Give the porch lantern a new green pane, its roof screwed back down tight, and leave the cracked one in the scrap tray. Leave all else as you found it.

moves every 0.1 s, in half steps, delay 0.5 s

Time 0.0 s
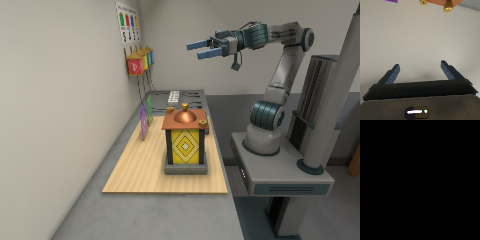C526 R511514408404515478524513404110e637514475

hold
R498500501498500499500
R494500502490504494500
R488500503478508489500e485490498
R482500503464514481500e473484501
R476502504449520473500e464476497
R473508499437526467500e457472493
R473514493429530461500e449468489
R478520487423536455500e442466485
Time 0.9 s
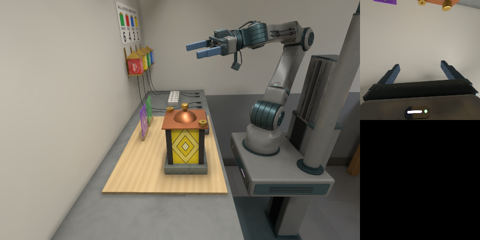C526 R510514408404517479522504402110e635512474

R485524477422542449500e438464478
R492528465421548445500e436464472
R504530453424552444500e437464466
R516530444430554442500e440468463
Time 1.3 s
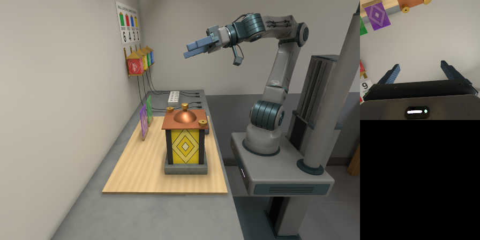C526 R505515409406530485504464407110e629508474

R526524437439554442500e443472460
R536520434447550444500e447476459
R540514435457548448500e456478460
R543508438464542452500e462482461
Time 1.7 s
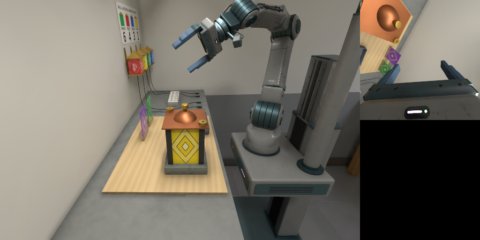C526 R502520403419558488455427449110e615501469

R540504443472536460500e470486465
R535500453481528468500e476490471
R526498468487520477500e483492478
R516498481494512485500e490496486
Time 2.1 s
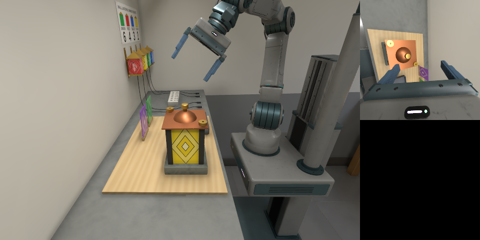C526 R510526387448584483414450511110e601493458

hold
R501500498499500498500
hold
hold
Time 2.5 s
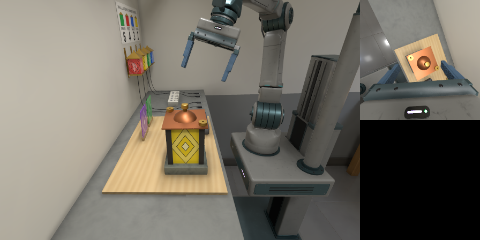C526 R518526377467592479410476537110e596491452

R498510501490528494460
R496520499480560487460
R495526497472580483460
R495528497469592479472
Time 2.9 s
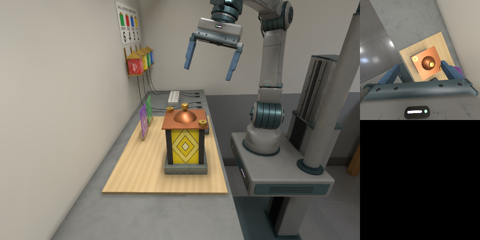C526 R519526376469593479410479539110e595491451

R496530499469596477500
R498530499469596477500
R498530499470596475500e503498482
R498530499474598474500e498496478
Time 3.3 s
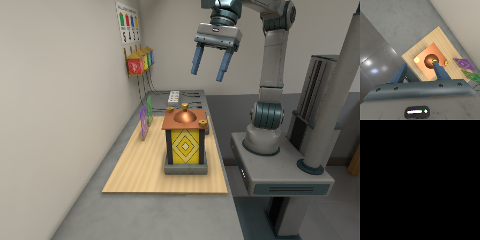C526 R518529376469593479425490565058e597490449

R498532499478598473500e496494472
R498532499480598472500e494494471
R500530500482598472500
R501530502486598473500
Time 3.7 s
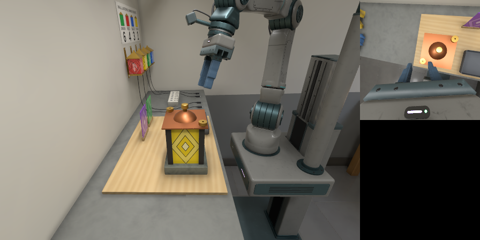C526 R517535375470593479488518598042e600490445

R502530501491600474500
R502530501495600472500
R501530502499600473500
R501530502503598474500
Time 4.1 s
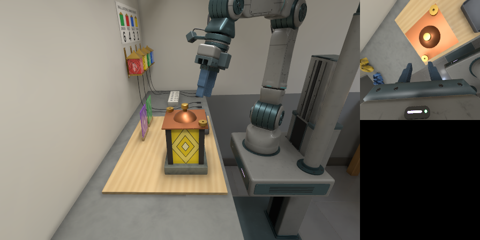C526 R517543375478596484568527568042e599488438

R503526503507586479500
R502520501506568486500
R502510501504538493500
R500502500501514498500
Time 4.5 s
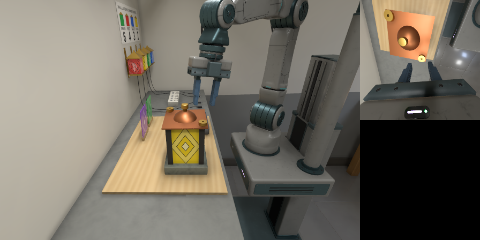C526 R517549375488599492599513510042e596488432

R500500500500502500500
hold
R500502500
R498518494500502500500
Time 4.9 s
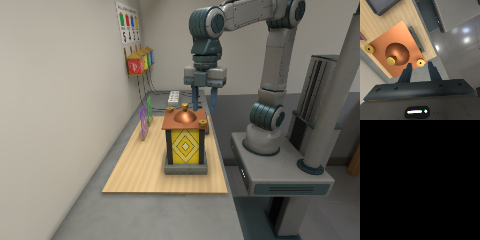C526 R518554375500600500589500454042e590488426

R494536487500506500500
R495544489
R499540496
R500524500
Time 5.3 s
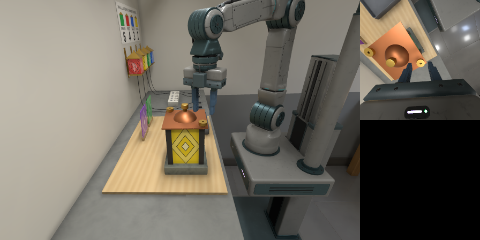C526 R518554375500600500587500452042e589488426

R500508500
hold
hold
R500498500500500500478
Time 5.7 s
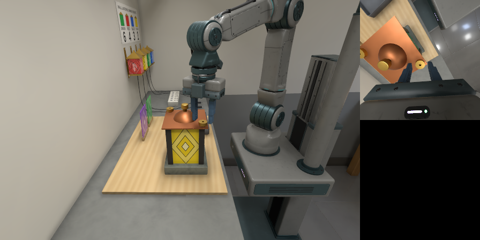C526 R517563373500600500586500449042e587488424

hold
hold
hold
R500500500500474500500
R500500500500426500500
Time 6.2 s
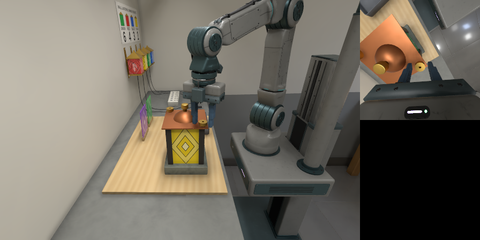C526 R517564373500600500586500449042e587488424

R500500500500392500500
R500500500500384500500
R500500500500382500500
R500500500500382500500
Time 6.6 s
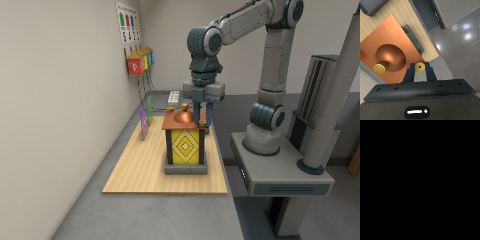C526 R517564373500600500587500451026e587488424

R500500500500382500500
R500500500500382500500
R498500501500380500500
R498500501500380500500
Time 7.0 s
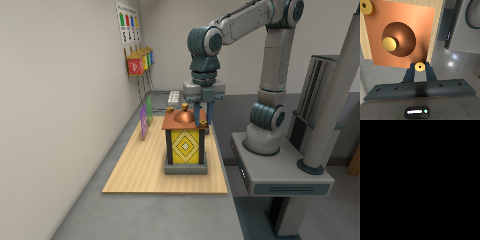C526 R517564373500600500593500538026e587488424

R498500501500382500500
R498500501502382499500
R500500500502382499500
R500500500500382500500
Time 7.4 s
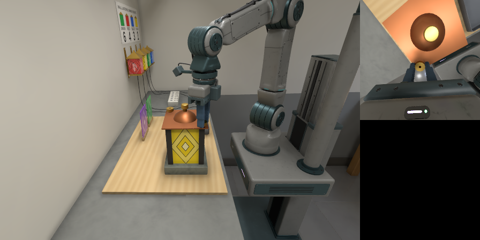C526 R517564373500600500539500592026e587488424

R500500500500382500500
R499500498500382500500
R499500498500380500500
R499500498502380499500
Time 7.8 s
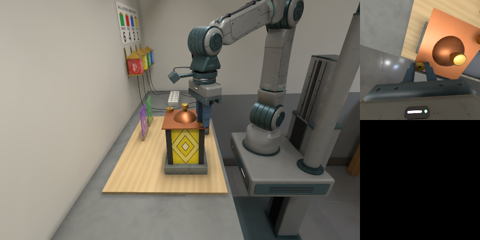C526 R517564374500600500452500588026e587488424

R499500498502382499500
R500500500499382498500
R500500500499382498500
R500500500500382500500
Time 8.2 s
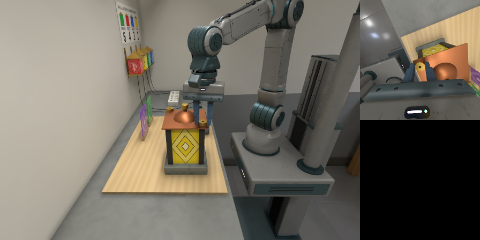C526 R517564374500600500402500518026e587488424

R500500500500380500500
R500500500500380500500
R500500500500408500500
R500500500500456500500
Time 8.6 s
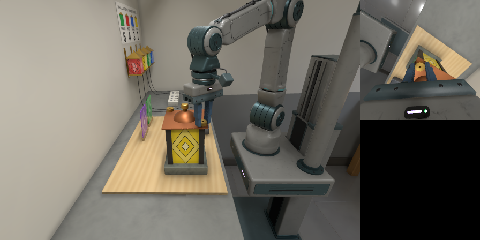C526 R517564374500600500432500426026e587488424

hold
hold
R500500500500550500511
R500500500500600500500
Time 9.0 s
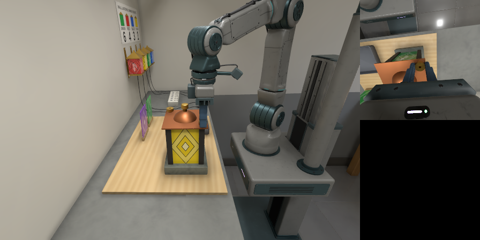C526 R517563373500600500502500400026e587488424

R500500500500618500500
R500500500500618500500
R500500500500618500500
R500500500500618500500
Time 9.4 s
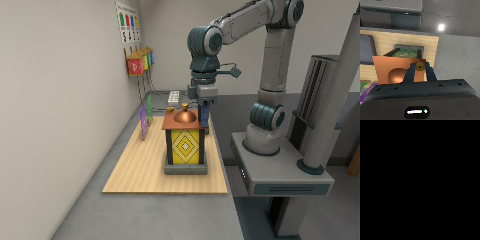C526 R517563373500600500508500400026e587488424

R500500500500620500500
R500500500500620500500
R500500500500618500500
R500500500500618500500
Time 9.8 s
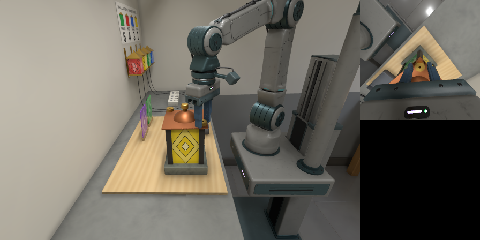C526 R517564373500600500421500438037e587488424

R500500500500618500500
R500498500500618500500
R501498502500618500500
R501500502500618500500
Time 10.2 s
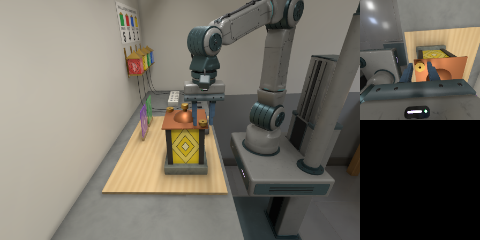C526 R517564373500600500401500512037e587488424

R500500500500618500500
R500500500500618500500
R500500500500620500500
R500500500501620502500
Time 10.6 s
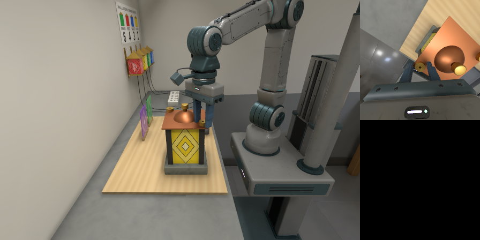C526 R517563373500600500457500590037e587488423

R500500500501618502500
R500500500500618500500
R500500500500618500500
R500500500500610500500
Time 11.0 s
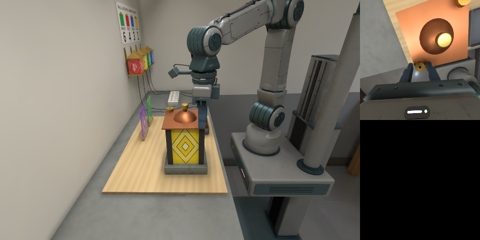C526 R517563374500600500544500590037e587488423

R500500500500568500500
R500500500500524500500
hold
hold
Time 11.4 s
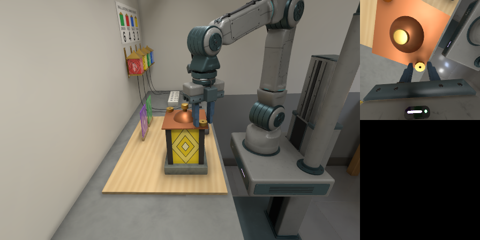C526 R517564373500600500595500532037e587488423

R501498502498450501483
R500500500498400501500
R500500500500382500500
R500500500502382499500
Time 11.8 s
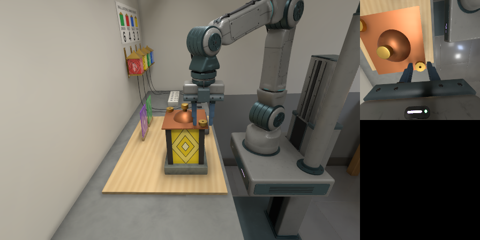C526 R517564373500600500600500491037e587488423

R500500500500382500500
R500500500500382500494
R500500500500382500500
R500500500500380500500
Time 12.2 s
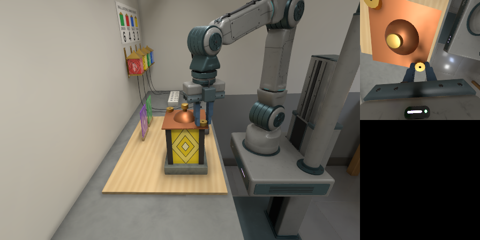C526 R517563373500600500588500548026e587488423

R500500500499380498500
R500500500499382498500
R500500500500382500500
R500500500500382500500
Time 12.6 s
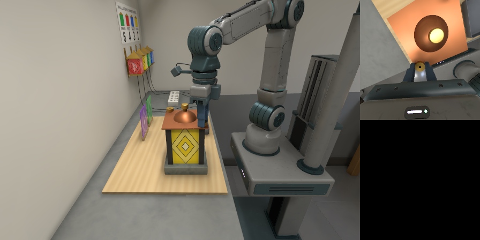C526 R517563373499600500529500596026e587488423

R500500500500382500500
R500500500500380500500
R500500500500380500500
R500500500500382500500
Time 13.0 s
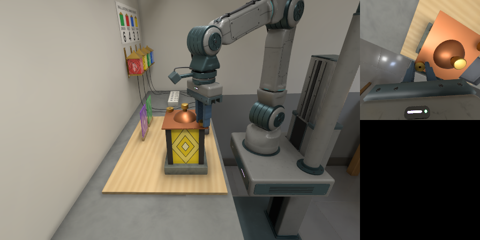C526 R517563373500600500443500582026e587488423

R500500500500382500500
R500500500500382500500
R500500500500382500500
R500500500500382500500
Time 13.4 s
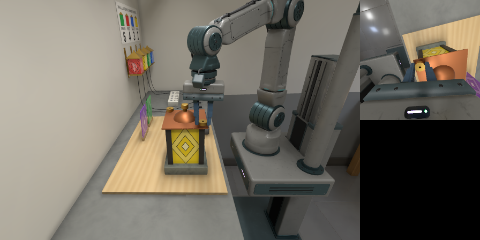C526 R517563373500600500400500506025e587488423

R500500500500380500500
R500500500500388500500
R500500500502432499500
R500500500502476499500
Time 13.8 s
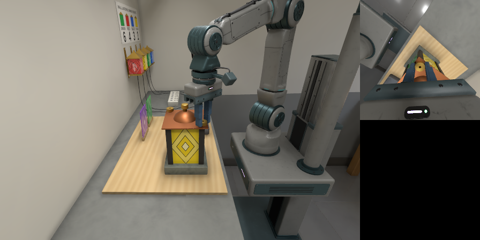C526 R517563373500600500441500419025e587488423

hold
hold
R500500500500550500511
R500500500500600500500
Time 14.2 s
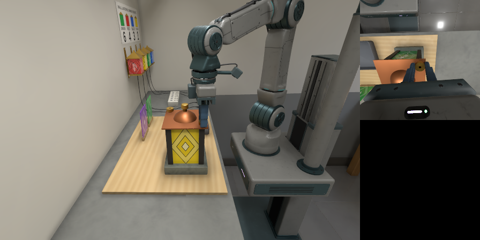C526 R517563373500600500511500401026e587488424

R500500500500618500500
R500500500500618500500
R500500500500618500500
R500500500500618500500
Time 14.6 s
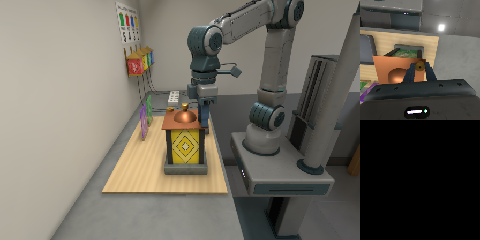C526 R517563373500600500498500400036e587488423

R500500500500620500500
R500500500500620500500
R500500500500618500500
R500500500500618500500
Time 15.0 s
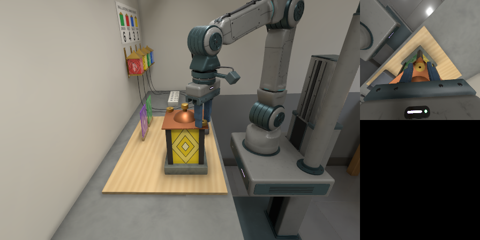C526 R517563373500600500421500438036e587488423

R501500502500618500500
R501500502500618500500
R500500500500618500500
R500500500500618500500
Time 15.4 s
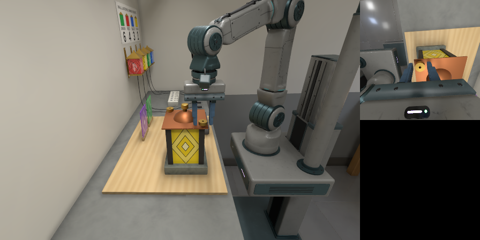C526 R517563373500600500401500512036e587488423

R500500500500618500500
R500498500500618500500
R500498500500618500500
R500500500500620500500
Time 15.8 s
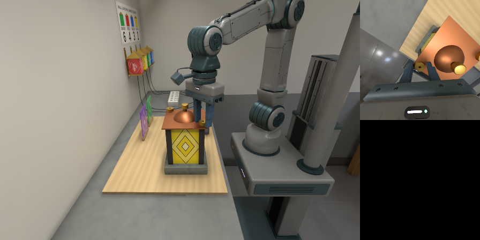C526 R517563374500600500448500585036e587488423

R500500500501620502500
R500500500501618502500
R500500500500618500500
R500500500498610501500
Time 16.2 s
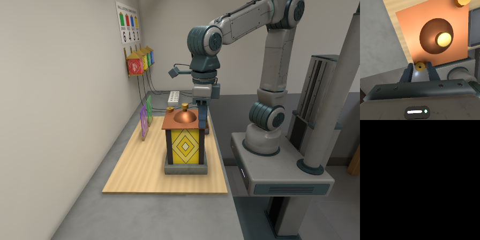C526 R517563373500600500544500590036e587488423

R500500500500568500500
R501500502500524500500
hold
hold
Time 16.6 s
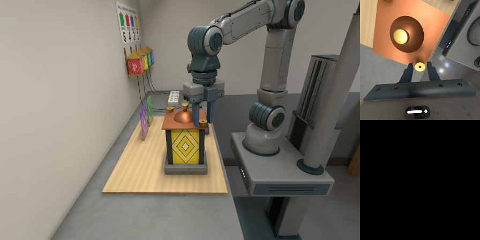C526 R517563373500600500598500522036e587488423

R500498500500450500483
R500500500500400500500
R500500500500382500500
R500500500500382500500
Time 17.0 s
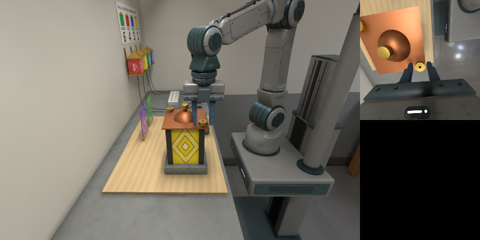C526 R517563374500600500600500491036e587488423

R500500500500382500500
R500500500500382500500
R500500500500380500500
R500500500500380500500
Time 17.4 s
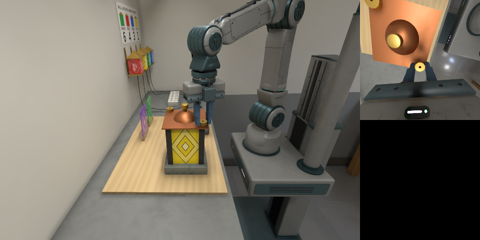C526 R517563373500600500593500538025e587488423

R500500500500382500500
R500500500500382500500
R500500500502382499500
R500500500502382499500
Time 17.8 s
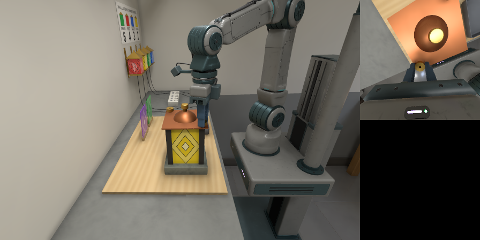C526 R517563373500600500529500596025e587488423

R500500500500382500500
R500500500500380500500
R500500500500380500500
R500500500500382500500
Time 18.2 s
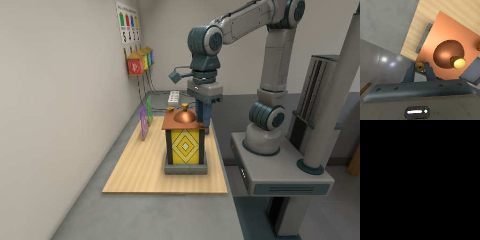C526 R517563373500600500434500575025e587488423

R500500500502382499500
R500500500502382499500
R500500500500382500500
R500500500499380498500
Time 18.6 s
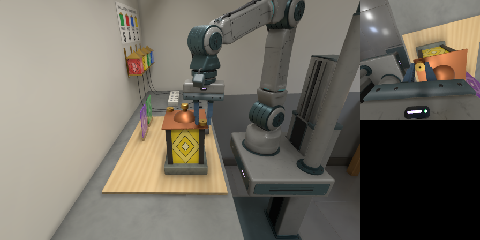C526 R517563373500600500400500495025e587488423

R500500500499380498500
R500500500500390500500
R500500500500432500500
R500500500500476500500
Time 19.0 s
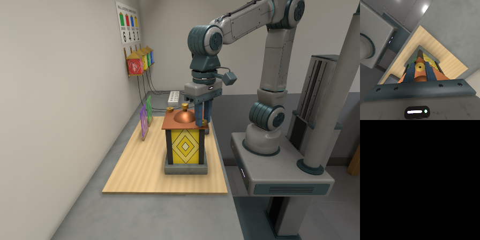C526 R517563373499600500441500419025e587488423

hold
hold
R500500500500550500512
R500500500500600500500
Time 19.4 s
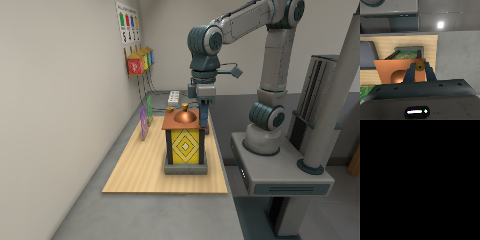C526 R517563373500600500511500401025e587488423

R500500500500616500500
R500500500500618500500
R500500500500618500500
R500500500500618500500
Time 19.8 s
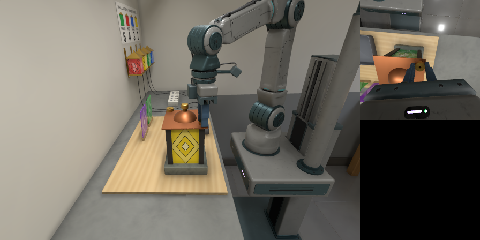C526 R517563373500600500498500400038e587488423

R500500500500618500500
R500500500500620500500
R500500500500620500500
R500500500500618500500
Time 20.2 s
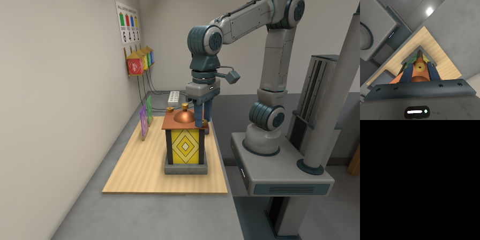C526 R517563373500600500421500438037e587488423

R501500502500618500500
R501500502500618500500
R500500500500618500500
R500500500500618500500
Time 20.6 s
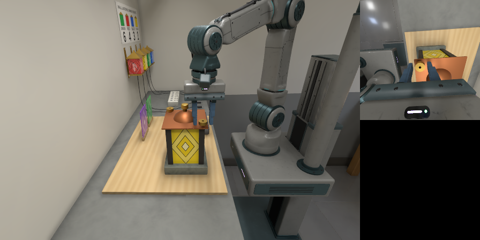C526 R517563373500600500403500523037e587488423

R500500500500618500500
R500498500500618500500
R500500500500618500500
R500500500500618500500
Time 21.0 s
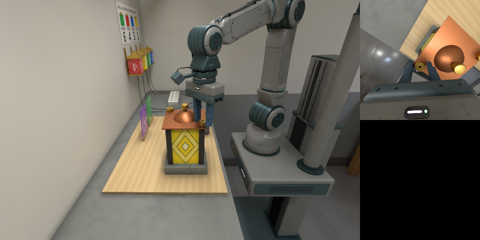C526 R517563373500600500457500590037e587488423

R500500500500618500500
R500500500500618500500
R500500500501620502500
R500500500501620502500
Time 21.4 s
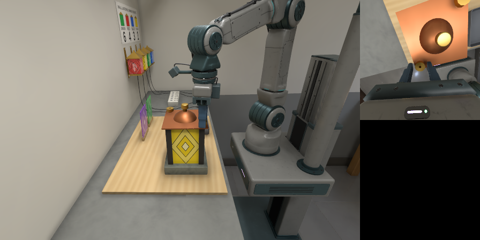C526 R517563373500600500544500590037e587488423

R500498500500618500500
R500500500498610501500
R500500500500568500500
R501500502500524500500
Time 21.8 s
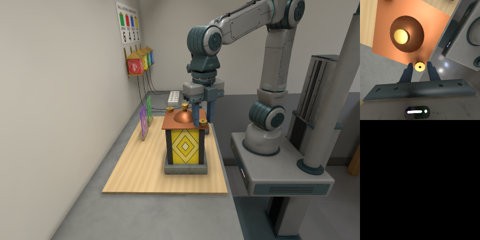C526 R517563373500600500598500522037e587488423

R498500501
hold
R500500500500492500483
R500500500500452500500
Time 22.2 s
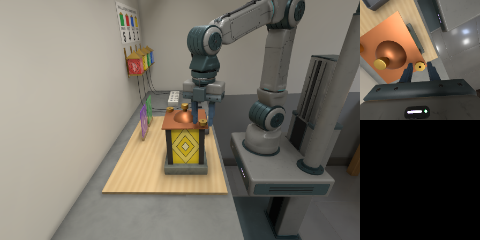C526 R517563373500600500587500450037e587488423

R500500500500408500500
R500500500500388500500
R500500500500386500500
R500500500500386500494
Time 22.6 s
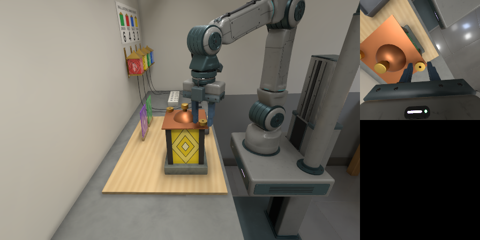C526 R517563373500600500586500449037e587488423

R500500500500386500500
R500500500500386500500
R498500501500386500500
R498500501500386500500
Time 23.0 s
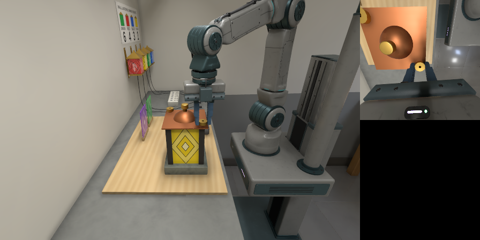C526 R517563373500600500597500525026e587488423

R498500501500386500500
R498500501500386500500
R498500501500386500500
R498500501500384500500
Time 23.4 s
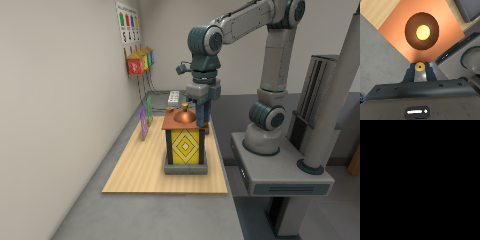C526 R517563373500600500544500590025e588488423

R500500500500384500500
R499500498502386499500
R499500498502386499500
R499500498500386500500
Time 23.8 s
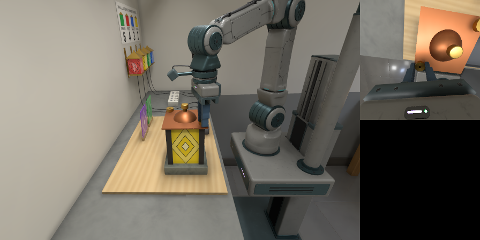C526 R517563374500600500461500592025e588488423

R499500498500386500500
R499500498500386500500
R499500498499386498500
R500500500499386498500
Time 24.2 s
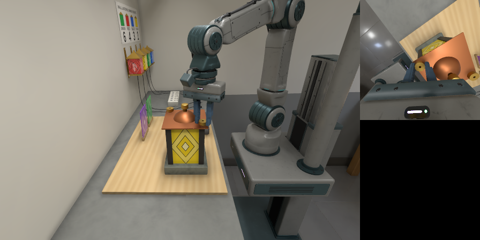C526 R517563374500600501404500529025e587488423

R500500500499386498500
R500500500500386500500
R500498500500386500500
R502496499500384500500
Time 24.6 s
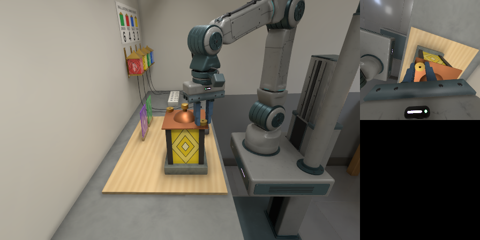C526 R517563374500600501415500447026e587488423

R500492500499392498500
R500494500499434498500
R500498500500478500500
hold
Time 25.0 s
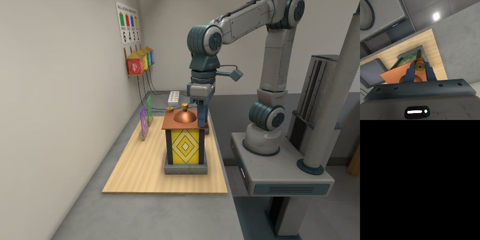C526 R517563373500600500486500401025e587488423

hold
R501478504500504500500
R503458510500514500500
R505462532500548500500
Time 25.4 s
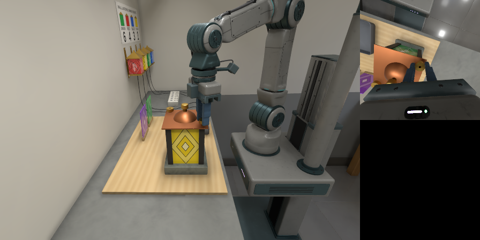C526 R517562373500600500536500407025e587488423

R507478554500582500500
R508490568500600500500
R507496573500604500500
R499500581500604500500
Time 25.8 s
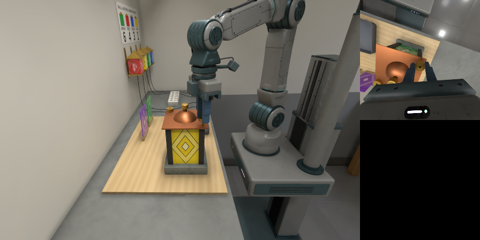C526 R517559374500600500534500406025e588488423

R492500591500604500500
R483502606502602499500
R477508612502598499500
R474526609502590499500
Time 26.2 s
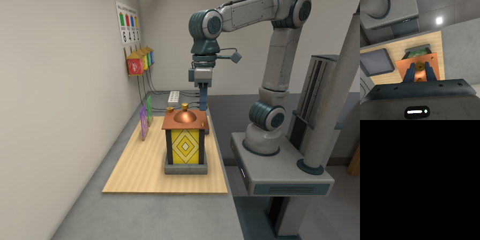C526 R518555386500600500473500404025e594488427

R477550598500580500500
R483582567501556502500
R491606536502532501500
R497618513
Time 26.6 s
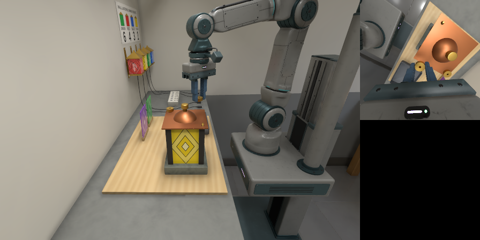C526 R516555407500600500413500451025e600488428

R499620502500502500500
R499618498
R499612496
R501592496
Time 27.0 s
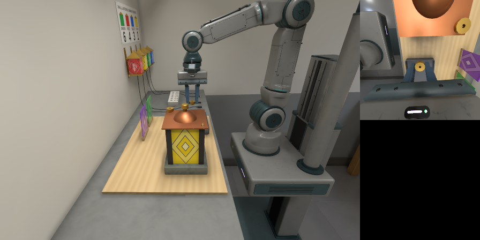C526 R511572425500600500400500502025e595488428

R501566498
R499544498
R500530500
R500516500
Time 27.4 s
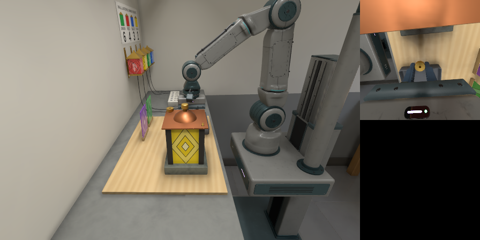C526 R511598426500600500400500504025e582488427

hold
hold
R502500499500500500517
hold
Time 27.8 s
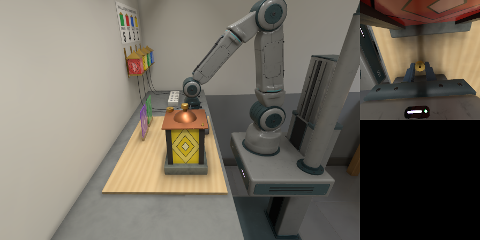C526 R511609425500600500400500503025e574489426

R500498500
hold
hold
R500500500
R500496500
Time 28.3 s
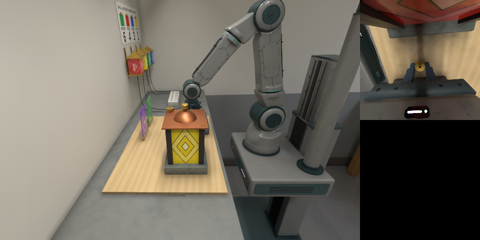C526 R511610425500600500400500503025e573489426

R498474501501504502500
R493444504499514504500
R476416511497546513500
R459400517494580522500
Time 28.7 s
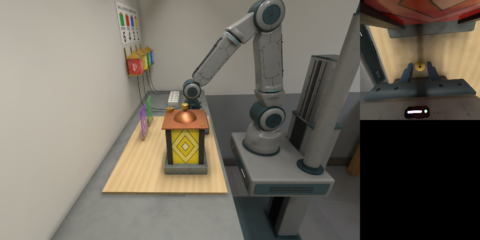C526 R511610425500600500400500503042e573489426

R451396520488598526500
R450398516484604525500
R454406506479606522500
R460412497474606520500
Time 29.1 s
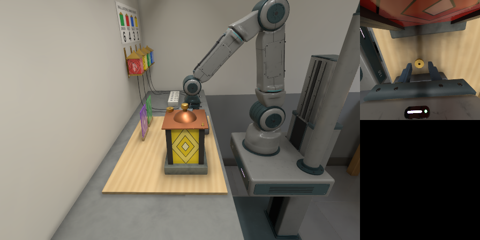C526 R510601426497600500401497513042e582488427

R464418491469606515500
R465424485466606511500
R470434481463606508500
R475442476462606504500
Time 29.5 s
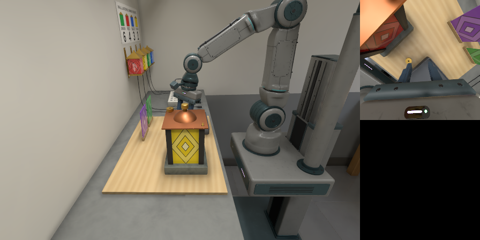C526 R500581429480598499430486570042e592487427

R480452472463606500500
R485464469464606495500
R490478463466604489500
R496490462469606484500
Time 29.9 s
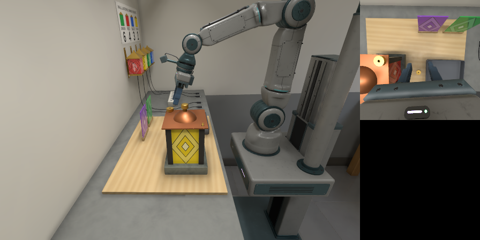C526 R491561426467594499513506599042e597488426

R501502458472606481500
R506506455477606477500
R508510452481608476500
R506512453487606475500
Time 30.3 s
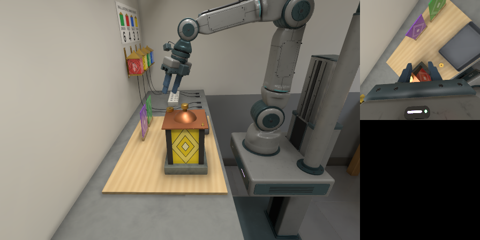C526 R488552420468595499579527555042e593488425

R508510461492594477500
R506508469495576483500
R503504482497544490500
hold
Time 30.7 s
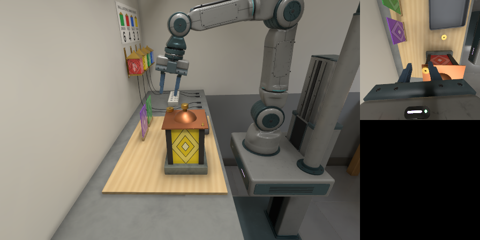C526 R489552411484599500596516476042e583488425

R500500500500502500500
hold
hold
R500476500
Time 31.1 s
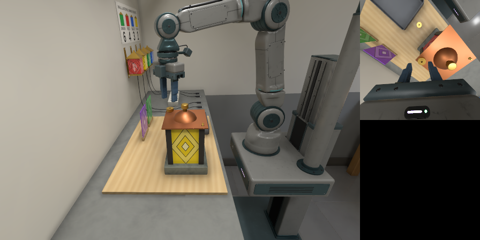C526 R490554403498600500566501425042e576489425

R500448500
R502422499
R500408500
R500420500
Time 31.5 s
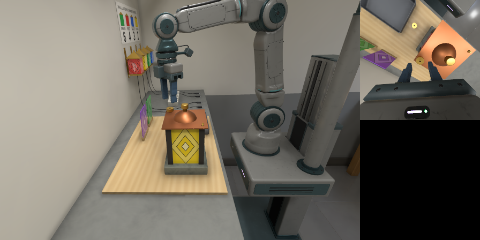C526 R490554402500600500561500421042e575489425

R500444500
R500472500
hold
hold
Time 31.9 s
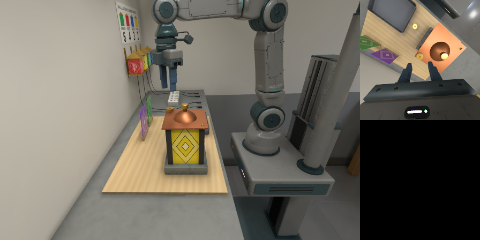C526 R490541402499600500561500421042e575489425

hold
hold
hold
hold
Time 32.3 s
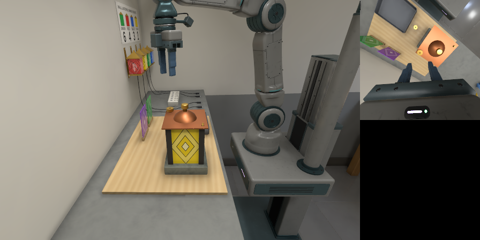C526 R490531402499600500561500421042e573489425

R498502501
Re497500490
R498502501501500498500
Re501500487
hold
R502500499
Re506500490
R501498502
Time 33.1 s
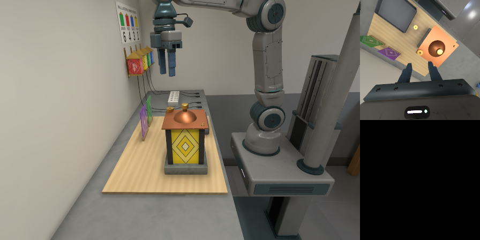C526 R490531402500600500561500421042e573489424

R501498498499500502500
hold
R501498502500500500500
hold
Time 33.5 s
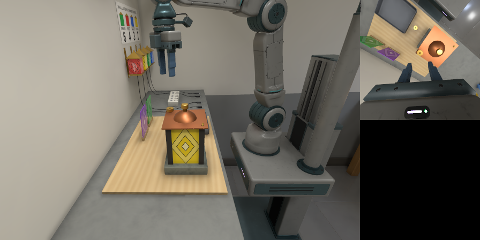C526 R490531402501600500561500421042e573489422

R500500500
hold
R500508500
R500530500
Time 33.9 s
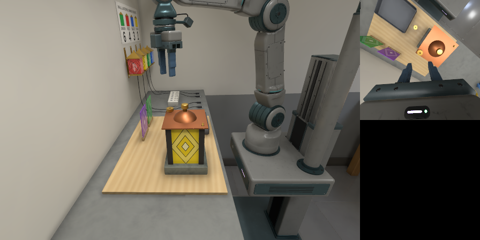C526 R490531402500600500561500421042e574489422

R501554502
R502580501
R502590499
R500576500
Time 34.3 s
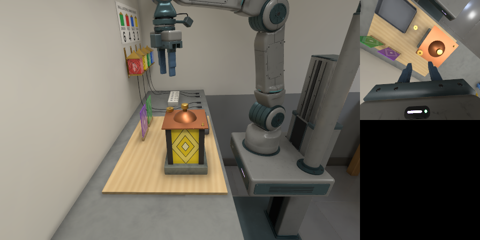C526 R490531402500600500561500421042e574489422

R500550500
R501524502
hold
hold
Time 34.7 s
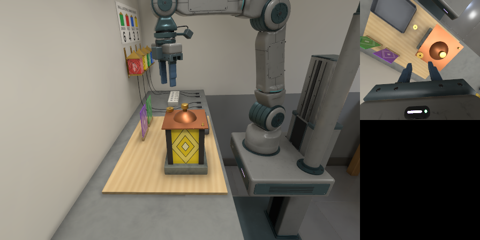C526 R490542402500600500561500421042e575489422

R500518500500502500500
R498536499
R498542499500502500500
R498538499500502500500
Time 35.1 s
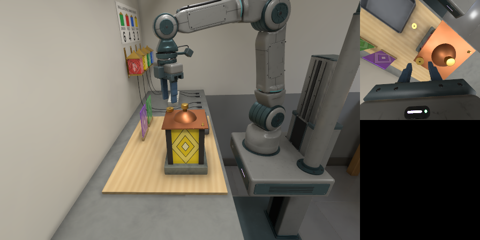C526 R490554402500600500561500421042e575489422

R500524500
hold
hold
hold
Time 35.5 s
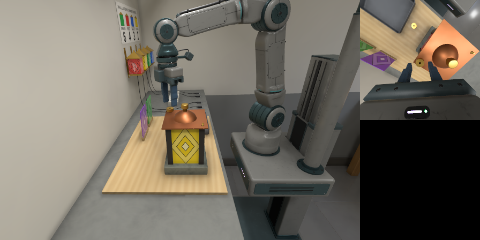C526 R490559402500600500561500420042e574489422

R500500500500500500478
hold
hold
hold
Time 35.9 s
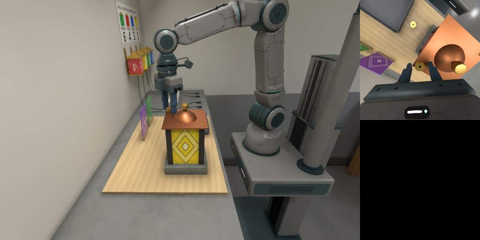C526 R490564402500600500560500420042e574489421

R500500500500492500500
R500498500500450500494
R500498500500406500500
R500498500500386500500
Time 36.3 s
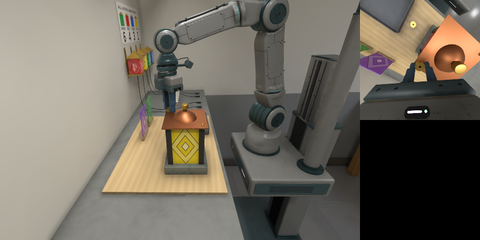C526 R490564402500600500560500420026e574489421

R500498500500382500500
R500498500500382500500
R500498500499382498500
R498498501499382498500
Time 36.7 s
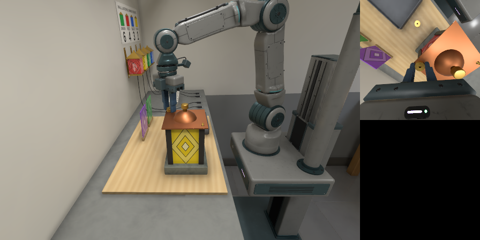C526 R490564402500600500578500438026e574489421

R498498501500382500500
R498500501500382500500
R498500501500382500500
R498500501500380500500
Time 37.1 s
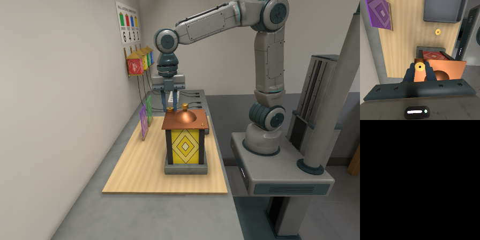C526 R490564402500600500598500522026e574489422

R498500501500380500500
R498500499500382500500
R498500499500382500500
R498500499500382500500
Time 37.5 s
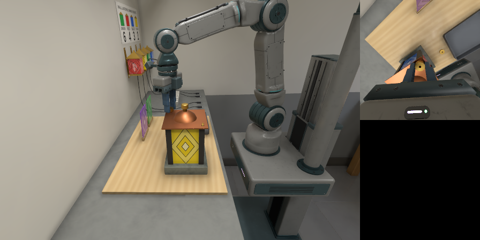C526 R490563402500600500534500594026e574489422

R498500499500382500500
R499500498500382500500
R499500498500380500500
R499500498499380498500
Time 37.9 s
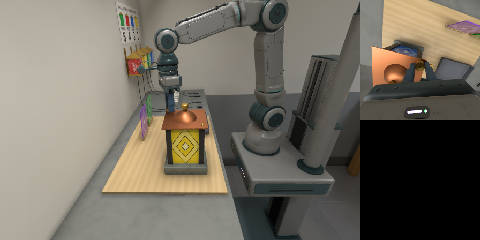C526 R490563402500600500458500591026e574489423

R500500500499382498500
R500500500500382500500
R500498500500382500500
R500498500500382500500
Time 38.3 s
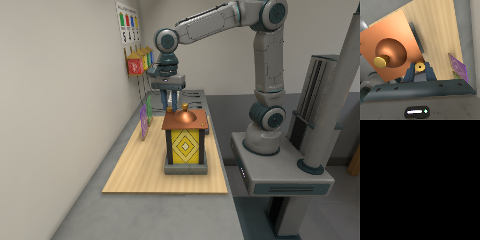C526 R490563402500600500403500524025e574489423

R500498500500390500500
R500498500500430500500
hold
R500500500500496500500
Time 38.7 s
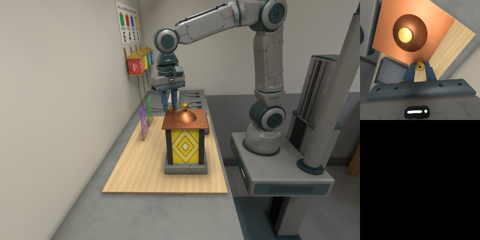C526 R490563402500600500428500430025e573489424

hold
hold
R499500498500550500511
R499500498500600500500
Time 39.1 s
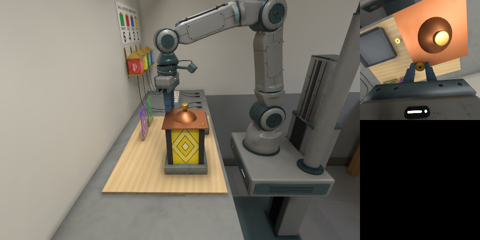C526 R490563402500600500473500404025e574489424

R500500500500618500500
R501500502500618500500
R500500500500618500500
R500500500500618500500
R500500500500618500500
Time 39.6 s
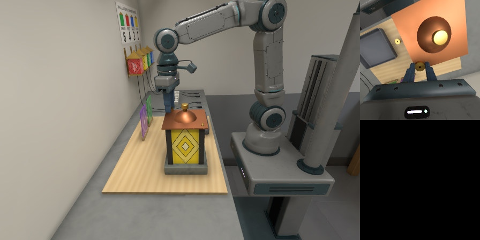C526 R490563402500600500460500408037e573489424

R500498500500618500500
R500498500500618500500
R501500502500618500500
R500500500500620500500
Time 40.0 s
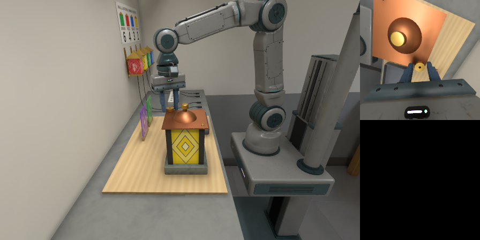C526 R490563402500600500401500485036e573489423

R500500500500620500500
R500500500500618500500
R500500500500618500500
R500500500500618500500
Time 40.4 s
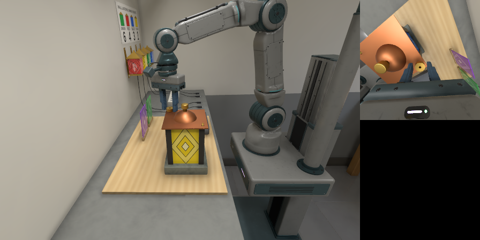C526 R490563402500600500426500567036e574489423

R500500500500618500500
R500500500500618500500
R500500500500618500500
R500500500501618502500
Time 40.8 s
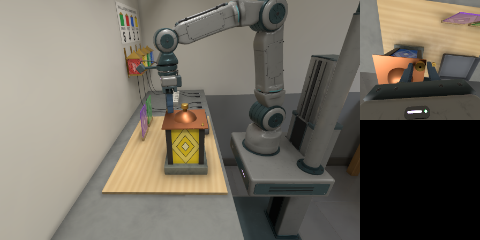C526 R490563402500600500496500600036e574489423

R500500500501618502500
R500500500500618500500
R500500500500612500500
R500500500500570500500
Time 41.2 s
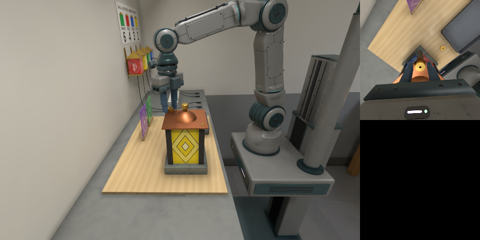C526 R490563402500600500575500566036e574489423

R500498500500524500500
hold
R501500502
R501500502500490500484
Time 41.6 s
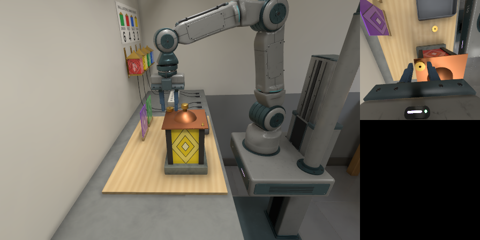C526 R490563402500600500596500472036e574489422

R500500500500450500500
R500500500500406500500
R500500500500386500500
R500500500500382500493
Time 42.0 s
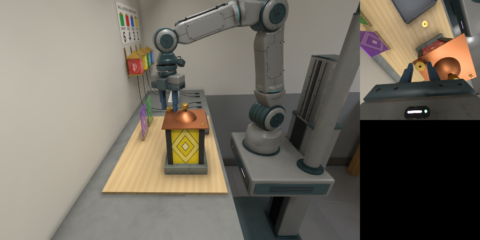C526 R490563402500600500588500453036e574489422

R500500500500380500504
R500500500499382498500
R500500500499382498500
R498500501500382500500
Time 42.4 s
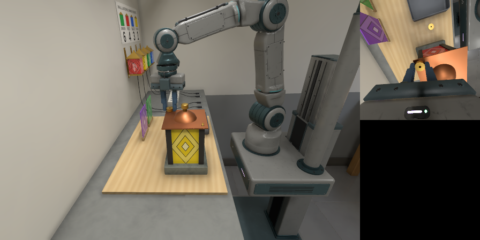C526 R490563402500600500599500488026e574489422

R498500501500382500500
R498500501500380500500
R498500501500380500500
R498500499500382500500
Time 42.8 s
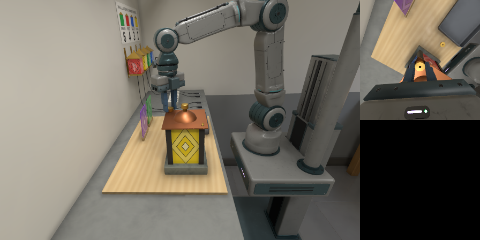C526 R490563402500600500563500577026e574489423

R499500498500382500500
R499500498500382500500
R499500498500382500500
R499500498499380498500
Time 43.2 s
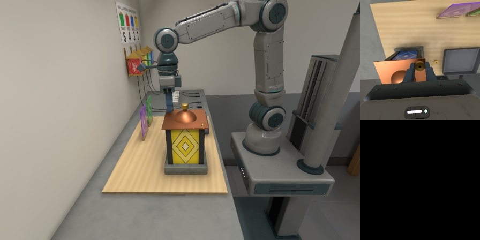C526 R490563402500600500479500598026e574489423

R500500500499380498500
R500500500500382500500
R500500500500382500500
R500500500500382500500
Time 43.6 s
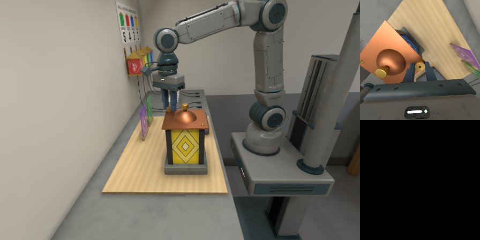C526 R490563402500600500411500545026e574489424

R500500500500382500500
R499500498500388500500
R500500500499430498500
R500500500499476498500
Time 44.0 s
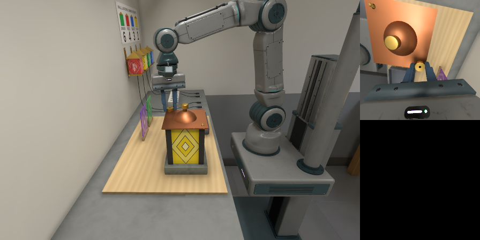C526 R490563402500600500405500468026e573489424

R500500500500496500500
hold
R499500498500508500511
R499500498500550500500
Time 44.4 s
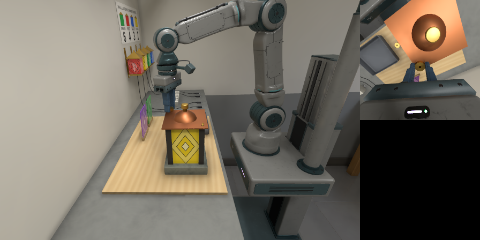C526 R490563402500600500469500405026e573489424

R500500500500594500500
R501500502501614502500
R501500502501618502500
R500500500500620500500
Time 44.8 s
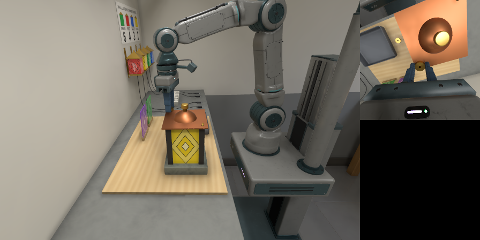C526 R490563402500600500473500404027e573489424

R500500500500620500500
R498500501500618500500
R500500500500618500500
R500500500500618500500
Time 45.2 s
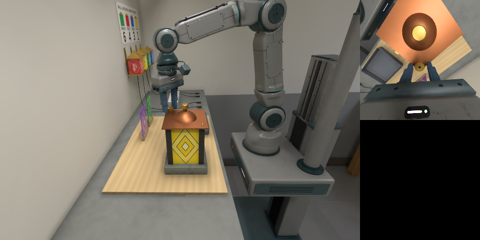C526 R490563402499600500418500443037e574489424

R501500502500618500500
R500500500500618500500
R500500500500618500500
R500500500500618500500
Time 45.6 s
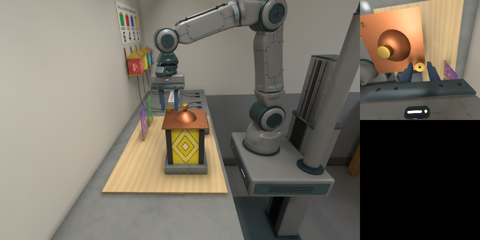C526 R490563402500600500402499518037e574489424

R500498500500620500500
R500500500500620500500
R500500500500618500500
R500500500501618502500
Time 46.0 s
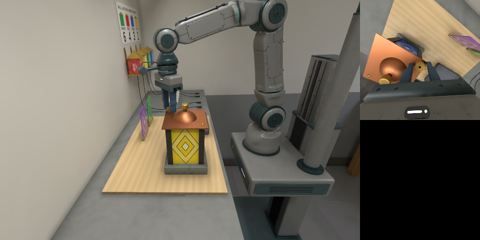C526 R490563402500600500463500593037e573489423

R500500500501618502500
R500500500500618500500
R500500500500618500500
R500500500500618500500
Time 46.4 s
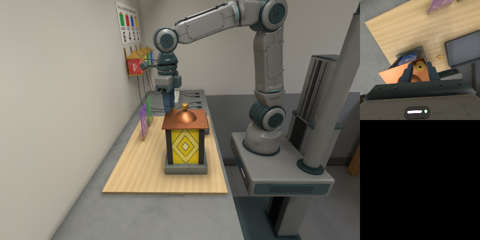C526 R490563402500600500550500587037e573489423

R500500500501610502500
R500500500501570502500
hold
hold
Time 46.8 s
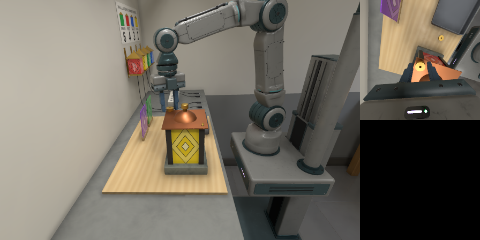C526 R490563402500600500599500516037e573489422

hold
R500500500500450500483
R500498500499400498500
R501498502499384498500
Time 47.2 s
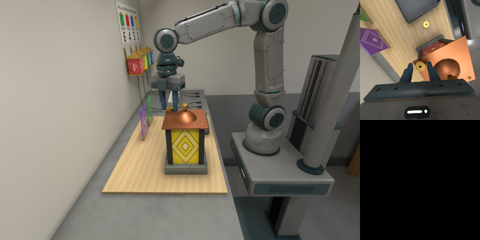C526 R490563402500600500588500453037e574489422

R499498502500382500500
R499498502500382500500
R498498501500382500494
R498498501500380500500
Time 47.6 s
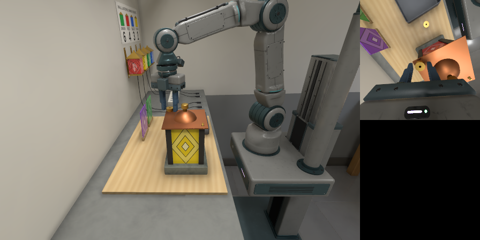C526 R490563402500600500597500477026e574489422

R498498501499380498500
R498498501499382498500
R498498501500382500500
R496498499500382500500
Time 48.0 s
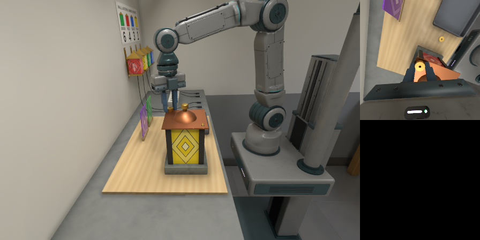C526 R490563402500600500579500561026e574489423

R496498499500382500500
R498498499498380501500
R498498499498380501500
R498498499498382501500
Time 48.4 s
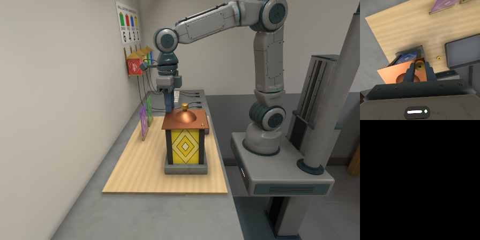C526 R490563402501600500512500599026e574489423

R498498499498382501500
R498498499498382501500
R499500498500382500500
R499500498500380500500
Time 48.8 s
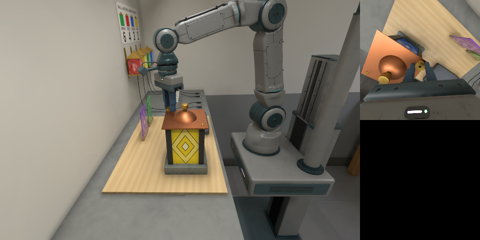C526 R490563403500600500422500563026e573489424

R499500498499380498500
R499498498499382498500
R501498498499390498500
R501500498500430500500
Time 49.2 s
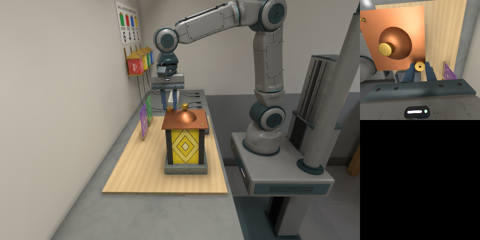C526 R490563403500600500400500490026e573489424

hold
hold
hold
R502500499500550500511
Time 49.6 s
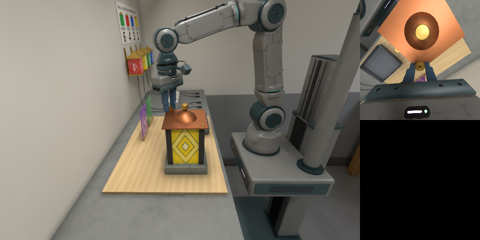C526 R490563402500600500445500416026e573489424

R502500499500600500500
R501500498500618500500
R500498500500618500500
R500500500500618500500
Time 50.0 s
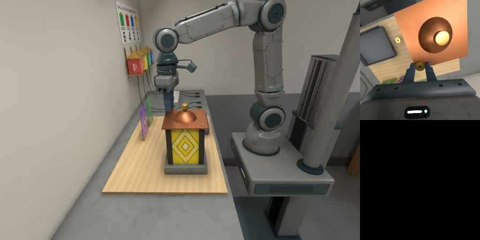C526 R490563402500600501474500404026e573489424

R501500502500620500500
R499500502500618500500
R500500500501618502500
R500500500501618502500
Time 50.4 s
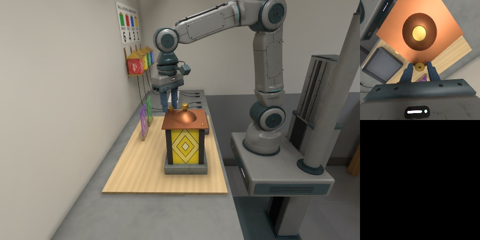C526 R490563402500600500418500443037e573489424

R500498500500618500500
R500500500500618500500
R500500500500618500500
R500500500500618500500
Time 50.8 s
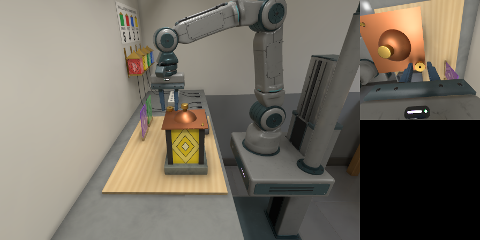C526 R490563402500600500404500529037e574489424

R500500500500620500500
R500500500500620500500
R500500500500618500500
R500500500501618502500
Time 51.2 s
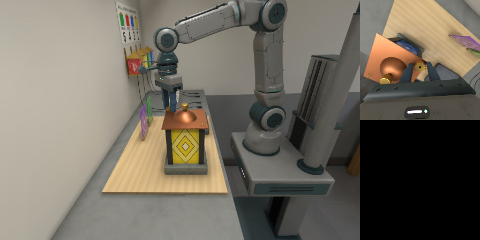C526 R490563402500600500463500593037e574489423

R500500500501618502500
R500498500500618500500
R501500502500618500500
R500500500501618502500
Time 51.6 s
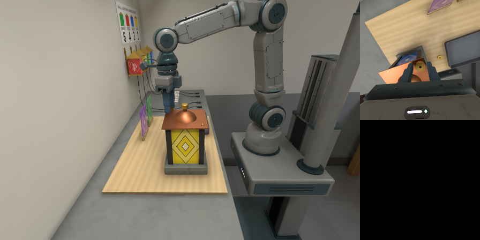C526 R490563402500600500539500592037e573489423

R500500500501618502500
R500500500500618500500
R500500500500610500500
R500500500501570502500
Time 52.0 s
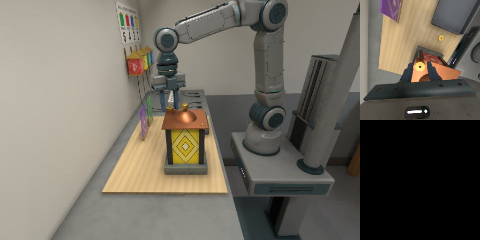C526 R490563402500600500596500527037e573489423

hold
hold
hold
R500498500499452498483
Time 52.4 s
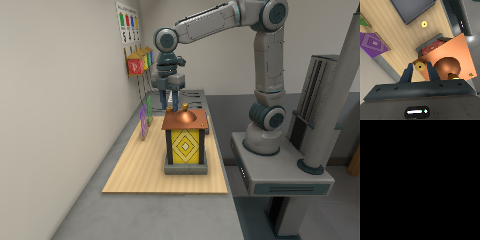C526 R490563402500600500575500434037e573489422

R500498500499404498500
R500500500500386500500
R500500500500386500500
R500500500500386500500
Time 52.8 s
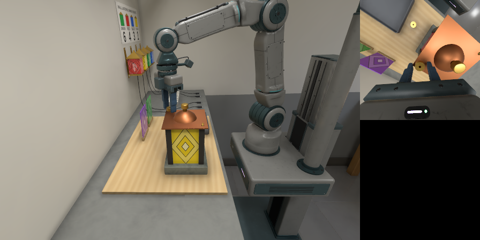C526 R490563402500600500560501420037e574489422

R500500500499386498500
R498500501499386498500
R498500501499386498500
R498500501500386500500
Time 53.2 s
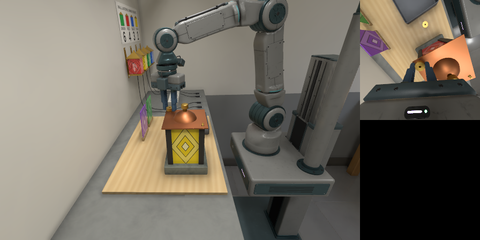C526 R490563402500600500594500465026e574489423

R498500501500386500500
R498500501500386500500
R498500501500384500500
R498500501499384498500
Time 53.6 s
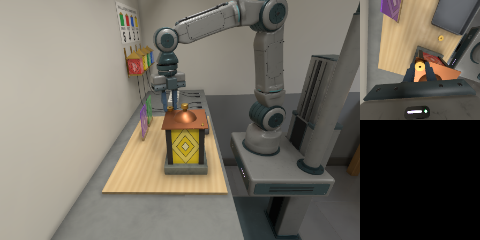C526 R490563402500600500582500557025e574489423

R498500499499386498500
R498500499500386500500
R498500499498386501500
R498500499498386501500
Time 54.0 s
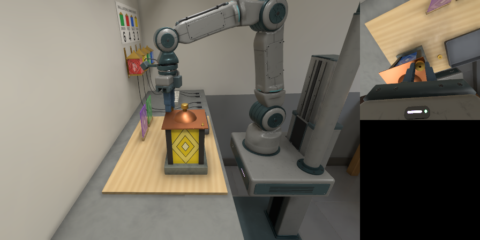C526 R490563402500600500510500600025e574489423

R498500499500386500500
R498500499500386500500
R499500498498386501500
R499500498498386501500
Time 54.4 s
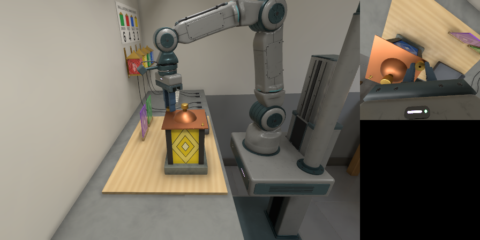C526 R490563402500600500430500572025e573489424

R499500498499384498500
R499500498500384500500
R499498498500386500500
R500496500500386500500
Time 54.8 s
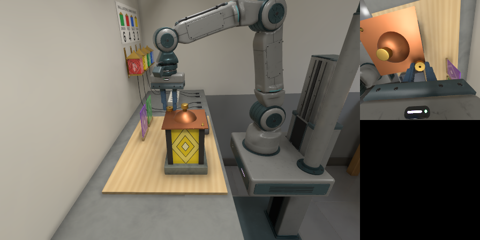C526 R490563403500600501400500494025e573489424

R500494500499394498500
R500494500498434499500
hold
R500500500500496500500
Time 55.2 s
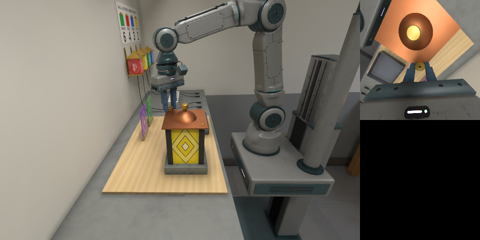C526 R490563402500600500440500420025e573489424

hold
R502496499500502500500
R501476504500510500500
R503458512500522500500
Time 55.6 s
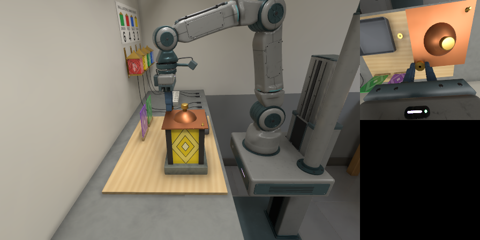C526 R490562402500600500497500400025e573489425

R507466531500556500500
R508484552500592500500
R509498562500608500500
R511504561502610499500
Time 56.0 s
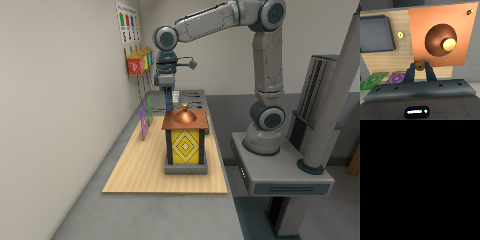C526 R490561402500600500497500400025e574489425

R512512559502612499500
R510530558502608499500
R507564548500592500500
R505596534500570500500
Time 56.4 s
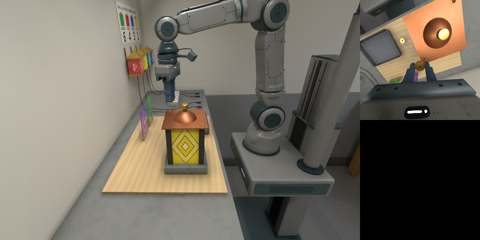C526 R491555410500600500448500414025e577488426

R503616518500538500500
R501624504500512500500
R501626498
R501622498e445512494
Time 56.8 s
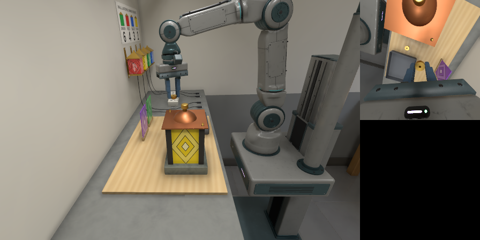C526 R493559422500600500404500471025e579488427

R501600498501500502500
R501576498
R502550499
R500532500
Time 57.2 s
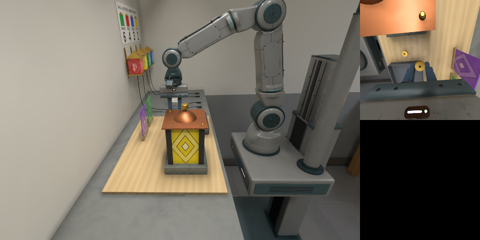C526 R493583426501600500400501504025e573489428

R500516500
hold
R500500500
hold
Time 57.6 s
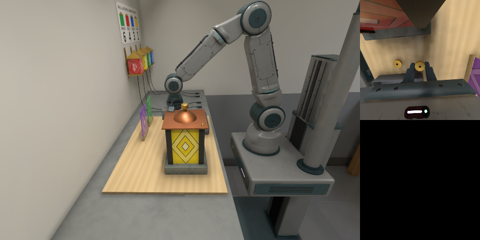C526 R494607426500600500400500504025e561492427

R500500500500500500519
hold
hold
hold
R500496500
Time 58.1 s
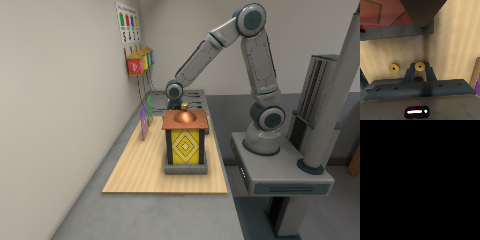C526 R494610426500600500400500504025e559493427

R500476500
R500448500501504502500
R502418499497516505500
R504396501494528510500
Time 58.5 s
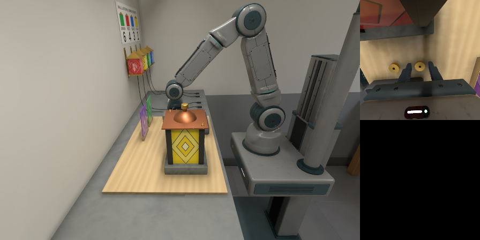C526 R494610426500600500400500504044e559493427

R504384501493536512500
R506382500491540513500
R505382495489544511500
R508384485487546512500
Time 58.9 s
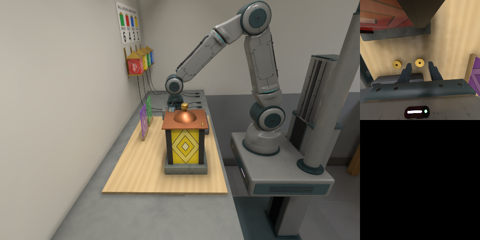C526 R494599426498600499400498509044e567490427

R513392465485548512500
R520402443483552513500
R523422419480552512500
R527442403480550510500
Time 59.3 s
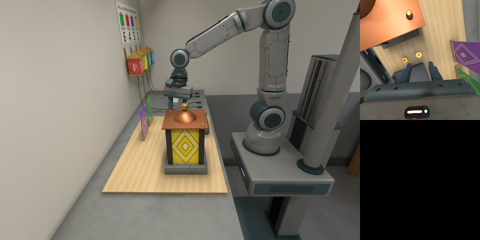C526 R495573425487599495408490539044e586487427

R530462396479546508500
R528478399481540507500
R523488419485530504500
R516492444488520503500
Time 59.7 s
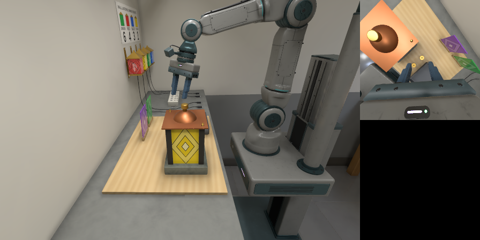C526 R499552414475596489431490571044e601488426

R507496473492510502500
hold
hold
R500500500
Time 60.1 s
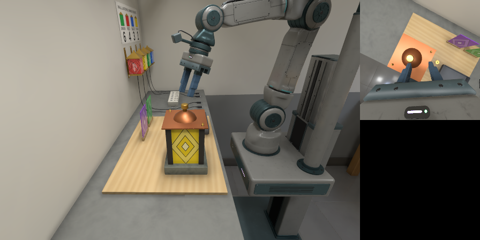C526 R506546393466593486455498589044e610489425

hold
R498508499
R491520498
R488530495
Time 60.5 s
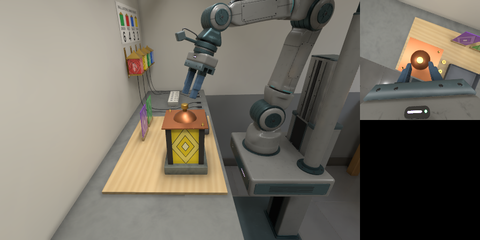C526 R506546389465592484459500591044e611489425

R488534493
R488534495
R489532497
R491522498
hold
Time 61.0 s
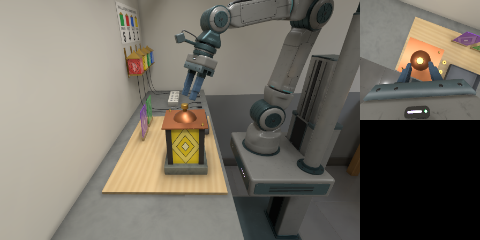C526 R506548389465592484459500591044e610489425

R499502498
R500500500
hold
R500500500500500500469
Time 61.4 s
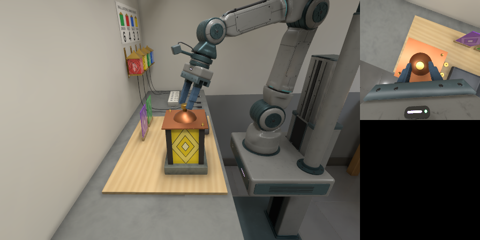C526 R503556388465592484459500591044e606488424

R500500500
hold
hold
R500488500
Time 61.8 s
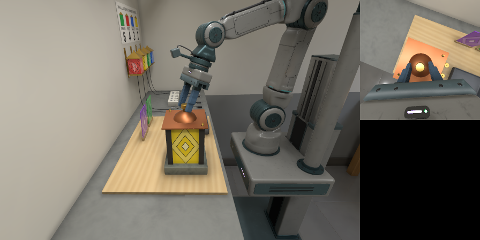C526 R503556388465592484459500591044e606488424

R500468500
R501456489
R503456472
R505470443
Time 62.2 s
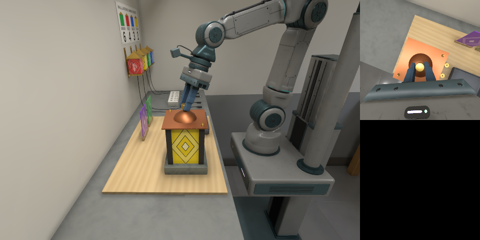C526 R503556388465592484459500591023e606488424

R509488411
R511500387
R510502379500500500500
R512504376
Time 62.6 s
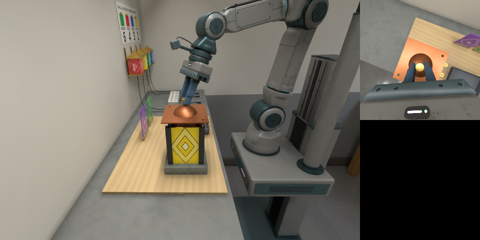C526 R503550386465592484459500591023e606488424

R512508376
R511524383
R510546394
R509572412
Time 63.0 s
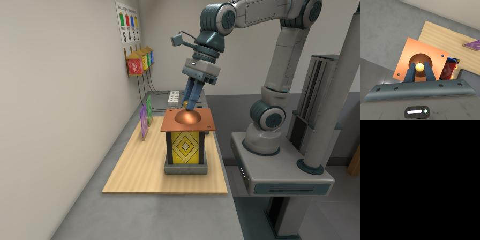C526 R505547362465592485459500591023e597488422

R506598440
R506614467
R503620489e451518478
R502622499
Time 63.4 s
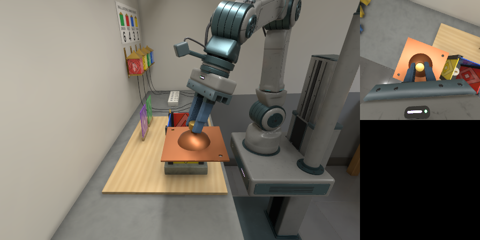C526 R508553337465592485460500591023e578489418

R499620504
R501604504
R502580506
R502554506
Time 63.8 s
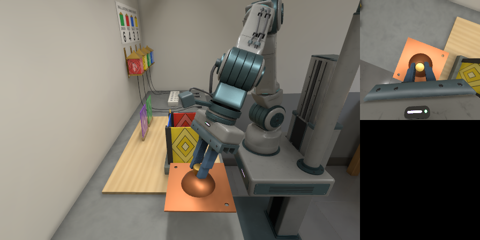C526 R509573327465592484459500591023e568491412

R501536504
R501522502
R499510502
hold
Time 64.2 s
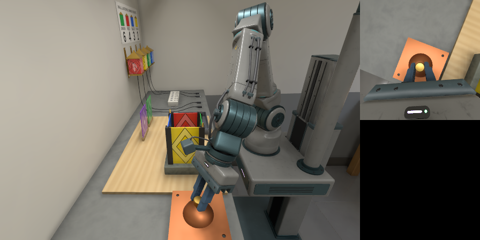C526 R509599327465592484459500591023e557497405

hold
R500498500
hold
hold
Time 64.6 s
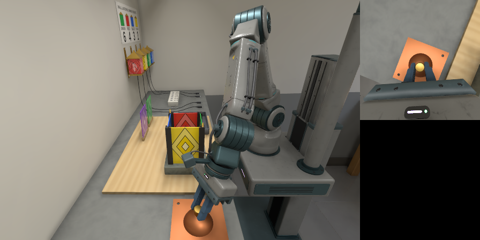C526 R509604327465592484459500591023e555498403

hold
R500500500500500500517
hold
hold
R501500502
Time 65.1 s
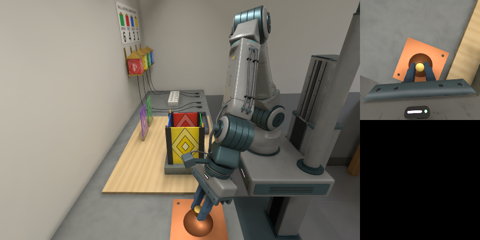C526 R509604327465592484459500591023e555498403

hold
R505484505
R515460510
R519424516502492501500
R517394518507482504500
R510378520512474505500
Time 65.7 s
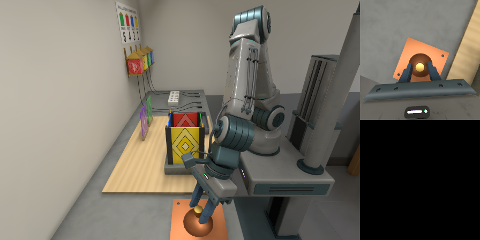C526 R509604327465592484459500591040e555498403

R504374522514468505500
R501376533515462502500
R503382549518458499500
R506406575523452494500
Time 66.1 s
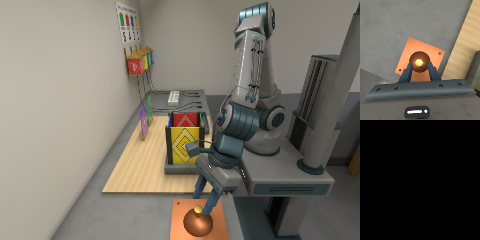C526 R512595329465592484457500590040e561495408

R508438604526446489500
R509470622524444483500
R511496630523448477500
R511510632520450476500
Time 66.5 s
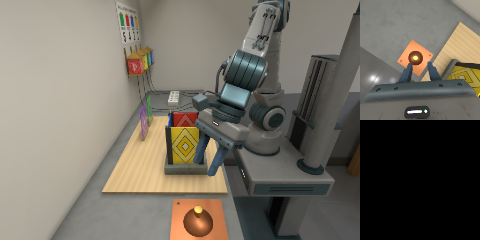C526 R513566336466593485435488575040e580489418

R511514630518452476500
R509512609515460479500
R505510579510472483500
R504506546506484490500
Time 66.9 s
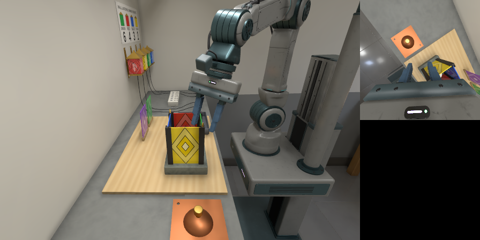C526 R515554359480597490410485541040e594488421

R503504520
hold
R498500501502500499500
hold
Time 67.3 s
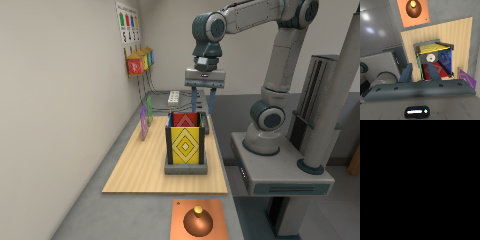C526 R517557383497600498400497509040e597488422

R500500500500500500490
R500516500
R501538502
R498556501
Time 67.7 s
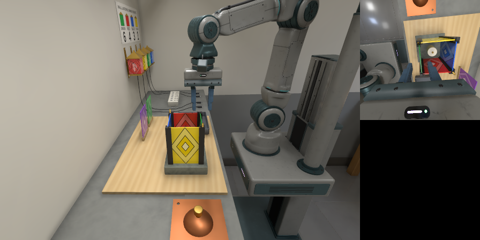C526 R517557387500600500400500504040e597488422

R498564501
R500560500502500499500
R502550501
R501532502
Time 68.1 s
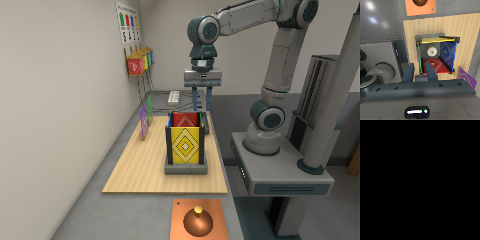C526 R517560387500600500400500504030e596488423

hold
hold
hold
R500500500
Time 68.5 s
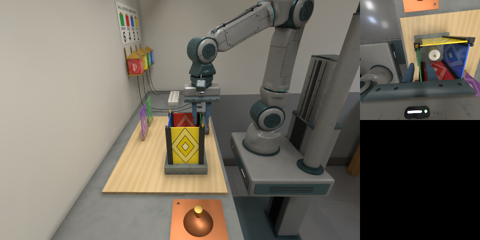C526 R517573387501600501400501504030e592487423

R500500500501500502470
hold
hold
hold
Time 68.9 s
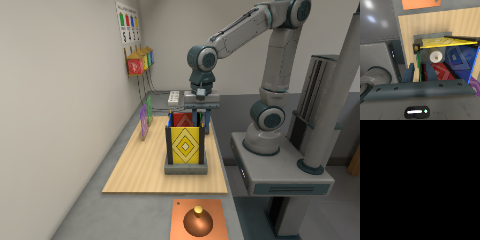C526 R517575388500600501400500504030e592487423

R500494500
R500480500
R500460500
R500436500
R500418500
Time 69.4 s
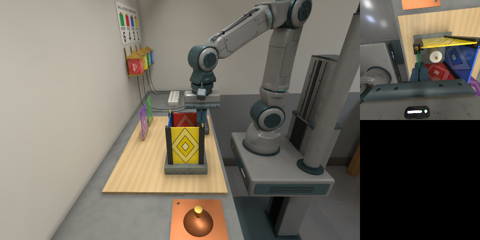C526 R517576388500600501400499504002e592487423

R500408500
R500402500
R500402500
R499404504499504498500
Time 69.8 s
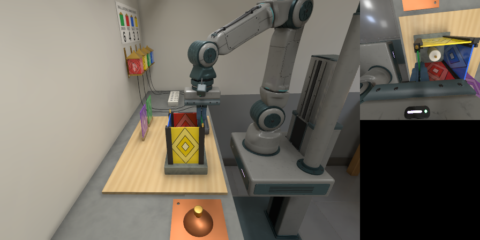C526 R517571388499600501400499504002e594488423

R498412523499516498500
R499430550500534500500
R499462585501556502500
R499492610500572500500
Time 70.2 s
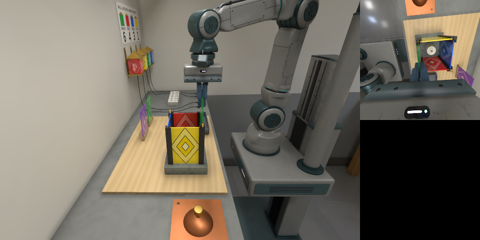C526 R517549387499600501400499504002e598488423

R498506621500578500500
R497514619498578501500
R498532613491574498500
R497552602485568498500
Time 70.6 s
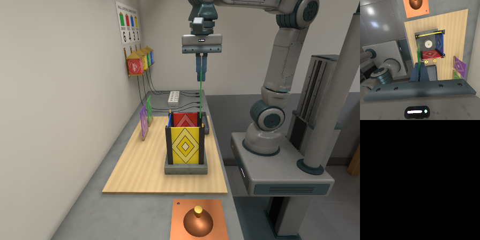C526 R517531395499600501402499522002e600488423

R494574585478560496500
R496590568472552495500
R494598560467546493500
R495598557466542491500
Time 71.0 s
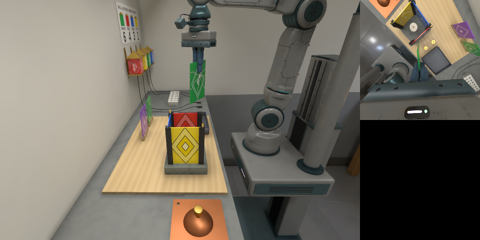C526 R516534421500600499431501572002e603488422

R494596555468540490500
R497586549470536490500
R497564536476526490500
R498542523485516492500
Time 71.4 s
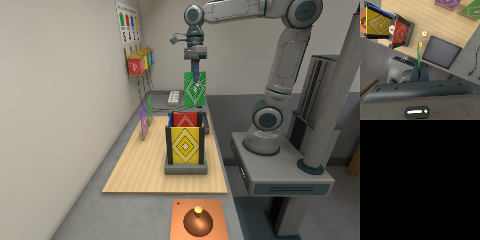C526 R515551438499598480468519593002e597488424

R499520511495508497500
hold
hold
hold
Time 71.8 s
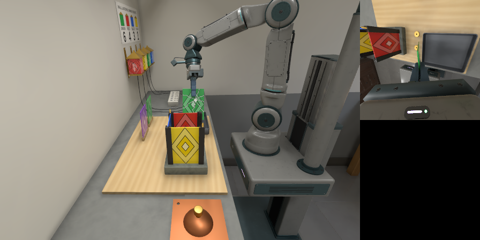C526 R514570449498590457498543590002e584488432

R499518498
R499536496
R496544495
R496542495
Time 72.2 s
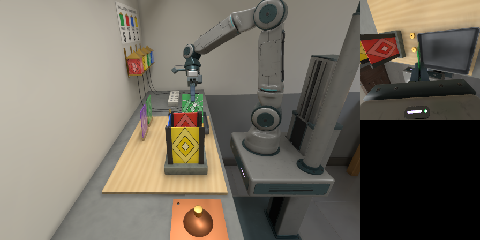C526 R513574452498588453503547588002e581488434

R499534496
R499524498
hold
R500502500
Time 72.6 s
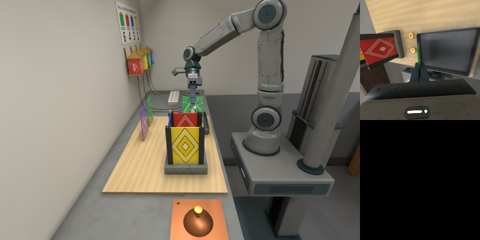C526 R513579451498588453503547588002e579489435

R500500500500500500500
hold
R501504502500500500540
R502516514500500500540
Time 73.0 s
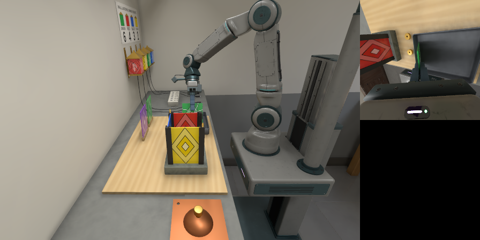C526 R513586450498588453503547588002e577489436

R502532529500500500536
R501540535
R502544537
R503546532e470512533
R502548529e472512535
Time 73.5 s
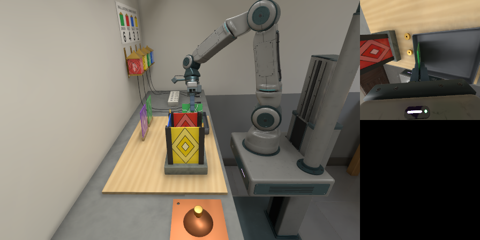C526 R513587451498588453503547588029e575489437

R501542527
R501532525
R501516525
R502504524
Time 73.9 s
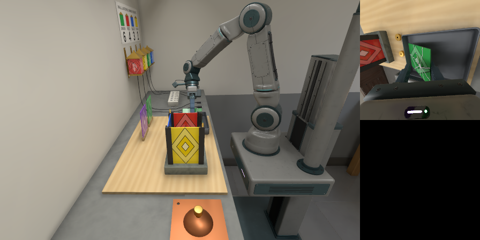C526 R513596458498588453503547588050e568492443

R502490524
R500478521501498502500
R492452517504492507500
R480428516511480516500
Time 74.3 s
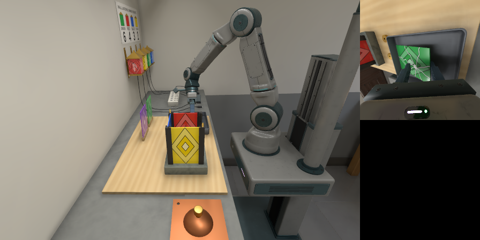C526 R513604464498588453503547588050e563494449

R455416510522454533500
R429414507533428551500
R416414504542416555500
R410416506548412553500
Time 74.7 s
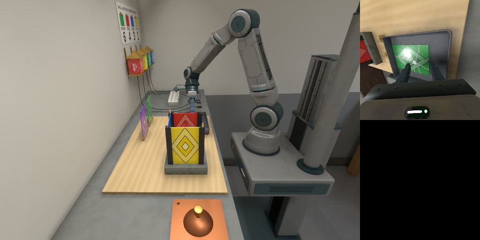C526 R513601469498588453501547588050e565493448

R398426507552412546500
R388440506554416539500
R381462504550426532500
R382480501546438525500
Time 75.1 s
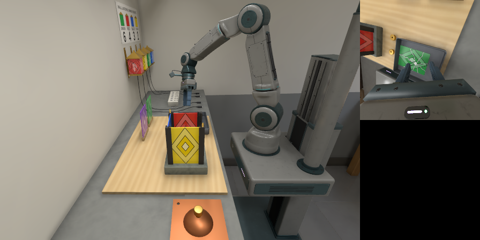C526 R502582471487594468454523586050e573490440

R405496501535456515500
R436502501522472511500
R467502501510486506500
hold
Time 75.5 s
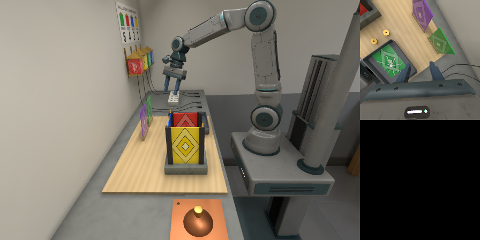C526 R482568472471595488414479546050e573490438

R500502500
hold
hold
hold
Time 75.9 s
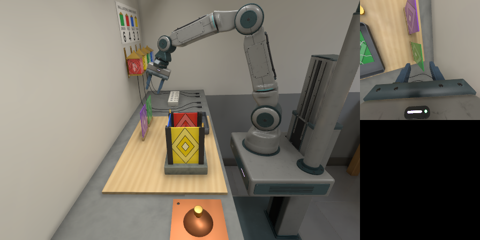C526 R461566472460592501408460504050e564492441

R492510502501502487482
R484522502501500473500
R475536501498500463500
R477542500497500459500
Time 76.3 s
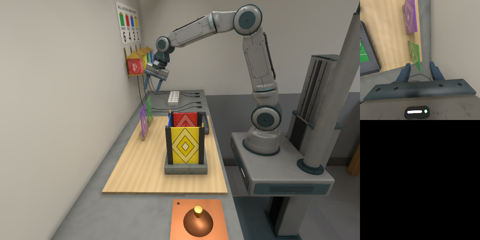C526 R461566472460591501409460503050e564492441

R485550500498500463500
R494554502499500473500
R502546501500500484500
R504536499501500487500
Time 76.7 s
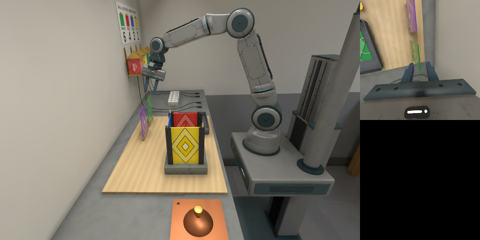C526 R458569472472596501404472503032e558495442

R501522498
R500508500
hold
hold
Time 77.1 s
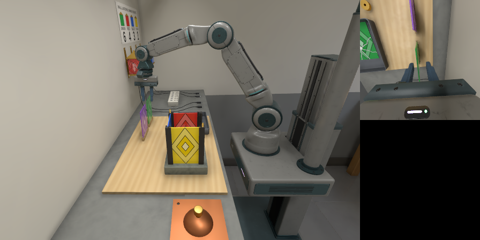C526 R456580472496600500400496504032e541504447

R500500500500500500468
hold
hold
hold
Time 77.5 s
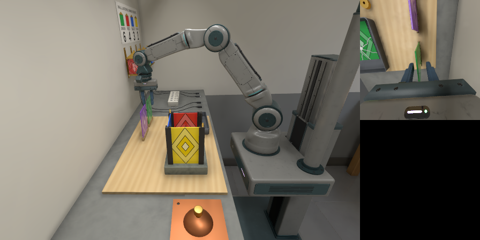C526 R456584472500600501400500504032e538506447

R500496500
R500484500
R500466500
R503442497
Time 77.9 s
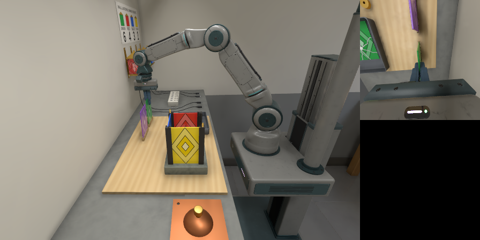C526 R456584472500600501400500504002e538506447

R512426491
R533426468
R556432447
R571434433
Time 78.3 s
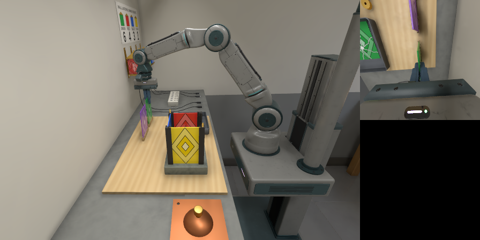C526 R456580472500600501400500504002e539506447

R576438429
R577440427
R577438427
R577438427
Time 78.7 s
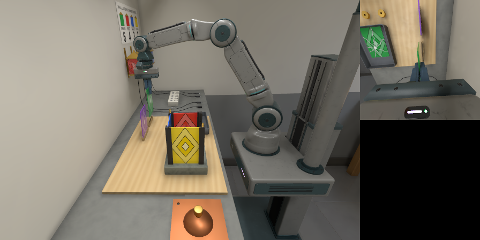C526 R463565466500600501400500504002e548499443

R577440427
R577440427
R577440425
R573446418
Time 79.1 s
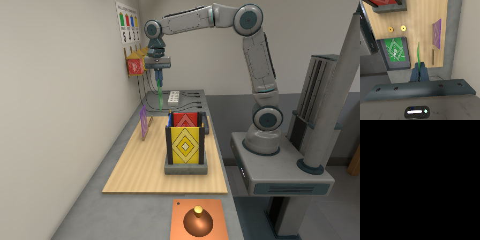C526 R480551450499600501400499504002e566491434

R566456409
R555468398
R546480390
R539492384
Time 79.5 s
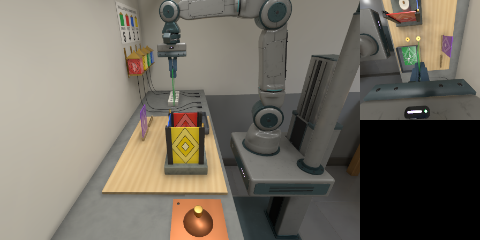C526 R497538434500600501400499504002e584487427

R532500383
R525506396
R520512414
R512522447
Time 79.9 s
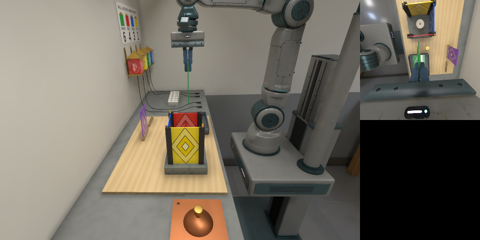C526 R509531416500600501400500504002e594487424

R506528476
R500520494
R499506498
hold
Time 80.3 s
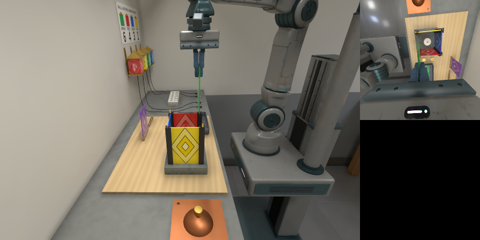C526 R516532390500600501400500504002e596487423

hold
R501500502501502502500
R501504502
R501508502
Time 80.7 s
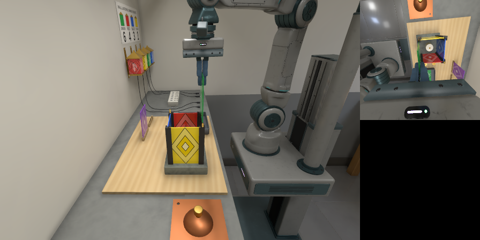C526 R517536387500600501400500504002e596487423

R501510502
R501510502
R500508500
R500508500
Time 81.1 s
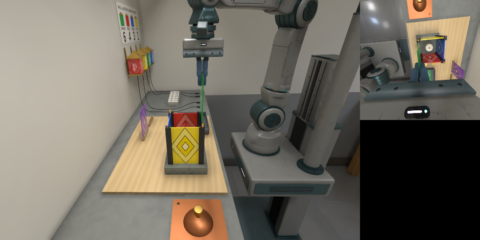C526 R517537387499600501400499505002e597487423

R500510500
R500510500
hold
hold
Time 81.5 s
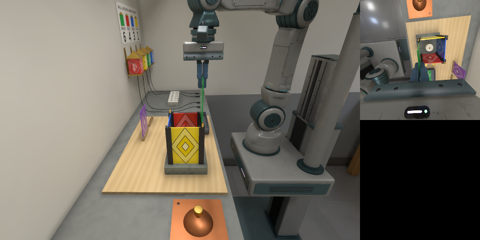C526 R517539388499600501400499505002e597487423

hold
R501526502
R501554502
R500572500
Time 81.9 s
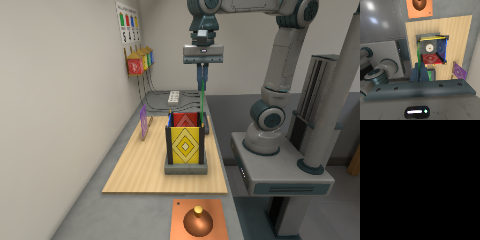C526 R517541387500600501400500505002e597487423

R500580500
R500584500
R500582500
R501574502
R501560502
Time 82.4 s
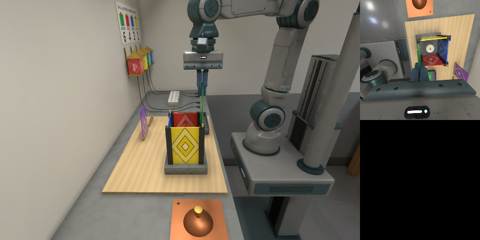C526 R517549388499600501400499505002e597487423

R500542500
R500526500
R500512500
hold
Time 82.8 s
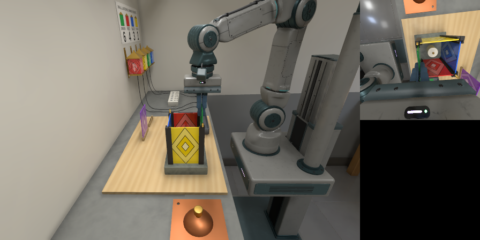C526 R517567388500600501400500505002e594487423

hold
R501500502500500500540
R501500502500500500540
R500500500500500500524
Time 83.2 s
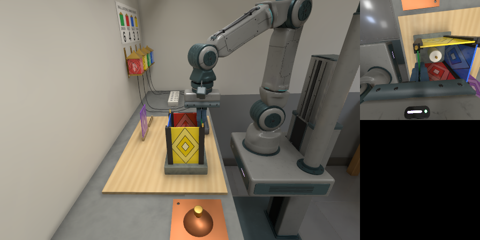C526 R517575388499600501400499505002e592487423

hold
R500486500
R500462500
R499440488499506502500
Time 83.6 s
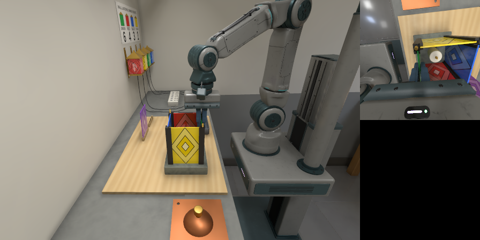C526 R517575388499600501400499505020e592487423

R497426468498518507500
R495438435492536510500
R491470401488554516500
R488496381484564519500
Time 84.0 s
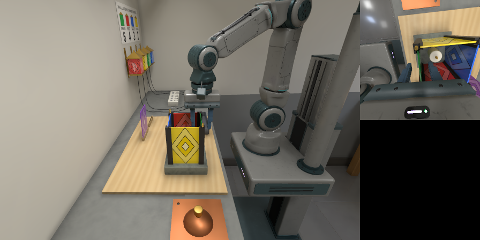C526 R517573388500600501400500505044e593487423

R489506377482566517500
R490520380478564517500
R489540385475560515500
R492562396477554513500
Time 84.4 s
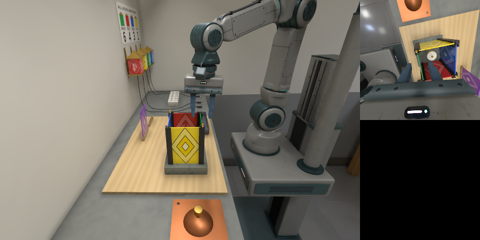C526 R517560380495600498402495519044e596487423

R493582415480544510500
R496598433484534509500e422518472
R496606449485524506500
R499596465489516505500
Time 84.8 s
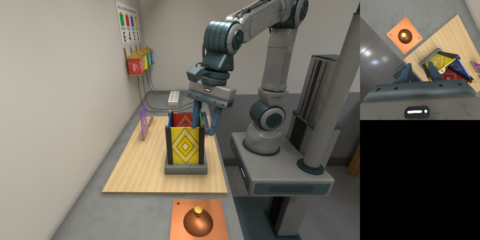C526 R515561354479597492424489564044e587488421

R500572477493512504500
R501544487
R499518498498502501500
R501504502
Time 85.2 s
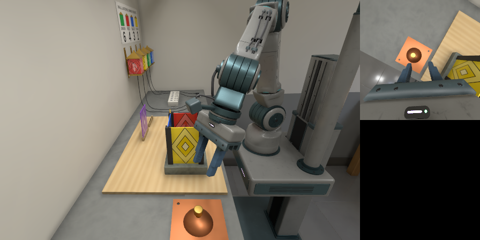C526 R513581334467594486453496588044e567492413

hold
R500500500
R495510497
R488530495
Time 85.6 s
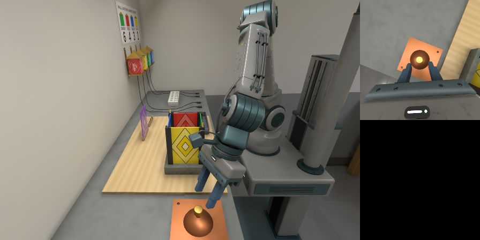C526 R513594329465592485459499591044e562494408

R483544490
R483546490
R488534493
R495516497
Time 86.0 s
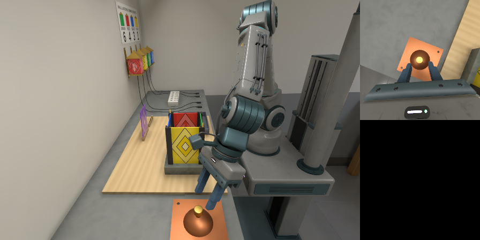C526 R513594329464592484459500591044e561494408

hold
hold
hold
R500500500500500500470
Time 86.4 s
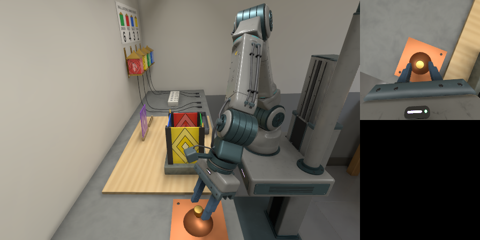C526 R510602328465592485459500591044e556497404

hold
hold
hold
R500490500
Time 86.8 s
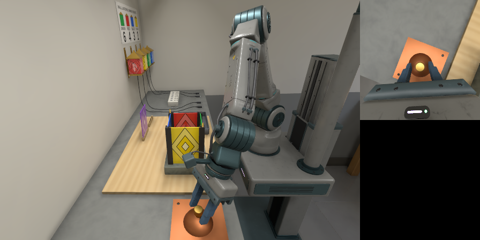C526 R509604327465592484459500591044e555498403

R500474500
R500448500
R500420500
R500398500
R498384501
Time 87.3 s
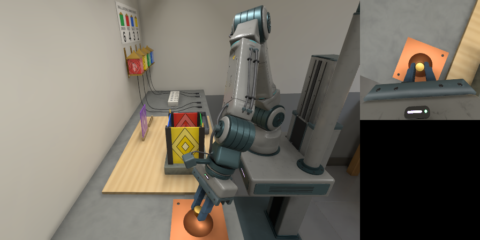C526 R509604327465592484459500591023e555498403

R499378502
R499376504
R497380519
R495388543
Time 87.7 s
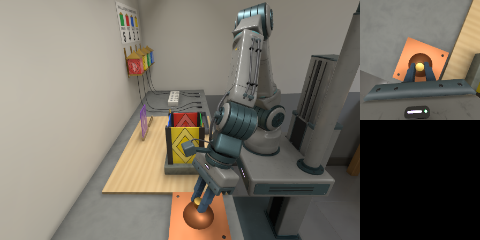C526 R509591327465592484459500591023e561494408

R493408572
R492438598
R488466615500502500500
R488486622
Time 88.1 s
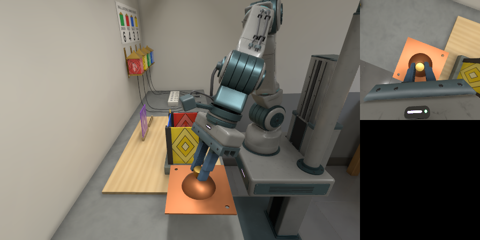C526 R509568328465592484459500591023e568491413

R488498624
R488500624
R489500617
R490502608
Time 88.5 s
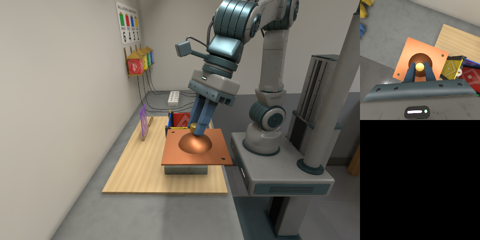C526 R507548345465592484459500591023e589488421

R492512585
R495522551
R498522521
R500512506
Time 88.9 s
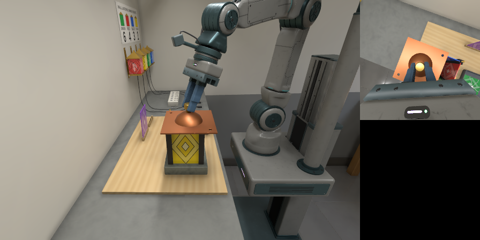C526 R504547372465592484460500592023e603488423

hold
R500498500
hold
R500500500
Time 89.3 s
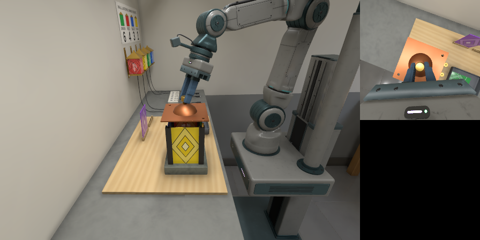C526 R503551387465592484460500592023e606488424

R500504500500498500500
R502508499
R502508499
R500506500
R500506500
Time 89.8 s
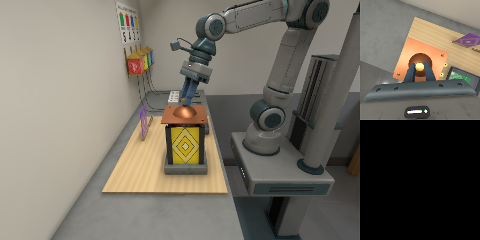C526 R503551387465592485460500592023e606488424

R500508500
R500508500
R500508500
R500508500
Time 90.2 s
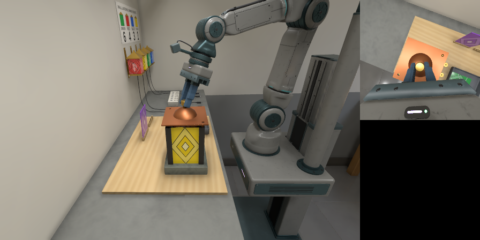C526 R503553387465592484459500591023e606488424

R500506500
hold
hold
R500498500
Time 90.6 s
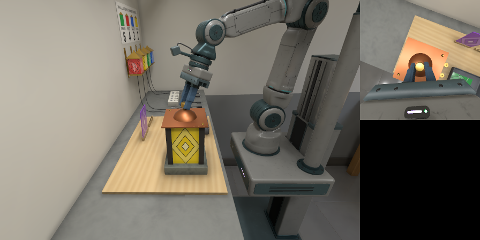C526 R503555387465592484459500591023e606488424

hold
hold
hold
R500500500500500500519
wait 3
R503492503
R512474507500498500500
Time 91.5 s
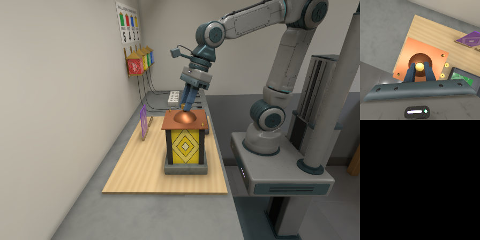C526 R503556387465592484459500591023e606488424

R517460524506486498500
R519466561518460497500
R514480596528436496500
R510496613532420495500
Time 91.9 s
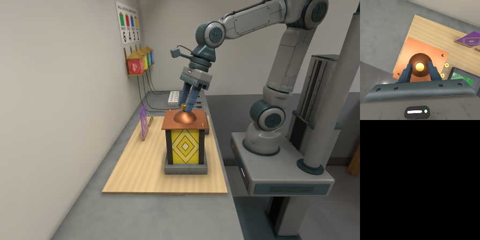C526 R503556388465592484459500591042e606488424

R508518614531414493500
R508546606528418488500
R509572587523430487500
R509596554517452487500
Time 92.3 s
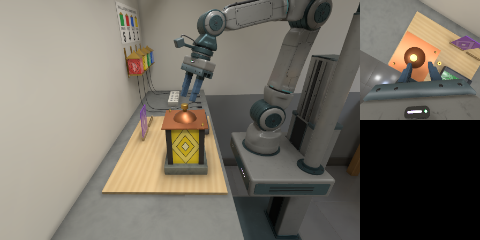C526 R506549400470594487436490576042e610489426

R509612526513472486500
R508618508509484487500
R508616500507490488500
R510612497505494488500
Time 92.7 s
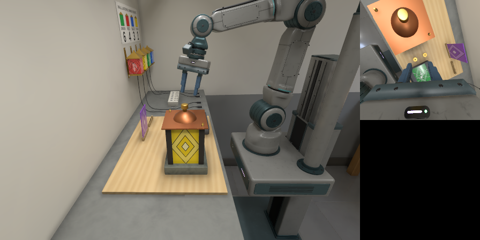C526 R508558422483598492404485524042e605488429

R508600498506494490500
R506574498504496493500
R504546499503498495500
R502520499
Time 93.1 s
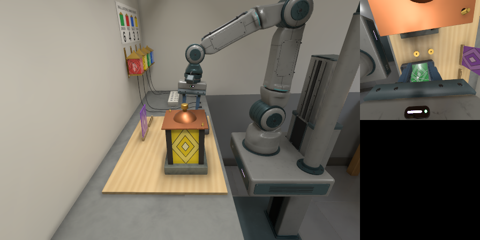C526 R510583425494600497400494508042e593487428

R500504500
hold
hold
R500518500
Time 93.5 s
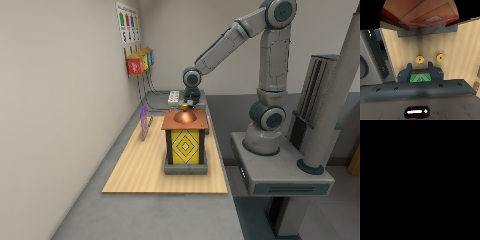C526 R511600425500600500400500504042e581488427

R500538500
R498544501
R500538500
R500522500
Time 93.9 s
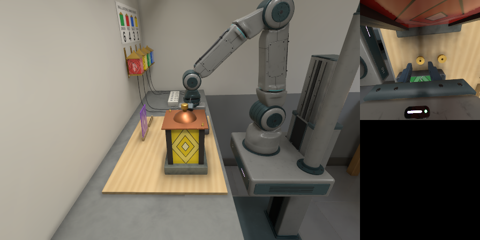C526 R511600425500600500400500504042e580488427

hold
hold
hold
R500500500500500500478
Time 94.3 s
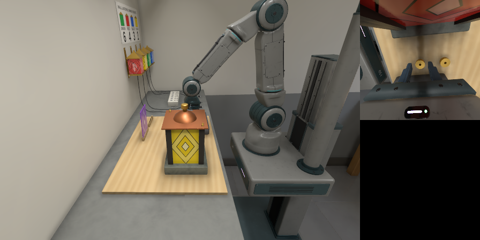C526 R511609425500600500400500504042e574489426

hold
hold
hold
R500490500500498500500
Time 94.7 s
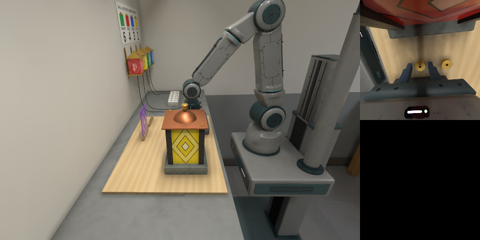C526 R511610425500600500400500504042e573489426

R500472500
R500442500500496500500
R500412500500490500500
R500390500500486500500
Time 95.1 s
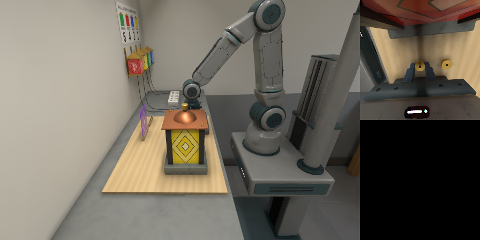C526 R511610425500600500400500504026e573489426

R500378500500486500500
R499374498500482500500
R502374491499478498500
R506386469499462498500
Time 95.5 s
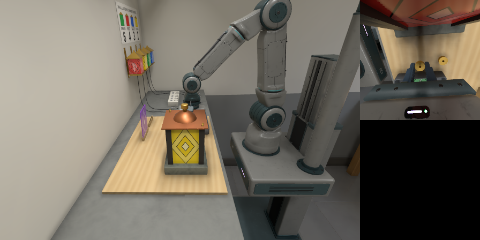C526 R511601425500600500400500501025e578488426

R512402439500438500500
R520430407500418500500
R525464387499406498500
R524488377499400498500
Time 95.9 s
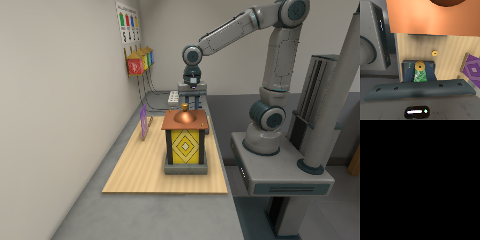C526 R511570424500600500401500487025e596487428

R520498376500398500500
R511502383498396501500
R495506391498396499500
R487516416498414499500
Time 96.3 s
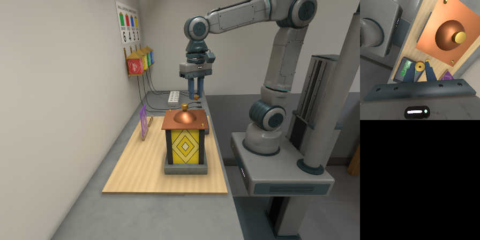C526 R516555406500600500424500435025e600488429

R488528449498446499500
R496524476498474501500
R498512494
hold
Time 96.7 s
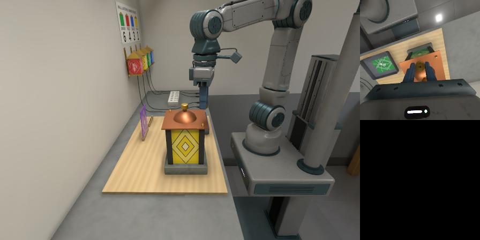C526 R519555383500600501483500401025e596487428

hold
hold
R499508498
R499516498
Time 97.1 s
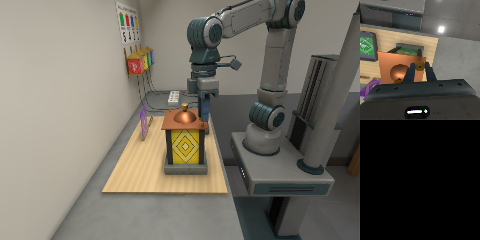C526 R517559373500600500519500402025e588487424

R498518499
R500516500
R500510500
hold
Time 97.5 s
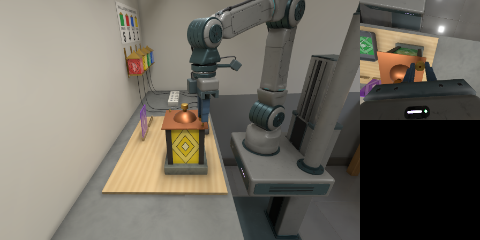C526 R517560373500600500519500402025e588487424

hold
R499504498500550500500
R499504498500600500500
R499504498500618500500
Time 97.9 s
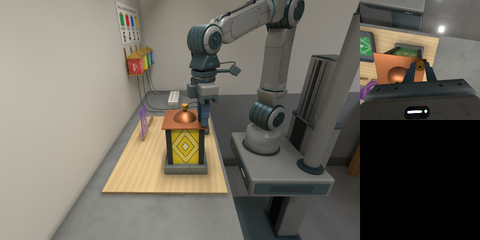C526 R517563373500600500519500402025e587487423

R499504498500618500500
R499504498500618500500
R499504498500620500500
R499504498500620500500
R499504498500620500500
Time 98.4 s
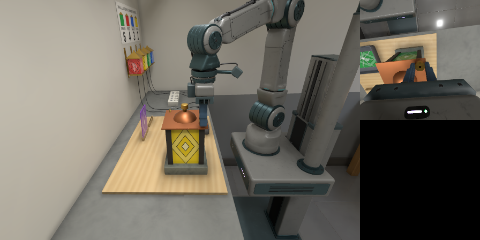C526 R517563373500600500472500404025e587487423

R498504499500620500500
R498504499500620500500
R498504499500620500500
R498504499500620500500
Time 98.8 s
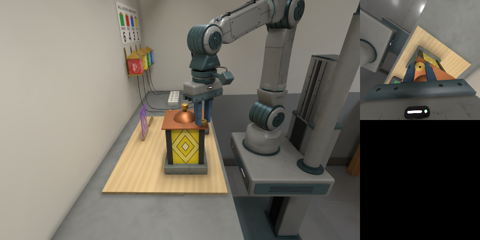C526 R517563374500600500408500461025e587487423

R498504499500620500500
R498504499500620500500
R498504499500620500500
R498504499500620500500
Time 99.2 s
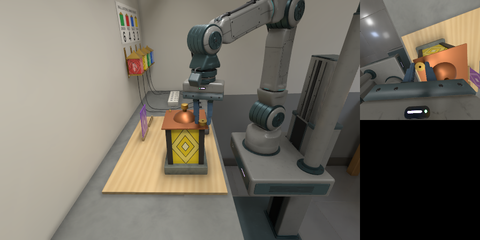C526 R517563374500600500407500538025e587487423

R498504499500620500500
R498504499500620500500
R498504499500620500500
R498504499502620499500
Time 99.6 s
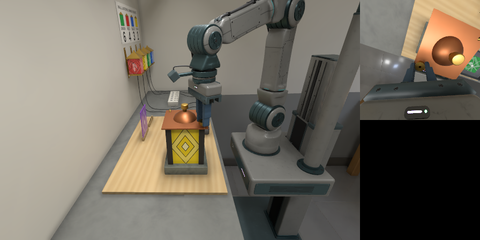C526 R517563373500600500471500596025e587487423

R498504499502620499500
R498504501500620500500
R498504501501620502500
R498504501501612502500
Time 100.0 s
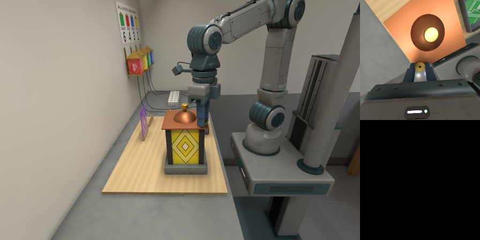C526 R517563373500600500566500575025e587487423

R498504501500572500500
hold
hold
hold
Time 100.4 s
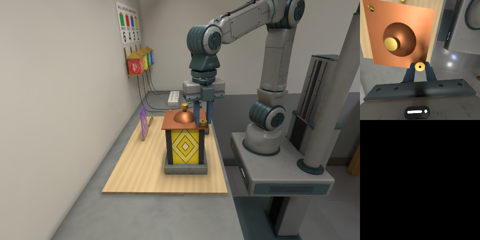C526 R517563373500600500600500496025e587487423

R500500500
hold
hold
hold
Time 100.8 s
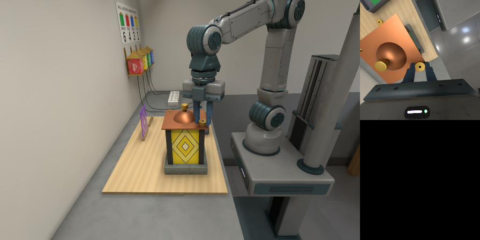C526 R517563373500600500589500455025e587487423

R498502501500452500511
R498502501500402500500
R498502501500382500500
R500502500500382500500
R500500500500382500500
R500498500500382500500
R500498500500382500500
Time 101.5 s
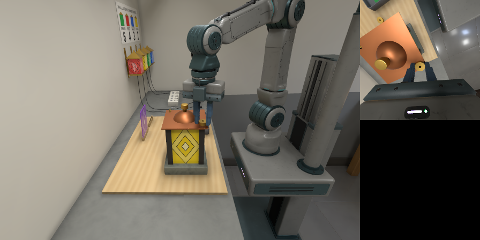C526 R517563373500600500598500478036e587487423

R500500500499380498500
R500500500499380498500
R500500500500382500500
R502500499500382500500
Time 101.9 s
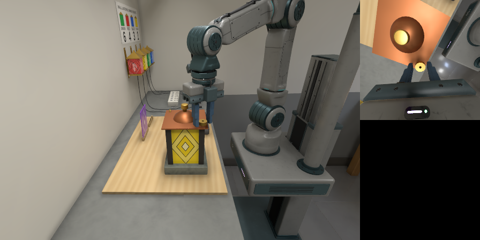C526 R517563373500600500578500562036e587487423

R500500500500382500500
R498500501500382500500
R501498502500382500500
R500498500500382500500
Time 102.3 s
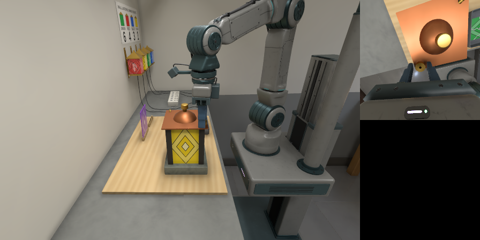C526 R517563373500600500500500600036e587487423

R500500500500382500500
R500500500500382500500
R500500500500382500500
R500500500500382500500
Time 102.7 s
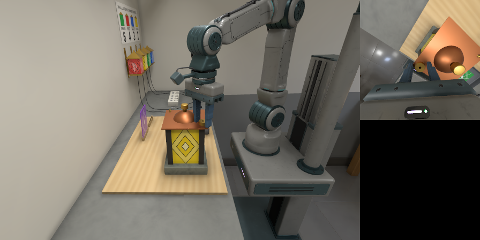C526 R517563373500600500429500571036e587487423

R500500500500380500500
R500498500500380500500
R500498500500382500500
R501500502500382500500
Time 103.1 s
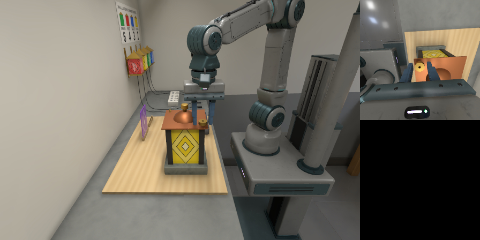C526 R517563373500600500401500489036e587487423

R501500502500390500500
R500500500500432500500
R500500500500476500500
R500500500
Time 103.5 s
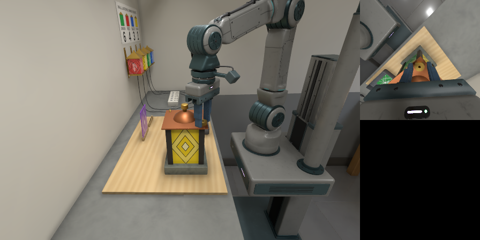C526 R517563373500600500447500415036e587487423

hold
R500500500500508500483
R500500500500550500500
R500500500500596500500
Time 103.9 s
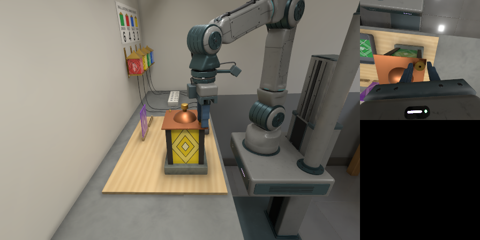C526 R517563373500600500517500402036e587487423

R500500500500614500500
R499500498500618500500
R499500498500618500493
R499500498500618500500
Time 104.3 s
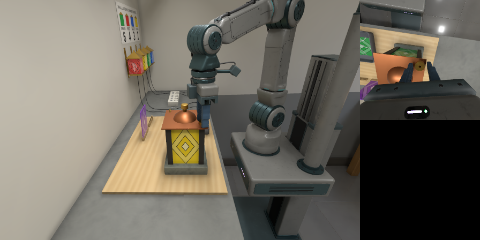C526 R517563373500600500512500401026e587487423

R499500498500618500504
R499500498500620500500
R499500498500620500500
R499500498500618500500
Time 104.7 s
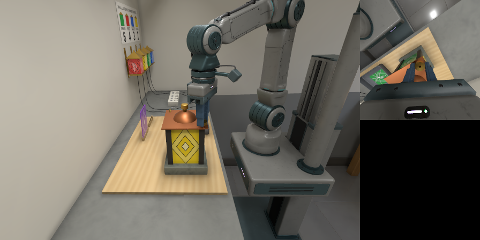C526 R517563374500600500442500419026e587487423

R498500499500618500500
R498500499500618500500
R498500499501618502500
R498500499501618502500
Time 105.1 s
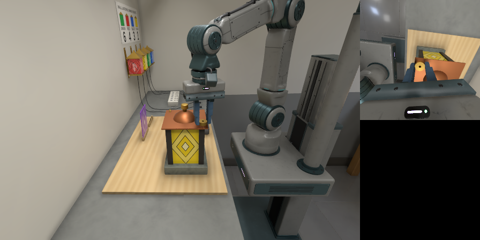C526 R517563374500600500400500495026e587487423

R498500499500618500500
R498500499500620500500
R498500499500620500500
R498500499501618502500
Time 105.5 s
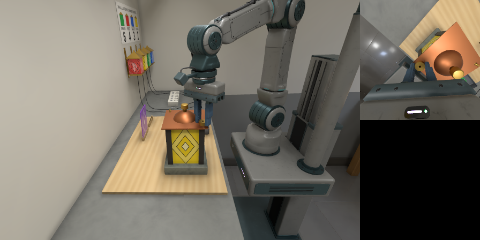C526 R517563374500600500433500575026e587487423

R498500499501618502500
R498500501500618500500
R498500501500618500500
R498500501500618500500
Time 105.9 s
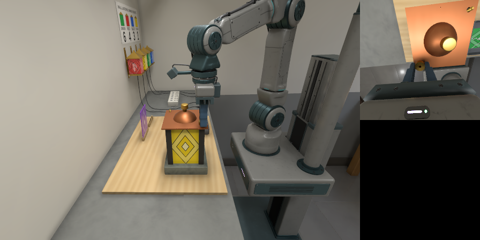C526 R517563373500600500528500596026e587487423

R498500501501620502500
R498500501501612502500
R498500501500568500500
R500500500500524500500
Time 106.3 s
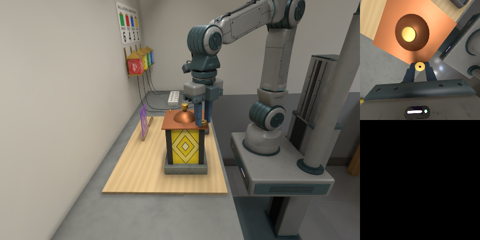C526 R517563373500600500587500549026e587487423

hold
hold
R500500500500450500511
R498500501500400500500
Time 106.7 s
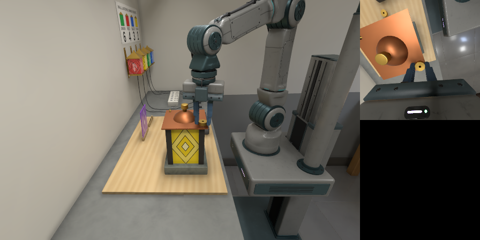C526 R517563373500600500593500464025e587487423

R498500501500382500500
R500500500500382500500
R502500499500382500500
R500500500500382500500
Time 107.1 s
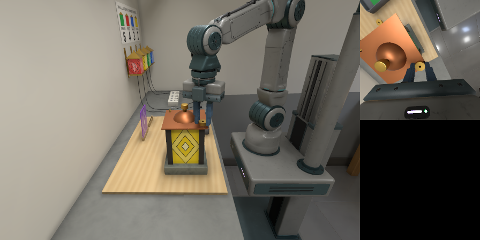C526 R517563373500600500589500454025e587487423

R500500500500380500500
R500500500499380498500
R500498500499382498500
R500500500500382500500
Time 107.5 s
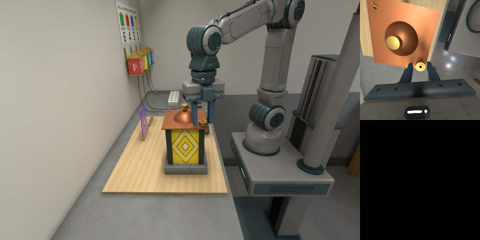C526 R517563373500600500590500544037e587487423

R501500502500382500500
R501500502500382500500
R500500500500382500500
R500500500500382500500
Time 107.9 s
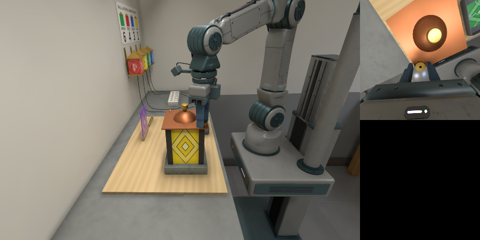C526 R517563373500600500532500595037e587487423

R500500500500382500500
R500500500500382500500
R500500500500380500500
R500500500500380500500
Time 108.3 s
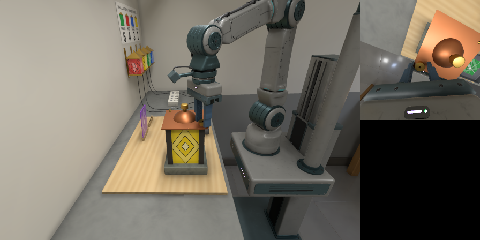C526 R517563373500600500438500578037e587487423

R500500500500382500500
R500498500500382500500
R500498500500382500500
R500500500500390500500
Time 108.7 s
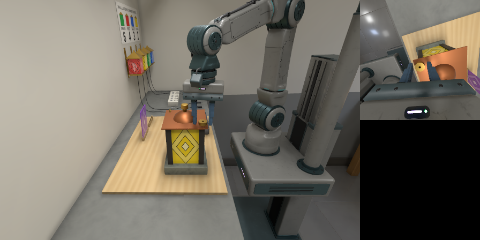C526 R517563373500600500401500511037e587487423

R500500500500432500500
R501500502500476500500
hold
R500500500
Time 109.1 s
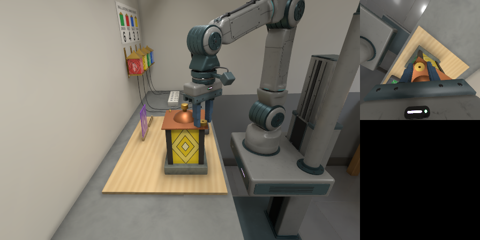C526 R517563373500600500438500422037e587487423

R500500500500508500482
R500500500500550500500
R499500498500594500500
R499500498500614500500
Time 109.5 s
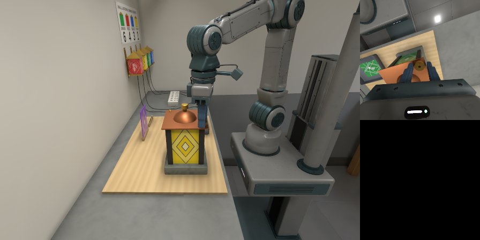C526 R517563373500600500475500403036e587487423

R499500498500618500500
R499500498501620502504
R499500498501620502500
R499500498500618500500
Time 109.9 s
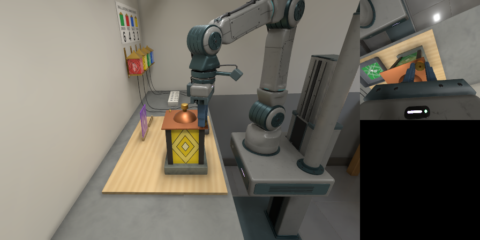C526 R517563374500600500451500413025e587487423

R499500498500618500500
R498500499500620500500
R498500499500620500500
R498500499501618502500
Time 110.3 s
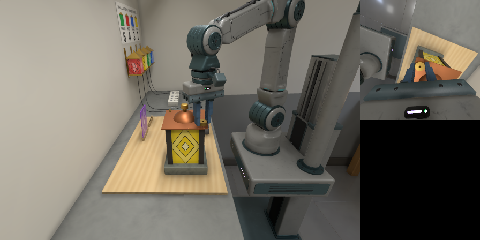C526 R517563374500600500401500483025e587487423

R498500499501618502500
R498500499501620502500
R498500499501620502500
R498500499501618502500
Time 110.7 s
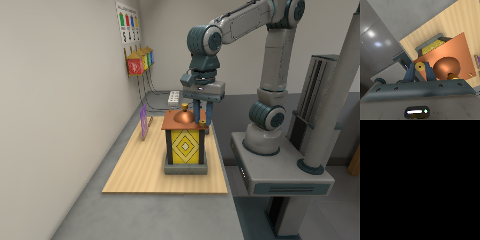C526 R517563374501600500425500567025e587487423

R498500499501618502500
R498500499501620502500
R498500501501620502500
R498500501501618502500
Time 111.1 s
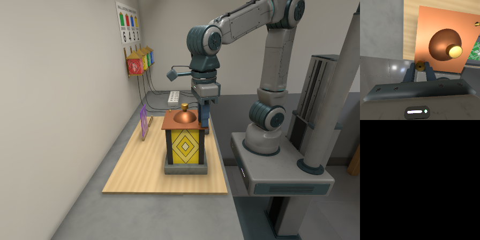C526 R517563373501600500505500600025e587487423

R498500501501618502500
R498500501501618502500
R498500501501610502500
R498500501500570500500
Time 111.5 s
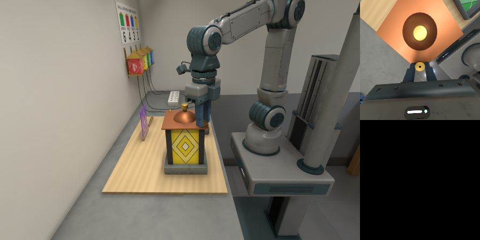C526 R517563373500600500581500558025e587487423

hold
hold
hold
R500500500500450500512
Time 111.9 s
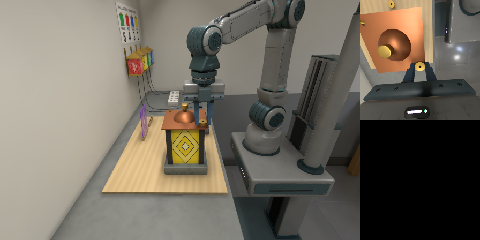C526 R517563373500600500597500474025e587487423

R500500500500400500500
R500500500500382500500
R500500500500382500500
R500500500500382500500
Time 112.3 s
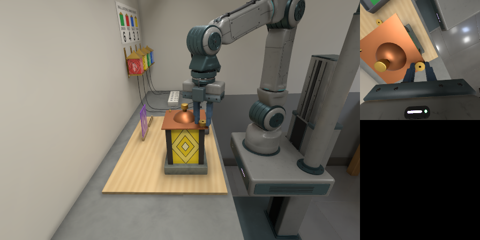C526 R517563373500600500589500454025e587487423

R500500500500382500500
R500500500499380498500
R500500500499380498500
R500500500500382500500
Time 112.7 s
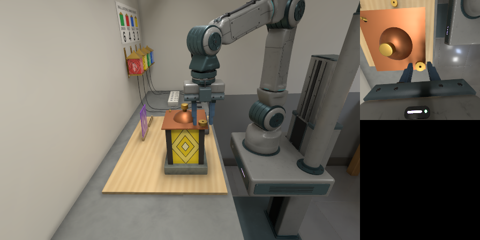C526 R517563373500600500599500512037e587487423

R500500500500382500500
R500500500500382500500
R500500500499382498500
R501498502500382500500
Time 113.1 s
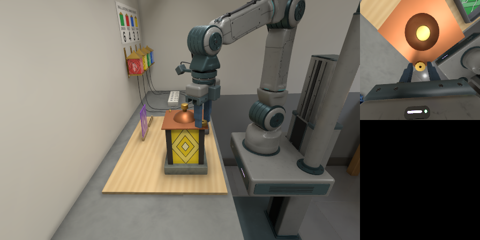C526 R517563373500600500543500590037e587487423

R501500502500382500500
R500500500500382500500
R500500500500382500500
R500500500500382500500
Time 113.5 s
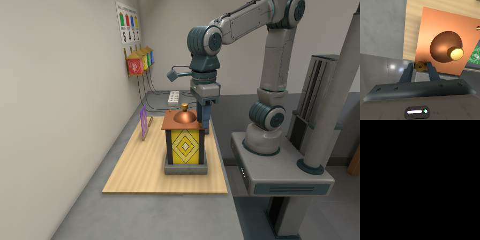C526 R517563373500600500457500590037e587487423

R500500500500382500500
R500500500500380500500
R500500500500380500500
R500500500500382500500
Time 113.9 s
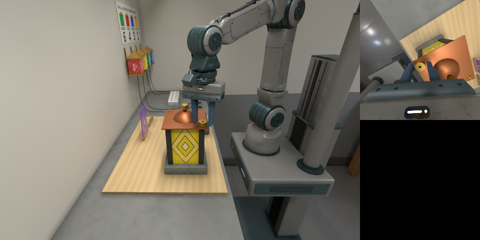C526 R517563373500600500403500523037e587487423

R498500501500382500500
R500500500500382500500
R500498500500390500500
R500498500500432500500
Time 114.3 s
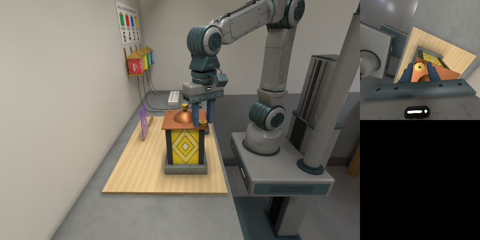C526 R517563373500600500422500438037e587487423

R500500500500476500500
hold
hold
R501500502500550500482
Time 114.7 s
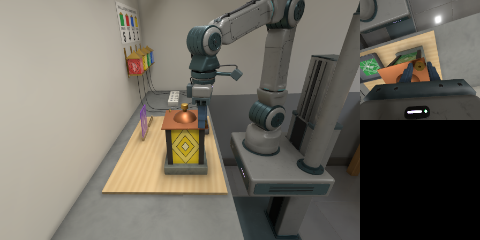C526 R517563373500600500489500401037e587487423

R501500502500600500500
R500500500500618500500
R499500498500618500500
R499500498500618500500
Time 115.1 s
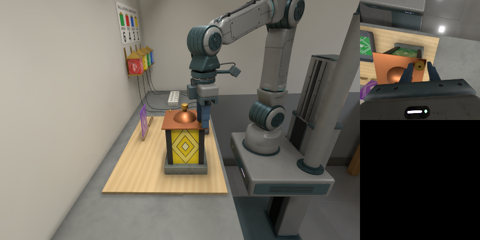C526 R517563373500600500519500402037e587487423

R499500498500618500492
R499500498501618502500
R499500498501618502500
R499500498500620500500
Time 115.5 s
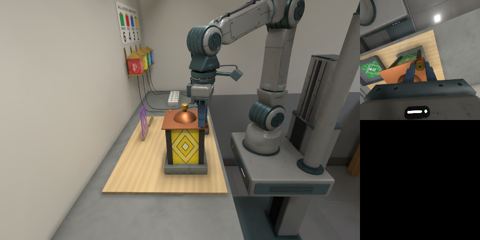C526 R517563374500600500451500413026e587487423

R499500498500620500500
R498500499501618502500
R498500499501618502500
R498500499501618502500
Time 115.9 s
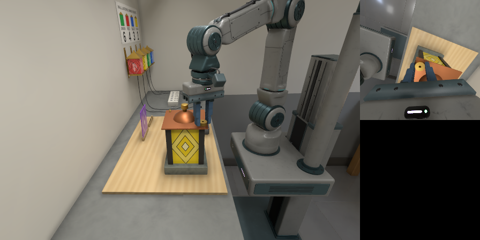C526 R517563374500600500401500483026e587487423

R498500499501618502500
R498500499501618502500
R498500499501618502500
R498500499501618502500
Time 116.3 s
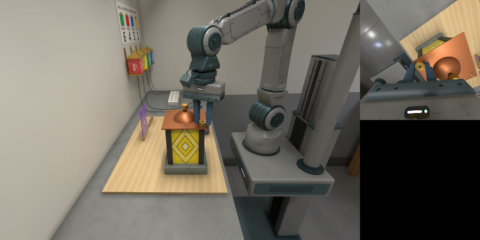C526 R517563374500600500419500558026e587487423

R498500499501620502500
R498500501500620500500
R498500501500618500500
R498500501500618500500
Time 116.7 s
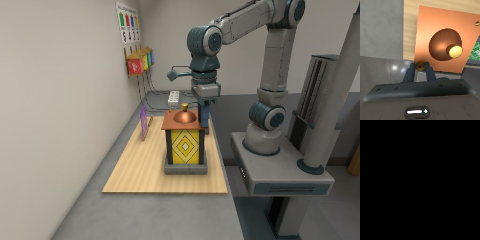C526 R517563373500600500505500600026e587487423

R500500500500486500500
R500500500500434500500
R500500500
R500500500500496500504
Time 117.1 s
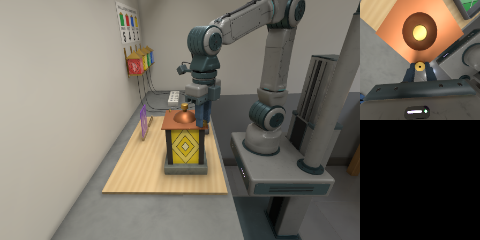C526 R517563373500600500574500567026e587487423

hold
R500500500500500500517
hold
R500498500
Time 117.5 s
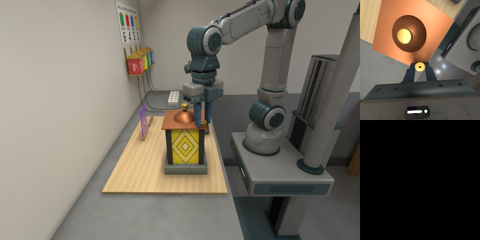C526 R517563373500600500584500553025e587487423

R501478502500498500500
R500454506499492502500
R502452529497462513500
R503462555496428524500
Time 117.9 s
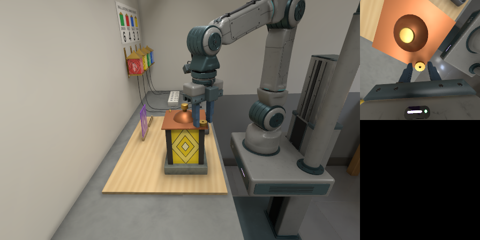C526 R517563373500600500584500555042e587487423

R506472573500408529500
R503482578505402534500
R493492581511400532500
R484500585518402528500
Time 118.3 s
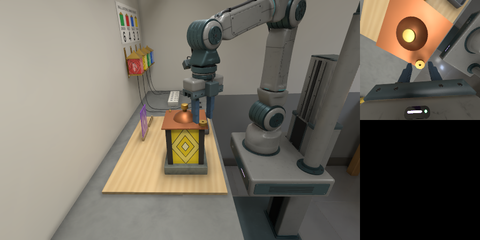C526 R517558374499600499582501557042e589487423

R465516591524406518500
R447528593531410508500
R434538593533416499500
R434544591531422492500
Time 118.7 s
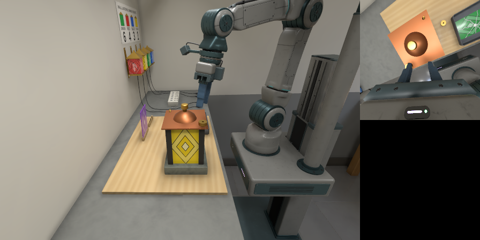C526 R517552390478597491522513597042e611489432

R436558584528426488500
R441572572525426487500
R458592545519430485500
R478610518514438482500
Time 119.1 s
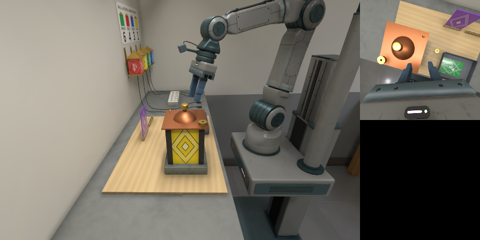C526 R508556410473596491453495588042e606489435

R494618500508448483500
R499612490505456486500
R503588489501468489500
R502562491500478492500
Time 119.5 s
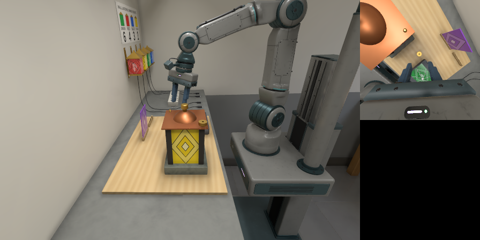C526 R495570427485599498413487547042e585487428

R501532496499488496500
hold
hold
hold
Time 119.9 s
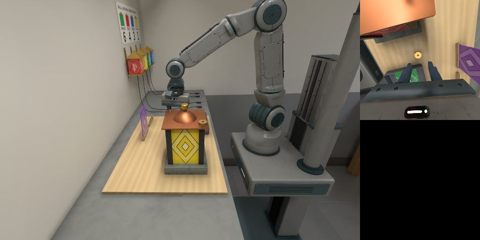C526 R493592427496600500401496514042e571490423

R500518500
R502536499
R502544501e475510484
R501538502e477510485
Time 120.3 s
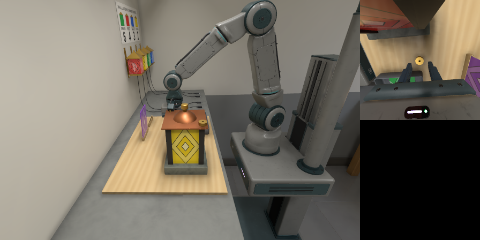C526 R493600426500600500400500504042e565491421

R502524499e486506494
hold
hold
hold
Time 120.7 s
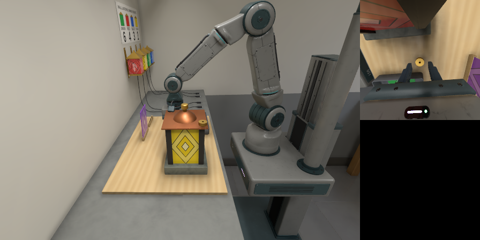C526 R494605426500600500400500504042e561493419

R498500501502500499478
hold
R500500500
hold
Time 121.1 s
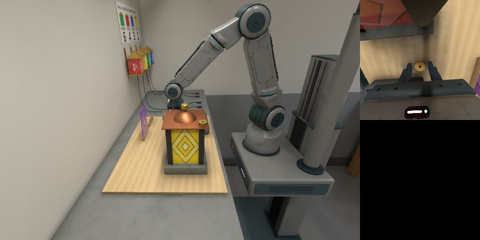C526 R494610426500600500400500504042e560493418

R500496500
R500480500500498500494
R500460500
R500430500498494501500
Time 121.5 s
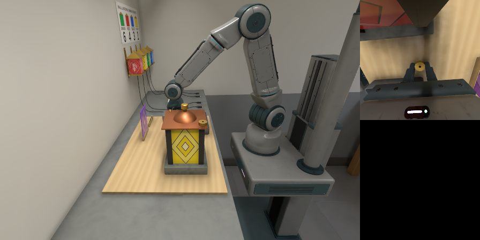C526 R494610426500600500400500504026e559493418

R500404500500492500500
R500386500500490500500
R500380500500488500500
R500378500500488500500
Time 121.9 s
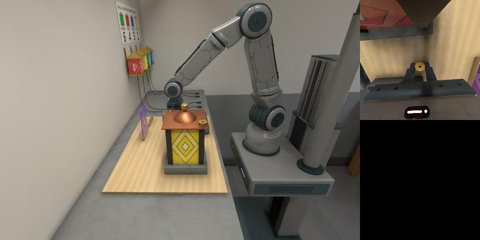C526 R494607426500600501400500503025e561493419

R498378494499482498500
R496392476499456498500
R490414457499428498500
R488448441500406500500
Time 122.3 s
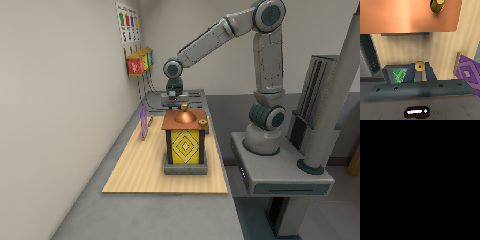C526 R494582426499600500400499495025e575489424

R487478431500396500500
R487496429500394500500
R486504433500398500500
R491516451500424500500
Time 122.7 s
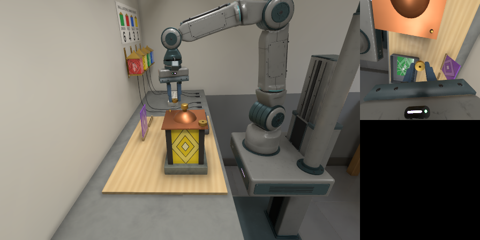C526 R493558421500600500407500464025e580488425

R494524471500454500500
R497518488498480501500
R499506496
R502500499500500500500
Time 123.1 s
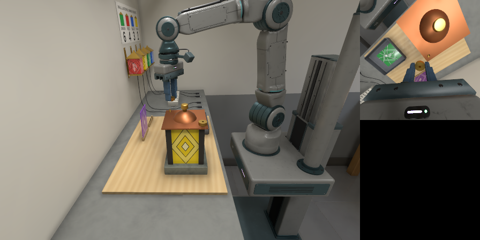C526 R491556408500600500452500413025e577489423

hold
hold
R498506501
R498514501
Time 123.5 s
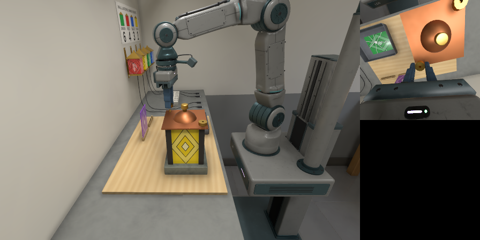C526 R490559402500600500480500402025e575489421

R500516500
R502514499
R499510498
hold
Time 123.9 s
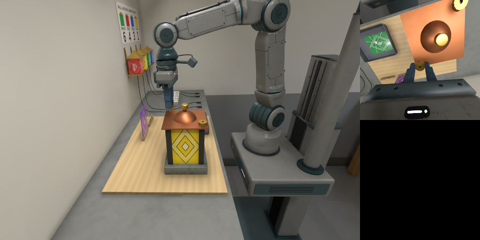C526 R490560402500600500480500402025e574489421

hold
R499502498500550500500
R499502498500600500500
R499502498500616500500
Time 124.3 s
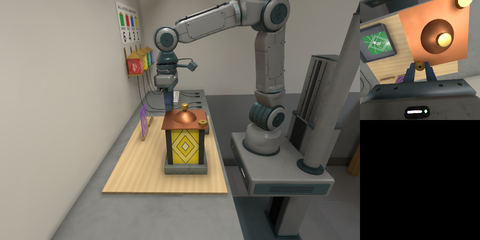C526 R490563402500600501480500402025e574489421

R499502496501618502500
R499502496501620502500
R499502496501620502500
R499502496499620502500
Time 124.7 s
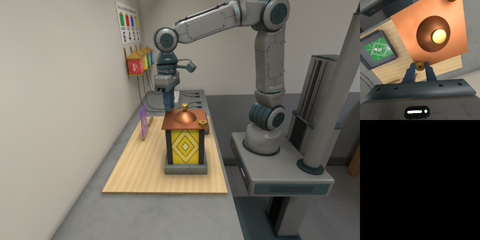C526 R490563402500600500446500416025e574489421

R497502497499620502500
R497502497499620502500
R497502497501620502500
R497502497501620502500e501500489
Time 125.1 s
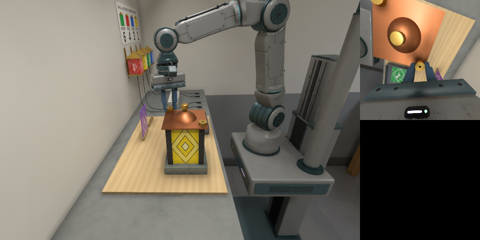C526 R490563402500600501401500489025e574489420

R497502497501620502500
R497502497501620502500
R497502497501620502500
R497504497501620502500
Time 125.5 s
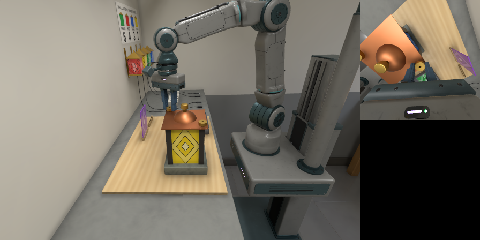C526 R490563402500600500422500562025e574489420

R497504497501620502500
R497504497501620502500
R498504499501620502500
R498504499501620502500
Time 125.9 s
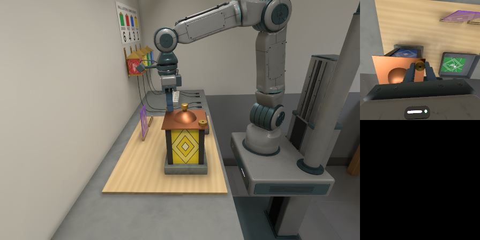C526 R490563402501600500511500599025e574489419

R498504499501620502500
R498504499501620502500
R498504499501620502500
R498504499501620502500
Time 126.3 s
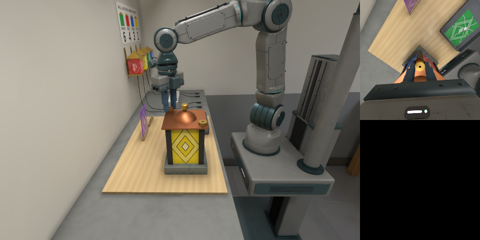C526 R490563402500600500584499554025e574489418

R498504499501612502500
R498504499501570502500
hold
hold
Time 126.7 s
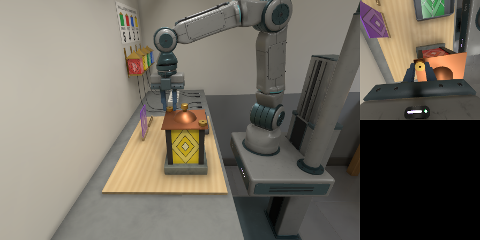C526 R490563402501600500595500468025e574489418

R499504498501502502500
hold
hold
R500500500
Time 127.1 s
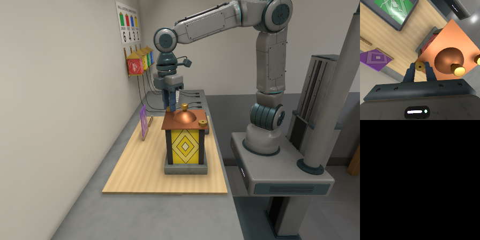C526 R490563402500600500566500425025e574489418

hold
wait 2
R499502498500450500512
R499502498499400498500
R499502498499384498500
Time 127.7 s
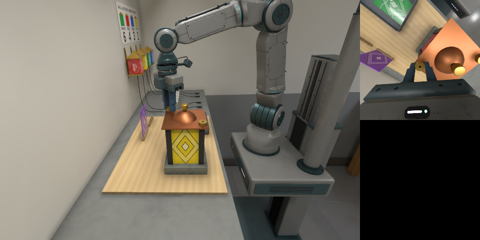C526 R490563402500600500565500424025e575489418

R498500501500382500500
R500500500500380500500
R500500500500382500500
R500500500499382498500
R501498502499382498500
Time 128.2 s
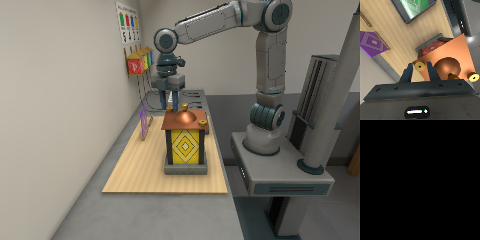C526 R490563402500600500593500462037e574489418

R500498500500382500500
R500498500500382500500
R500500500499382498500
R500500500499382498500
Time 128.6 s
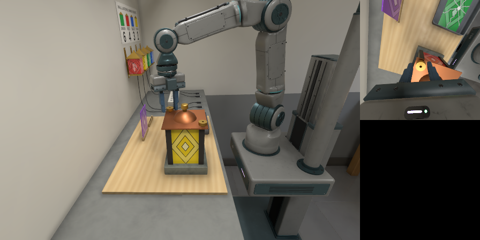C526 R489563402500600500581500558037e574489419

R500500500500382500500
R500498500500382500500
R500498500500382500500
R500500500500380500500
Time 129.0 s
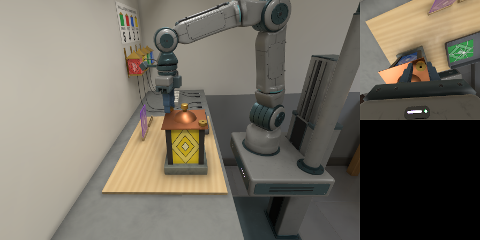C526 R489563402500600500506500600037e574489420

R501500502500382500500
R500500500499382498500
R500498500499382498500
R500498500500382500500
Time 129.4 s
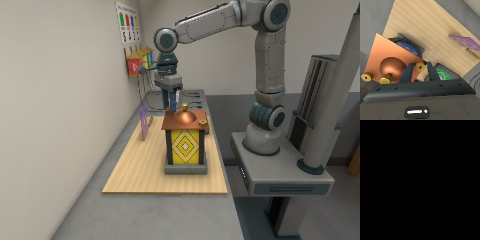C526 R489563402500600500426500567037e574489420

R501500502500382500500
R500500500500380500500
R498500501500380500500
R500498500500390500500
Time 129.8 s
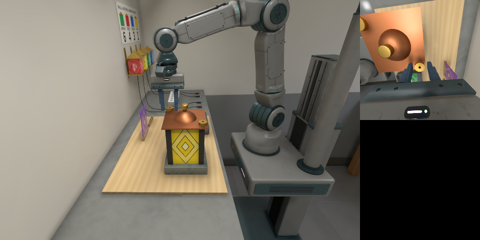C526 R490563402500600500400500495037e574489421

R500498500500432500500
R500500500500476500500
hold
hold
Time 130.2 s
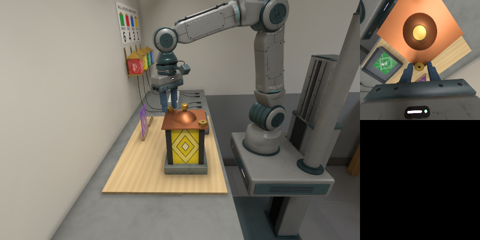C526 R489563402500600500452500412037e574489421

R500500500500550500482
R500500500500600500500
R500500500501618502500e504500491
R499500496501618502500
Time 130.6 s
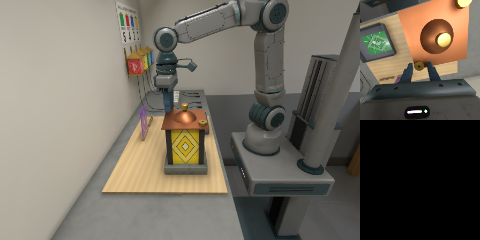C526 R489563402500600501481501402037e574489422

R499500496499618502500
R499500496499618502493
R499500496501618502500
R497500497500618500500
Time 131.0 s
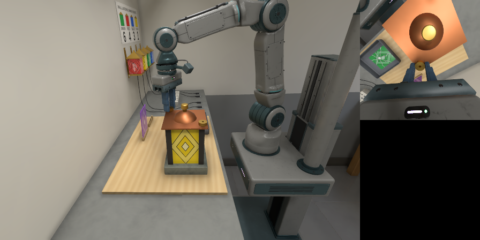C526 R490563402500600501429501430026e574489421

R497500497499618502500
R497500497499620502500
R497500497501620502500
R497500497501618502500
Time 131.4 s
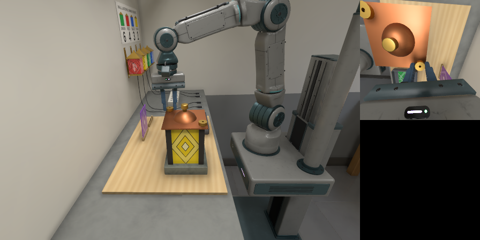C526 R490563402500600501401500511026e574489420

R497500497501618502500
R497500497501618502500
R497500497501618502500
R497500497501618502500
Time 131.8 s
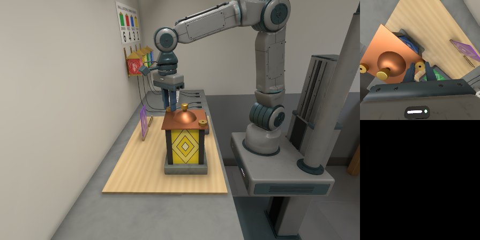C526 R490563402500600500438500578026e574489420

R497500497501618502500
R497500497501618502500
R498500499501618502500
R498500499501618502500
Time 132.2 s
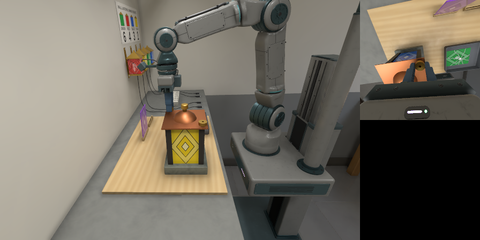C526 R490563402501600500533500594026e574489420

R498500499501620502500
R498500499501620502500
R498500499501618502500
R498500499501610502500
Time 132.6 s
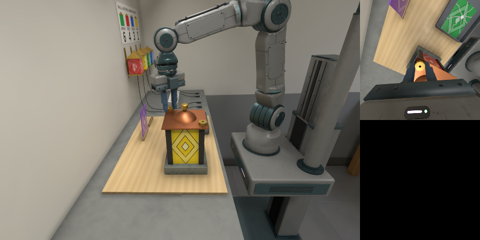C526 R490563402500600500590499544026e574489419

R499500498501568502500e504500493
R499500498501524502500
hold
hold
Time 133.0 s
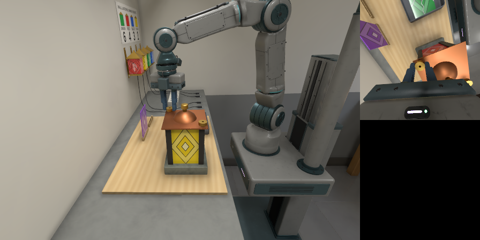C526 R490563402501600500585499447026e574489419

R499500498501450502511
R499500498500400500500
R499500498500380500500
R498500501500380500500
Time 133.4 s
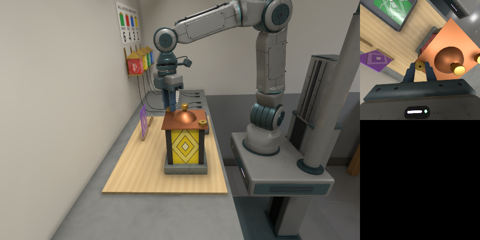C526 R490563402501600500565500424026e574489418

R501498502500382500500
R500500500500382500500
R500500500499382498500
R500500500499382498500
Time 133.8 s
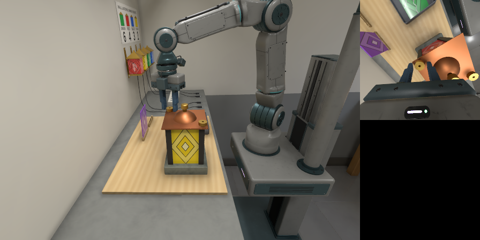C526 R489563402500600500596500473037e574489418

R500500500500382500500
R501500502500382500500
R501500502500382500500
R500500500499382498500
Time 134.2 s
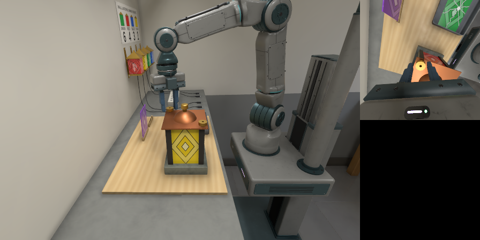C526 R490563402500600500581500558037e574489419

R500500500499382498500
R500500500500380500500
R500500500500380500500
R500500500500382500500
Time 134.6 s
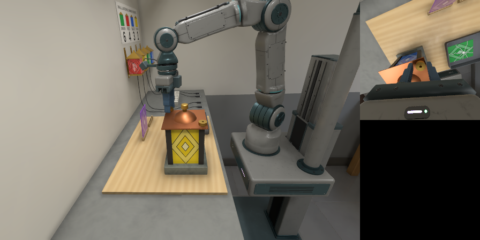C526 R489563402500600500506500600037e574489420

R498500501500382500500
R500500500500382500500
R500498500500382500500
R500500500500382500500
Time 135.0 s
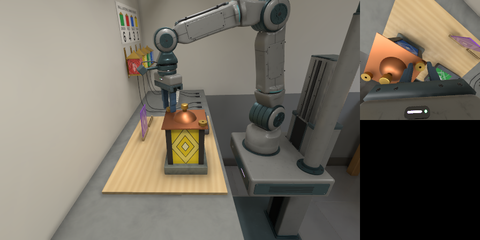C526 R490563402500600500425500566037e574489420

R500500500500382500500
R501500502500390500500
R500500500500430500500
R500500500
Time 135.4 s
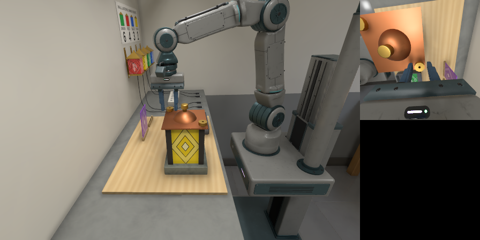C526 R489563402500600500401500483037e574489421

hold
R501500502500500500500
hold
R500500500
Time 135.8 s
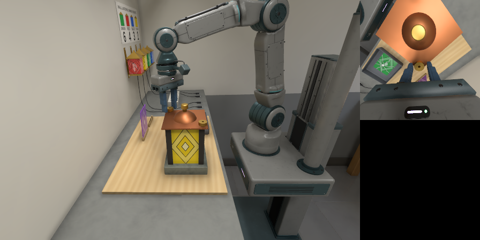C526 R489563402500600500439500421037e574489421

R500498500500508500482
R500500500500550500500
R499500496501594502500
R499500498500614500500
R499500498500620500500e501500489
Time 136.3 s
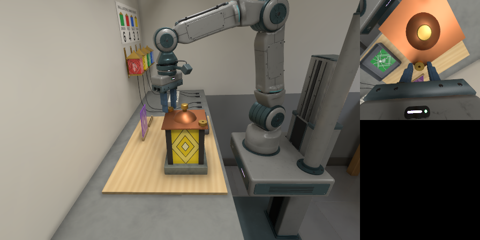C526 R489563402500600500440500420037e574489421

R499500498501620502500
R499500498501618502500
R499500498501618502500
R499500498500618500500
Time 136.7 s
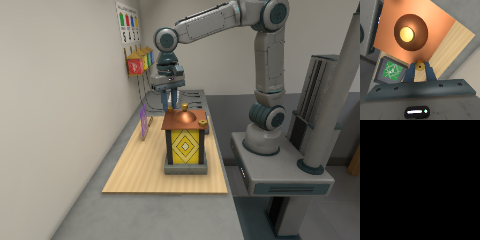C526 R490563402500600501410500456025e574489421

R499500498501618502500
R499500498501618502500
R499500498501620502500
R499500498501620502500
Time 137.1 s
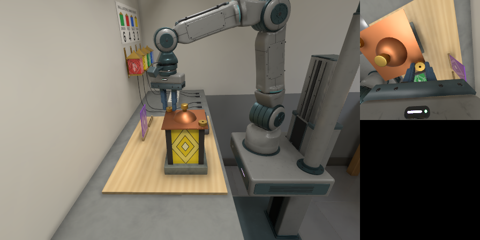C526 R490563402500600501415500553025e574489420

R499500498501618502500
R499500498501618502500
R499500498499618502500
R499500496499618502500
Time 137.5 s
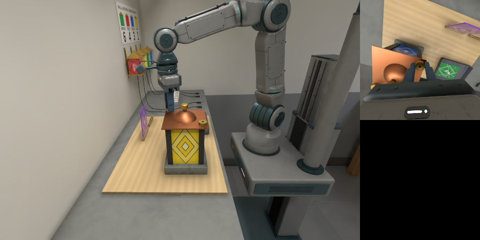C526 R490563402500600501489500599025e574489419

R499500496498618501500
R499500496498618501500
R499500496501618502500
R499500496501620502500
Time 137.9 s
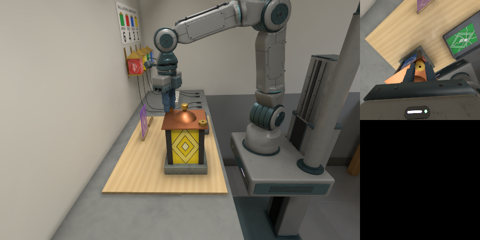C526 R490563402500600501570500571025e574489419

R499500496501620502500
R499500496499610502500
R499500496499568502500
R499500496501524502500
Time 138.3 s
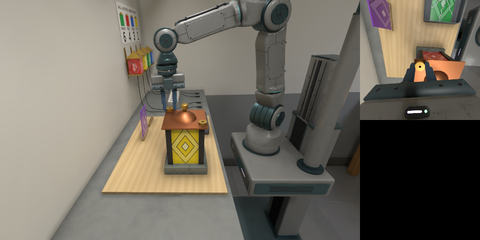C526 R490563402500600500600500501025e574489419

hold
hold
R500500500500500500500
hold
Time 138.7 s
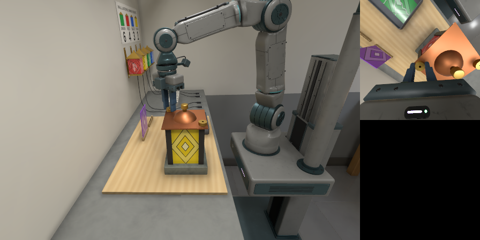C526 R490563402500600500566500425025e574489419

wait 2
R499500498500448500512
R499500496500398500500
R499500498500382500500
R500500500500382500500
R501500502499382498500
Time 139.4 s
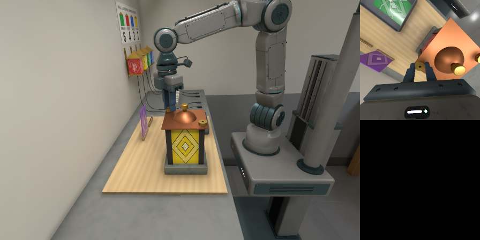C526 R490563402500600500564500423025e574489419

R500500500499382498500
R500500500499382498500
R501500502500382500500
R500500500500380500500
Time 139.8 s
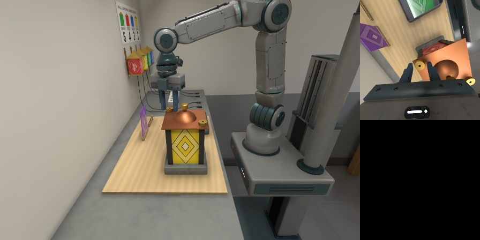C526 R489563402500600501596500473037e574489419

R500500500499380498500
R500500500499382498500
R500500500500382500500
R501498502500382500500
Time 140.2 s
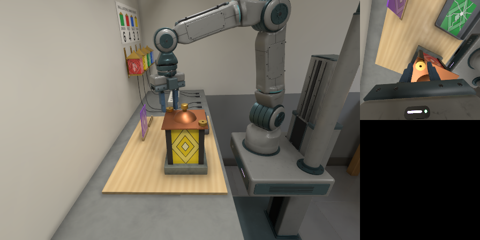C526 R490563402500600500575500567037e574489420

R501498502499382498500
R500500500499382498500
R500500500500382500500
R500500500500382500500
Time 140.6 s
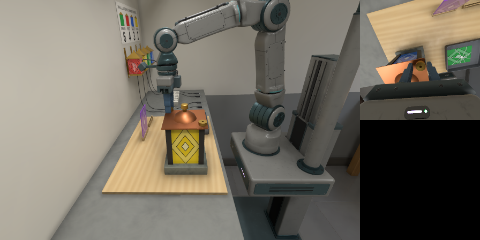C526 R489563402500600500494500600037e574489420

R500500500500382500500
R498500501500382500500
R500500500500382500500
R501500502500382500500
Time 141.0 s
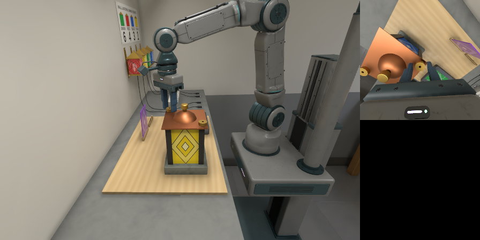C526 R490563402500600500418500558037e574489421

R500500500500380500500
R500500500500382500500
R500500500499390498500
R501500502499432498500
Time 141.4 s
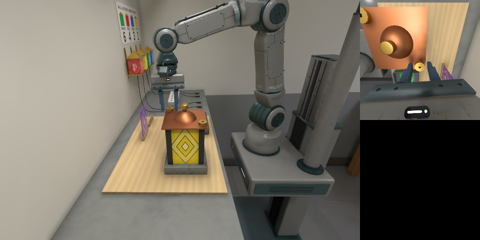C526 R489563402500600500404500473037e574489422

R500500500500476500500
hold
hold
R500500500500550500482
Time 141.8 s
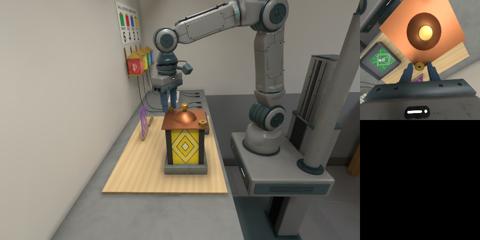C526 R490563402500600500460500408037e573489422

R500500500500600500500
R500500500501618502500
R499500498501618502500
R499500498501618502500
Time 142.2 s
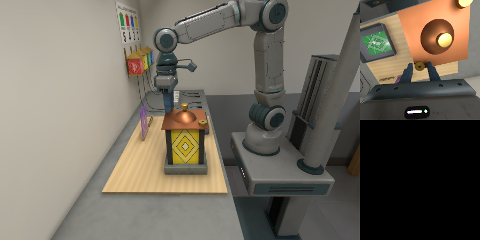C526 R490563402500600500480500402037e573489422

R499500498498618501492
R499500498499618502500e504500491
R499500498501618502500
R499500498501618502500
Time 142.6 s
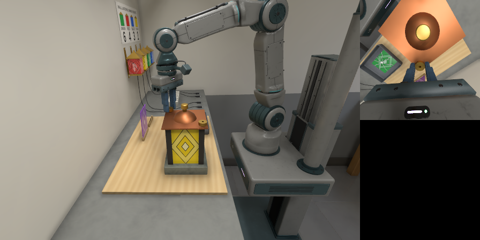C526 R490563402500600501429500430026e574489422

R500500500501618502500
R500500500501618502500
R500500500501620502500
R499500498501620502500
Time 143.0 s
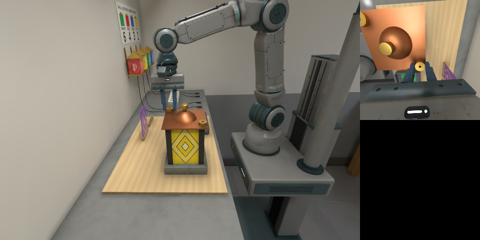C526 R490563402500600500403500522026e574489420

R499500498500618500500
R499500498500618500500
R499500498500618500500
R499500498501618502500
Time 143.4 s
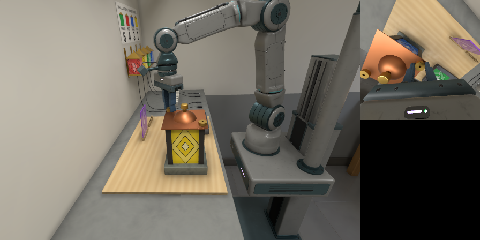C526 R490563402500600500447500584026e574489420

R499500498501618502500
R499500498500618500500
R499500498500620500500
R499500498500620500500
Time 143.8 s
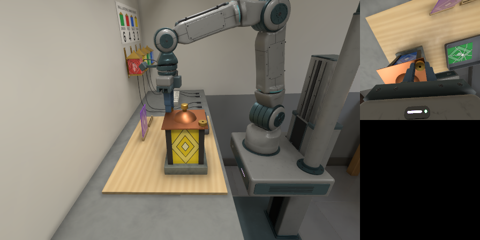C526 R490563402500600500543500590026e574489420

R500500500500480500500
hold
R501500502500460500504
hold
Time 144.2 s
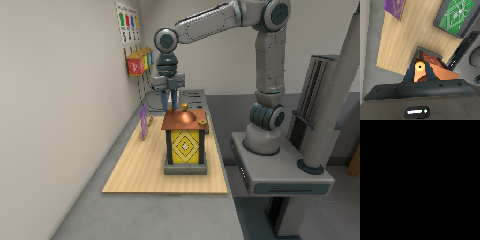C526 R490563402500600500597500524026e574489419

hold
R501500502500500500535
hold
R500500500
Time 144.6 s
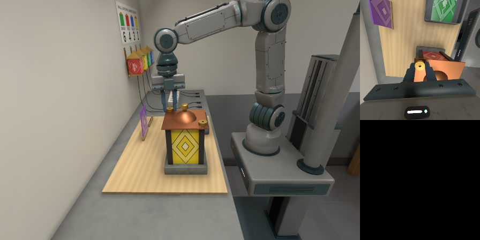C526 R490563402500600500598500521025e574489420

hold
R500496500500498500500
R500474500500490500500
R502446499501478502500
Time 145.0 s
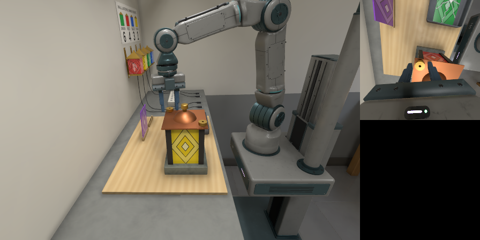C526 R490563402500600500598500521060e574489420

R511418503500452515500
R520402505499428527500
R529398509502414537500
R529406507508410543500
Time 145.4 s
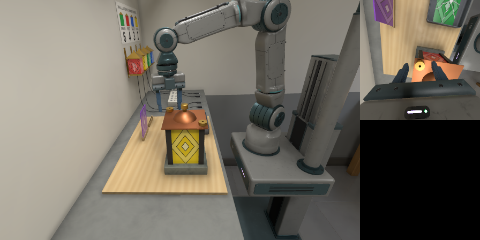C526 R490561402500600500597500524060e574489420

R526424505511426539500
R520446505510448528500
R507474502506472515500
hold
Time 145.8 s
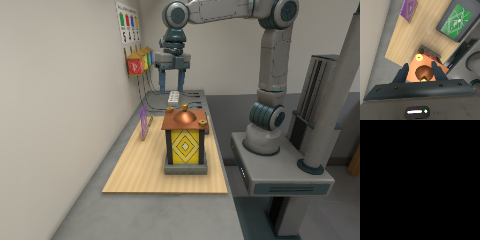C526 R493544403486599497579513560060e583488425

hold
R500500500
hold
hold
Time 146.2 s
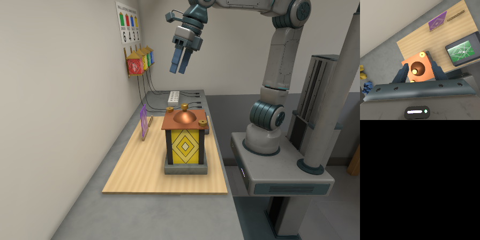C526 R498529404463592491534523591060e601488437

hold
hold
hold
hold
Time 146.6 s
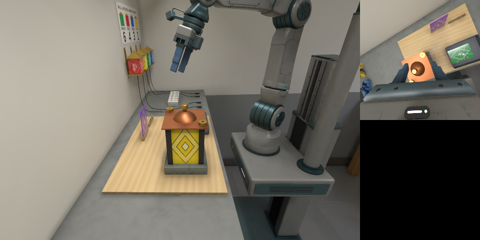C526 R498529404463593491534522591060e601488437

hold
hold
hold
hold
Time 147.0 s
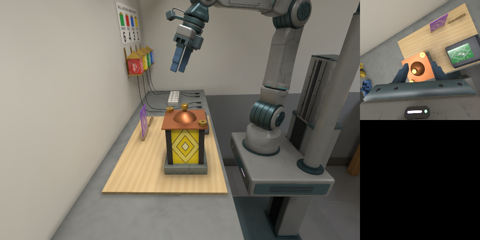C526 R498529404463593491535522591060e601488437

hold
hold
hold
hold
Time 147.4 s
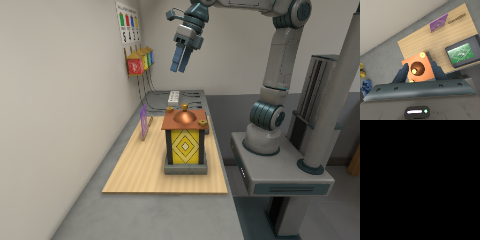C526 R498529404463593491535522591060e601488437

done
